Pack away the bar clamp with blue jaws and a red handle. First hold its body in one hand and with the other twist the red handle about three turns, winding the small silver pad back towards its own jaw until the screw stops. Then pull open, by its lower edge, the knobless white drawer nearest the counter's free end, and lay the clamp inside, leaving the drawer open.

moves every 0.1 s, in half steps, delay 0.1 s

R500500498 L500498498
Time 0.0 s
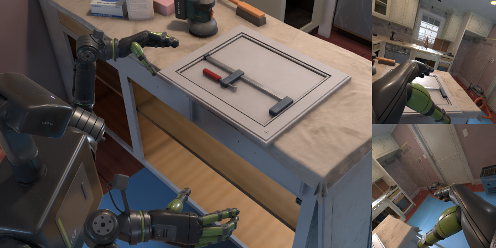C543 R501685392559535573580489441096t515488623i521606624m504606625r487607622l472604602e458700302 L474687526581545462445536425096t515512623i521394624m504394625r487393622l472396602e401748523

hold
Li501500500r500511501l500502501
R500498496 Li502500500m501500500r500542494l502524507
Lm502500500r502564467l506554496
Li502500500r503553448l507562468
Lr502526452l504540454
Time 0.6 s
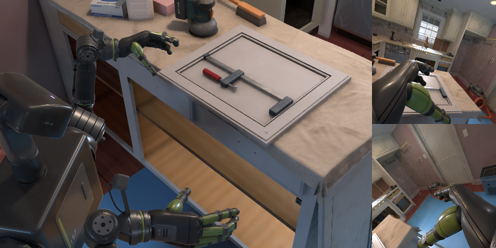C543 R501685392559535573580489441096t515488623i521606624m504606625r487607622l472604602e458700302 L474687526581545462445536425096t515512623i523395624m505394625r488435615l474421609e401748523

Ll502514464
Lr500500492
Ll501500497
Rm500498500 Lr500499499l501500498
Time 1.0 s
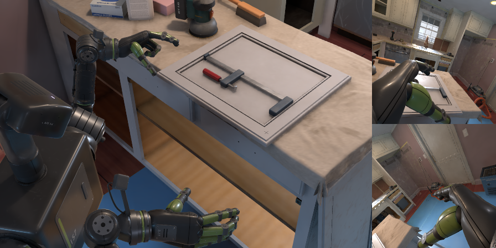C543 R501685392559535573580489441096t515488623i521606624m504606625r487607622l472604602e458700302 L474687526581545462445536425096t515512623i524395624m506394625r490460567l478462564e401748523

Ri498500500m500481499r500489501l500498501 Ll501500498
Ri496500500m500456485r500458494l502476507
Ri495500500m502444462r502436467l506446496 Ll500500498
Ri496500500m502457456r503447447l507438468
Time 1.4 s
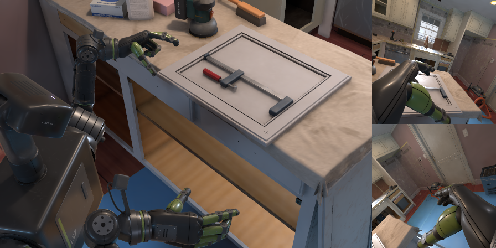C543 R501685391559535573580489441087t515488623i518605624m504575619r487580621l473591608e458700302 L474687526581545462445536425096t515512623i524395624m506394625r490460566l479462562e401748523

Rm502480467r502475452l504460454
Rl502486464 Ll500499499
Rm500498493r500500493
Rt500501501i500498501m500500495r500500497l501501493 Lt500499500i500501500m500501500
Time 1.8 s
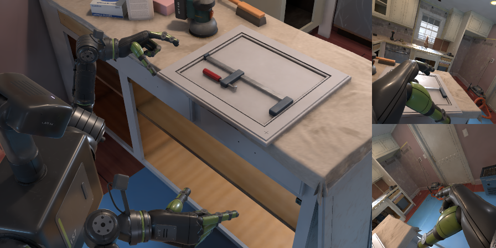C543 R501685391559535573580489441072t515488623i515605624m506543578r490540568l478538565e458700302 L474687526581545462445536425096t515512623i524395624m506394625r490460566l478461560e401748523

R502502502498496500500t500512501i500483501 L508502503506504501500t500488501i500515501m500512500
R505508509494490499500i500484501 L517508512512510503500
R512514517490484497500t500514501i500487500l500500499 L530518525520518506500t500486501i500513500m500512500
R516518526486478497500i500489500 L543526534527524509500t500488500i500511500m500512500
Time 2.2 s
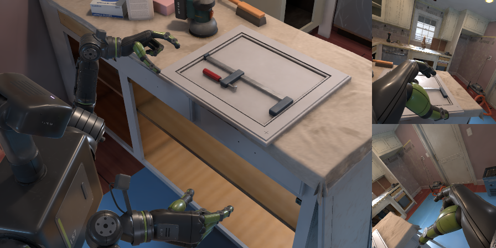C543 R502687394554538575584486447051t515500626i516589625m506544574r490540566l479539559e457701301 L477689529577550460439540432077t515500624i524410625m506406625r490460566l478461560e402748524

R519522532482474494500t500505498i500487500 L552532543535530509500t500487500i500510500m500512500
R521526536483470492500t500509499i500488500 L558534547539532510500t500494500i500505500m500511500
R522528540483468488500t500511500i500495500 L558536549539532510500t500495500i500504500m500505500
R522530542483466486500t500512500i500498500 L558536547539534510500t500497500r500500499
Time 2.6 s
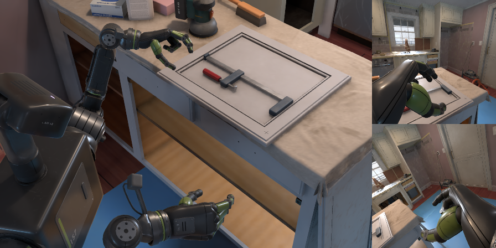C543 R505692401541545579591477465037t515508624i515577625m506544574r490540566l478539559e457704301 L487696537565564458424549457057t515490624i524418625m506418625r490460566l478461560e406745527

R524532544486466483500i500490499m500500499r500500499l501500499 L558536547539534512500t501485499i499508500m500505499r500500498l501500498
R524534546488466481500t500503500i500499500m501500500r500500501l501500500 L558536547541532512500t500496500i500503500m500503500r500500499l501500499
R524536548490468477500t500502500i500497500 L558536547541532510500t501486498i499507499m500508498r500500498l500500498
R523536550494470473500i500504500m500500501r500500501 L558536546541534510500t499506500i500496500m501498500r500500501l500500501
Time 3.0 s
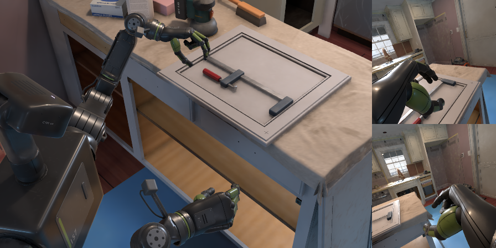C543 R510699412527549583593463492026t515517624i516572625m506543574r490540566l479539559e458708302 L499705548549580465413549492043t516481624i523423625m506422625r490460565l479461559e414736534

R523540552497472470500 L558536546539534510500
R523540554499476468500e514576545 L558536546539534510500
R523540554503482464500e508604561 L556538545541534510500
R521542556505486462500e497622576 L554540543541534510500
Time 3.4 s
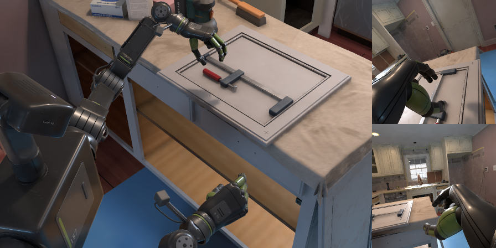C543 R515708424521546586581443511026t515518624i516575625m506543574r490540566l479539559e461719309 L512714559534591478413540529051t515486624i523420625m507420625r490460566l479461560e424722540

R519544554507492463500e484628589 L550544541541532510500
R519542552507498463500e475618596 L547546538541532510500
R516538546507502467500e471598592 L541548536537532509500
R512532541507504470500e470576584 L533546531535530507500
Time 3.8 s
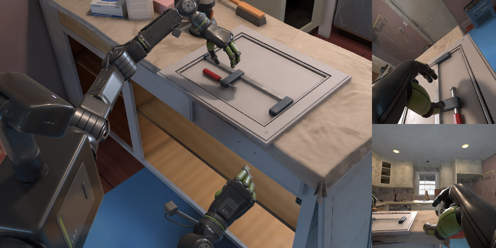C543 R520716436527535590562422512026t515518624i516575625m506543574r490540566l479539559e458744326 L523724569524597498422520559051t515486624i523420625m507420625r490460566l479461560e436704542

R511526533506506476500e474554570 L522540522530522505500
R508518525506506480500 L513530513522516504500
R503510514503504488500 L505518507514510503500
hold
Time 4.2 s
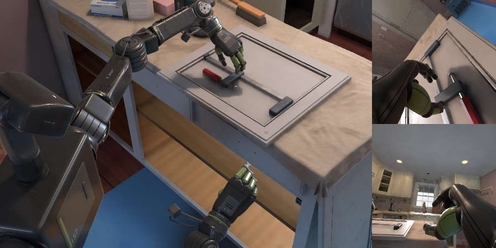C543 R523721444535526590548413506026t515518624i516575625m506543574r490540566l479539559e453757342 L528733574520597514432504573051t515486624i523420625m507420625r490460566l479461560e449691539

hold
hold
hold
hold
R496496498 L495496493
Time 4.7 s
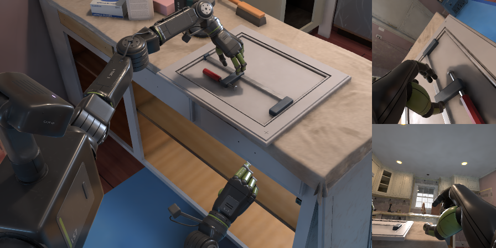C543 R523721444536526590548413506026t515518624i516575625m506543574r490540566l479539559e453757342 L528733574520597514432503574051t515486624i523420625m507420625r490460566l479461560e449691539

L493494491
hold
R496496498
hold
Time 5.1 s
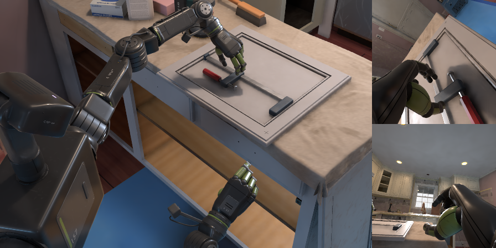C543 R523721443536526590548413506026t515518624i516575625m506543574r490540566l479539559e453757342 L528733574520597514432503573051t515486624i523420625m507420625r490460566l479461560e447692539

hold
L503514506502502498500t501496500i500501500m500501500
L511534513505502494500t501489500i500505500m499504500r500500498l500500498
L509544513t501495500i500502500m500501500r500501500l501500500
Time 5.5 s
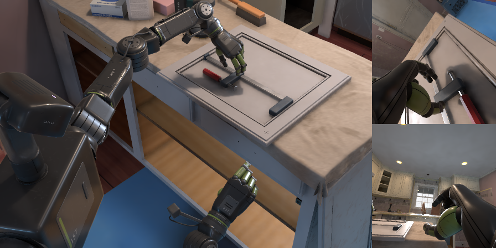C543 R522721443536526590548413506026t515518624i516575625m506543574r490540566l479539559e453757342 L529737575522596515433503574047t515483624i523421625m507421625r490460566l478461559e450692538

L503544506502500498500t501490498i500506499m500505499r500500498l500500498
L498538500502500498500t500505500i500499500m500500501r500500501l500500501
L496526498l500500501
L494512495m500498501
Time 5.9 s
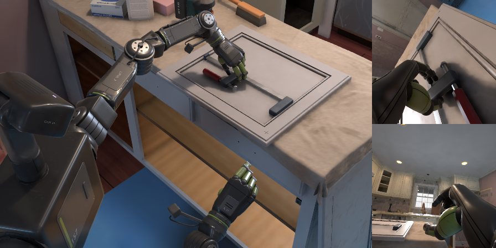C543 R522721443536526590548413506026t515518624i516575625m506543574r490540566l479539559e453757342 L530746576523596516433503574043t516481624i523423625m506423625r490460565l478461559e452694537

hold
Lt500503501
Li501499500
Lt500503501
L496504498
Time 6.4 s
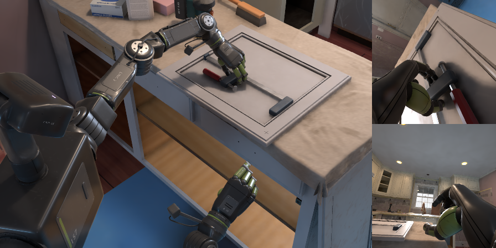C543 R522721443536526590548413506026t515518624i516575625m506543574r490540566l479539559e453757342 L531746576523596516433503574046t515483624i524422625m506422626r490460566l478461560e452694538

L498506496t500503500
L498508496500502502500
L498508496t501503500
L498510498t501502500
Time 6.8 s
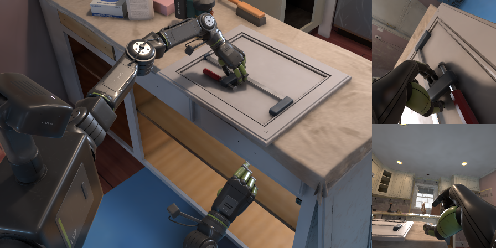C543 R522721443536526590548413506026t515518624i516575625m506543574r490540566l479539559e453757342 L531746576523596516434503575048t514485624i524423625m506422626r490460566l478461560e454694537

Li500499500
L496508500
L496506500t501496500i500504500m500505499
Lt501495500
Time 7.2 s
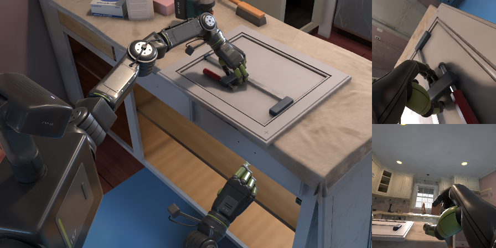C543 R522721443536526590548413506026t515518624i516575625m506543574r490540566l479539559e453757342 L531746576523596516434503575048t514486624i523423625m506422626r490460566l478461560e455694536

Lm500505500
L494506497t501495500i500504500m500504500
Lt501495500i500504500m500504500
Li500504500m500505500
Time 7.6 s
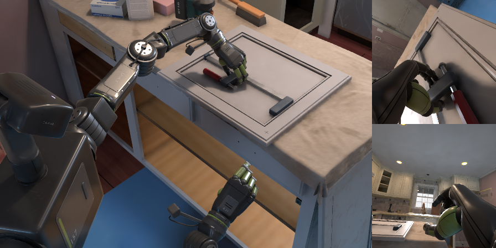C543 R522721443536526590548413506026t515518624i516575625m506543574r490540566l479539559e453757342 L531746575523596516434504575041t514483624i523425625m506429625r490460566l478461560e454694537

Lt501500500i500499500m500504500
Lm500504500
L494504499m500505500
hold
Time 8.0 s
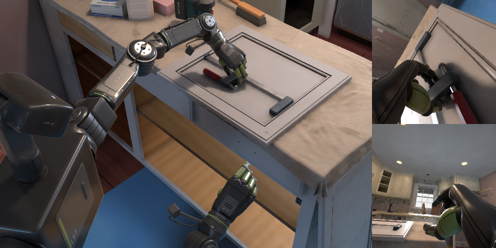C543 R522721443536526590548413506026t515518624i516575625m506543574r490540566l479539559e453757342 L531746575523596516434504575037t513481624i523424625m506434625r490460566l478461560e454694537

L494506499m500504500
Lm500502500
Lt502487498i500506500m500505498r500500499l500500499
Lt504473493i500512498m499511495r500500497l501500497
Lt505463488i499518496m499516492
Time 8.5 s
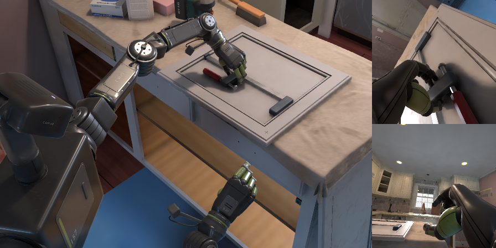C543 R522721443536526590548413506026t515518624i516575625m506543574r490540566l479539559e453757342 L531746575523596516434504575035t513481624i523424625m506437625r490460566l478461560e454694537

Lt504467489r500500497
L496504498t504467488i499509498m499522490r500500497l501499497
Lm499524489
Lr500500497
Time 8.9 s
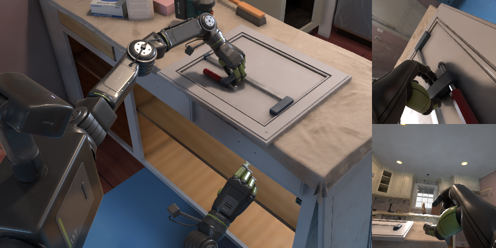C543 R522721443536526590548413506026t515518624i516575625m506543574r490540566l479539559e453757342 L531747576523596516434503575024t514474623i523434623m507436625r490460562l479461556e454694537

L498496498r500499497l500500498
L498488496504498504500t508466487m506522489l500500498
L499480494507498507500
L499468492511498509500r500499498l500499498
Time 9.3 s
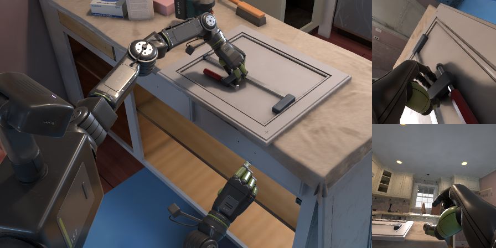C543 R523721444536526590548413506026t515518624i516575625m506543574r490540566l479539559e453757342 L531746576521596517434501575024t512475624i522435623m499438625r490459559l479460553e454694537

L491460491513496511500
L468462499511490511500
L443468505507484511500t503466487r499499499l500499499
L438478492505478509500
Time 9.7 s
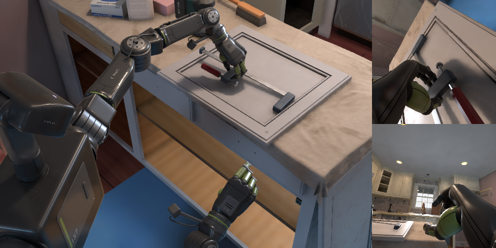C543 R523721443536526590548413506026t515518624i516575625m506543574r490540566l479539559e453757342 L527739576511596526431489571024t516474624i523434624m503437625r490458557l478459552e445694540

L446484473504474504500t500468488i499509498e434592516
L454486460504468502500
L454488450504464502500
L461488440502464502500t499468487m502523488r500499499
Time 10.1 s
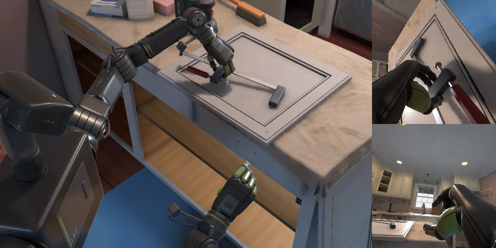C543 R522721444536526590548413506026t515518624i516575625m506543574r490540566l479539559e453757342 L517737573503595530420485558024t516474624i522433624m503437625r490458556l478458551e434709542

L463492438500464502500
L470494437500462500500
L474496435500462500500t499468487i500510497m504524487
L480494432500464500500
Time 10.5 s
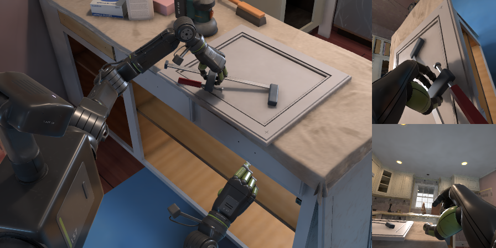C543 R522721443535526590548413506026t515518624i516575625m506543574r490540566l479539559e453757342 L508736559494595531406484530024t514474624i522433624m500437625r490457556l478458551e425723540

L486494432498464500500
L490496433498464502500t496468488m498522489
L494496433500464502500t497467487i499507498m496521489e504486504
L498496432500462502500e507476509
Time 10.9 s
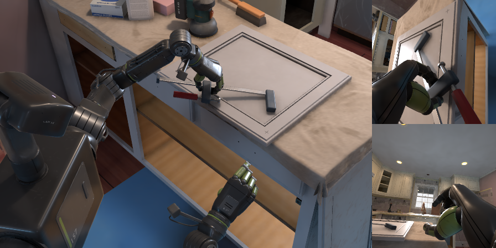C543 R522721443536526590548413506026t515518624i516575625m506543574r490540566l479539559e453757342 L505736547487595528402484507024t515475624i523435624m509437625r490457556l478458551e424724540

L502496432498462502500
L506496432498462502500t502467487i500505499m501524487
L510494433500464502500
L514494435500464502500
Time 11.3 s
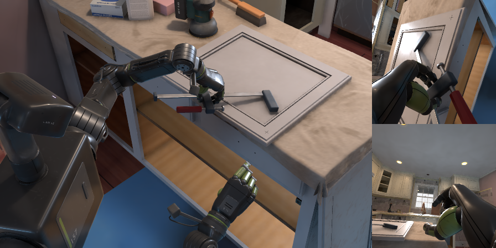C543 R522721443536526590548413506026t515518624i516575625m506543574r490540566l479539559e453757342 L506736530479595523404484477024t512475624i523435624m505437625r490457556l478458551e430715542

L516494437498462502500
L520494438498462502500m499523488
L526494440498462502500
L529492444498462502500
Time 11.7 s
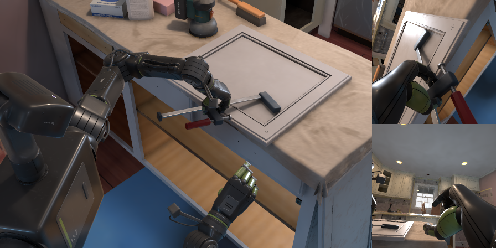C543 R522721443536526590548413506026t515518624i516575625m506543574r490540566l479539559e453757342 L510736517473595516414483452024t512475624i523435624m505436625r490457556l478458551e442697541

L533492447498462502500
L539490449498462502500
L543490452498462502500
L544488454496462502500
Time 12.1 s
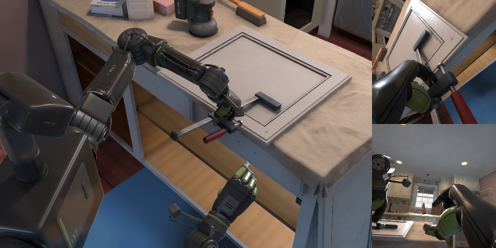C543 R522721443536526590548413506026t515518624i516575625m506543574r490540566l479539559e453757342 L516735507469595508428482433024t512475624i523435624m504437625r490457556l478458551e453681535

L544488458496464502500
L544488462496466502500t503466487m500524487
L543486468496468504500e553468443
L536486475496474504500e541472450
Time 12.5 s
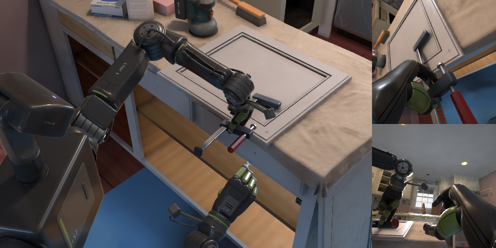C543 R523721443536526590548413506026t515518624i516575625m506543574r490540566l479539559e453757342 L526734498467594498448480417024t512475624i523435624m505437625r490457556l478458551e467671523

L528488482496480502500i499505499m497522489e530480461
L517490490496488500500e516488477
hold
hold
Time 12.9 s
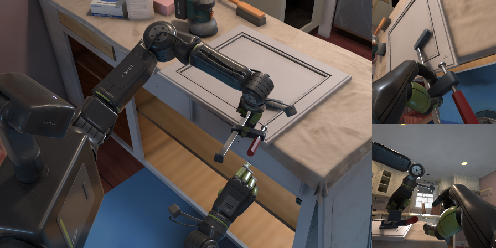C543 R523721443536526590548413506026t515518624i516575625m506543574r490540566l479539559e452757342 L533732493466594490463477410024t515475624i523436624m510437625r490457556l478458551e474666514

hold
hold
hold
L500496502
hold
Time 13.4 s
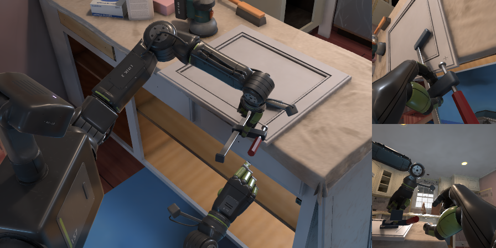C543 R522721443536526590548413506026t515518624i516575625m506543574r490540566l479539559e452757342 L533732493466594490463477410024t515475624i523436624m510437625r490457556l478458551e474666514

hold
hold
R505504514502502498500t500501500
R513510535504504498500t500506500i500495500m500500499r500500499l500500499
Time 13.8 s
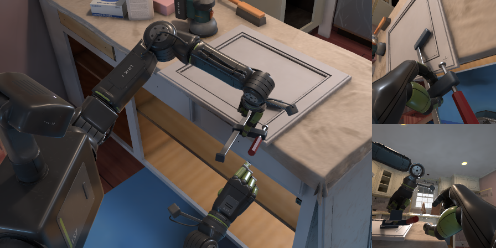C543 R523721444536526590548412506026t515518624i516575625m506543574r490540566l479539559e452758344 L533732494466594490463477410024t515475624i523436624m510437625r490457556l478458551e474666514

R521518556506504499500t500501500i500501500m500501500r500501500l500499500
R524522568506504499500t500506499i500495499m500500499r500500499l500500499
R526520569504504498500t500498500i500502500m500500501r500500501l500500501
R523514558e514486562
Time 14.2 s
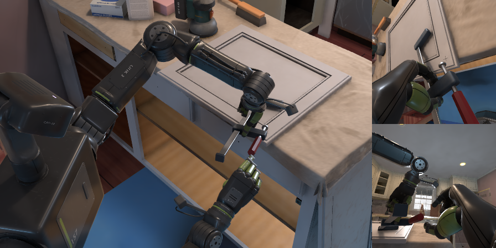C543 R528725457538522590547412501021t515522624i516572625m506544574r490540566l479539559e453759360 L533732494466594490462477410024t515475624i523436624m510437625r490457556l478458551e474666514

R516508544502502500500e518482542
R511506529e515482530
R508504523r500500499e512484523 Lt501466486i499504499m495523488
R506502521e510486521
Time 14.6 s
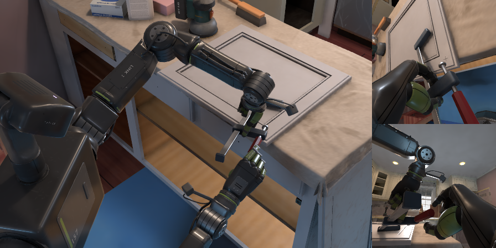C543 R532728465540521590547412500024t515520624i516574625m506544575r490540567l479539560e456755367 L533732494466594490462477410024t515475624i523436624m510437625r490457556l478458551e474666514

R503500512e507490515 L496496498
Re503494506 Lt505466487m501524487
hold
hold
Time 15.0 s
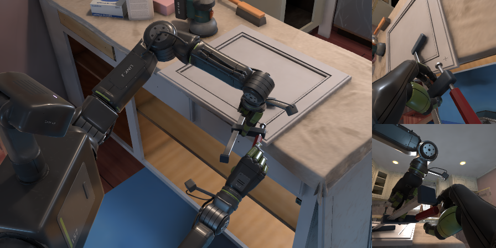C543 R533728468540521589547412500024t515520624i516574625m506544575r490540566l479539560e456754368 L533732494466594490462477410024t515474624i523434625m505437625r490457556l478458551e474666514

R500496500498494500500
R504492500496488500500 Lt498467487i499507498
R510490497496486500500
R512492497496484500500e557430467
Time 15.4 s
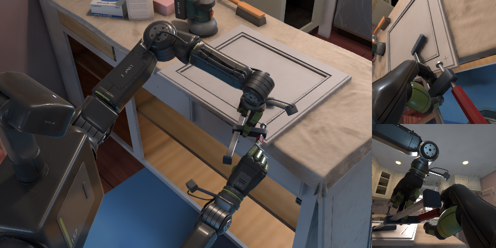C543 R534728468535522591547412504024t515520624i516574625m506544575r490540566l479539560e463748364 L533732494466594490463477410024t517474624i523434624m508437625r490457556l478458551e474666514

R508492499494484497500
R507492495496488498500
R500494498498494500500
R498496498
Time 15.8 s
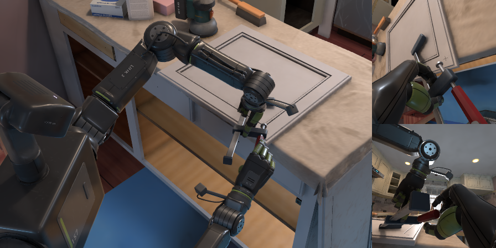C543 R536727468526525593546412511024t515520624i516574625m506544575r490540566l479539560e470738360 L533732494466594490463477410024t517475624i523434624m508437625r490457556l478458551e474666514

hold
hold
R496500498t500505500i500497500
R496504496e504492500 Lt497467487i499506499
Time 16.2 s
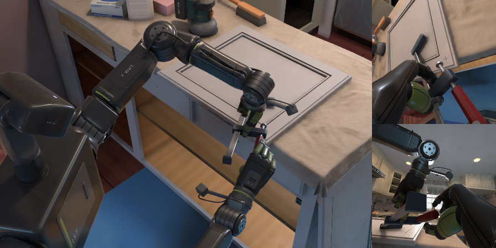C543 R536727468525525593546412511024t515520624i516574625m506544575r490540566l479539560e470737360 L533732494466594490463477410024t517475624i523434624m508437625r490457556l478458551e474666514

Ri500497500
R498498498t500499500i500501500
Rt500508499i500492499m500500498r500500499l500500499
Rt499500500i499497500m500500499r500500501
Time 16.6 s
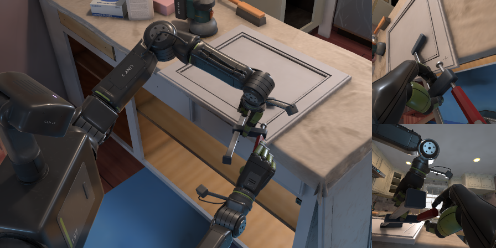C543 R536728468526525593546412511018t515524624i516571625m506544574r490540566l478539560e471737359 L533732494466594490463477410024t516474624i523434625m508437625r490457556l478458551e474666514

Rt500510498i500491499m500500499r500500499
Rt500502501i500498501m500500501r500500501l501500500
Ri500497501
Rt500498501i500498501 Lt496467487i500506498
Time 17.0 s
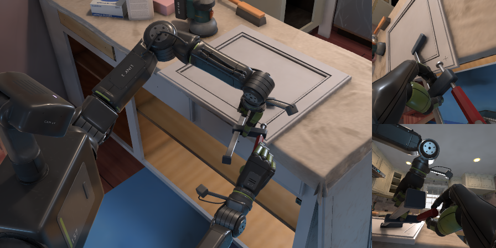C543 R536728468526525593546412512009t515530624i516565625m506543574r490540566l479539559e471737359 L533732494466594490463477410024t516474624i523434625m508437625r490457556l478458551e474666514

Rt500497500i500495500
Rt500497500i500494500
Ri500494500
Rt500506499i500495498m500500499r500500499
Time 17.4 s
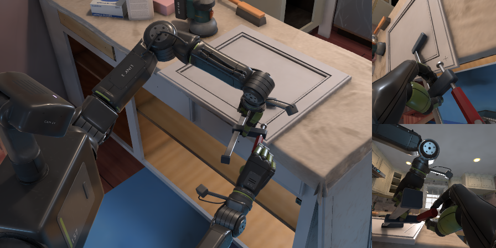C543 R536728468525525593546412511010t515527624i516561626m506543574r490540566l479539559e471737359 L533732494466594490463477410024t515475624i524434624m508437625r490457556l478458551e474666514

Rt501512497i502491496m500500497r500500497l500500498
Rt502518495i503486494
Ri503485494m500500497r500500497l501500497 Li499504499
Rm500500497r500500497
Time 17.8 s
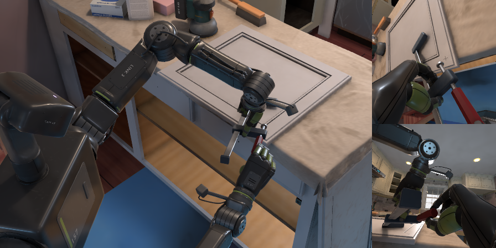C543 R536728468525525593546412512006t516531624i517560625m506544571r490540563l479539557e471737359 L533732494466594490463477410024t515475624i524434624m508437625r490457556l478458551e474666514

Rm500500497r500500497l501501498
Rm500500497r500500497l500500498
Rm500500497r500500497l500500498
hold
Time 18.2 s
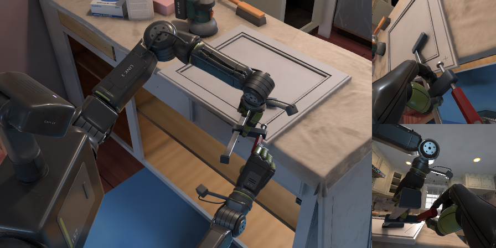C543 R536728468526525593546412511006t516531624i517560625m506544568r490540560l479539555e471737359 L533732494466594490463477410024t515475624i524434624m508437625r490457556l478458551e474666514

Rm500500497r500501497l500501498
hold
Rm500500497l500501498
hold
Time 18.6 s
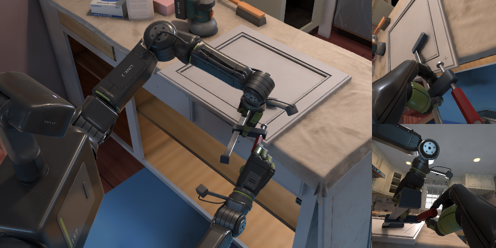C543 R536728468526525593546412511006t516531624i517560625m506544565r490541558l479540552e471737359 L533732494466594490463477410024t515475624i524434624m508437625r490457556l478458551e474666514

Rm500501498r499501499l500501499
hold
hold
Rr500502499l500501499
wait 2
Rt501509497i501491497m500500501r500499502l500499501
Rt500496500i500504500m500500502l500499502
Rt500495500i500505500m500500503r500498503l501499503
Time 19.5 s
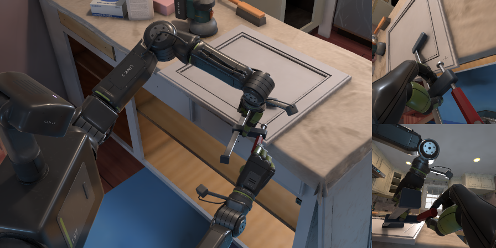C543 R536728468526525593546412511007t516530624i517560625m506545563r490542557l478542551e471737359 L533732494466594490463477410024t515475624i524434624m508437625r490457556l478458551e474666514

Rm500500503r500499503
Rt501498500i499502500l501500502
Rm500500502r500500502 Lt496467487m497525486
Rt501501500i499498500l500500501
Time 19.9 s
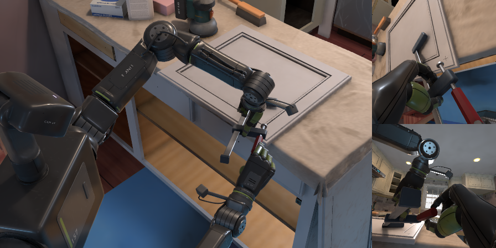C543 R536728468526525593546412512013t516526624i516564625m506545567r490541560l478541554e471737359 L533732494466594490463477410024t515475624i524434624m507437625r490457556l478458551e474666514

Rt501508499i500492499m500500502r500500501l500500501
Rt501516497i502484496r500500501
Rt501521495i503479494
Rt497518494i503481493l501500501
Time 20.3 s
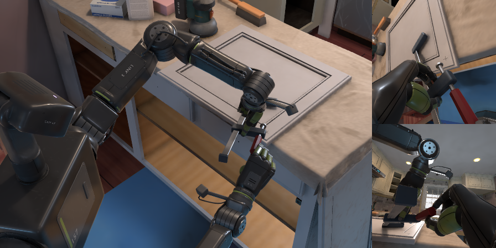C543 R536728468526526593546412512005t517531624i516559624m507545568r490541561l478541555e471737359 L533732494466594490462477410024t512474624i523434624m504436625r490457556l478458551e474666514

Rt497517494m500500501r500500501
Rt498518494
Rt500517495i504484493
Rt501518495
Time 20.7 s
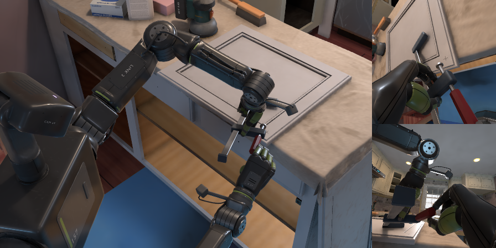C543 R536728468526525593546412511001t513535623i516556624m507545569r490541562l479541556e471737359 L533732494466594490462477410024t512475624i523434624m504436625r490457556l478458551e474666514

R496498498 Lt501467487m501526485
Rt503514497i500485494
hold
Ri497489496
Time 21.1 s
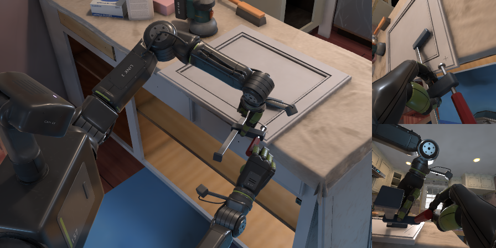C543 R536728468526525593546412511000t512548620i524547622m507545569r490541562l479541556e471737359 L533733494466594490462477410024t511475624i523435624m506437625r490457556l478458551e474666514

Rt492486504i504509504
Rt489483504i507512504 Lt503466487i500502500m499525486
Rt491483504i509511503
Rt497489501i502508501
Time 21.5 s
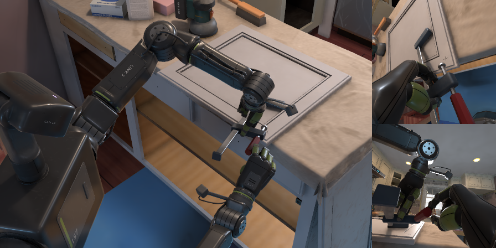C543 R536728468526526593546412511000t503536624i529555624m507545569r490541562l479541556e471737359 L533732494466594490462477410024t510475624i524435624m505436625r490457556l478458551e474666514

Rt506491500i495508500
Rt512492500i489508500
Rt514494500i488505500 Lt505466487i499502499
Rt509502499i492498499
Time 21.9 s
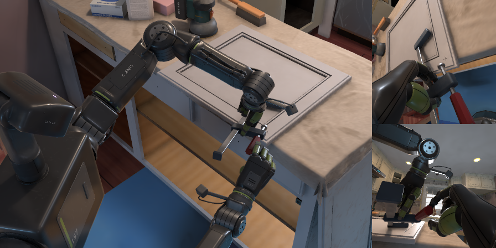C543 R536728468525525593546412512012t513527624i520564625m507545569r490541562l479541556e471737359 L533732494467594490462477410024t510475624i523435624m504436625r490457556l478458551e474666514

Rt505512497i498488497
Rt502520495i502480494
Rt497518495i503481494
hold
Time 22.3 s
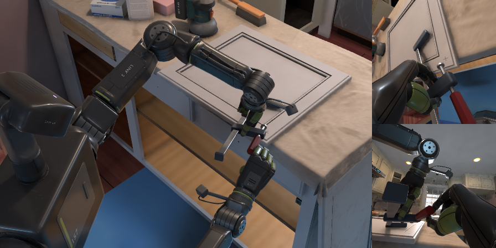C543 R536728468526526593546412512000t516538622i518551622m507545569r490541562l479541556e471737359 L533732494466594490462477410024t511475624i523435624m504436625r490457556l478458551e474666514

Rt498511497
Rt499510497 Lt506466487i500503500
Rt500511497
Rt500512497i502490496
hold
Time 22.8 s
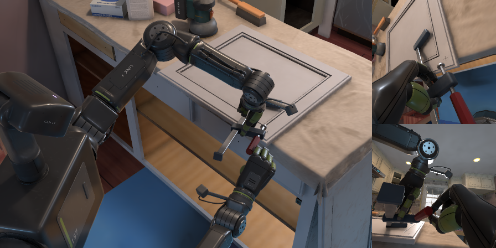C543 R536728468526525593546412511000t513541622i518550622m507545569r490541562l479541556e471737359 L533732494466594490462477410024t511475624i523435625m504436625r490457556l478458551e474666515

Rt500512497
Ri499489495
Rt493491503i505506503
Rt491487503i507509503
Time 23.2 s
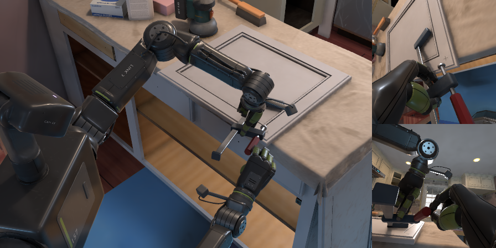C543 R536728468526525593546412511000t511548621i522547622m507545569r490541562l479541556e471736359 L533733494466594490462477411024t510475624i523435625m504436625r490457556l478458551e474666515

Rt490485503i507511503
Rt496490501i504508502 Lt508466487i499503499m500526485
Rt503491500i497509501
Rt511492500i491509500
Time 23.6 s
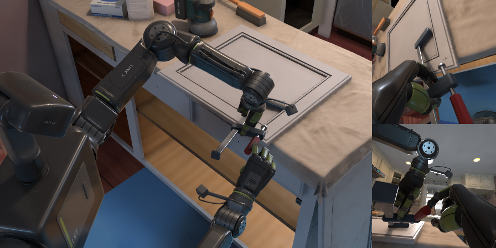C543 R536728468526525593546412511002t502533624i529556625m507545569r490541562l479541556e471737359 L533732494466594490462477411024t511475624i523436625m506436625r490457556l478458551e474666515

Rt514494500i487506500
Rt511499500i490501500 Lm497525486
Rt506508498i496492498
Rt503517496i501483495 L496496500502498500500
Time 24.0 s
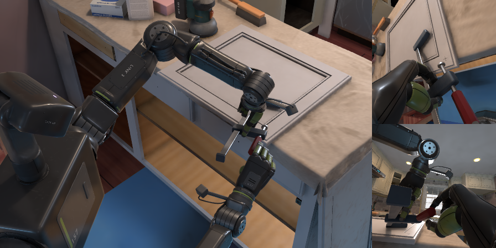C543 R536728468525525593546412512012t515527624i517564625m507545569r490541562l479541556e471737359 L533732494466594490462476411024t514475624i523435625m508437625r490457556l478458551e474666514

Rt502521494i503480493
Rt497518495i503482494 L498496498
Rt497518495
Rt498518494i503483493
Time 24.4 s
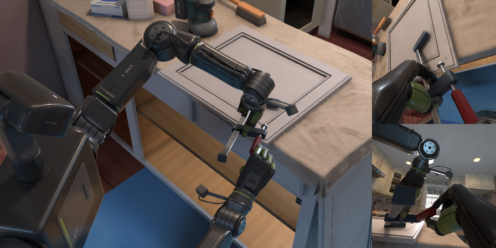C543 R536728468526525593546412511004t515532624i517558624m507545569r490541562l479541556e471737359 L533732494466594490463477410024t515475624i523435625m507436625r490457556l478458551e474666514

Rt500519494i502482492
Rt502520494
Ri501482493
Rt504520495
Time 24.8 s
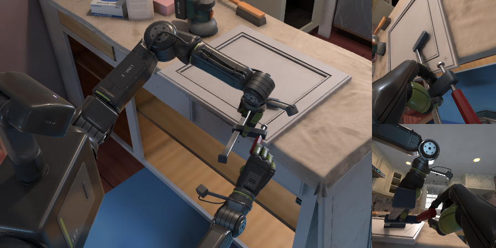C543 R536728468525525593546412511002t510534623i520557624m507545569r490541562l479541556e471737359 L533733494466594490463477410024t515475624i523434625m507436625r490457556l478458551e474666514

Ri499481493
Rt506518496i494481492
Rt496497501i501500500
Rt494492502i502503500
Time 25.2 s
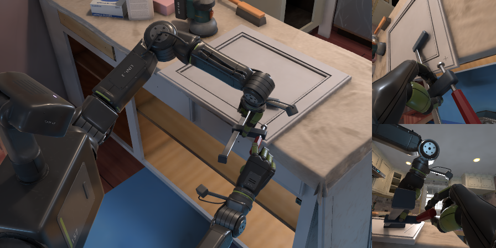C543 R536728468525525593546412511000t507543622i530554625m507545569r490541562l479541556e471737359 L533733494466594490463477410024t515475624i523434625m507436625r490457556l478458551e474666514

Rt495491502i501504500
Rt501491501i498505500
Rt508492500i491506500 Lt502466486
Rt513492500i487506500
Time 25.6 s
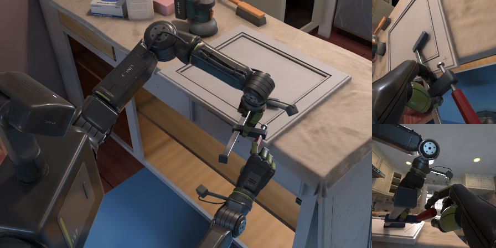C543 R536728468525525593546412512005t503532624i530559625m507545569r490541562l479541556e471737359 L533733494466594490463477410024t515475624i523434625m507436625r490457556l478458551e474666514

Rt513496500i488503500
Rt508504499i493496499
Rt504514496i499486496
Rt502521495i502480494
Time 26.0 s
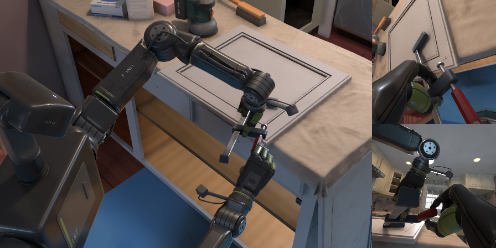C543 R536728468525525593546412512011t516527624i517563625m507545569r490541562l479541556e471737359 L533732494466594490463477410024t515474624i523434625m507436625r490457556l478458551e474666514

Rt497519494i503480493
Lt501467487
Rt497519494
Rt499520494i503480492
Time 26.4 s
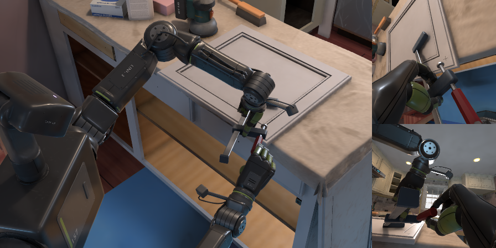C543 R536728468526525593546412511006t515531624i517560625m507545569r490541562l479541556e471737359 L533732494466594490463477410024t515474624i523434625m507436625r490457556l478458551e474666514

Rt500521494
Rt501521494
Rt503522494i500479492
Rt505521495
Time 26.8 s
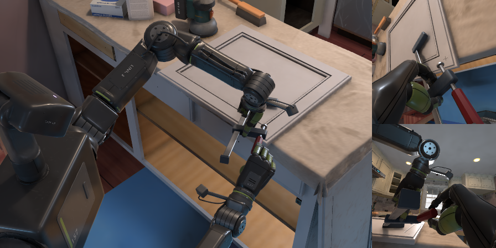C543 R536728468525525593546412511004t509533624i521559625m507545569r490541562l479541556e471737359 L533733494466594490463477410024t515474624i523434625m507436625r490457556l478458551e474666514

Ri499480493
Rt497502500i506496499
Rt495499500i508498499 Lt499467487i500505499
Rt495498500i507499499
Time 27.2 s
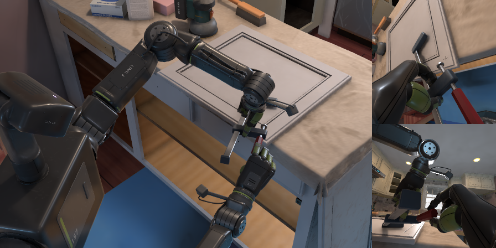C543 R536728468526525593546412511001t506536624i524558626m507545569r490541562l479541556e471737359 L533733494466594490463477410024t515474624i523434625m507436625r490457556l478458551e474666514

Rt498496500i501502499
Rt505493500i494505500
Rt511492500i488506500
Rt514494500i487505500
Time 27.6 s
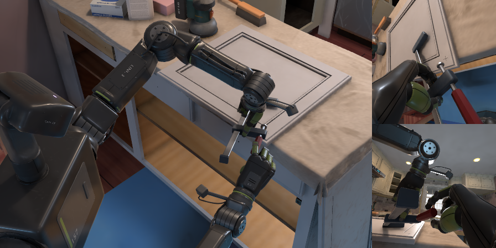C543 R536728468525525593546412512007t505531624i527561625m507545569r490541562l479541556e471737359 L533733494466594490463477410024t515474624i523434625m507436625r490457556l478458551e474666514

Rt510500499i491499499
Rt506510498i497490497
Rt502519496i501481495
Rt502520495i503480494
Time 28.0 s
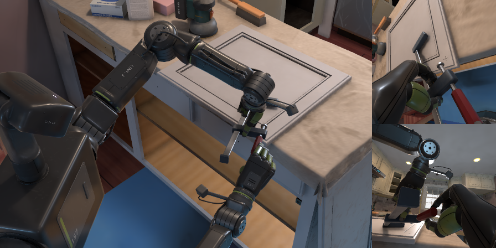C543 R536728468526525593546412512007t517531623i516560624m507545569r490541562l479541556e471737359 L533732494466594490463477410024t514474624i523434625m507436625r490457556l478458551e474666514

Rt497518495i503481494
Rt497518494i504481493
Rt498519494i504481492
Rt499520494
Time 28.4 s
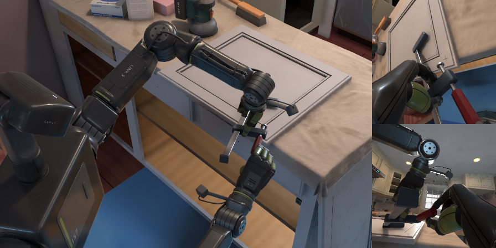C543 R536728468526525593546412511005t513532624i518559625m507545569r490541562l479541556e471737359 L533733494466594490463477410024t514474624i523434625m507436625r490457556l478458551e474666514

Rt502520494i501481492
Rt503520494
Rt505520495i499481492
Ri498480492
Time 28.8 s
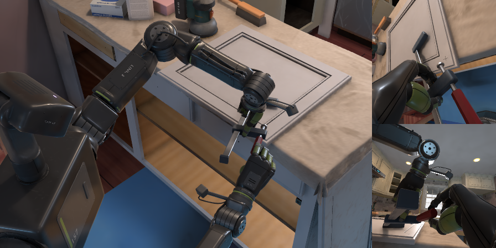C543 R536728468525525593546412511002t508534623i522558625m507545569r490541562l479541556e471737359 L533733494466594490463477410024t514474624i523434625m507436625r490457556l478458551e474666514

Rt506519496
Rt495499500i504498499
Rt494495501i503501500
Rt497492501i501503500
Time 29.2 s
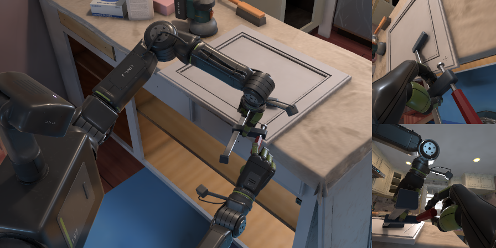C543 R536728468526525593546412511000t505541623i529555625m507545569r490541562l479541556e471737359 L533733494466594490463477410024t514474624i523434625m507436625r490457556l478458551e474666514

Rt503491501i497505500
Rt509492500i490507500
Rt514493500i487506500
Rt512497500i489502500
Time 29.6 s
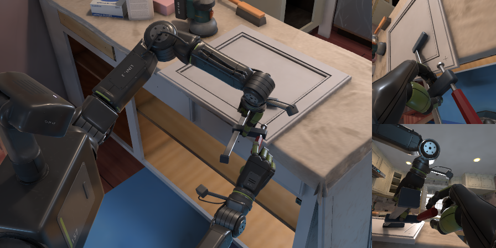C543 R536728468525525593546412512007t505531624i527561625m507545569r490541562l479541556e471737359 L533732494466594490463477410024t515474624i523434625m507436625r490457556l478458551e474666514

Rt507505498i494493498 Lt498467487i500504499
Rt503516497i500484496
Rt501521495i502480494
Rt497519495i503481493
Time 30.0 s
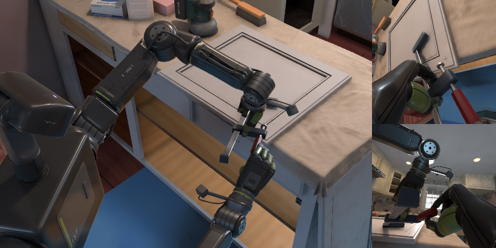C543 R536728468525525593546412512008t517530623i516560624m507545569r490541562l479541556e471737359 L533732494466594490463477410024t514474624i523434625m507436625r490457556l478458551e474666514

Ri503481493
Rt498519493i504480492 L496496500500502500500
Rt499520493
Rt500521494
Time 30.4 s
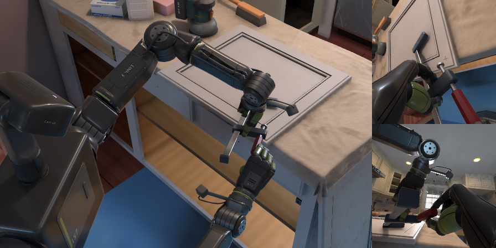C543 R536728468525525593546412512006t514531624i517559625m507545569r490541562l479541556e471737359 L533733494466594490462477410024t514474624i523434625m507436625r490457556l478458551e474666514

Rt500522494i502480492
hold
Rt502522495
Ri498479492
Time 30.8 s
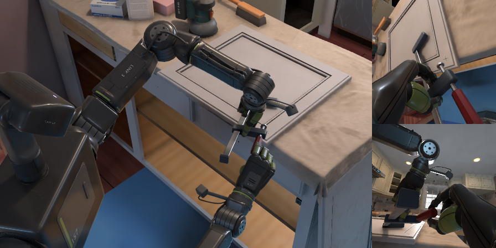C543 R536728468525525593546412511004t510534624i522559625m507545569r490541562l479541556e471737359 L533733494466594490463477410024t514474624i523434625m507436625r490457556l478458551e474666514

Rt496501500i505496499
Rt494498500i506498500
Rt495496500i504500499
Rt499494500i499503499
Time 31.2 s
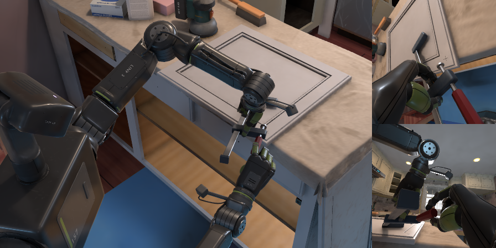C543 R536728468526525593546412511000t504536624i529557625m507545569r490541562l479541556e471737359 L533733494466594490463477410024t514474624i523434625m507436625r490457556l478458551e474666514

Rt507492500i493506499
Rt513492500i488506500
Rt513494500i487504500 L498494498
Rt509502499i492497499
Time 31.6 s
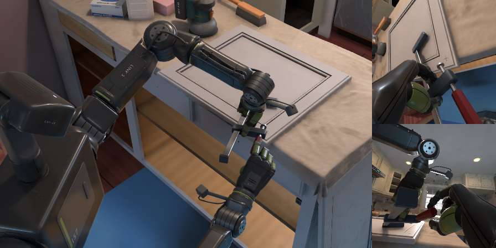C543 R536728468526526593546412512012t511528624i522563625m507545569r490541562l479541556e471737359 L533732494466594490463477410024t514474624i523434625m507436625r490457556l478458551e474666514

Rt504512497i497488497
Rt502520495i502480495
Rt497519495i503481494
Ri503482494
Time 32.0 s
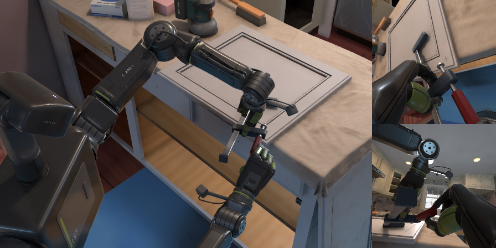C543 R536728468526525593546412512005t517531623i516559624m507545569r490541562l479541556e471737359 L533732494466594490462477410024t514474624i523434625m507436625r490457556l478458551e474666514

Rt497518495i503482493
Rt499519494i504482492
Rt500520494
Rt501520494i504482493
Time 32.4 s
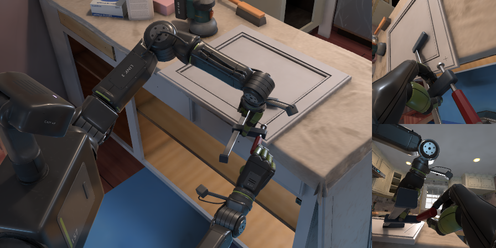C543 R536728468526525593546412511004t512533624i518558625m507545569r490541562l479541556e471737359 L533733494466594490462477410024t514474624i523434625m507436625r490457556l478458551e474666514

Rt503520495i501481493
Rt504520495
Ri495480492
Rt497499501i500498500
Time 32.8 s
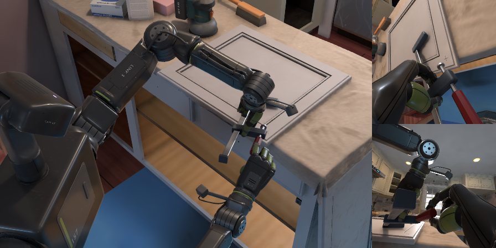C543 R536728468526525593546412511000t508538623i528556625m507545569r490541562l479541556e471737359 L533733494466594490462477410024t514474624i523434625m507436625r490457556l478458551e474666514

Rt496495501i503500499
Rt496496501i511499499
Rt498495500i504502499
Rt504493500i497505500
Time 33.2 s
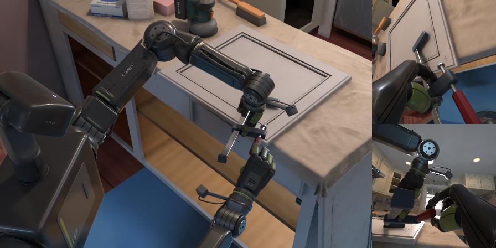C543 R536728468526525593546412511000t503535624i529557625m507545569r490541562l479541556e471737359 L533733494466594490462477410024t513474624i523434625m507436625r490457556l478458551e474666514

Rt510492500i489506500
Rt514494500i487505500
Rt511499500i490501500
Rt506508498i495492498
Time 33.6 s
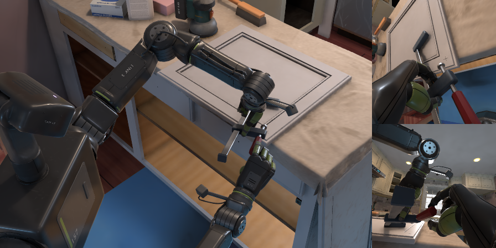C543 R536728468525526593546412512012t511527624i521563625m507545569r490541562l479541556e471737359 L533732494466594490462477410024t513474624i523434625m507436625r490457556l478458551e474666514

Rt502517496i500483495
Rt501521494i502479493
Rt497517495i503483494
Rt497517495
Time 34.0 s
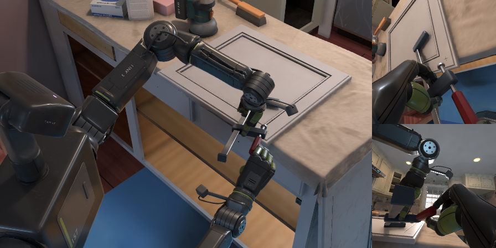C543 R536728468526526593546412512003t516533623i516557624m507545569r490541562l479541556e471737359 L533732494466594490462477410024t513474624i523434625m507436625r490457556l478458551e474666514

Rt498518494i504483493
hold
Rt501519494
Rt502519495i499482493
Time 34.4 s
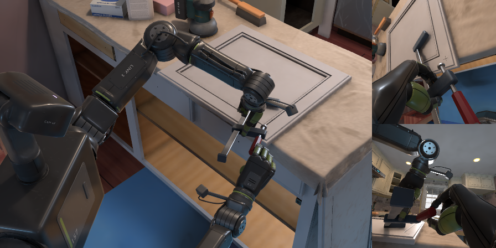C543 R536728468526525593546412511002t512534623i521557625m507545569r490541562l479541556e471737359 L533733494466594490462477410024t513474624i523434625m507436625r490457556l478458551e474666514

L498494498
Rt504519496i498481493
hold
Rt494500500i507498499
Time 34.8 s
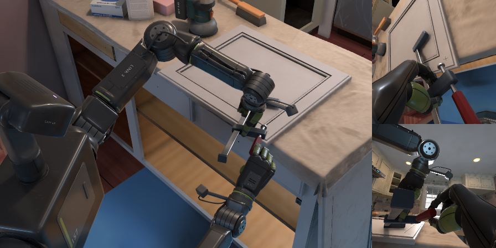C543 R536728468526525593546412511000t509536624i522557625m507545569r490541562l479541556e471737359 L533733494466594490462477410024t513474624i523434625m507436625r490457556l478458551e474666514

Rt492496500i507500499
Ri505501499
Rt499492500i499504500
Rt508492500i492506500
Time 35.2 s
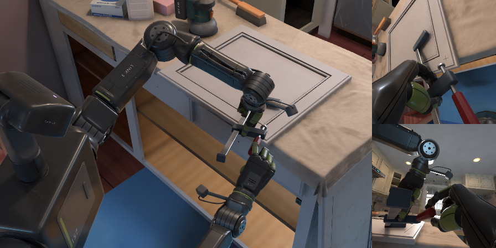C543 R536728468526525593546412511001t502535624i530558625m507545569r490541562l479541556e471737359 L533733494466594490462477410024t513474624i523434625m507436625r490457556l478458551e474666514

Rt513492500i487506500
Rt513496500i488503500
Rt508504499i493495499
Rt504514497i499486496
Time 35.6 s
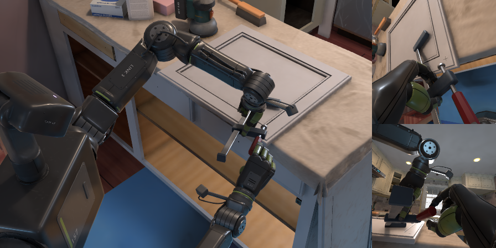C543 R536728468525526593546412512013t515527624i517564625m507545569r490541562l479541556e471737359 L533732494466594490462477410024t513474624i523434625m507436625r490457556l478458551e474666514

Rt502521495i503480494 Lt501467487m498526485
Rt497518495i503482494
hold
Rt497517494i502484493
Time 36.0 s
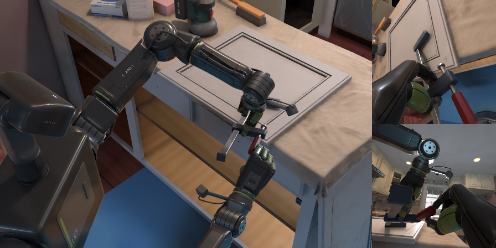C543 R536728468526525593546412512003t517533624i517557624m507545569r490541562l479541556e471737359 L533732494466594490462477410024t513474624i523434625m506436625r490457556l478458551e474665514

Rt499518494i502484493
Ri503484493
Rt502518495
Rt503518495i503485494
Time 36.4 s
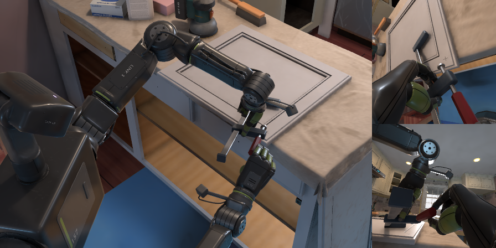C543 R536728468526525593546412511000t511537623i520555624m507545569r490541562l479541556e471737359 L533733494466594490462477410024t513474624i523434625m505436625r490457556l478458551e474666514

Rt504516496i499484493
Ri497484493
Rt495493503i502501501
Rt491488503i503505501
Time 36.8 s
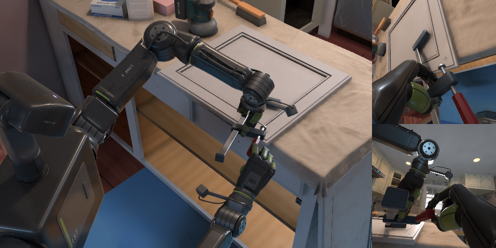C543 R536728468526525593546412511000t510547621i527551623m507545569r490541562l479541556e471737359 L533733494466594491462477410024t512474624i523434625m505436625r490457556l478458551e474666514

Rt491487503i503506501
Rt497491500i501506500
Rt505491500i495506500
Rt511492500i488507500
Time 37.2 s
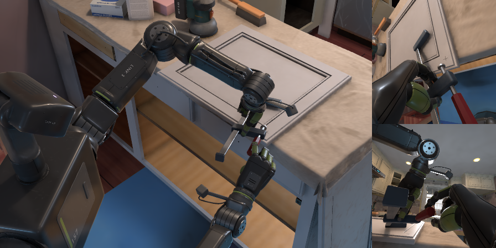C543 R536728468526525593546412511003t502533624i530559625m507545569r490541562l479541556e471737359 L533733494466594491462477410024t512474624i523434625m505436625r490457556l478458551e474666514

Rt514494500i487505500
Rt510500500i491499500
Rt506510498i497489498
Rt502519496i501481495
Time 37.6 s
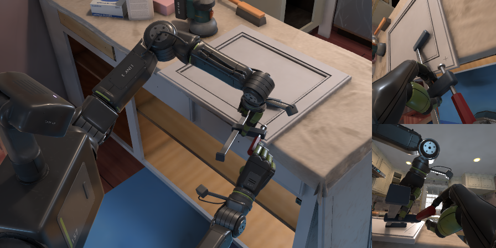C543 R536728468525526593546412512011t516528624i517563625m507545569r490541562l479541556e471737359 L533732494466594490462477410024t512474624i523434625m505436625r490457556l478458551e474666514

Rt501520494i502480493 Lt503467487m499527485
Rt497516495
Rt497515495i503486494
Rt498516495
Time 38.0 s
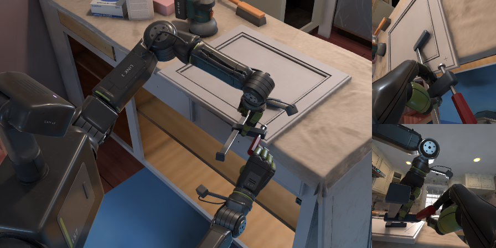C543 R536728468526526593546412512000t516535623i517554623m507545569r490541562l479541556e471737359 L533732494466594490462477410024t513474624i523434625m507436625r490457556l478458551e474666514

hold
Rt501511497
Rt501511497i501490496
Rt502512497i502490496
Ri502490496 Lt504466486m497526485
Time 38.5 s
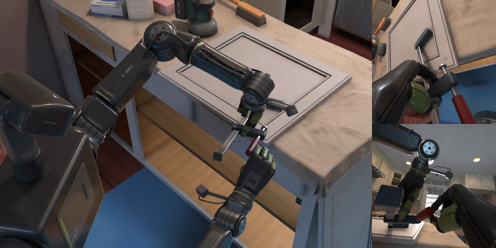C543 R536728468526525593546412511000t512543622i520550623m507545569r490541562l479541556e471737359 L533733494466594491462477410024t512475624i523435625m508436625r490457556l478458551e474666514

Rt502511497i500489495
Rt491489503i506507503
Rt488484504i507510503
Rt491483503i506511503
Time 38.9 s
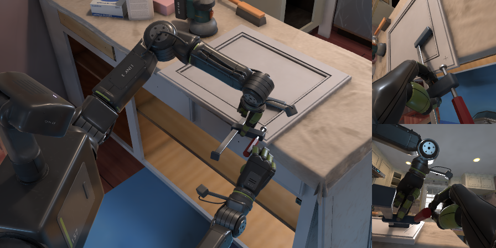C543 R536728468526525593546412511000t511549621i524547622m507545569r490541562l479541556e471737359 L533733494466594491462477410024t511475624i523435625m506436625r490457556l478458551e474666514

Rt500488501i500510501 Lt507466487m499527485
Rt509491500i493510501
Rt513493500i487508500
Rt512497500i489503500
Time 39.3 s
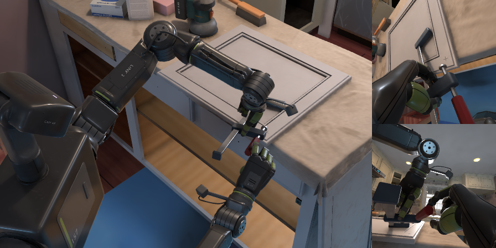C543 R536728468525525593546412512007t506531624i527560625m507545569r490541562l479541556e471737359 L533732494466594491462477410024t512475624i523435625m506436625r490457556l478458551e474666514

Rt507505499i494494499
Rt503515496i500484496 L496496500500498500500
Rt502521495i503479494
Rt498518495i503484494
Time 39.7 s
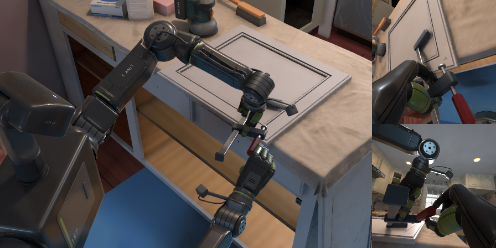C543 R536728468525526593546412512002t516533623i517555623m507545569r490541562l479541556e471737359 L533732494466594490462477410024t513475624i523435625m506436625r490457556l478458551e474666514

Ri502487495 L498496498
Rt498514495
Ri502490495
Rt501511497 Lt506466486i499503499
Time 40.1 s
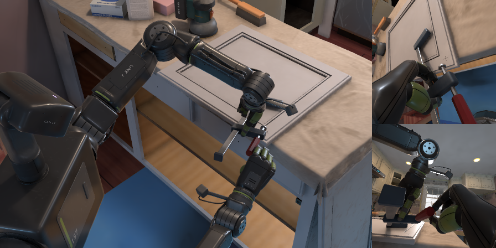C543 R536728468526525593546412511000t512541621i517550622m507545569r490541562l479541556e471737359 L533733494466594490462477410024t512475624i523435625m506436625r490457556l478458551e474666514

hold
Rt501511498i500489496 L498494498500498500500
Rt502510498
hold
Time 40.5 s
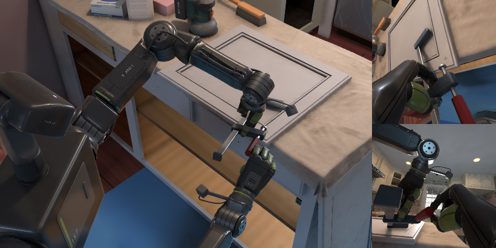C543 R536728468526525593546412511000t511546621i522549622m507545569r490541562l479541556e471737359 L533733494466594490462477410024t512475624i523435624m506436625r490457556l478458551e474666514

Rt493490502i506506502
Rt491487503i509508503
Rt491486503i508509502
Rt498489501i503509501 Lt508466487
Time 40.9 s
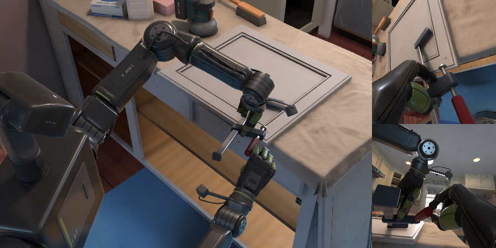C543 R536728468526526593546412511000t506541623i526551624m507545569r490541562l479541556e471737359 L533733494466594490462477410024t512475624i523435624m506436625r490457556l478458551e474666514

Rt506491500i495509500
Rt512492500i489508500
Rt513495500i488505500
Rt509502499i492498499
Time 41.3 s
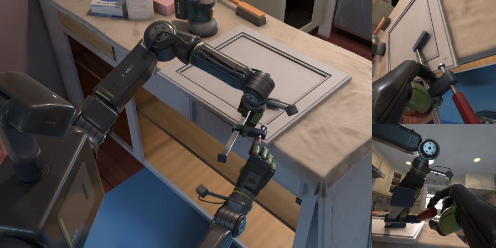C543 R536728468525525593546412512011t511528624i522563625m507545569r490541562l479541556e471737359 L533733494466594490463477410024t517474624i523433625m506436625r490457556l478458551e474666514

Rt505512497i498488497 Lt501468487i499508499
Rt502520495i502480495
Rt497518495i503480494
Lt498468487i500508498
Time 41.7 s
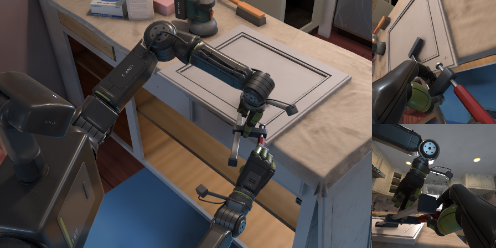C543 R536728468525525593546412511001t517535622i517557623m507545569r490541562l479541556e471737359 L533733494466594490463477410024t519473624i522432625m506436625r490457556l478458551e474666514

Rt496509497
Rt497510496i501490495
Rt498511496 Lt496468487
Rt498512496
Rt499512497i502490496
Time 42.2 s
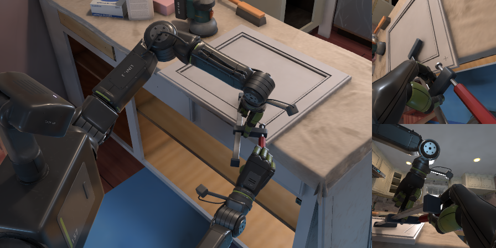C543 R536728468525525593546412512000t515541622i519550622m507545569r490541562l479541556e471737359 L533733494466594490463477410024t519473624i523432626m506437625r490457556l478458551e474666514

Rt498512497 Lt495468487
Rt498512497i501489496
Rt500507499i499491497 Lt494469487
Rt496501500i501497499
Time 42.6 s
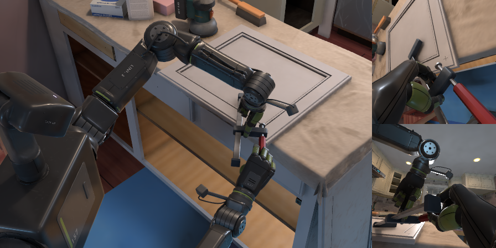C543 R536728468525525593546412512000t515543623i523550623m507545569r490541562l479541556e471737359 L533733494466594490463477410024t519473624i523432626m506437625r490457556l478458551e474666514

Rt489494501i505505501 Lt493469487
Rt486491501i507508502
Rt489490501i504510502 Lt492469487
Rt497489500i498509501
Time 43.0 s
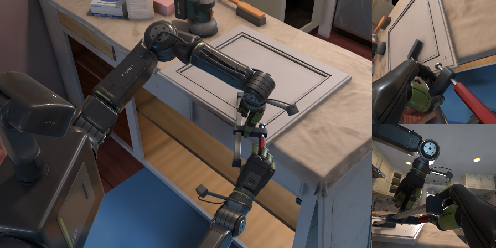C543 R536728468525525593546412511000t510539624i527553624m507545569r490541562l479541556e471737359 L533733494466594490464477410024t519473624i523432626m506437625r490457556l478458551e474666514

Rt505491499i491508500 Lt491469487i500509497m499525485
Rt511493499i489506500
Rt499501500i500499500 Li500506498
Rt502500501i497501501m500499504r500500502l500499501 L498494498500502500500i500504499
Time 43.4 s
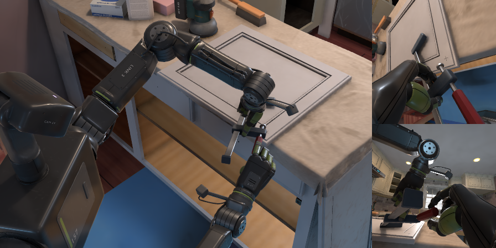C543 R536728468526525593546412511013t513527624i520564625m507545569r490541562l479541556e471737359 L533733494466594490463477410024t513475624i523435624m507436625r490457556l478458551e474666514

Rt502501500i495502500m500499505l500500502
Rt505498500i492504500r500500502l500500502
R490496499500504500500t503495500i497506500r500500502l500500502
R484494499498510498500i498505500l500499501
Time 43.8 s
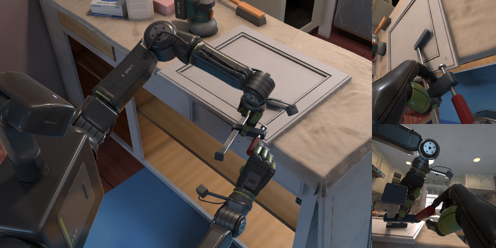C543 R536728468526526593546412511013t514527624i516566625m507544574r490541564l479541558e470738359 L533732494466594490463477410024t511475624i523435624m507436625r490457556l478458551e474665514

R480494496498514496500r500499501 Lt500467487i500503500
R480494496498514496500i499501500e464550515
R486496495500510498500l500499501e477532512
hold
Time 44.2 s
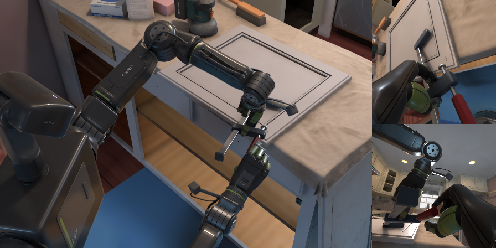C543 R533727468534526590545411509019t515523625i515570625m507544574r490540566l478540559e464746361 L533732494466594490463477410024t511474624i523435625m507436625r490457556l478458551e474666514

R498496498
Rl501500500
Rt500504500i500497500
Rt500507500i500494500 Lt501467487i499503499
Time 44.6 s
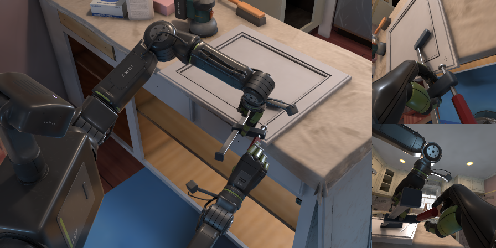C543 R533727467536526590545411507019t515523625i515570626m507544574r490540566l479539560e463748362 L533732494466594490463477410024t511474624i523435625m507436625r490457556l478458551e474666514

hold
Rt500506500i500494500
Rt500505500i500494500
Rt500503500i500494500
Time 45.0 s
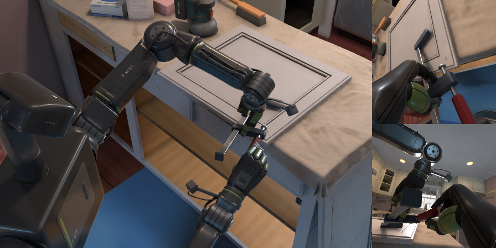C543 R533727467536526590545411507009t515530625i515563626m507544574r490540566l479539559e463748362 L533732494466594490463477410024t512474624i523435625m507436625r490457556l478458551e474666514

Rt500502499i500497499 Lt502467487
Rt501508498i501493498m500500499
Rt501514496i502488496m500500497r500500497l500500498
Rt502518494i503484494
Rm500500497r500500497l501500497
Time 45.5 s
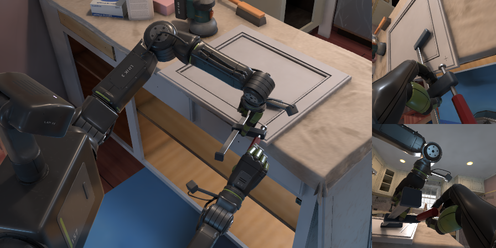C543 R533727467536526590545411507005t515532625i515561626m507544572r490540564l479539558e463748362 L533732494466594490463477410024t512475624i523435625m507436625r490457556l478458551e474666514

Rt502518494i503484494m500500497r500500497l501501497
Rm500500497r500500497
Rm500500497r500500497l500500498 Lt503467487
Rm500500497r500500497l500500498
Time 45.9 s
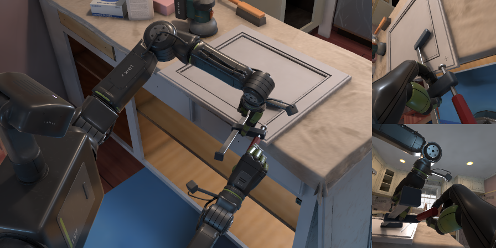C543 R533727467536526590545411507005t515533624i516560625m507544569r490540561l479540555e463748362 L533732494466594490463477410024t512475624i523435625m507436625r490457556l478458551e474666514

hold
Rm500500497r500501497l500501498
hold
Rm500500497l500501498
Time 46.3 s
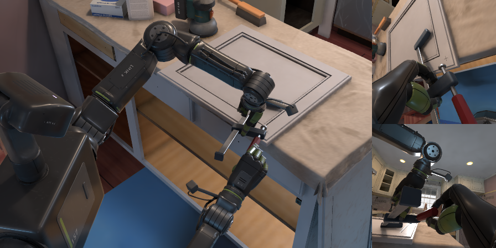C543 R533727467536525590545411507005t515533624i516560625m507544566r491540558l479540553e463748362 L533732494466594490463477410024t512475624i523435625m507436625r490457556l478458551e474666514

hold
Rm500501498r499501499l500501499 Lt504467487
hold
hold
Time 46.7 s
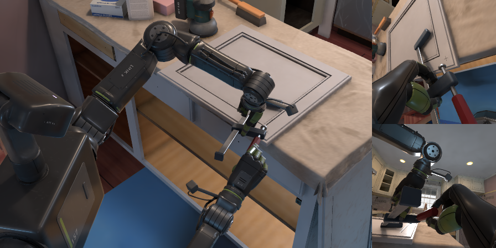C543 R533727467536525590545411507005t515533624i516560625m507545563r490541557l478541551e463748362 L533732494466594490463477410024t512475624i523435625m507436625r490457556l478458551e474666514

Rt502514496i502487496m500500501r500500501l500500501
Rt500499499i500501499m500499502r500499502l500499502
Rt500495500i500505500m500499503r500499503
Rm500499503l501499502
Rt501497500m500500503r500500502
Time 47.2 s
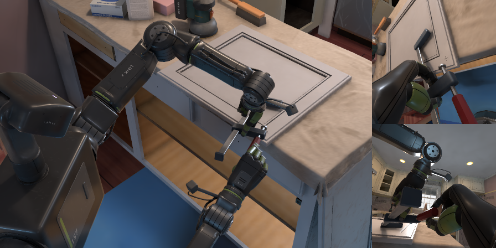C543 R533727467536525590545411507009t514529624i516563625m507544565r490540559l478541553e463748362 L533732494466594490462477410024t513475624i523435625m507436625r490457556l478458551e474666514

Ri499501500r500500502l501500502 Lt504466487
Rt502500500m500500502
Rt501506499i500494499r500500502
Rt501514497i501486497
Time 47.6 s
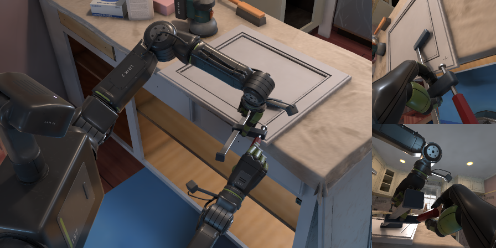C543 R533727467536525590545411507012t516528624i515565625m507544568r490540561l479540555e463748362 L533732494466594490462477410024t513475624i523435625m507436625r490457556l478458551e474666514

Rt501521495i503479495m500500501l500500501
Rt497521494i503479493
Ri504479493
Rt498521494i504479492m500500501r500500501
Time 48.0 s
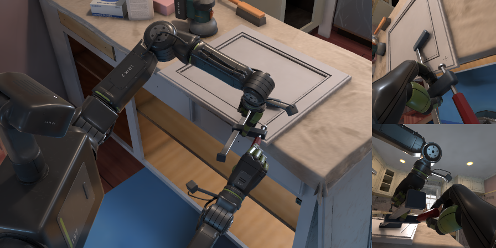C543 R533727467536525590545411507006t513532624i515561626m507544569r490540562l478540556e463748362 L533732494466594490462477410024t514475624i523434625m507436625r490457556l478458551e474666514

hold
Rt501522494
Rt502523494i503478492
hold
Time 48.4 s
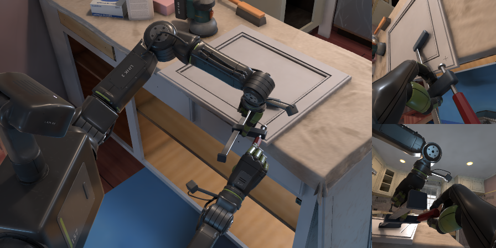C543 R533727467536525590545411507005t511532625i517561626m507544570r490540563l478540556e463748362 L533732494466594490463477410024t514474624i523434625m507436625r490457556l478458551e474666514

Rt503524494
Ri498478491
Rt497503500i502496499
Rt497500500i503499499
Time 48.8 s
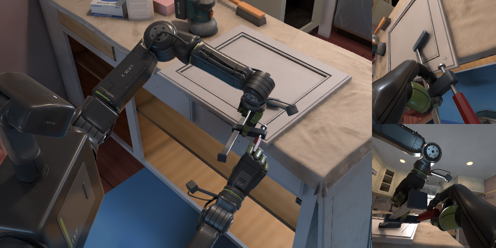C543 R533727467536525590545411507000t503538624i527556625m507544570r490540563l478540556e463748362 L533732494466594490463477410024t514474624i523434625m507436625r490457556l478458551e474666514

Rt497497500i503502500
Rt500496500i501503500
Rt505494500i496506500
Rt511492500i490507500
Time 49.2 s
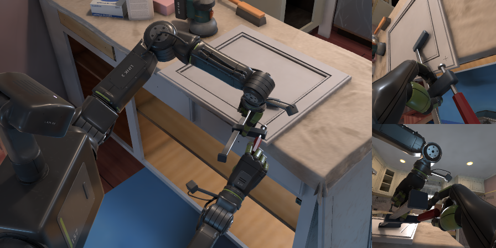C543 R533727467536525590545411507003t502534624i528560625m507544570r490540563l478540556e463748362 L533732494466594490463477410024t514474624i523434625m507436625r490457556l478458551e474666514

Rt513494500i487506500
Rt510499500i491500500
Rt506509498i497490498
Rt503518495i502481495
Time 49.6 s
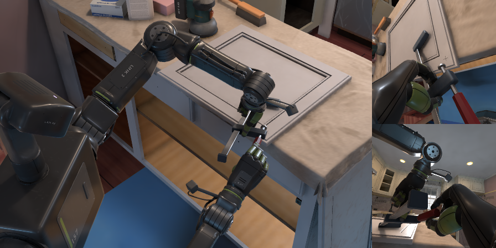C543 R533727467536525590545411507008t515531624i516563625m507544570r490540563l478540556e463748362 L533732494466594490463477410024t514474624i523434625m507436625r490457556l478458551e474666514

Rt502521494i503479493
Rt498519494i503480493
Rt498520494
Rt498520494i504479492
Rt500521494
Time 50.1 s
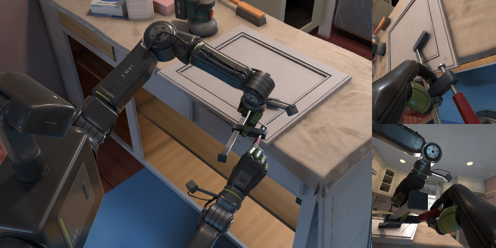C543 R533727467536525590545411507005t512533624i516561626m507544570r490540563l478540556e463748362 L533732494466594490463477410024t514474624i523434625m507436625r490457556l478458551e474666514

Rt502522494
Rt504522494i501479492
Rt506522494
Rt506522495i498479492
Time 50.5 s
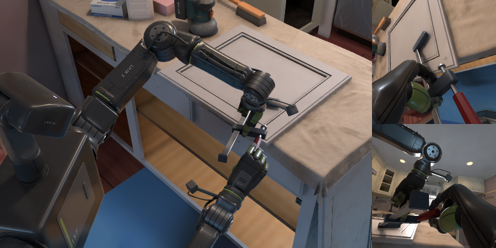C543 R533727467536525590545411507002t508534624i522559626m507544570r490540563l478540556e463748362 L533732494466594490463477410024t514474624i523434625m507436625r490457556l478458551e474666514

Ri493481492
Rt498499501i499501501
Rt498496501i504503501
Rt501496501i506503500
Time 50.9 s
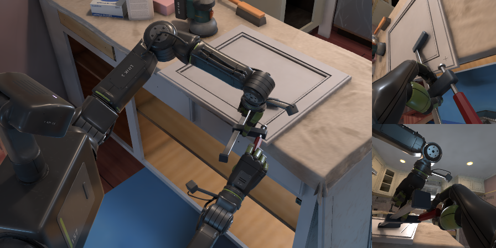C543 R533727467536525590545411507000t500537624i524556626m507544570r490540563l478540556e463748362 L533732494466594490463477410024t515474624i523434625m507436625r490457556l478458551e474666514

Rt504495500i500506499
Rt509493500i492507500
Rt513493500i487507500
Rt512496500i489503500
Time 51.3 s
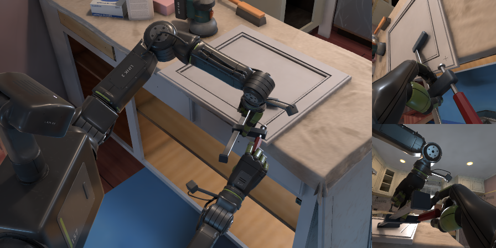C543 R533727467536525590545411507007t506531624i524562625m507544570r490540563l478540556e463748362 L533732494466594490463477410024t515474624i523434625m507436625r490457556l478458551e474666514

Rt508505499i495495499
Rt504515496i500485496
Rt502521494i503479494
Rt497519494i503480493
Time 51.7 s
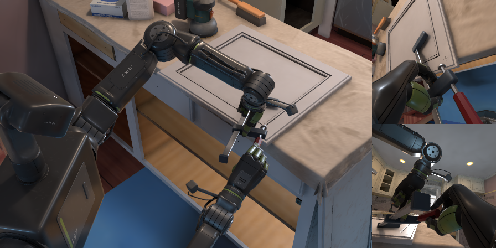C543 R533727467536525590545411507005t516533624i516561625m507544570r490540563l478540556e463748362 L533732494466594490463477410024t515474624i523434625m507436625r490457556l478458551e474666514

Ri503480493
Rt498519494
Rt500520494i504480492
hold
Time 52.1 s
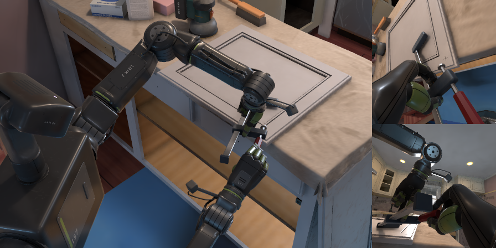C543 R533727468536525590545411507004t513533624i516560625m507544570r490540563l478540556e463748362 L533733494466594490463477410024t515474624i523434625m507436625r490457556l478458551e474666514

Rt501521494
Rt502522495i500480493
Rt504521495i499480493
Rt506521495 Lt500467486i500504499
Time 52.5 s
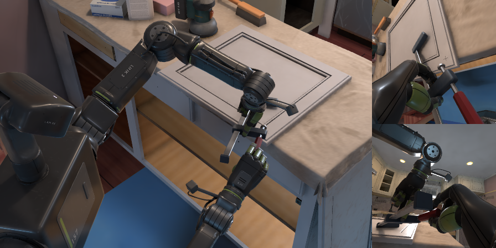C543 R533727467536525590545411507000t508536625i522558626m507544570r490540563l478540556e463748362 L533732494466594490463477410024t515474624i523434625m507436625r490457556l478458551e474666514

Rt496502500i504498500
Rt494500500i504501500
Rt494498500i504503500
Rt499496499i501505500
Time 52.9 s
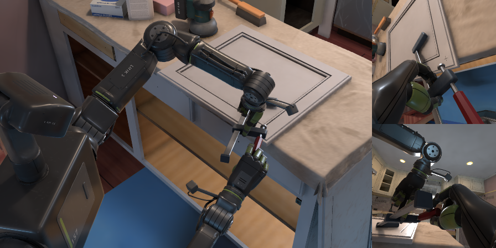C543 R533727467536526590545411507000t504536625i527555626m507544570r490540563l478540556e463748361 L533732494466594490463477410024t515474624i523433625m507436625r490457556l478458551e474666514

Rt506494499i495507500
Rt512493500i489507500
Rt513494500i488505500
Rt509501499i492499499
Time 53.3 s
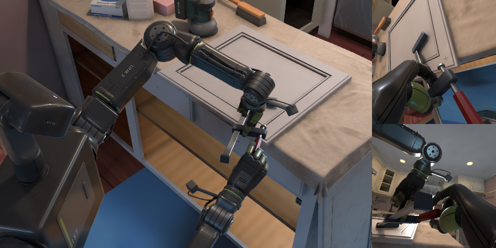C543 R533727467536525590545411507007t507531624i524562626m507544570r490540563l478540556e463748362 L533732494466594490463477410024t515474624i523433625m507436625r490457556l478458551e474666514

Rt505511497i498489497
Rt503520495i502481495
Rt498519495i503479494
hold
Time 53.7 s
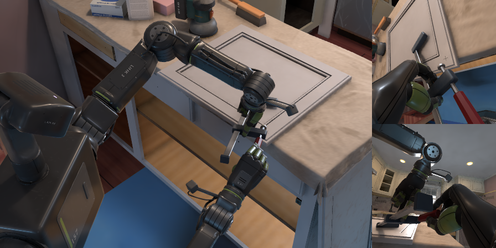C543 R533727467536525590545411507003t516534624i516560625m507544570r490540563l478540556e463748362 L533733494466594490463477410024t515474624i523433625m507436625r490457556l478458551e474666514

Rt498518494i503480492
hold
Rt500520494
Lt499468487i500505499
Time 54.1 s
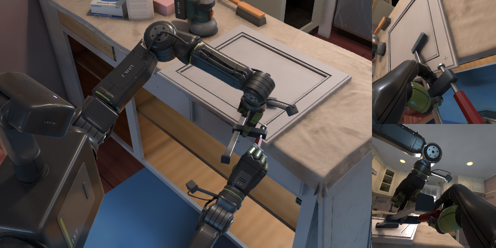C543 R533727467536525590545411507002t513534624i516559625m507544570r490540563l478540556e463748362 L533733494466594490463477410024t515474624i523433625m507436625r490457556l478458551e474666514

Rt501521494i504481493
Rt501521494
Rt501521495i502480493
Rt493502500i503498500
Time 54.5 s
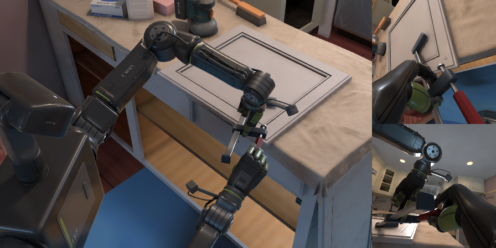C543 R533727467536526590545411508000t509538624i524555625m507544570r490540563l478540556e463748362 L533732494466594490463477410024t515474624i524433625m507436625r490457556l478458551e474666514

Rt494498500i504503501
Rt494496500i506506501
Rt497496500i503506501
Rt503494500i498507500
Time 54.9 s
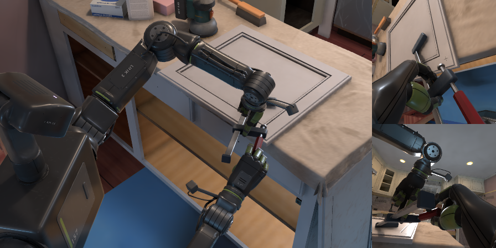C543 R533727467536525590545411507000t503536624i527556625m507544570r490540563l478540556e463748362 L533732494466594490463477410024t515474624i524433625m507436625r490457556l478458551e474666514

Rt509493500i491507500
Rt513494500i488506500
Rt511498500i490502500
Rt507507498i496493498
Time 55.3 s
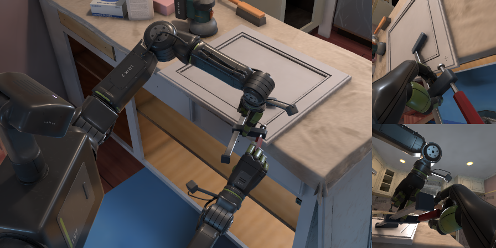C543 R533727467536525590545411507010t512529625i519564625m507544570r490540563l478540556e463748362 L533732494466594490463477410024t515474624i524433625m507436625r490457556l478458551e474666514

Rt503517496i500483496 Lt498468487
Rt502521494i503478494
Rt497517495i503480494
Rt497517495i503482493
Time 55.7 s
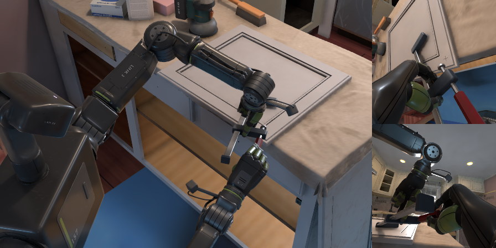C543 R533727468536525590545411507001t516535624i516559625m507544570r490540563l478540556e463748362 L533733494466594490463477410024t515474624i524433625m507436625r490457556l478458551e474666514

Ri503482492
Rt499518494
Rt500519494
Rt502518495i502485494
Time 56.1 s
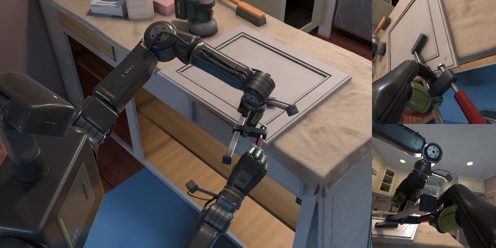C543 R533727468536525590545411507000t512537624i518555624m507544570r490540563l478540556e463748362 L533732494466594490463477410024t516474624i524433625m507436625r490457556l478458551e474666514

hold
Rt504516496i501490497
Ri500492498 Lt496468487
Rt492495501i506508504
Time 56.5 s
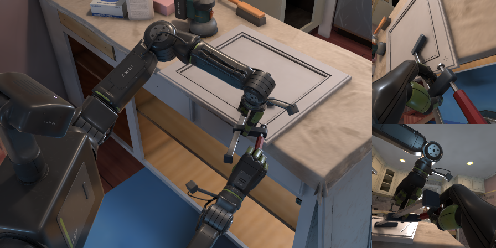C543 R533728468536526590545411508000t511543624i521547622m507544570r490540563l478540556e463748362 L533732494466594490463477410024t516474624i524433625m507436625r490457556l478458551e474666514

Rt489493501i507511503
Rt490492500i507512502
Rt496493500i501509501
Rt505493499i494508500
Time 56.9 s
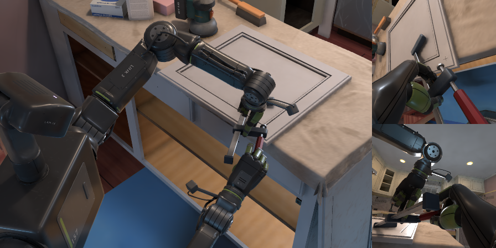C543 R533727467536526590545411507000t502536625i529557625m507544570r490540563l478540556e463748362 L533732494466593490463477410024t515474624i524433625m507436625r490457556l478458551e474666514

Rt511493500i488507500
Rt512495500i488504500
Rt508502499i493497499
Rt505513497i499487497
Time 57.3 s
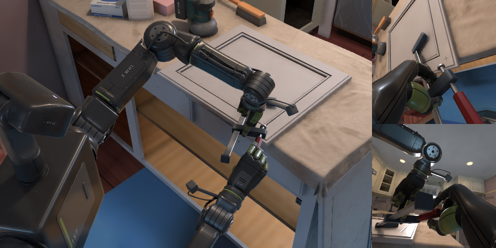C543 R533727467536525590545411507010t512529624i518565625m507544570r490540563l478540556e463748362 L533732494466594490463477410024t514474624i524433625m507436625r490457556l478458551e474666514

Rt503520494i503479494
Rt497518495i503479494
Rt497517495
Rt497518495i503481493
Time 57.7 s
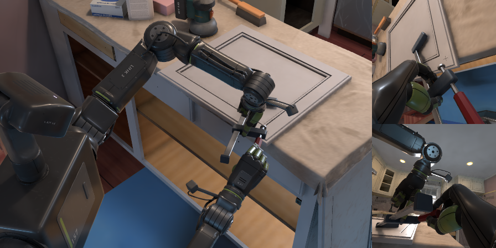C543 R533727467536525590545411507003t515534624i516560625m507544570r490540563l478540556e463748362 L533733494466594490463477410024t515474624i524433625m507436625r490457556l478458551e474666514

Rt499519494i504481492
Rt501520494
Rt502521494
Ri501481493
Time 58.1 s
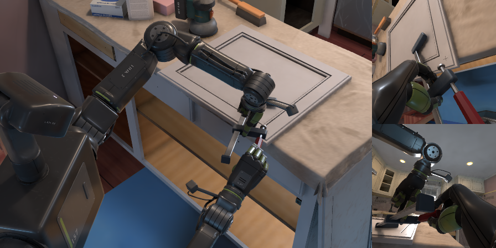C543 R533727467536525590545411507001t510535624i519558625m507544570r490540563l478540556e463748362 L533733494466594490463477410024t515474624i524433625m507436625r490457556l478458551e474666514

Rt504521495i501482493
Rt505521495
Rt495502500i506497500
Rt493500500i505500500
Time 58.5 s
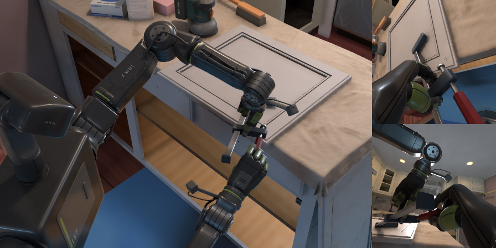C543 R533727467536526590545411507000t508537625i523556625m507544570r490540563l478540556e463748361 L533732494466594490463477410024t515474624i524433625m507436625r490457556l478458551e474666514

Rt494498499i506502500
Rt497497499i502505500
Rt504494500i496507500
Rt511492500i490507500
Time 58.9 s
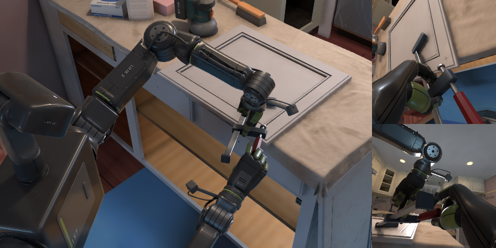C543 R533727467536526590545411507001t501535624i529558625m507544570r490540563l478540556e463748362 L533732494466594490463477410024t514474624i524433625m507436625r490457556l478458551e474666514

Rt514494500i488506500
Rt510499499i491500499
Rt506509498i497491498
Rt502518495i501482495
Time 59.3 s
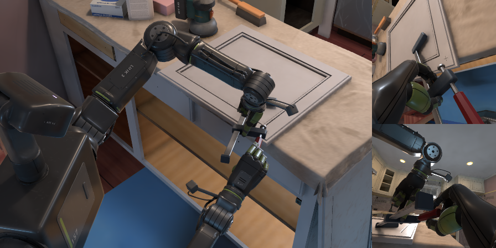C543 R533727467536525590545411507010t515530624i516564625m507544570r490540563l478540556e463748362 L533732494466594490463477410024t515474624i524433625m507436625r490457556l478458551e474666514

Rt502521494i503479494
Rt497517495i503481494
Rt497517495i503481493
Rt498518494i504481492
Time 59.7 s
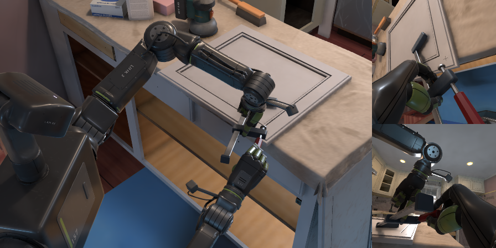C543 R533727467536525590545411507002t515534624i516560625m507544570r490540563l478540556e463748362 L533732494466594490463477410024t515474624i524433625m507436625r490457556l478458551e474666514

Rt499519494
Rt500520494
Rt501520495i500481493
Rt504520495
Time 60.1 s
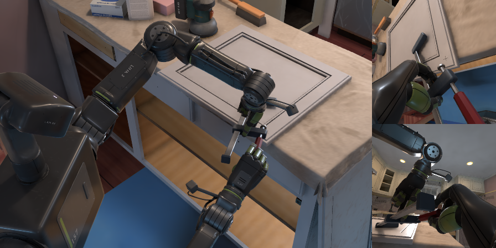C543 R533727467536525590545411507000t509536624i521556624m507544570r490540563l478540556e463748362 L533732494466594490463477410024t515474624i524433625m507436625r490457556l478458551e474666514

Lt496468487
Rt507519495
Rt496499500i506502501
Rt493497500i508505501 L496498500500502500500
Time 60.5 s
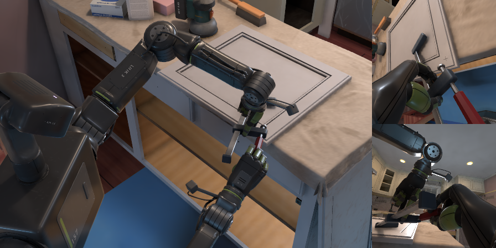C543 R533727467536525590545411507000t506539624i522553624m507544570r490540563l478540556e463748362 L533732494466594490463477410024t515474624i524433625m507436625r490457556l478458551e474666514

Rt495496500i507506501
Rt499494500i500507500
Rt508493500i493507500
Rt513493500i488507500
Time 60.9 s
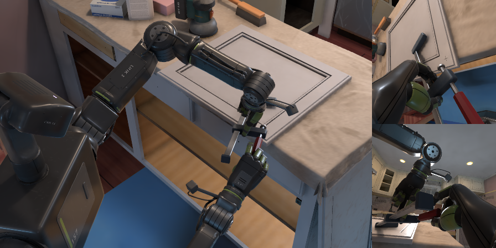C543 R533727467536525590545411507003t502533624i527560625m507544570r490540563l478540556e463748362 L533732494466594490463477410024t514474624i524433625m507436625r490457556l478458551e474666514

Rt512497500i489503500
Rt507505499i494495499
Rt504515496i500485496
Rt502521494i503479494
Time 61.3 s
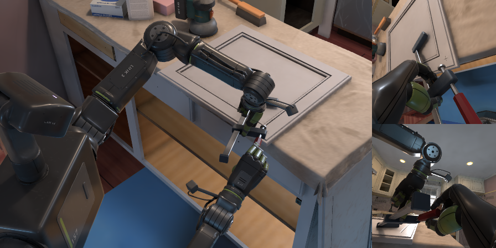C543 R533727467536525590545411507007t515531624i516563625m507544570r490540563l478540556e463748362 L533733494466594490462477410024t514474624i524434625m507436625r490457556l478458551e474666514

Rt497519494i503479493
Rt497519494
Rt498520494
Ri504479492
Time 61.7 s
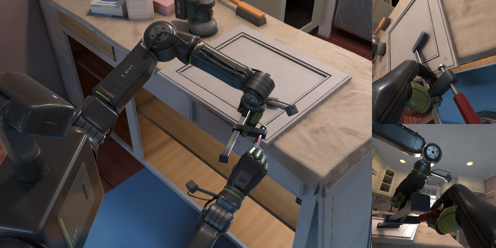C543 R533727467536525590545411507005t513532624i515561625m507544570r490540563l478540556e463748362 L533733494466594490462477410024t514474624i524434625m507436625r490457556l478458551e474666514

Rt501522494 L496494498
Rt501523494i504479493
Rt502523494i503479493
Rt504523494
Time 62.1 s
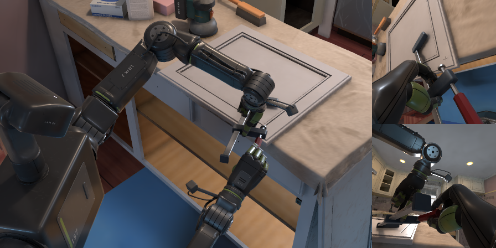C543 R533727467536525590545411507004t510533625i518561626m507544570r490540563l478540556e463748362 L533733494466594490462477410024t514474624i524434625m507436625r490457556l478458551e474666514

hold
Rt497503500i505497500
Rt495501500i507500500
Rt495500500i507501500
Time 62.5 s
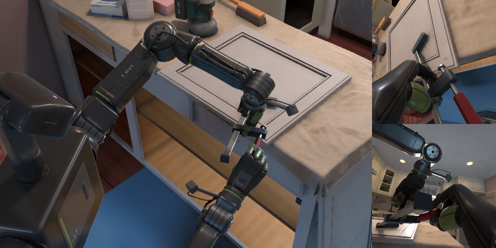C543 R533727467536525590545411507000t505535625i524557626m507544570r490540563l478540556e463748361 L533732494466594490463477410024t514474624i524434625m507436625r490457556l478458551e474666514

Rt499497499i502504499
Rt506494499i495507499
Rt512493500i489507500
Rt513494500i488505500
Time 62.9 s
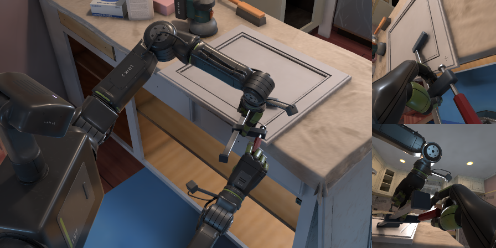C543 R533727467536526590545411507005t505532624i526561625m507544570r490540563l478540556e463748362 L533732494466594490463477410024t513474624i524434625m507436625r490457556l478458551e474666514

Rt509501500i492499500
Rt505511497i498489497
Rt502520495i502481495
Rt497520494i503479493
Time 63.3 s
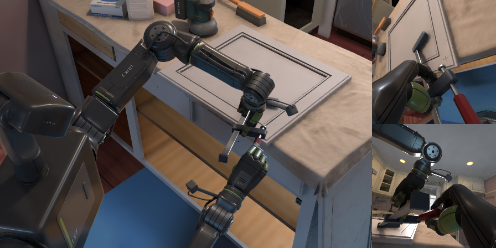C543 R533727467536525590545411507007t516531624i516563625m507544570r490540563l478540556e463748362 L533732494466594490462477410024t513474624i524434625m507436625r490457556l478458551e474666514

hold
Rt498520494i503480493
hold
Rt502521493i503480492 Lt498468487m498526486
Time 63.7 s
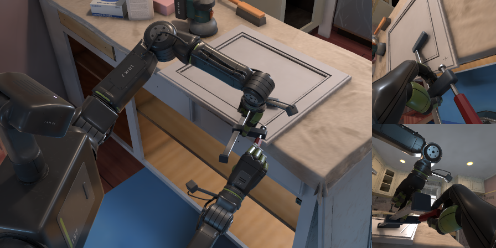C543 R533727468536525590545411507004t511533624i517560625m507544570r490540563l478540556e463748362 L533733494466594490462477410024t514474624i524434625m507436625r490457556l478458551e474666514

Rt503522493
Rt504523494i501480492
Ri499481493
Rt506522495i497481493
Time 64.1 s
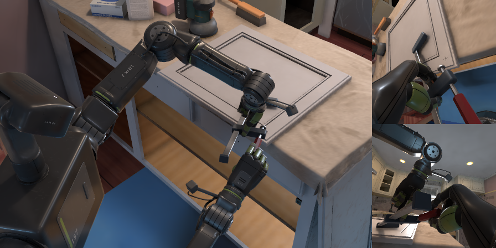C543 R533727467536525590545411507000t508535624i524557625m507544570r490540563l478540556e463748362 L533732494466594490462477410024t513474624i523434625m504436625r490457556l478458551e474666514

Rt497502500i501499500
Rt496500500i504500500
Rt496499500i507501500
Rt497499500i503503500 Li500506498m500526485
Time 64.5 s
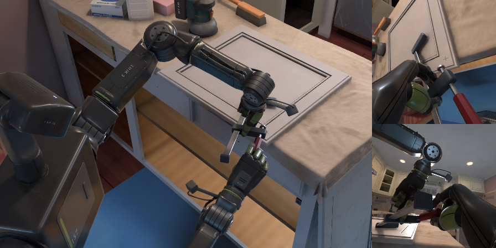C543 R533727467536525590545411507000t503535625i527556625m507544570r490540563l478540556e463748362 L533732494466594490462477410024t513474624i523433625m504436625r490457556l478458551e474666514

Rt503495500i497506500
Rt510493500i491507500
Rt514493500i488506500
Rt511498499i490502499
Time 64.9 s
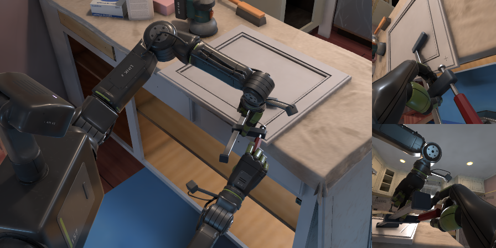C543 R533727467536525590545411507008t508531625i523563626m507544570r490540563l478540556e463748362 L533732494466594490463477410024t513474624i524434625m508436625r490457556l478458551e474666514

Rt506507498i495493498
Rt503517496i501483496
Rt502521494i503479494
Rt497520494i503479493
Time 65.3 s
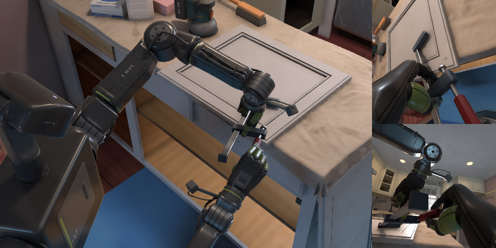C543 R533727467536525590545411507006t516532624i516561625m507544570r490540563l478540556e463748362 L533733494466594490463477410024t513474624i524434625m508436625r490457556l478458551e474666514

Lt499468487i499505499m497526486
Rt498520493i504479492
Rt499521493
Rt501522494
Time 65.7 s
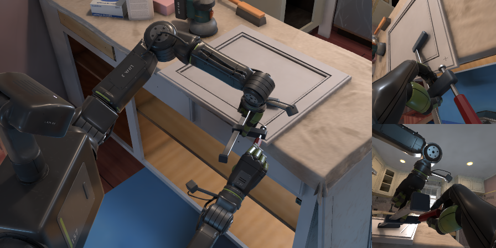C543 R533727468536525590545411507005t513532624i516561625m507544570r490540563l478540556e463748362 L533733494466594490462477410024t513474624i524434625m506436625r490457556l478458551e474666514

Rt502523494
Rt504523495i501480493
hold
Ri500479493
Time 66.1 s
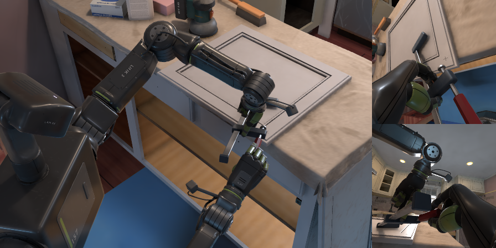C543 R533727467536525590545411507003t509534625i520560626m507544570r490540563l478540556e463748362 L533733494466594490462477410024t513474624i524434625m506436625r490457556l478458551e474666514

Rt495503499i504497499
Rt494500499i505500499
Rt495499500i503502500
Rt500496500i499505500
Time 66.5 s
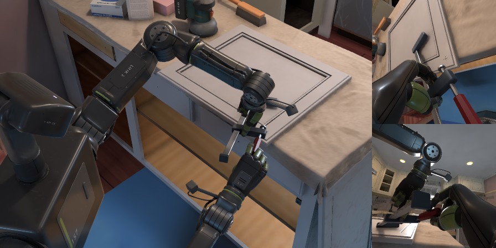C543 R533727467536525590545411507000t503536625i528556625m507544570r490540563l478540556e463748362 L533732494466594490462477410024t513474624i524434625m506436625r490457556l478458551e474666514

Rt507493500i493507500
Rt512493500i488507500
Rt512495500i488505500
Rt508503499i493497499
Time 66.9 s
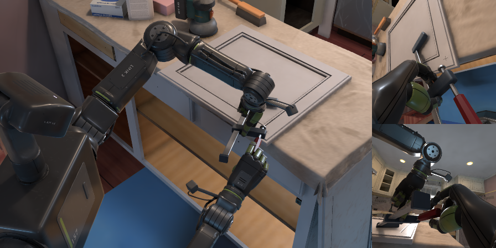C543 R533727467536525590545411507008t508530625i522563625m507544570r490540563l478540556e463748362 L533732494466594490462477410024t513474624i524434625m506436625r490457556l478458551e474666514

Rt504513497i499486497
Rt503521494i503479494
Rt498519494i504478493 Lt500468487i499506498
Rt498519494
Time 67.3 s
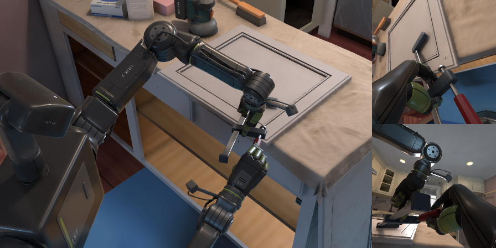C543 R533727467536525590545411507005t515532624i516561625m507544570r490540563l478540556e463748362 L533733494466594490462477410024t513474624i524434625m506436625r490457556l478458551e474666514

Rt498519494
Rt499520494i502480492
Rt500521494
Rt501522494i502479492
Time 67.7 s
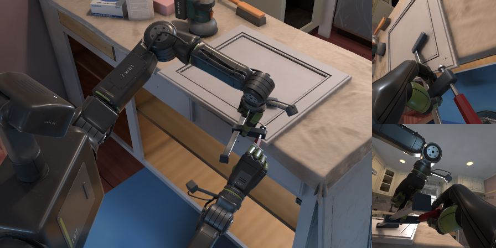C543 R533727467536525590545411507004t512533624i518560626m507544570r490540563l478540556e463748362 L533733494466594490462477410024t514474624i523434625m506436625r490457556l478458551e474666514

Rt502522494
Rt503522494
hold
Rt492503499i505496499
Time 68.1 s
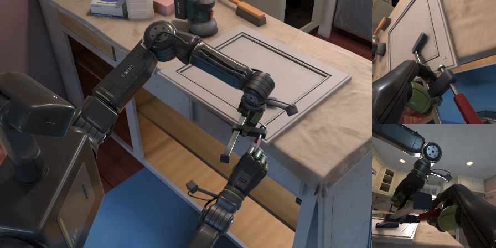C543 R533727467536525590545411507002t512535625i521560626m507544570r490540563l478540556e463748362 L533732494466594490462477410024t514474624i523434625m506436625r490457556l478458551e474666514

Rt489501499i507497499
Rt488500499i507499499
Rt495497499i503504500
Rt503495499i496507500
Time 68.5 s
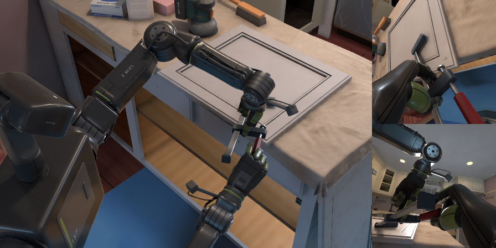C543 R533727467536525590545411507001t501535625i529558625m507544570r490540563l478540556e463748362 L533732494466594490463477410024t514474624i523433625m506436625r490457556l478458551e474666514

Rt511493500i490507501
Rt513494500i487505500
Rt510499500i491500500
Rt505509498i497490498
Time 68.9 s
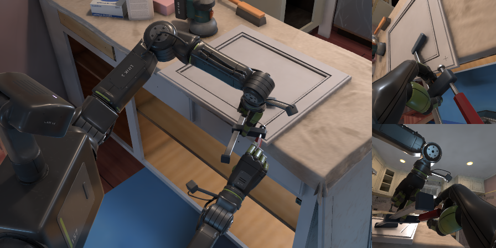C543 R533727467536525590545411507011t514529624i516565625m507544570r490540563l478540556e463748362 L533733494466594490462477410024t514474624i523433625m506436625r490457556l478458551e474666514

Rt503518495i502482495
Rt502521494i503479493
Rt497518494i503481493
Rt497517495
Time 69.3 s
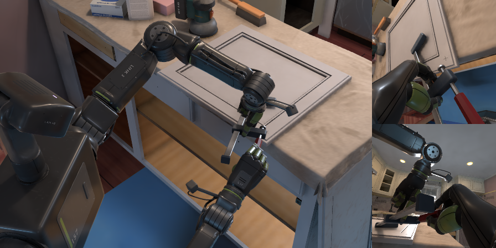C543 R533727468536525590545411507002t516535624i516559625m507544570r490540563l478540556e463748362 L533733494466594490462477410024t514474624i523433625m506436625r490457556l478458551e474666514

hold
Rt498517495i503482493
Rt499517494i503481493
Rt499517494
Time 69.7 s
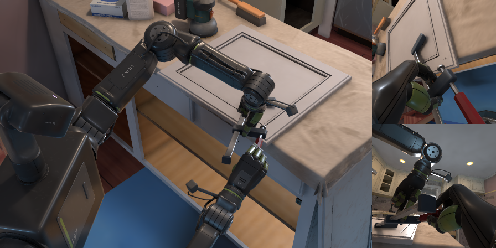C543 R533727468536525590545411507000t514537624i520557625m507544570r490540563l478540556e463748362 L533733494466594490462477410024t515474624i523433625m506436625r490457556l478458551e474666514

Rt499517494
Lt497468487
hold
Rt501506499i500498499
Rt496496501i502508502
Rt492490501i504514503
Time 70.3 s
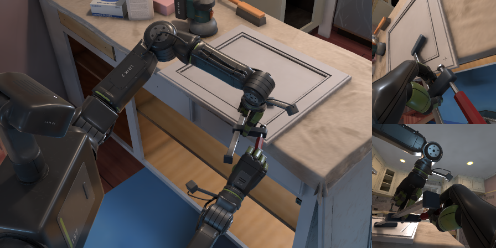C543 R533727468536526590545411508000t513541623i521548622m507544570r490540563l478540556e463748362 L533732493466594490463477410024t515474624i523433625m506436625r490457556l478458551e474666514

Rt493490501
Rt497491500i499509501
Rt505494500i495505500
Rt508496500i493503500
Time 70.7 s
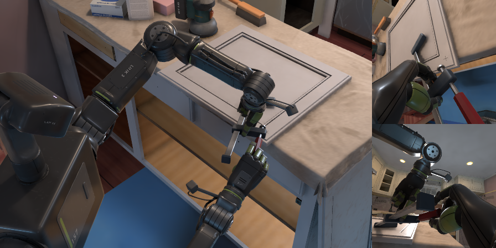C543 R533727467536526590545411507008t507531624i523563625m507544570r490540563l478540556e463748362 L533733494466594490463477410024t514474624i523433625m506436625r490457556l478458551e474666514

Rt499500500i501500500
Rt501500500i498500500m500500502r500500501l500500501
Rt503500500i497501500m499500505r500500502l500499503
Ri495501500
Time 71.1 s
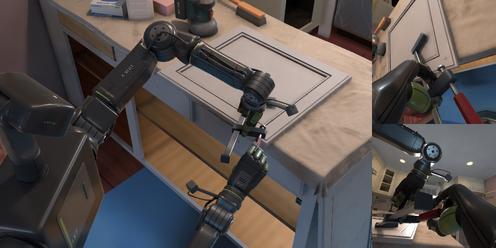C543 R533727467536526590545411507010t510529624i521564625m507544570r490540563l478540556e463748362 L533733494466594490462477410024t514474624i523433625m506436625r490457556l478458551e474666514

R498496498500498500500t503497500i497504501r500500502
R503496492504494500500t501497500i498504500r500500502
R507494489504492500500i499503500
R505496490i499501500
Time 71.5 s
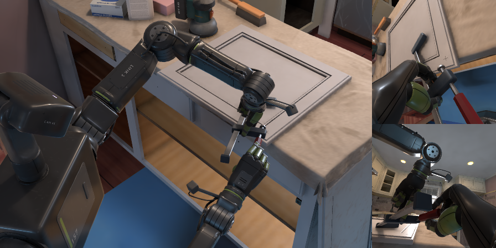C543 R534727467533524591545411507015t515526624i515568625m506544574r490540566l478539559e466744359 L533732494466594490462477410024t514474624i523433625m506436625r490457556l478458551e474666514

R498496496
Ri500499500
Ri500499500
hold
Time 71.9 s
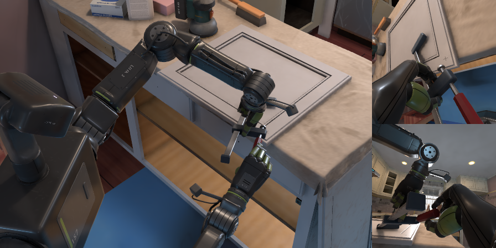C543 R534727466532524592545411508016t515526624i515569625m506544575r490540566l478539559e467743358 L533732494466594490462477410024t514474624i523433625m506436625r490457556l478458551e474666514

Rt500504500i500495500
Rt500505500
Ri500494500
Rt500504500i500494500
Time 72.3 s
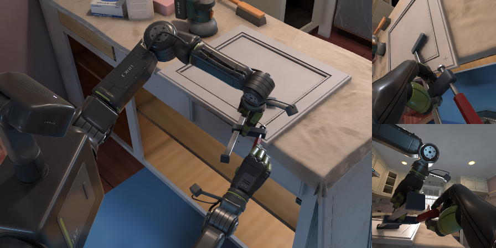C543 R534727466532524592545411508009t515530624i515564626m506544574r490540566l478539559e467743358 L533732494466594490462477410024t514474624i523433625m506436625r490457556l478458551e474666514

Rt500504500i501494500
Rt500500499i500498500
Rt500506498i501493497m500500499r500500499 Lt497469488
Rt501513496i502487495m500500497r500500497l501500498
Rt502517495i503483494
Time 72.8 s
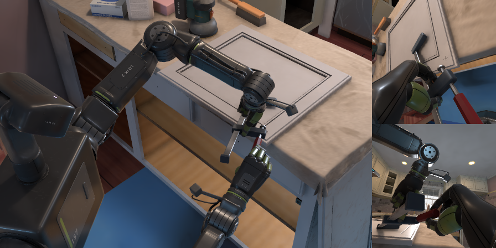C543 R534727466532524592545411508007t515531624i516560625m506544574r490540565l478539559e467743358 L533733494466594490462477410024t513474624i523434624m506436625r490457556l478458551e474666514

Rm500500497r500500497l501501497
Rt502517495m500500497r500500497
Rm500500497r500500497l500500498
Rm500500497r500500497l500500498
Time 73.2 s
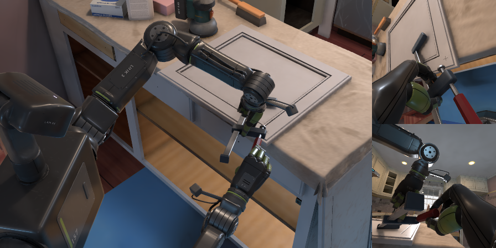C543 R534727466532524592545411508006t515531624i516560625m506544570r490540562l479540556e467743358 L533733494466594490462477410024t513474624i523434624m506436625r490457556l478458551e474666514

hold
Rm500500497r500501497l500501498
hold
hold
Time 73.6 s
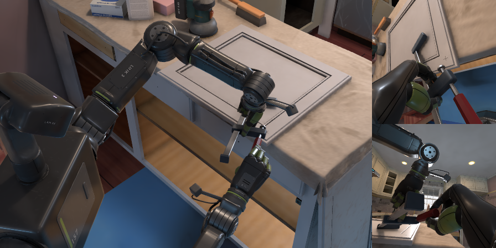C543 R534727466532524592545411508006t515531624i516560625m506544566r490541558l478541553e467743358 L533733494466594490462477410024t513474624i523434624m506436625r490457556l478458551e474666514

Rm500500497r500501498l500501498
hold
hold
Rm500501498r499501499l500500499
hold
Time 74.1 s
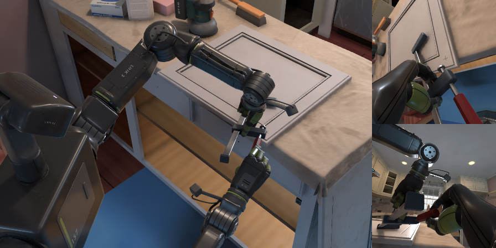C543 R534727466532524592545411508006t515531624i516560625m506545563r490542556l478542551e467743358 L533733494466594490462477410024t513474624i523434624m506436625r490457556l478458551e474666514

hold
Rt501511497i502489497m500499502r500499501l500500501
Rt500497500i500503500m500499503r501499502l500500502
Rt500495500i500505500m500499504r501499503
Rr500500503l501499502
Rt501497500i499502500m500500502l501499502
Rm500500502r500500502
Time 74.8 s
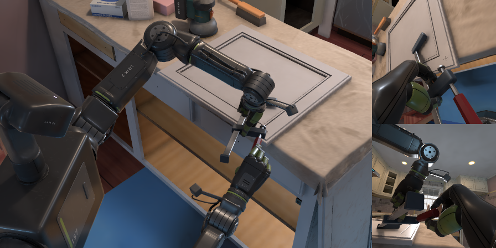C543 R534727466532524592545411508012t515528624i516564626m506544566r490541559l478542553e467743358 L533732494466594490462477410024t513474624i523434624m506436625r490457556l478458551e474666514

Rt501501500i499499500
Rt501507499i500493499m500500502l500500501
Rt501516496i502484496r500500501
Rt501521495i503479494l500500501
Rt497519494i504480493
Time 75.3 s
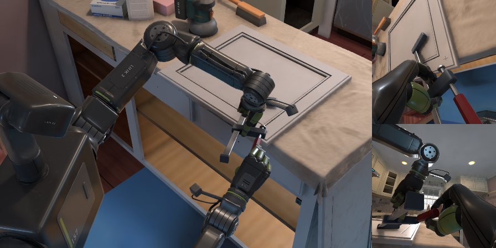C543 R534727466532524592545411508006t517531624i516561625m506544569r490541561l478541555e467743358 L533732494466594490462477410024t513474624i523434624m506436625r490457556l478458551e474666514

Rm500500501r500500501
Rt497519494
Rt497520494i502480492
Rt497521494i502479492
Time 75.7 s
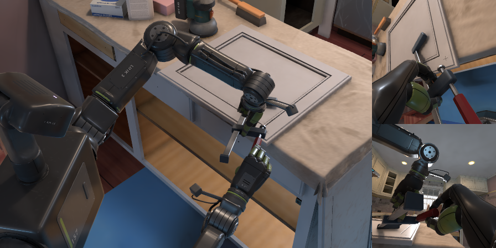C543 R534727466532524592545411508005t516532624i518561626m506544570r490541562l478541556e467743358 L533732494466594490462477410024t513474624i523434624m506436625r490457556l478458551e474666514

Rt497522494l500500501
Rt498522494
Rt498522494i501478492
Rt498522494
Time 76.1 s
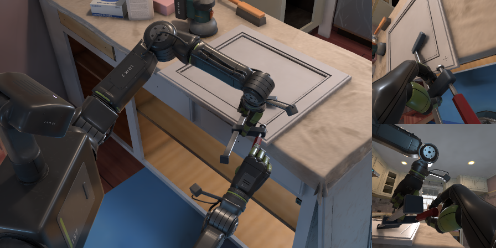C543 R534727466532524592545411508004t517534625i521562627m506544570r490541562l478541556e467743358 L533733494466594490462477410024t513474624i523434624m506436625r490457556l478458551e474666514

Rt499515496i501482494
R496498502500498498500t491509498i500488497
Rt483502498i503496498
Rt482501498i503498499 Lt499468487i499505499
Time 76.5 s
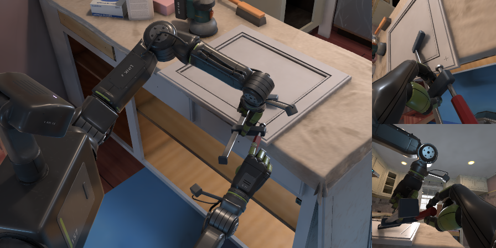C543 R534727466531524592545411508002t512533626i528556626m506544570r490541562l478541557e467743358 L533732494467594490462477410024t513474624i523433624m506436625r490457556l478458551e474666514

Rt491498498i499505500
Rt503494499i494508500
R496496498t511493500i489507500
Rt512495500i489504500
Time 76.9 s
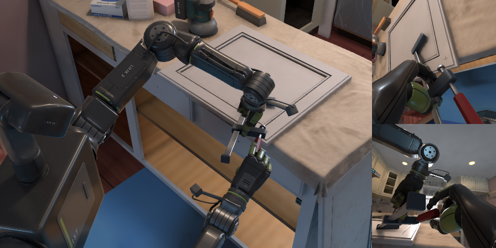C543 R534727466531524592545411508009t508529624i523563625m506544570r490541562l478541557e467742358 L533732494466594490463477410024t513474624i523433625m506436625r490457556l478458551e474666514

Rt500501500i500500501m500500501
Rt502500500i496501500m500500504r500500502l501499502
Rt502500500r500499503l501498503
R496496496t504495500i497505499
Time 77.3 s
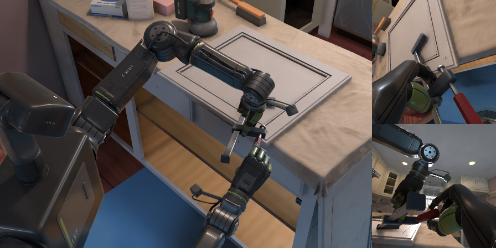C543 R534727466531524592545411508011t512529624i519565626m506544572r490541563l478540558e467742358 L533733494466594490462477410024t513474624i523433625m506436625r490457556l478458551e474666514

R493494485t502488500i498512500
R488492473i499511500r500500501
R482486454
R476482438
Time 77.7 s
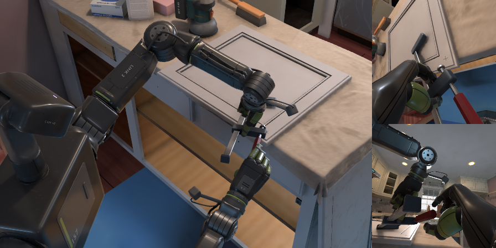C543 R533726463531524592545411508027t515518624i515576626m506544574r491540566l479539559e467743355 L533733494466594490462477410024t513474624i523433625m506436625r490457556l478458551e474666514

R467480421e467534439
R460478412e460536432 L496494500
R452476411e459526426 L491496509500508498500
R446476413 L482498522502516498500
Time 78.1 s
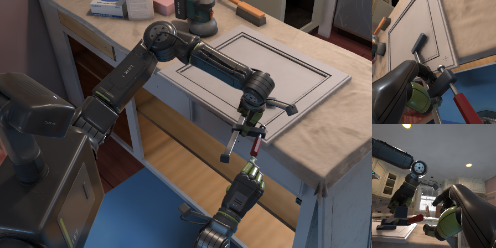C543 R524721443532524592545411508029t515516624i515577626m506544574r491540566l479539560e457752338 L533732494466594491461477411024t513474624i523433625m506436625r490457556l478458551e473666515

R444478414 L475500536502524498500
R444478414 L472502546502530498500
R446478415 L469502553504534498500
R446478415502500498500 L467502557504538496500
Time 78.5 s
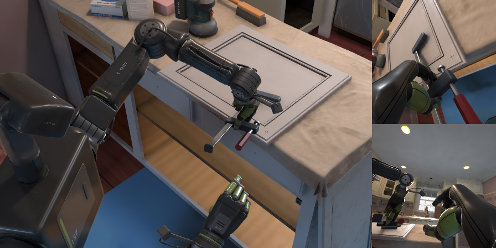C543 R513717425532524592545411508029t515516624i515577626m506544574r491540566l479539560e447753321 L527734505466594500443479421024t513474623i523434625m506436625r490457556l478458551e464670525

R447480417 L468502561504538496500
R451480423 L470502566504538496500
R461484440 L474502570502538496500
R472488457 L477504572502538496500
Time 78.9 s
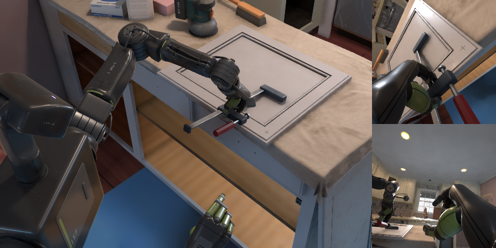C543 R503713409532523592544411507029t515516624i515577626m506544574r491540566l479539560e436749306 L521735519471595511422483440024t512474623i523434625m506436625r490457556l478458551e449683537

R484494478 L481504577502538498500
L485504581504540498500
R500498498 L490504585504540496500e459612504
R500498498 L494504588502538496500e466588497
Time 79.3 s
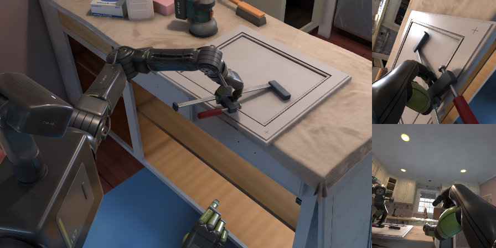C543 R501713407532523592545411507029t515516624i515577626m506544574r491540566l479539560e434747303 L519736537477595520408486464024t512474623i523434625m506436625r490457556l478458551e438708542

L496504590502538496500e472558495
L500504590502538496500e482542494
L504506591502538496500e490526495
R498498498 L506506585503536494500e496512498
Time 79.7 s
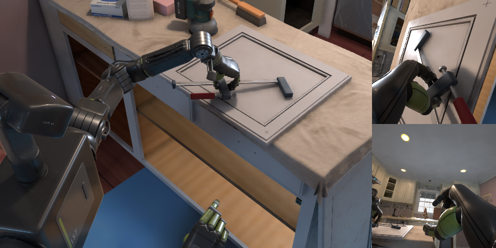C543 R501713407532523592545411507029t515516624i515577626m506544574r491540566l479539560e434747303 L520738555485596525402488487024t511474623i523434624m506436625r490457556l478458551e434717541

L506512571503528492500t502468488e496510498
L503516553503520490500e496512498
L501518530503512490500
L497518510503506490500
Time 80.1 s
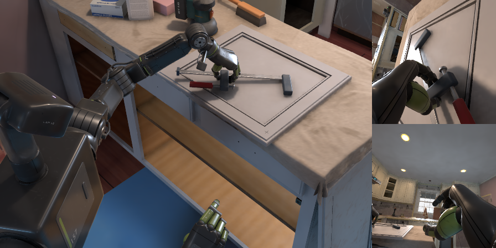C543 R501713407532523592545411507029t515516624i515577626m506544574r491540566l479539560e434747303 L522742569496596527400494506024t510474623i523435624m506436625r490457556l478458551e433720540

L496510500
hold
Lt503467487i499504499m499526485
hold
L498496498
L498500498
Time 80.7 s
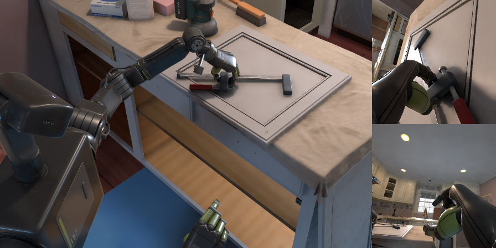C543 R501713407532523592545411507029t515516624i515577626m506544574r491540566l479539560e434747303 L522744570499596528400497508024t511475623i522435624m505436625r490457556l478458551e431724539

L498504498t504467487
L498506498
L498508498t503475492i500503499m500520490
L498506498t501491498i500501500m500507497
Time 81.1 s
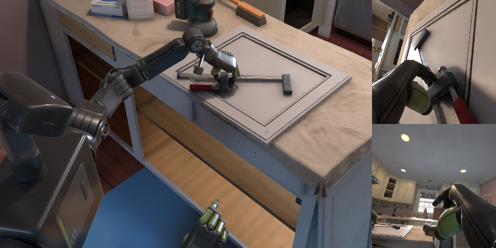C543 R501713407532523592544411507029t515516624i515577626m506544574r491540566l479539560e434747303 L522745570500596529400498508024t511475624i522435624m506436624r490457556l478458551e431724539

Lt500501500i500499500m500499500
L496504498t500503500i500496500m499497500
Lt500504499i500494500m499495500
Lt502512500i500485501m500485500r500502504l500502504
L498498500t503510501i501490501m500485501r500501504l500501503
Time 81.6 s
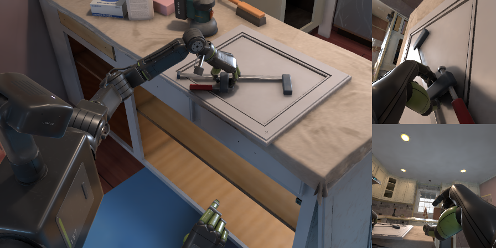C543 R501713407532523592545411507029t515516624i515577626m506544574r491540566l479539560e434747303 L522745570499596529400497507031t511478623i522432624m505433625r490457556l478458551e431724539

Lt503506501i502490501m501490501r500502507l501502506
Lt503500500i502494500m501498500
Lt502499500m501501500r500500504l500500503
Lt501499500i501496500r500500502l500500502
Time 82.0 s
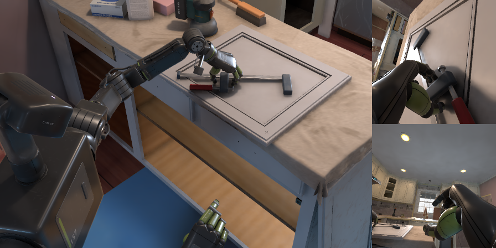C543 R501713407532523592544411507029t515516624i515577626m506544574r491540566l479539560e434747303 L521745570499596528400497507051t514487624i523422625m506420625r490459562l478460556e431724539

Lr500500502l500500502
Li501498501l501501502
Lr500500502
hold
L500500498500500500500
hold
Li501499500r500501500
L498500498
L500498498
Le507510495
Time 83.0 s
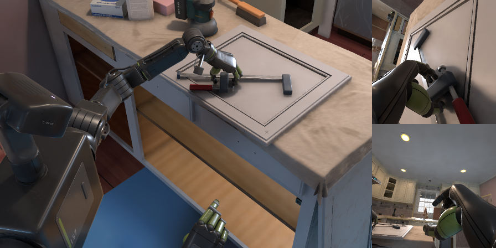C543 R501713407532523592544411507029t515516624i515577626m506544574r491540566l479539560e434747303 L522745570500596528400498507051t515486624i524420626m506421625r490460566l479461560e431724539

Li500499500e515520491
Le517526488
Le519526486
Le522528484
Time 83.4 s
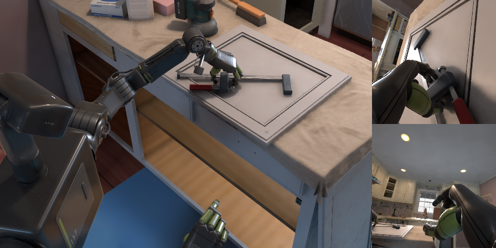C543 R501713407532523592545411507029t515516624i515577626m506544574r491540566l479539560e434747303 L522745570500596528400497507051t515486624i524420626m506421625r490460566l479461560e434728537

L500492496
L498480496i500501500
L499462494500502502500
L501444484502506504500
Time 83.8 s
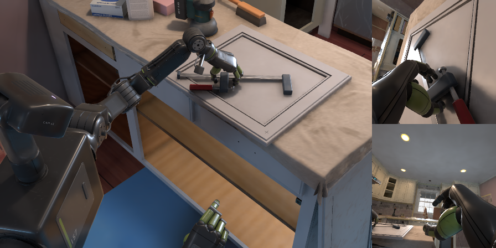C543 R501713407532523592545411507029t515516624i515577626m506544574r491540566l479539560e434747303 L522743570499596528400497507051t515486624i524420626m506421625r490460566l479461560e437729536

L506440458503514510500
L513446423504528518500
L511458399508536527500
L499468398509538533500
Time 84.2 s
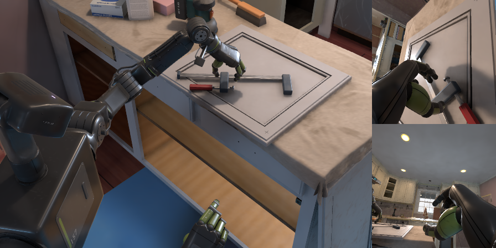C543 R501713407532523592544411507029t515516624i515577626m506544574r491540566l479539560e434747303 L523732559493595532403486521051t515486624i524420626m506421625r490460566l479461560e441716540

L481478406513536537500
L463486420514534539500
L452494431516532540500
L443506441520530540500
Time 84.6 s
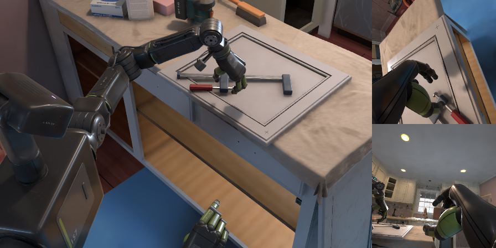C543 R501713407532523592545411507029t515516624i515577626m506544574r491540566l479539560e434747303 L519728542479588543417461540051t515486624i524420626m506421625r490460566l479461560e441701541

L443518447525530536500
L446528451527532533500
L450540455529532529500
L455552460532534523500
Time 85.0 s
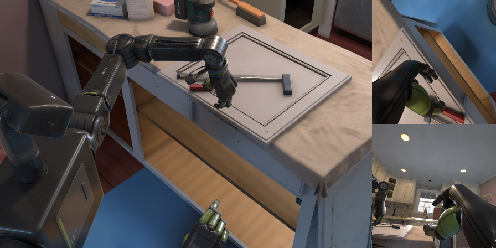C543 R501713407532523592545411507029t515516624i515577626m506544574r491540566l479539560e434747303 L506732531470568567445430546051t515486624i524420626m506421625r490460566l479461560e442688540

L463562468533536515500
L466572479535538507500
L468580493536538499500
L473582508537536493500e491554509
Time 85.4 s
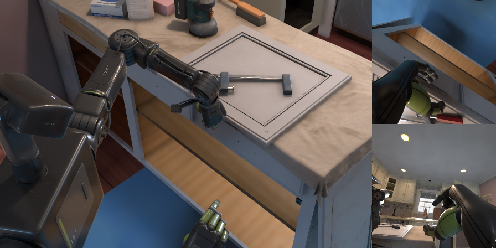C543 R501713407532523592545411507029t515516624i515577626m506544574r491540566l479539560e434747303 L499746526486544589464414537051t515486624i524420626m506421625r490460566l479461560e444688540

L476582520539534490500
L479580532541532490500
L484576541543532490500
L488572543543534492500
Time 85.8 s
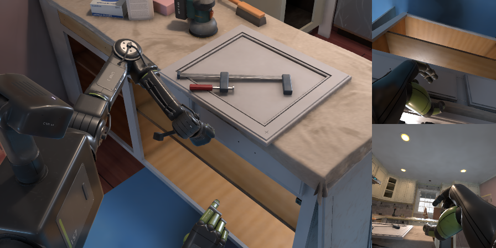C543 R501713407532523592545411507029t515516624i515577626m506544574r491540566l479539560e434748303 L495762533511517598465408520051t515486624i524420626m506421625r490460566l479461560e441701541

L490566541541536496500e456578502
L494560540540538500500e456568498
L499556538540538504500
L503550534538540505500
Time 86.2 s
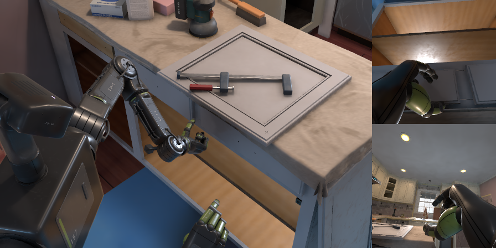C543 R501713407532523592544411507029t515516624i515577626m506544574r491540566l479539560e434747303 L495776541537488592466406501051t515486624i524420626m506421625r490460566l479461560e432716541

L505546533535542507500
L505542533533544511500
L503542532531544515500
L501538532529542517500
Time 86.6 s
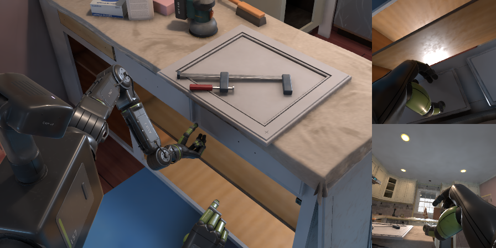C543 R501713407532523592545411507029t515516624i515577626m506544574r491540566l479539560e434747303 L497784546561471574469406488051t515486624i524420626m506421625r490460566l479461560e429719541

L499538532526540518500
L497534530522538518500
L496528526518532518500
L496518518515522515500
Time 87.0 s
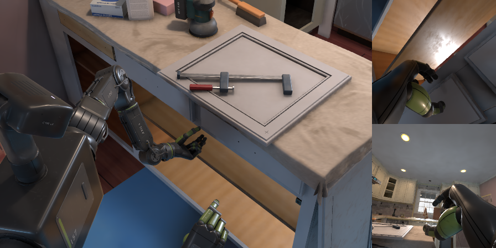C543 R501713407532523592544411507029t515516624i515577626m506544574r491540566l479539560e434747303 L498793552583468546476406478051t515486624i524420626m506421625r490460566l479461560e428718541

L497510510509512509500
L498504504504506504500
hold
hold
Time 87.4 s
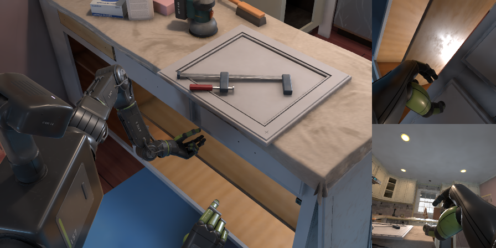C543 R501713407532523592544411507029t515516624i515577626m506544574r491540566l479539560e434747303 L497796555590472534480406473051t515486624i524420626m506421625r490460566l479461560e428718541

hold
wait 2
L502496498
hold
L502498498
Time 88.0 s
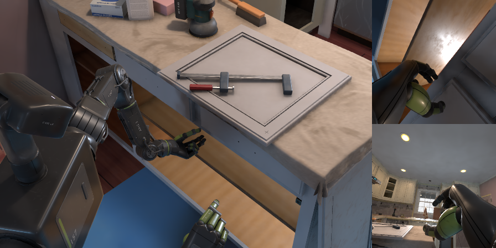C543 R501713407532523592544411507029t515516624i515577626m506544574r491540566l479539560e434747303 L498796555590472534480406473051t515486624i524420626m506421625r490460566l479461560e428717541

hold
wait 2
Lt513495501i500491500m500497501r500500501
Lt539475495i501472496m500484502r500501513l500499503
Lt553452480i502449482m499451495r497477546l497495526
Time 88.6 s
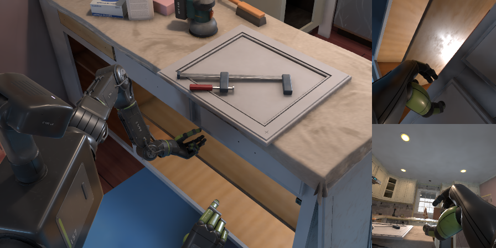C543 R501713407532523592544411507029t515516624i515577626m506544574r491540566l479539560e434747303 L498796555590472534480406473051t517485624i524419626m506420626r490460566l479461560e428718541

Lt542434463i502451477m498443486r492427549l489463544
Lt506431454i501464476m498446476r493396517l484427530
Lr495415487l485424504
Lt487477482r500464483l487453486
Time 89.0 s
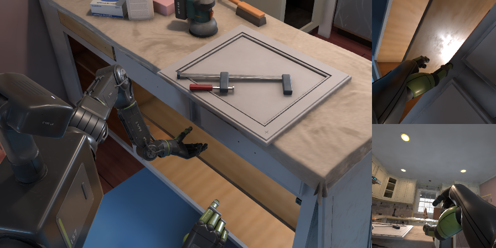C543 R501713407532523592544411507029t515516624i515577626m506544574r491540566l479539560e434747303 L498796555590472534480406473044t573422592i526364605m505362615r483397621l474429604e428718541

Lt494493495i500505503m500499499r500490491l497486491
Lt500500501i498527514m500517511r501505504l499500499
Lt503504503i497547511m500544515r502528512l502515507
Lt504506504i497550502m500556507r503551510l505533507
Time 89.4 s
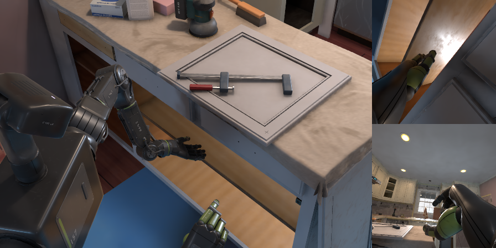C543 R501713407532523592544411507029t515516624i515577626m506544574r491540566l479539560e434747303 L498796555590472534480406473017t560399576i525374609m505358612r483361603l462384592e428718541

Lt504504502m500545497r503552501l505539500
Lt504503501i500514496m500524494r502535492l504532493
Lt502501500i500506497m500509497l502518493
Lt501501501i500504498m500505497
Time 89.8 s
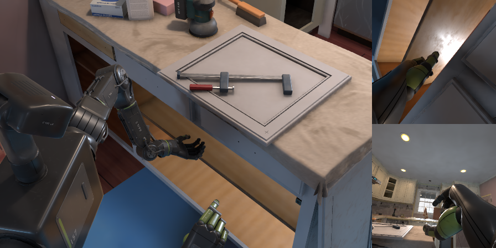C543 R501713407532523592544411507029t515516624i515577626m506544574r491540566l479539560e434747303 L498796555590472534480406473000t564403579i523416607m505412614r486419607l468427593e428718541

L500496500
L514486505r500501500
L529478511500500498500
L537474515
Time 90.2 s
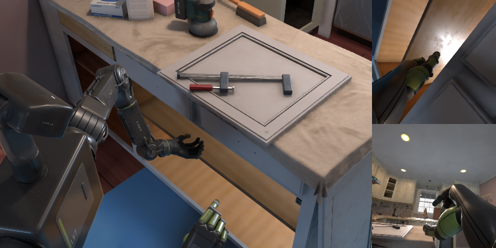C543 R501713407532523592544411507029t515516624i515577626m506544574r491540566l479539560e434747303 L499796555590472534480406473000t565404580i523419605m505416611r487421606l468432591e429717541

L532480519
L526484520
L520488518
L513492509
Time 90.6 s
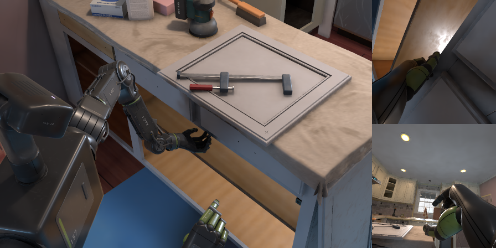C543 R501713407532523592545411507029t515516624i515577626m506544574r491540566l479539560e434747303 L507791560590471534480406473000t565404580i523420605m505416611r487422606l468432591e432714542

L504496502
hold
Lm500500501
hold
L504496502
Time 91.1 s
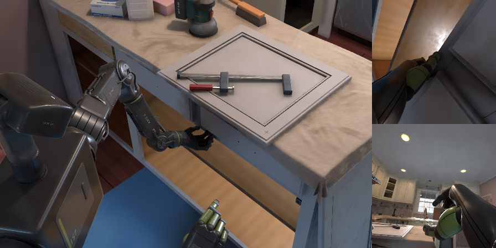C543 R501713407532523592544411507029t515516624i515577626m506544574r491540566l479539560e434747303 L507791560590472534480406474000t565404580i523420605m504416611r487422606l468432591e432714542

L508496505
L509496507m501499501
L500496498500500500500
L500496498502500498500
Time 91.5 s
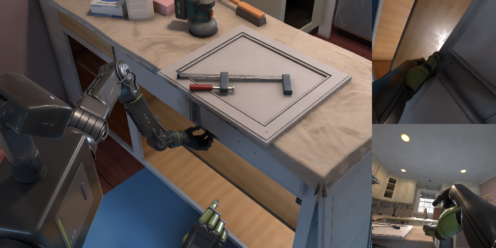C543 R501713407532523592544411507029t515516624i515577626m506544574r491540566l479539560e434747303 L507791561590473534481405474000t565404580i523420605m505417611r487422606l468432591e432713542

L500498498m501498501
hold
hold
L500496500
L502494500
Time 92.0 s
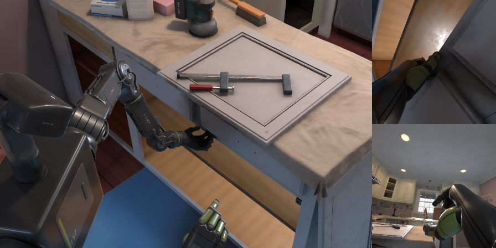C543 R501713407532523592544411507029t515516624i515577626m506544574r491540566l479539560e434747303 L507791560590472534480406474000t565404580i523420605m505417611r487422606l468432591e432714542

L504488502m500498501
L506484505
L506480505
L506478503
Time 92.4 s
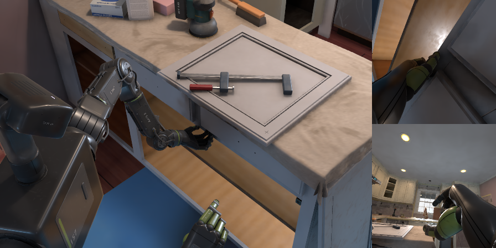C543 R501713407532523592544411507029t515516624i515577626m506544574r491540566l479539560e434747303 L507790561590473534481405474000t565404580i523420605m505415611r487422606l468432591e433711542

L506478503
L506478503
L506476503m500501501
L506474501i501504500
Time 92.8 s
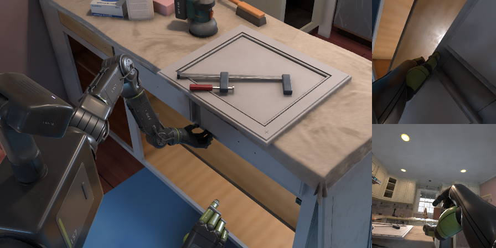C543 R501713407532523592545411507029t515516624i515577626m506544574r491540566l479539560e434747303 L507788561590473534482405475000t565404580i523415605m505415611r487421606l468432591e435708542

L502474498505500494500i501506500
L499474494i501508499
L497472492i501511498m500503500r501504500
L495472489504500496500i500513498m501505499r501506499
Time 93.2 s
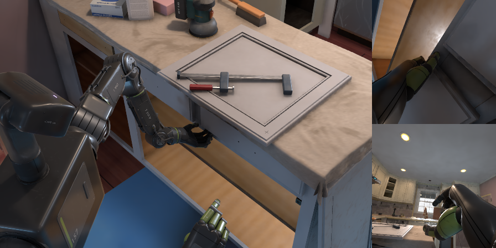C543 R501713407532524592545411507029t515516624i515577626m506544574r491540566l479539560e434747303 L506787560590472534481405474000t565404580i523410606m505411613r486416607l468432591e436706542

L491474487m500507499r501509499
L484474480i500516497m500509498r501510498
L474476474502502498500i500518497m500511497r501512498
L463478462502504498500i500520496m500513497r501514497
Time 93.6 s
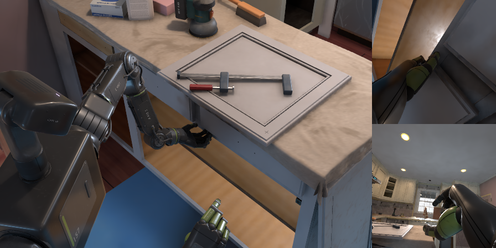C543 R502713408532524592545411507029t515516624i515577626m506544574r491540566l479539560e433747302 L504786558590471533480406473000t565404580i523407608m505408613r487415607l468432591e437705542

L454480454502506498500i500522495m500514496r500513497
L447482447502508500500i500525493m501517496r499499500
L435500446498510504500i500502499m500500499r499495501
R505500507 L434500448498510502500i500493502m500495501
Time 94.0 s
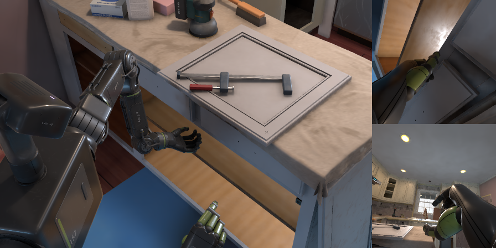C543 R500713406532523592544411507029t515516624i515577626m506544574r491540566l479539560e434747302 L493783547591470528477406473000t565404580i523429602m505422609r487425605l468432591e437703542

L433496446500510502500i500491503
L431490441502512500500i500494501m500496501
L429488437500512498500
L429490437500510500500
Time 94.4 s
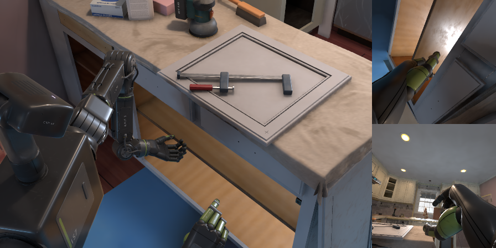C543 R501713407532523592544411507029t515516624i515577626m506544574r491540566l479539560e434747303 L479782535593470521475406476000t565404580i523420605m505416611r486422606l468432591e435705542

L431490439500510500500
L431490439502512498500
L433490440502512498500
L433492442500510500500
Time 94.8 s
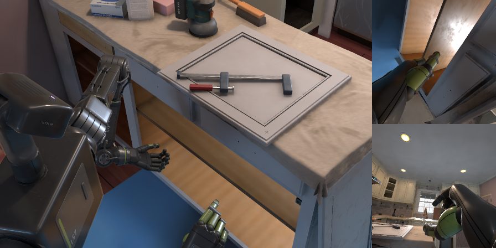C543 R501713407532523592544411507029t515516624i515577626m506544574r491540566l479539560e434747303 L466780524594470514474406477000t565404580i523420605m505416611r486422606l468432591e431708543

L435490442500510500500
L439488446502510500500
L448490453500510500500
L457492462500508498500
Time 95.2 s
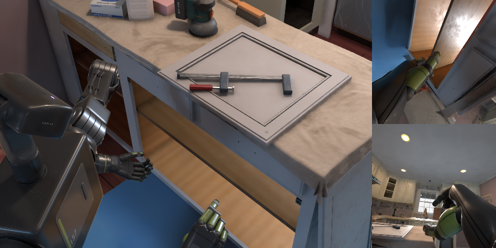C543 R501713407532523592544411507029t515516624i515577626m506544574r491540566l479539560e434747303 L452778512595471508473406479000t565404580i523420605m505416611r486422606l468432591e422714542

L469490469500506498500
L478490478502504500500
L489494487
hold
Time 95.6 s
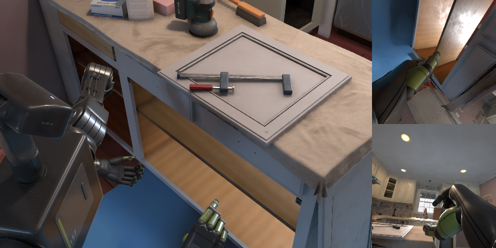C543 R501713407532523592544411507029t515516624i515577626m506544574r491540566l479539560e434747303 L446777506595471504472406480000t565404580i523420605m505416611r486422606l468432591e416716542

hold
L519504514500498500500
L539510532500494500500
L558518547500490500500
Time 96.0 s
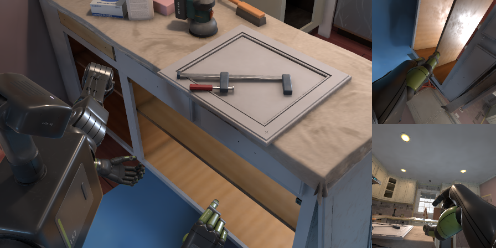C543 R500713407532523592544411507029t515516624i515577626m506544574r491540566l479539560e434747303 L448778508595470505472406480000t565404580i523420605m505416611r486422606l468432591e417716542

L571522559498486500500
L578524565498484500500
L580524566500484502500
L578524565500484502500
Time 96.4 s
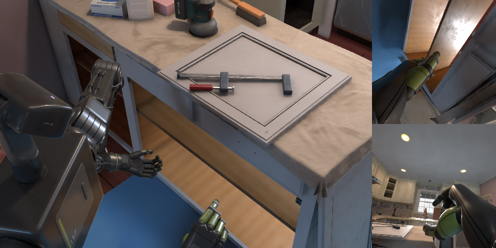C543 R501713407532523592544411507029t515516624i515577626m506544574r491540566l479539560e434747303 L465784523594470516474406477000t565404580i523420605m505416611r486422606l468432591e427712543

L578524565498484502500
L578526565498484502500
L580524566500486502500
L578522565500486502500
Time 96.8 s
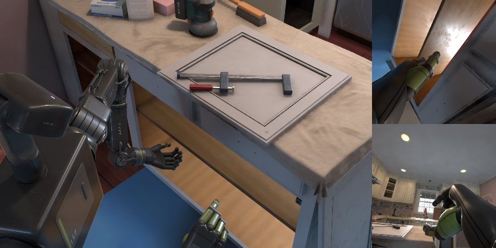C543 R501713407532523592544411507029t515516624i515577626m506544574r491540566l479539560e434747303 L483789538592471526477406475000t565404580i523420605m505416611r486422606l468432591e430712542

L578516565498488502500
L578508565498490502500
L576500565
L561496554500498500500
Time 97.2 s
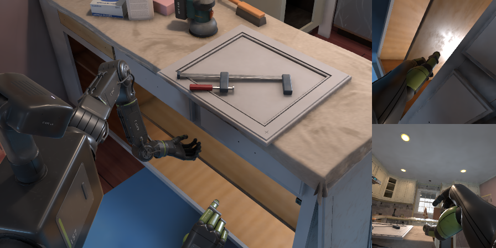C543 R501713407532523592544411507029t515516624i515577626m506544574r491540566l479539560e434747303 L499792553590471533479406474000t565404580i523420605m505416611r486422606l468432591e432713542

L546492540500498500500
L531492529
L524492520
L513494509
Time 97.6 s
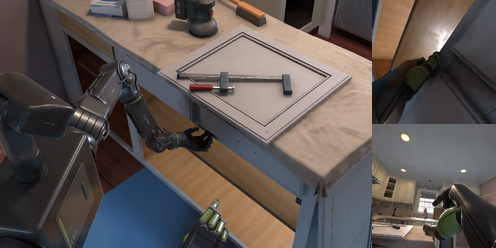C543 R501713407532523592544411507029t515516624i515577626m506544574r491540566l479539560e434747303 L507791560590471533479406473000t565404580i523420605m505416611r486422606l468432591e433714542

hold
Lm500499501
hold
L502494502502502498500
L504484504502508498500m500499502
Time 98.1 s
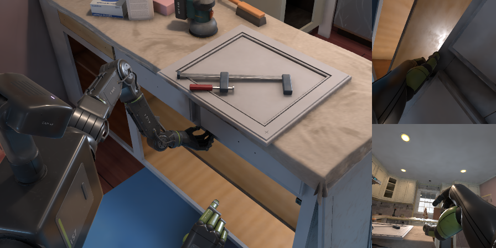C543 R501713407532523592544411507029t515516624i515577626m506544574r491540566l479539560e434747303 L508791560590472534480405474000t565404580i523420605m505417610r486422606l468432591e433713542

L505474507502514498500
L506472505
L508474503i500500501
L508474503m501500501
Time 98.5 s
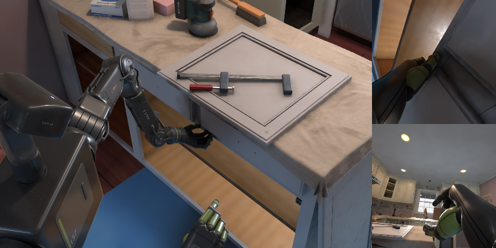C543 R501713407532523592544411507029t515516624i515577626m506544574r491540566l479539560e434747303 L507789560592473528480405476000t564404579i523418604m504416611r486422606l468432591e436708542

L508472503504502496500i500503501
L510470503i500505501
L512468503i501507500r501502500
L512466503i501509500m500502499
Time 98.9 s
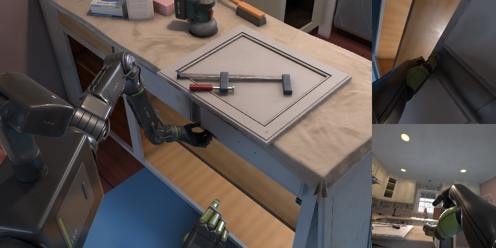C543 R501713407532523592545411507029t515516624i515577626m506544574r491540566l479539560e434747303 L507787560593475528481405477000t564404579i522413605m505413612r486419606l468432591e437705542

L512466503i501511500m500503499r501505499
Li501513499m500505498
Li501514499m500506498r501508499
Li501516498m500507498
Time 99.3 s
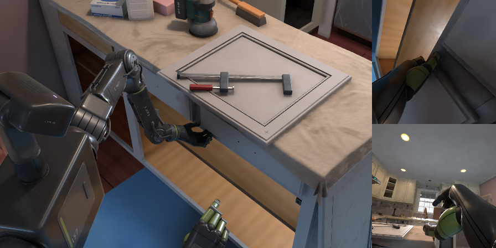C543 R501713407532523592545411507029t515516624i515577626m506544574r491540566l479539560e434747303 L507787560593475528481404477000t564404579i522412605m505412612r486417606l468432591e438704542

Li501517498r501509499
L512466503i501518498m500508498r502510498
L512464503i501520497
L512462503i501521496m501509497r502511498
L510460503i500522496
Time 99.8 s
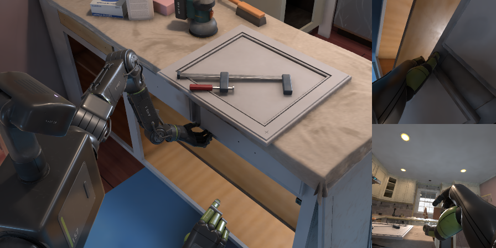C543 R501713407532523592545411507029t515516624i515577626m506544574r491540566l479539560e434747302 L507787560593475528481404478000t564404579i523413606m505413612r487418606l468432591e438704542

L508460501i500522495m500509497r501512497
L504460496i500523494m500510497
L501462494i500524494r501513497
L499462492i500525493m500511497r501514496
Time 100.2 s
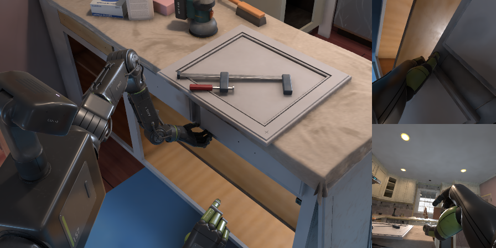C543 R502713408532524592545411507029t515516624i515577626m506544574r491540566l479539560e433747302 L507787560593475528481405477000t564404579i523413606m505413612r487418607l468432591e438704542

L495464488i499526492m500511496
L491466485m500512496r501515495
L488468483i499527491
L484468478i499527489m500513496r500516495
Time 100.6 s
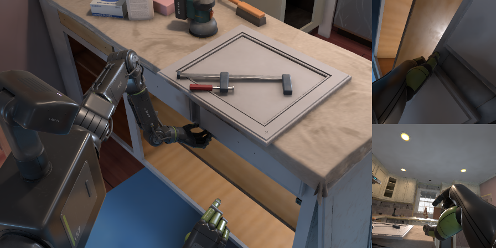C543 R502713408532524592545411507029t515516624i515577626m506544574r491540566l479539560e433747302 L506787559592473528479405476000t564404579i524413608m505413611r487418607l468432591e437704542

L495490493500500500500i499527488r500516494
L498490498500500500500m500513496r500516494
Lr501512495
Lr501510496
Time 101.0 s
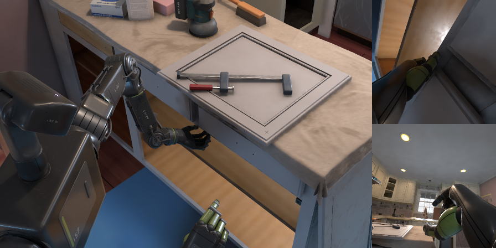C543 R501713407532523592545411507029t515516624i515577626m506544574r491540566l479539560e433746302 L505789559592473527479405476000t564404579i524419606m505420609r487425605l468432591e436707542

Lm501505499r501509497
Lm501504499r501507498
R494496495 L496476498m501502500r501506498
L498478498i498518490m500501500r501505498
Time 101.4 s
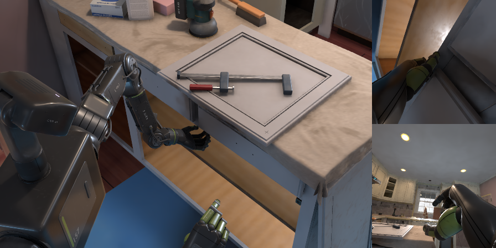C543 R501713407532523592545411507029t515516624i515577626m506544574r491540566l479539560e433747302 L505789558592473527479405477000t564404579i525421606m505421609r487426604l468432591e436707542

L498480498m500500501r500504499
Lm500499501r500503499
L498478498i498517490m500498501r500502500
L498476496m500497501
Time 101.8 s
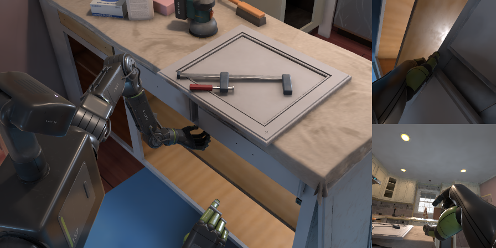C543 R501713407532523592545411507029t515516624i515577626m506544574r491540566l479539560e433747302 L505789559592473527479405477000t564404579i523420606m505421610r487426604l468432591e435707542

L495476493m500496501r501501501
L491476489i500517491r501501501
L489476487r501501501
L486478483r501501501
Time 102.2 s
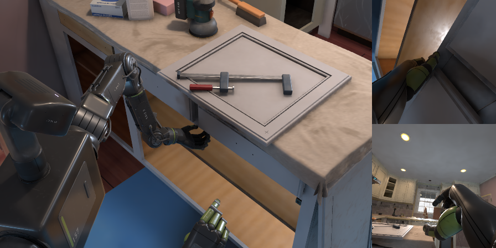C543 R501713407532524592545411507029t515516624i515577626m506544574r491540566l479539560e433747302 L505789559592473527479405476000t564404579i523418606m505417611r487423605l468432591e436706542

L482478480
L482476480
L487476485i500519491r500501500
L489476487
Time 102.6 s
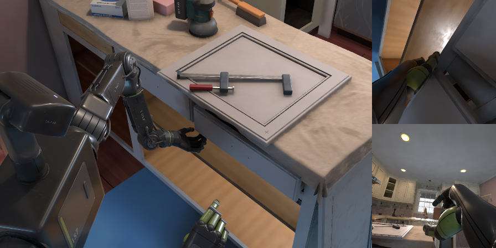C543 R501713407532523592545411507029t515516624i515577626m506544574r491540566l479539560e433747302 L501789555593474528480405477000t564404579i522418605m505417611r487423606l468432591e437705542

L487476485i500520491r500501500
L487474485
L493474489
Lr499500500
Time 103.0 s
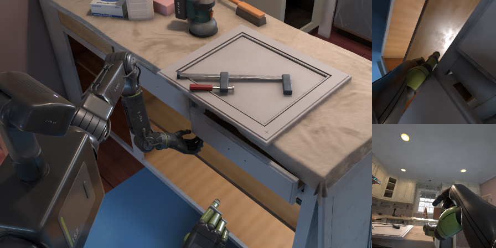C543 R501713407532523592545411507029t515516624i515577626m506544574r491540566l479539560e434747302 L498788552593474528480404478000t564404579i522418604m505417611r487423606l468432591e437705542

Li500521492
hold
L500476498
L489476487506502497500
L476476476506504497500i501522491
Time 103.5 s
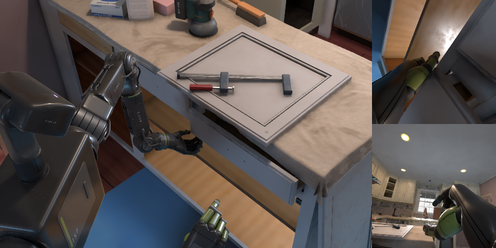C543 R501713407532523592545411507029t515516624i515577626m506544574r491540566l479539560e434747302 L497788552592474528480405478000t564404579i522418604m505417611r486422606l468432591e437705542

L463478464i501522491
L454478456504506498500r501500500
L442480449506508499500
L437480444506508499500
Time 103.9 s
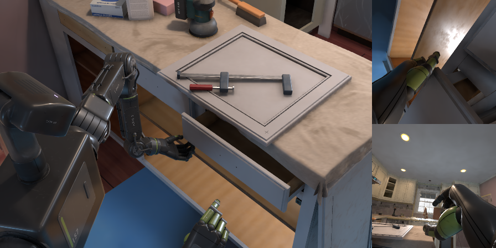C543 R501713407532523592545411507029t515516624i515577626m506544574r491540566l479539560e433747302 L487789542594474524479405478000t564404579i524418605m505417611r487422606l468432591e435706542

L433482442506508499500
L431484439506508499500
L429484439504508498500
L429484439504508498500
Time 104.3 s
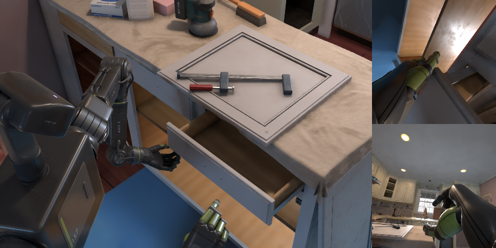C543 R501713407532523592545411507029t515516624i515577626m506544574r491540566l479539560e434747302 L475789531595474519478405479000t564404579i524418605m505417611r487422606l468432591e431710543

L429484441504508498500
L429486441504508498500
L431486441504508498500i498521491
L435486446504508498500
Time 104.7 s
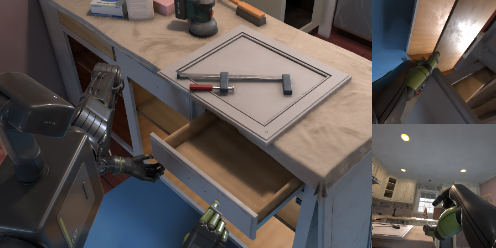C543 R501713407532523592545411507029t515516624i515577626m506544574r491540566l479539560e434747303 L461789519595473513476405481000t564404579i524419605m505417611r487422606l468432591e424716542

L444484453504506498500
L454484460504504500500
L465484469504504500500
L474484478i500520492
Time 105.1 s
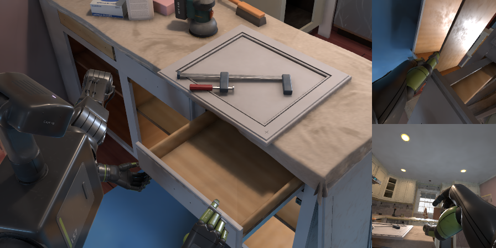C543 R501713407532523592545411507029t515516624i515577626m506544574r491540566l479539560e434747303 L450789509596474508476405481000t564404579i522420604m505417611r487422606l468432591e415722540

L485484489
hold
L498484498
hold
L498502498502500500500i500519493
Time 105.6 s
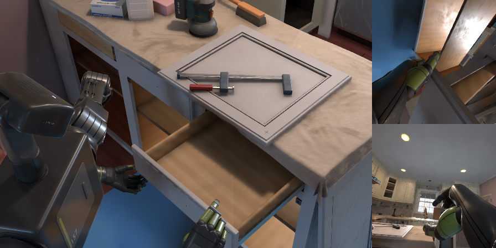C543 R501713407532523592545411507029t515516624i515577626m506544574r491540566l479539560e434747303 L448789508596474508475405481000t564404579i523420604m505417611r487422606l468432591e414723540

L498518500502500498500
L489522509
L465514535i500511495
L446504559i500505497
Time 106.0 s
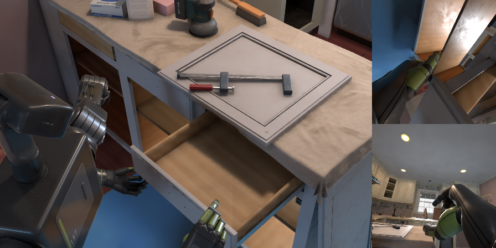C543 R501713407532523592544411507029t515516624i515577626m506544574r491540566l479539560e434747303 L446793511596472508474405481000t564404580i523437598m505417611r487422606l468432591e411725539

L439492571i500500499
L444484567502498500500i500489505
L457486552i500485507
L471490535i500486506
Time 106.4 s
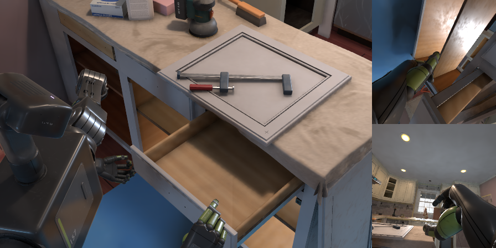C543 R500713407532523592544411507029t515516624i515577626m506544574r491540566l479539560e434747303 L434792525596473508475405480000t564404580i523430602m505417611r487422606l468432591e411720540

L484492517500500500500i500489503
L496496504
hold
hold
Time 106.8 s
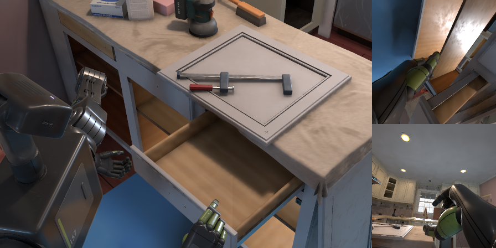C543 R500713407532523592544411507029t515516624i515577626m506544574r491540566l479539560e434747303 L432791528596473507475405480000t564404580i523420605m505417611r487422606l468432591e411720540

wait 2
Lt504505503i500499504m500499501r499500500
Lt512528519i500493514m500495505r500507498l500502499
Lt502560537i501483519m500489510r500520490l502509496
Lt470585542i501478514m501483511r502532475l507523486
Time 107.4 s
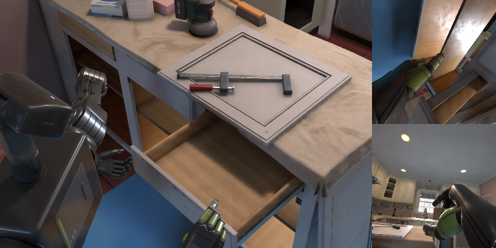C543 R500713407532523592544411507029t515516624i515577626m506544574r491540566l479539560e434747303 L432791528596473508474405480000t573417589i523415614m505413614r487426605l468433591e411720540

Lt442583527i501486506m501485508r503530466l509526475
Lt452555510i500496502l511519474
Lt470528498i500498500m500494502r501507487l507507482
Lm500497501r500501494l502502494
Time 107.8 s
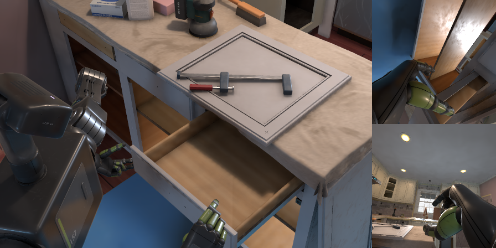C543 R500713407532523592544411507029t515516624i515577626m506544574r491540566l479539560e434747303 L432791528596473508474405480095t524506625i524396625m506396624r490459571l478460565e411720540

Lt494504499r500500496l501500497
Lt496498500i500502500m500503500l500500499
L504490504t498488501i500511500m500513500
L509480515500498502500t499487501
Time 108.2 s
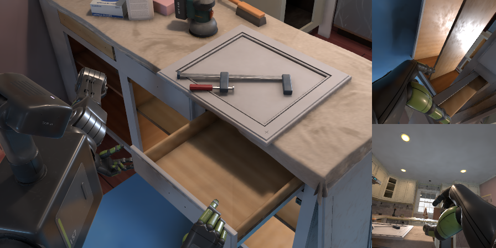C543 R500713407532523592544411507029t515516624i515577626m506544574r491540566l479539560e434747303 L432791528596473508474405480096t515511623i523399626m506395625r490459567l479461560e411720540

L517466532495492510500t500487501m500513500e557464513
L526456547488484517500i500508499m500512500e589448514
L532440563490474519500i500511500m500512500e606428510
L533424575496464520500t500498498m500505500
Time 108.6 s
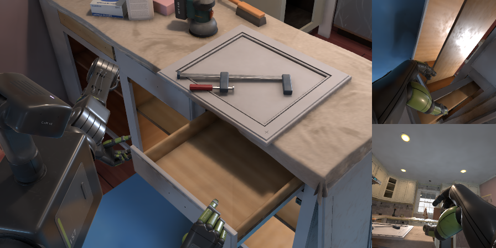C543 R500713407532523592544411507029t515516624i515577626m506544574r491540566l479539560e434747303 L438782539597484520487402483066t515496625i523414625m506414625r490460566l478461560e428708543

L531414575505458512500t500493499m500505500
L530408571512454503500t500499500i500501500m500501500e580414481
L530408563519452494500t500489500i500506499m500508499r500500498l501500498
L531410553523452486500t500496500i500501500m500502500r500500499l501500500
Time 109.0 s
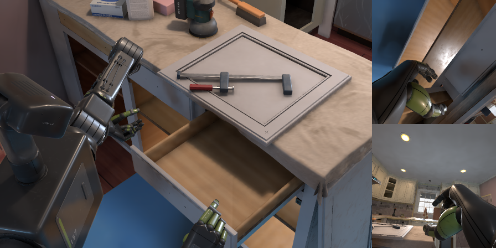C543 R501713407532523592544411507029t515516624i515577626m506544574r491540566l479539560e434747303 L444763555586485549498403474057t515492625i524420625m506419625r490460566l478461560e446690539

L535418539524454482500
L540424528524454480500t500499500r500500501
L545432516524454478500
L549438509522454478500
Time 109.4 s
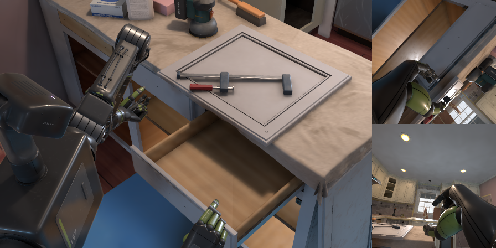C543 R501713407532523592544411507029t515516624i515577626m506544574r491540566l479539560e434747303 L452746563561464570496410457052t515487625i524420625m506420625r490460566l479461560e451676535

L558442501516452479500e493454485
L565444494512450481500e489460489
L572446484504448482500
L574450481495448484500
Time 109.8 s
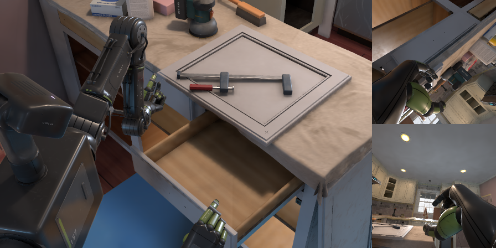C543 R501713407532523592545411507029t515516624i515577626m506544574r491540566l479539560e434747303 L464734563527451583501414448051t515486625i524420625m506420625r490460566l479461560e448668533

L574450481485450485500
L570452480477452484500e494490497
L566456482472458481500e509478487
L566460484468462479500e518472480
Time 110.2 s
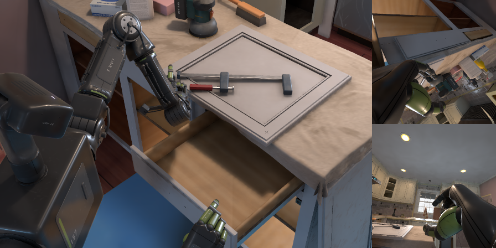C543 R501713407532523592544411507029t515516624i515577626m506544574r491540566l479539560e434747303 L478725559490463592506407464051t515486625i524420625m506420625r490460566l479461560e446665532

L563462488466466475500e518468476
L561466492467468471500e516474479
L558470497469470467500e507492493
L556472505471470463500e504508502
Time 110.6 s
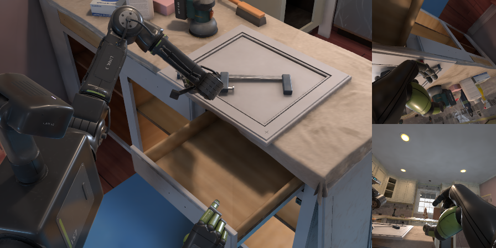C543 R501713407532523592545411507029t515516624i515577626m506544574r491540566l479539560e434747303 L491719558462491592492401488051t515486625i524420625m506420625r490460566l479461560e449661529

L553478513473472461500
L553482517478474460500
L550486523480474458500
L550490527482474456500
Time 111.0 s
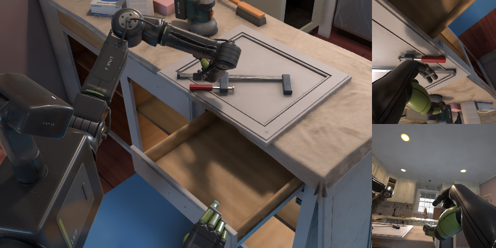C543 R501713407532523592545411507029t515516624i515577626m506544574r491540566l479539560e434747303 L501717560447518583468405500051t515486625i524420625m506420625r490460566l479461560e450663529

L545498530484474454500
L541504532482476454500
L535510529480478456500
L532514525478480456500
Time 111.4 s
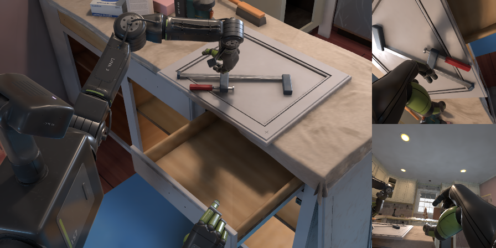C543 R501713407532523592545411507029t515516624i515577626m506544574r491540566l479539560e434747303 L511719566444548568438421504051t515486625i524420625m506420625r490460566l479461560e451668531

L528518521474484455500
L525518514472486455500
L519518510470488457500
L513516507470490457500
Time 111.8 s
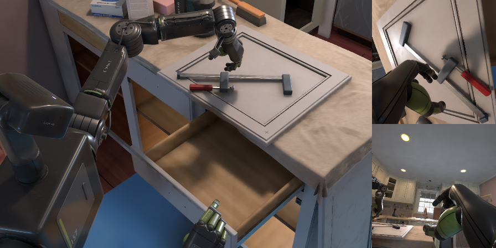C543 R501713407532523592545411507029t515516624i515577626m506544574r491540566l479539560e434747303 L518725570459579546414450509051t515486625i524420625m506420625r490460566l479461560e445679538

L510514505470492457500
L508512501470494459500e495650514
L508510499471494463500e515652493
L500510504475492466500
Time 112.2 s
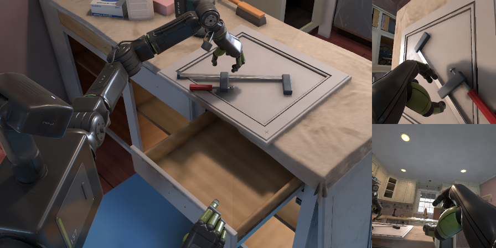C543 R501713407532523592544411507029t515516624i515577626m506544574r491540566l479539560e434747303 L521729570485596523402481512051t515486625i524420625m506420625r490460566l479461560e442708541

L498504504479494470500
L493502505484496478500
L496498502491496487500
L498498500497498494500
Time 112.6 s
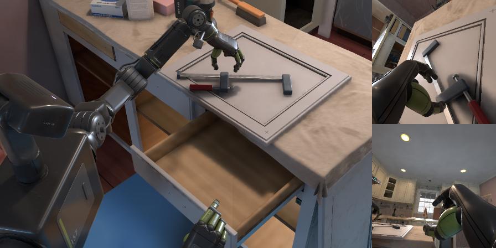C543 R501713407532523592545411507029t515516624i515577626m506544574r491540566l479539560e434747303 L522730571501599510400500509051t515486625i524420625m506420625r490460566l479461560e443720538

hold
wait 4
L496496498
hold
hold
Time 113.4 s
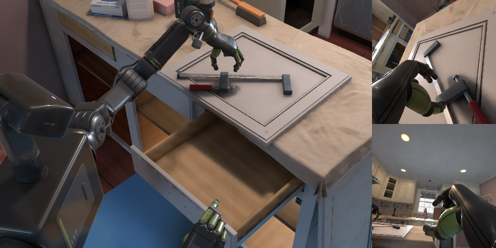C543 R501713407532523592545411507029t515516624i515577626m506544574r491540566l479539560e434747303 L522730571502599510400501509051t515486625i524420625m506420625r490460566l479461560e443721538

hold
L496520498t500496500i500502500m500501500l500500499
L494542497502500500500t500489498i500505499m500505499r500500498l500500498
L496552498t500495499i500503500m500502500r500500499l500500499
L496548500502498500500t500501500i500501500r500500501l500500501
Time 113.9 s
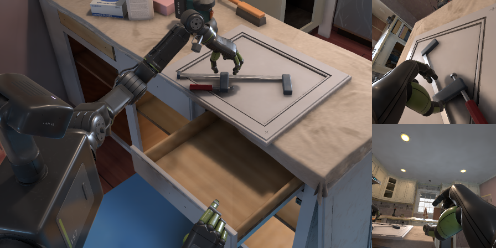C543 R501713407532523592545411507029t515516624i515577626m506544574r491540566l479539560e434747303 L522736571502599511400501509042t515480624i524423625m506423625r490460565l479461559e442726536

L498538498r500500501l500500501
L498528498i500499500
L498514498t500502500
hold
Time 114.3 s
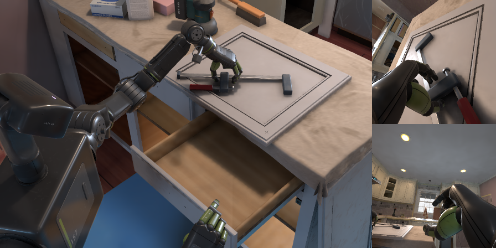C543 R501713407532523592545411507029t515516624i515577626m506544574r491540566l479539560e434747303 L521744571502599511400501509046t515483624i524423625m506422625r490460566l478461560e441731535

hold
hold
L498500498
L498504500
L496508500
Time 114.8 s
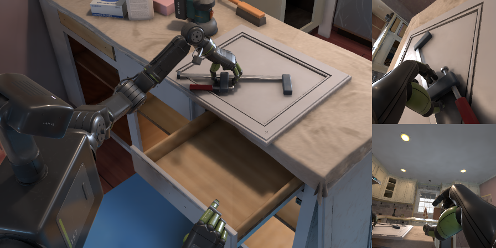C543 R501713407532523592545411507029t515516624i515577626m506544574r491540566l479539560e434747303 L522745571502599511400501509047t515484624i524422625m506422625r490460566l478461560e441731535

L496510500
L498512498
L498514498
hold
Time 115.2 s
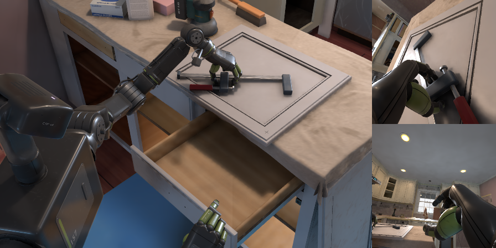C543 R501713407532523592544411507029t515516624i515577626m506544574r491540566l479539560e434747303 L521746571502599512400501509047t515484624i523422625m506422625r490460566l478461560e441732534

hold
L498512500t500495500i500505500m500505500
hold
L498510500
Li500505500m500505500
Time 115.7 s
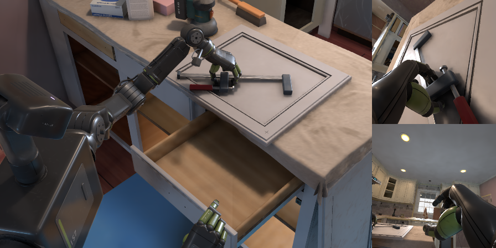C543 R501713407532523592544411507029t515516624i515577626m506544574r491540566l479539560e434748303 L521746571502599512400501509043t515483624i523424625m506427625r490460566l478461560e441732534

Lt500495500i500505500
Lt501500500m500504500
L498510498i500505500m500505500
Li500506500
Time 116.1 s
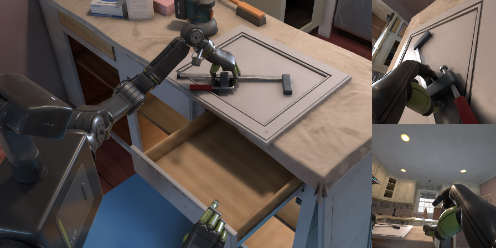C543 R501713407532523592544411507029t515516624i515577626m506544574r491540566l479539560e434748303 L522745571503599512400502509038t515483624i524427626m506434625r490460566l478461560e441732534

L498508498m500505500
Li500506499m500505500
Li500507499
Lm500499500
Li500504500
Li500504501
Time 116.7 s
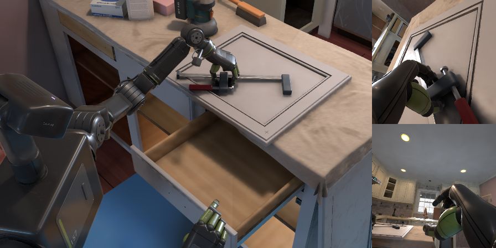C543 R501713407532523592544411507029t515516624i515577626m506544574r491540566l479539560e434747303 L522746571502599512400501509033t515483624i524433625m506435625r490460566l478461560e441732534

L496510498i500504500
Li500505500
Li500507499
hold
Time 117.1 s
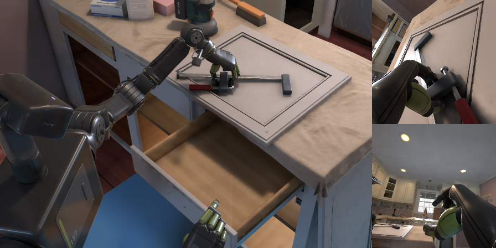C543 R501713407532523592544411507029t515516624i515577626m506544574r491540566l479539560e434747303 L522745571503599512400502509033t515483624i524434626m506435625r490460566l478461560e441732534

L494510497i500507499
Li500507500
Lt500493500i499504499m500503499
Lt501479496i498510496m500509496r500500498l501500498
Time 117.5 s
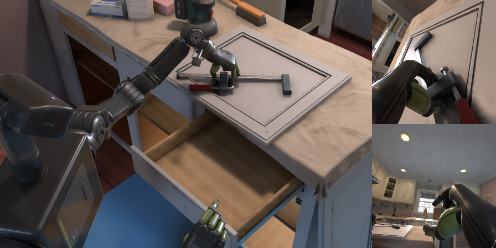C543 R501713407532523592545411507029t515516624i515577626m506544574r491540566l479539560e434747303 L522745571503599511400502509030t515482624i524438626m506435625r490460566l478461560e441732534

L494510497t503466490i497516493m500515493r500500497l501500497
Lt503465488i497519492m499515493
Lt504465487i497521492m499516493r500500497l501500497
Lr500500497
Ll501500498
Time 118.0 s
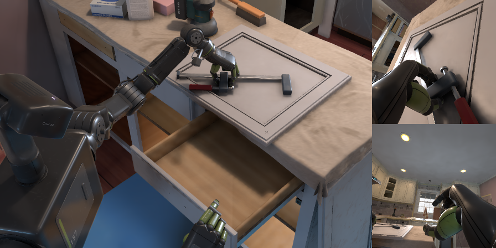C543 R501713407532523592545411507029t515516624i515577626m506544574r491540566l479539560e434747303 L522746571503599511400502508024t515477624i524438625m506438624r490460562l479461556e441732534

L496508498r500500497l500500498
hold
L498492498500500502500m499516493r500499497l500500498
L498486498
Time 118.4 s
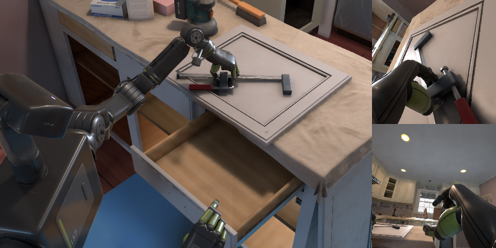C543 R501713407532523592544411507029t515516624i515577626m506544574r491540566l479539560e434747303 L521745571502599511400501508024t516477624i525439626m506438624r490460559l479461554e441732534

L498468498
L498446496r500499498l500499499
L497430492
L497424486
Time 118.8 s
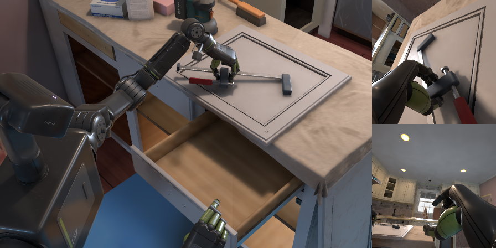C543 R501713407532523592545411507029t515516624i515577626m506544574r491540566l479539560e434747303 L521737571501599511400500508024t515476624i526438626m506437626r490459557l479460552e442727536

L498430482t504467488i495522491m500519490r499499499l500499499
L498444482
L497464488
hold
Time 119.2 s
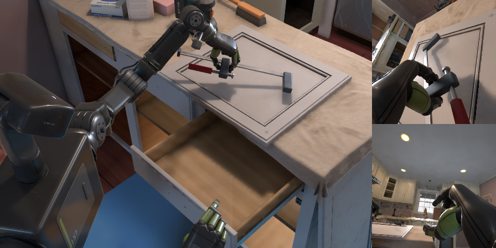C543 R501713407532523592545411507029t515516624i515577626m506544574r491540566l479539560e434747303 L521727568501599512400500508023t513475623i526438626m509435626r490458556l478459551e443721538

hold
Lt508468489m496522489r500499500l500499500
L498494498498500496500
L497486490499504494500
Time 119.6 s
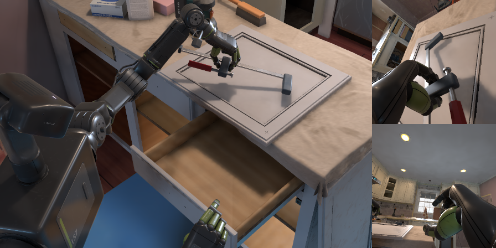C543 R501713407532523592545411507029t515516624i515577626m506544574r491540566l479539560e434747303 L521726568501599512400500508023t513475623i526438626m509435626r490458556l478459551e443720538

L494472479499506492500t509468488m497522488
L491458463497510488500
L489448449497514486500
L486450434497514486500
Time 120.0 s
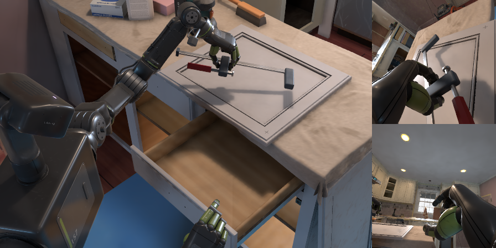C543 R501713407532523592545411507029t515516624i515577626m506544574r491540566l479539560e434747303 L520720561508599510401506515024t517476624i527438626m512437626r490457556l478458551e443722537

L483456420497514488500
L480468412497512492500
L479480406498508496500
L479492406498506498500e488520495
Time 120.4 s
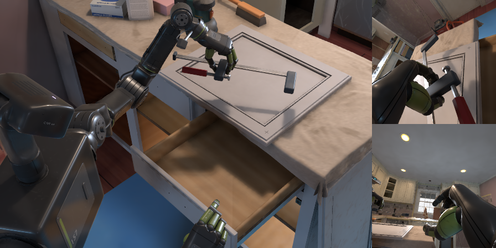C543 R501713407532523592545411507029t515516624i515577626m506544574r491540566l479539560e434747303 L518714546513599508403511523024t518476624i527438626m512437626r490457556l478458551e444726536

L477498405498506500500e480512500
L477500405500504500500e478506504
L477502403500504500500t506467488m494521488e479500506
L479502404498504500500
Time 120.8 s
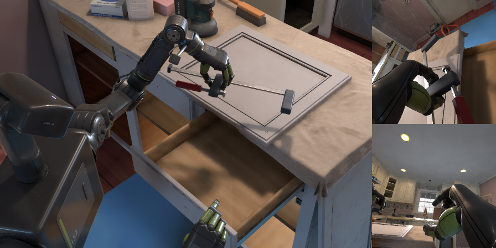C543 R501713407532523592545411507029t515516624i515577626m506544574r491540566l479539560e434747303 L513715526513599509404510526024t517476624i527438626m511437626r490457556l478458551e440729536

L477502403498506500500
L474508407502506504500
L470520411505506511500
L465534424508508517500
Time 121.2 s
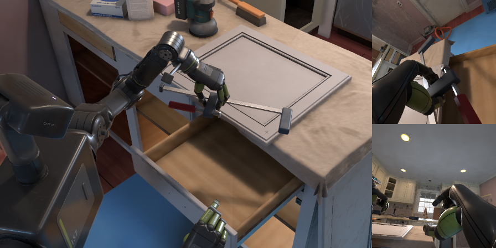C543 R501713407532523592545411507029t515516624i515577626m506544574r491540566l479539560e434748303 L507719503508599511405504531024t520477624i527438626m511438625r490457556l478458551e439726537

L459548442512510523500
L459562462512506527500
L464572479512500527500e479482510
L476578496510490521500e473492508
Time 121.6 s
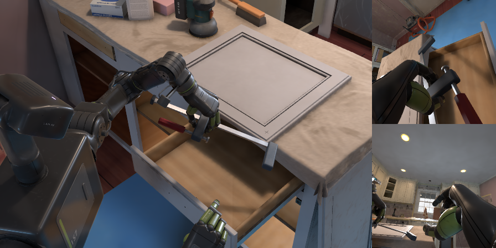C543 R501713407532523592545411507029t515516624i515577626m506544574r491540566l479539560e434748303 L499730495491598519407485534024t520477624i527438626m511438625r490457556l478458551e439724538

L491578509505478511500
L506572519500468500500t503467488i494521491m494521487
L516562522499464494500
L522552520497464488500
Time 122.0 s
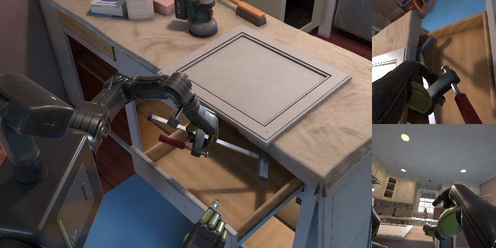C543 R501713407532523592545411507029t515516624i515577626m506544574r491540566l479539560e434748303 L498749499479596519404477514024t520476624i525437626m510438625r490457556l478458551e432728538

L527546515497466484500
L529546513498468480500
L533550511498470478500
L533558511498476480500e479530484
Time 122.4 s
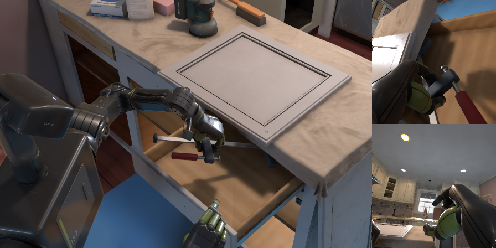C543 R501713407532523592545411507029t515516624i515577626m506544574r491540566l479539560e434748303 L504759502486598513401487493024t520477624i525437626m510438625r490457556l478458551e429734536

L527570513499488486500t501467488m495520488e477526484
L517574514501496488500
L507568509501500488500
L502554504501502488500
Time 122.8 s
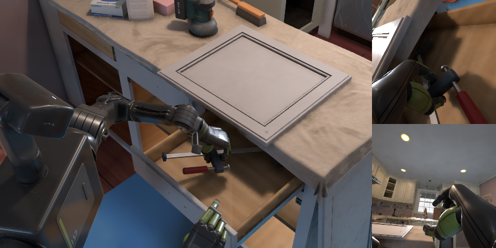C543 R501713407532523592545411507029t515516624i515577626m506544574r491540566l479539560e434747303 L510775504493599511401495484024t521477624i525438626m511439624r490457556l478458551e424740532

L498540500501502488500
L496530500501500488500t500466488i496520492
L496526498501500488500
L496518498
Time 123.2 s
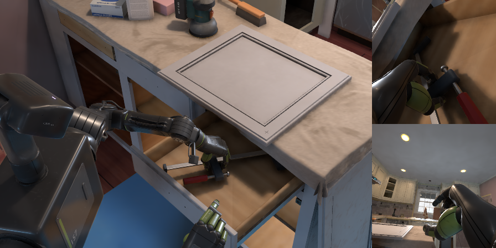C543 R501713407532523592545411507029t515516624i515577626m506544574r491540566l479539560e434747303 L510784505500599511401502485024t520477624i526438626m510439624r490457556l478458551e418746529

hold
Lt499465488i495518493
hold
hold
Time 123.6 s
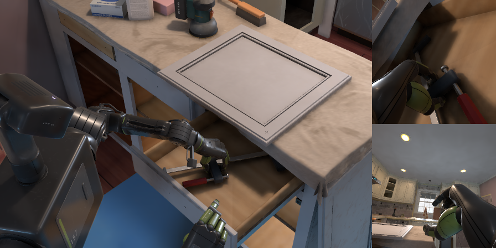C543 R501713407532523592545411507029t515516624i515577626m506544574r491540566l479539560e434747303 L510787505502599511401504485024t520478624i526439626m510440624r490457556l478458551e415748527

L500498498
L500502500
L500506500
L500508500
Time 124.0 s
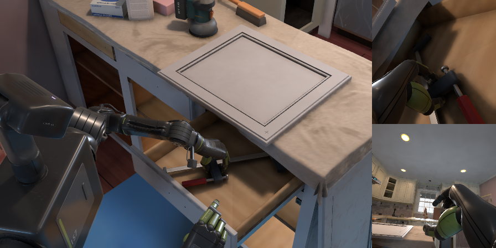C543 R501713407532523592545411507029t515516624i515577626m506544574r491540566l479539560e434747303 L510788505502599511401504485024t519478624i526439626m510440624r490457556l478458551e415748527

L498496498
hold
hold
Lt501464487i496516494m495518490
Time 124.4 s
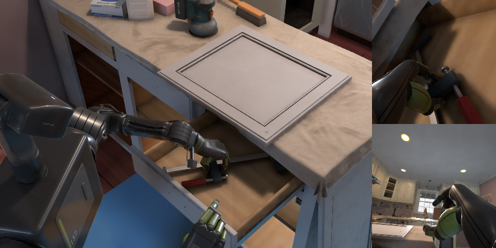C543 R501713407532523592545411507029t515516624i515577626m506544574r491540566l479539560e434747303 L510788505502599511401504485024t518478624i525439626m510440624r490457556l478458551e415748527

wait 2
L498500500t501473492i497512496m496515492
Lt500490498i499504499m499505498
L498502500t500501500i500499500m501499500
Lt500503500i500497500m502497500
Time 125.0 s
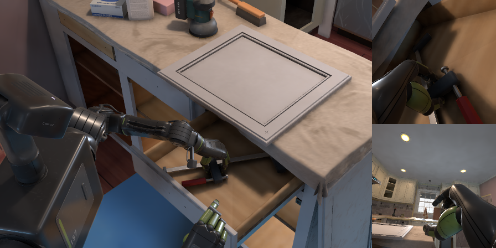C543 R501713407532523592544411507029t515516624i515577626m506544574r491540566l479539560e434747303 L510787505503599511401504485026t518479624i525438626m509438624r490457556l478458551e415748527

Lt500505500i500495500m502496500
L498500498t499512500i500484499m501485500r500501502l501502502
L498490498t497512500i499482498m498485500r500502506l500501502
L498476498t497510500i499489499m498489501r500501504l501502505
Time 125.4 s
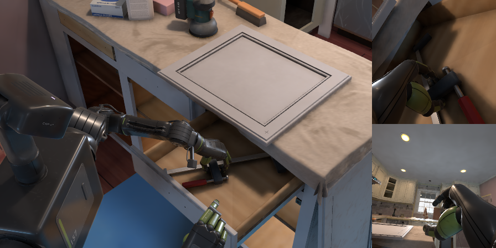C543 R501713407532523592544411507029t515516624i515577626m506544574r491540566l479539560e434747303 L510787505502599511401504485048t517488624i525424625m510426624r490458558l478460553e415748527

L498456498t498499500i499498500m497497501r500501503
L496438498t499494500i499502501m498500501r500500502l500500502
L492420499l500500502
L488408501t500496500r500500502
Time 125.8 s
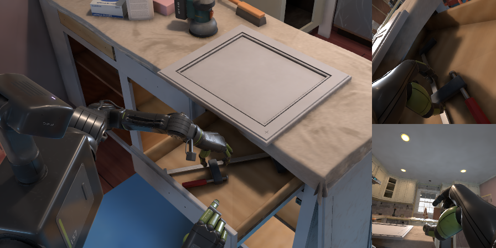C543 R501713407532523592544411507029t515516624i515577626m506544574r491540566l479539560e434747303 L510777505503599511401504485050t515487624i524422626m507422625r490459562l478460556e416746529

L484402503i500501500r500500502
L480400504r500500502l501500502
L480404504r500500502
L482412504
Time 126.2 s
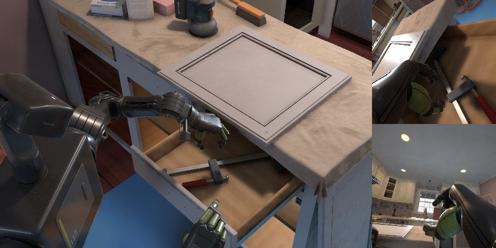C543 R501713407532523592544411507029t515516624i515577626m506544574r491540566l479539560e434747303 L506757506503599512401505485047t515484624i524423626m507422625r490459564l478461558e419740532

L486432503l500500501
L490452501r500501501
L494474499
hold
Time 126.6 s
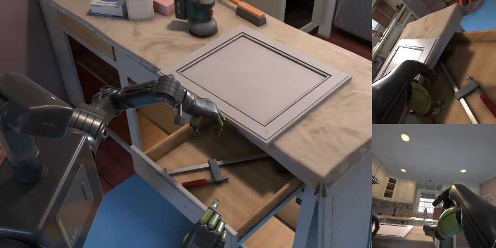C543 R501713407532523592544411507029t515516624i515577626m506544574r491540566l479539560e434747303 L503744507503599512401504485047t515484624i524423626m507422625r490460566l478461559e424736535

hold
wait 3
L500498500
hold
hold
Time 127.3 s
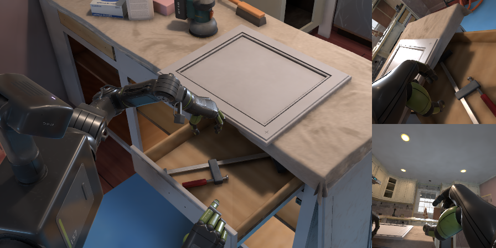C543 R501713407532523592544411507029t515516624i515577626m506544574r491540566l479539560e434747303 L503744507502599512401504485047t515484624i524423626m507422625r490460566l478461559e424736535

hold
hold
hold
hold
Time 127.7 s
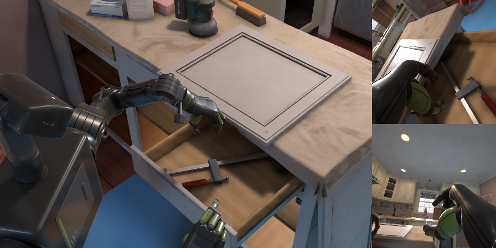C543 R501713407532523592544411507029t515516624i515577626m506544574r491540566l479539560e434747303 L503744507502599512401504485047t515484624i524423626m507422625r490460566l478461559e424736535

hold
hold
hold
hold
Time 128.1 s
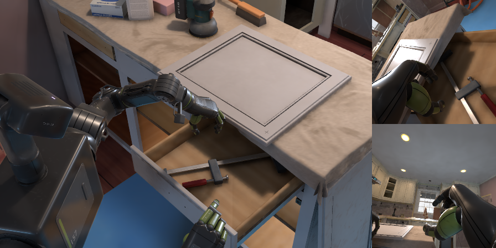C543 R501713407532523592544411507029t515516624i515577626m506544574r491540566l479539560e434747303 L503744507502599512401504485047t515484624i524423626m507422625r490460566l478461559e424736535

hold
hold
hold
hold
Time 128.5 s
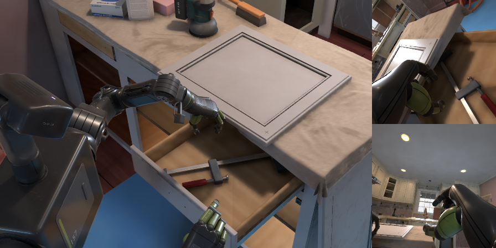C543 R501713407532523592544411507029t515516624i515577626m506544574r491540566l479539560e434747303 L503744507502599512401504485047t515484624i524423626m507422625r490460566l478461559e424736535

hold
hold
hold
hold
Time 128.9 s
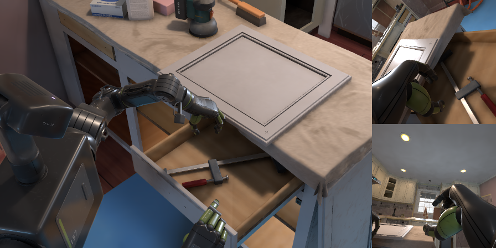C543 R501713407532523592544411507029t515516624i515577626m506544574r491540566l479539560e434747303 L503744507502599512401504485047t515484624i524423626m507422625r490460566l478461559e424736535

done
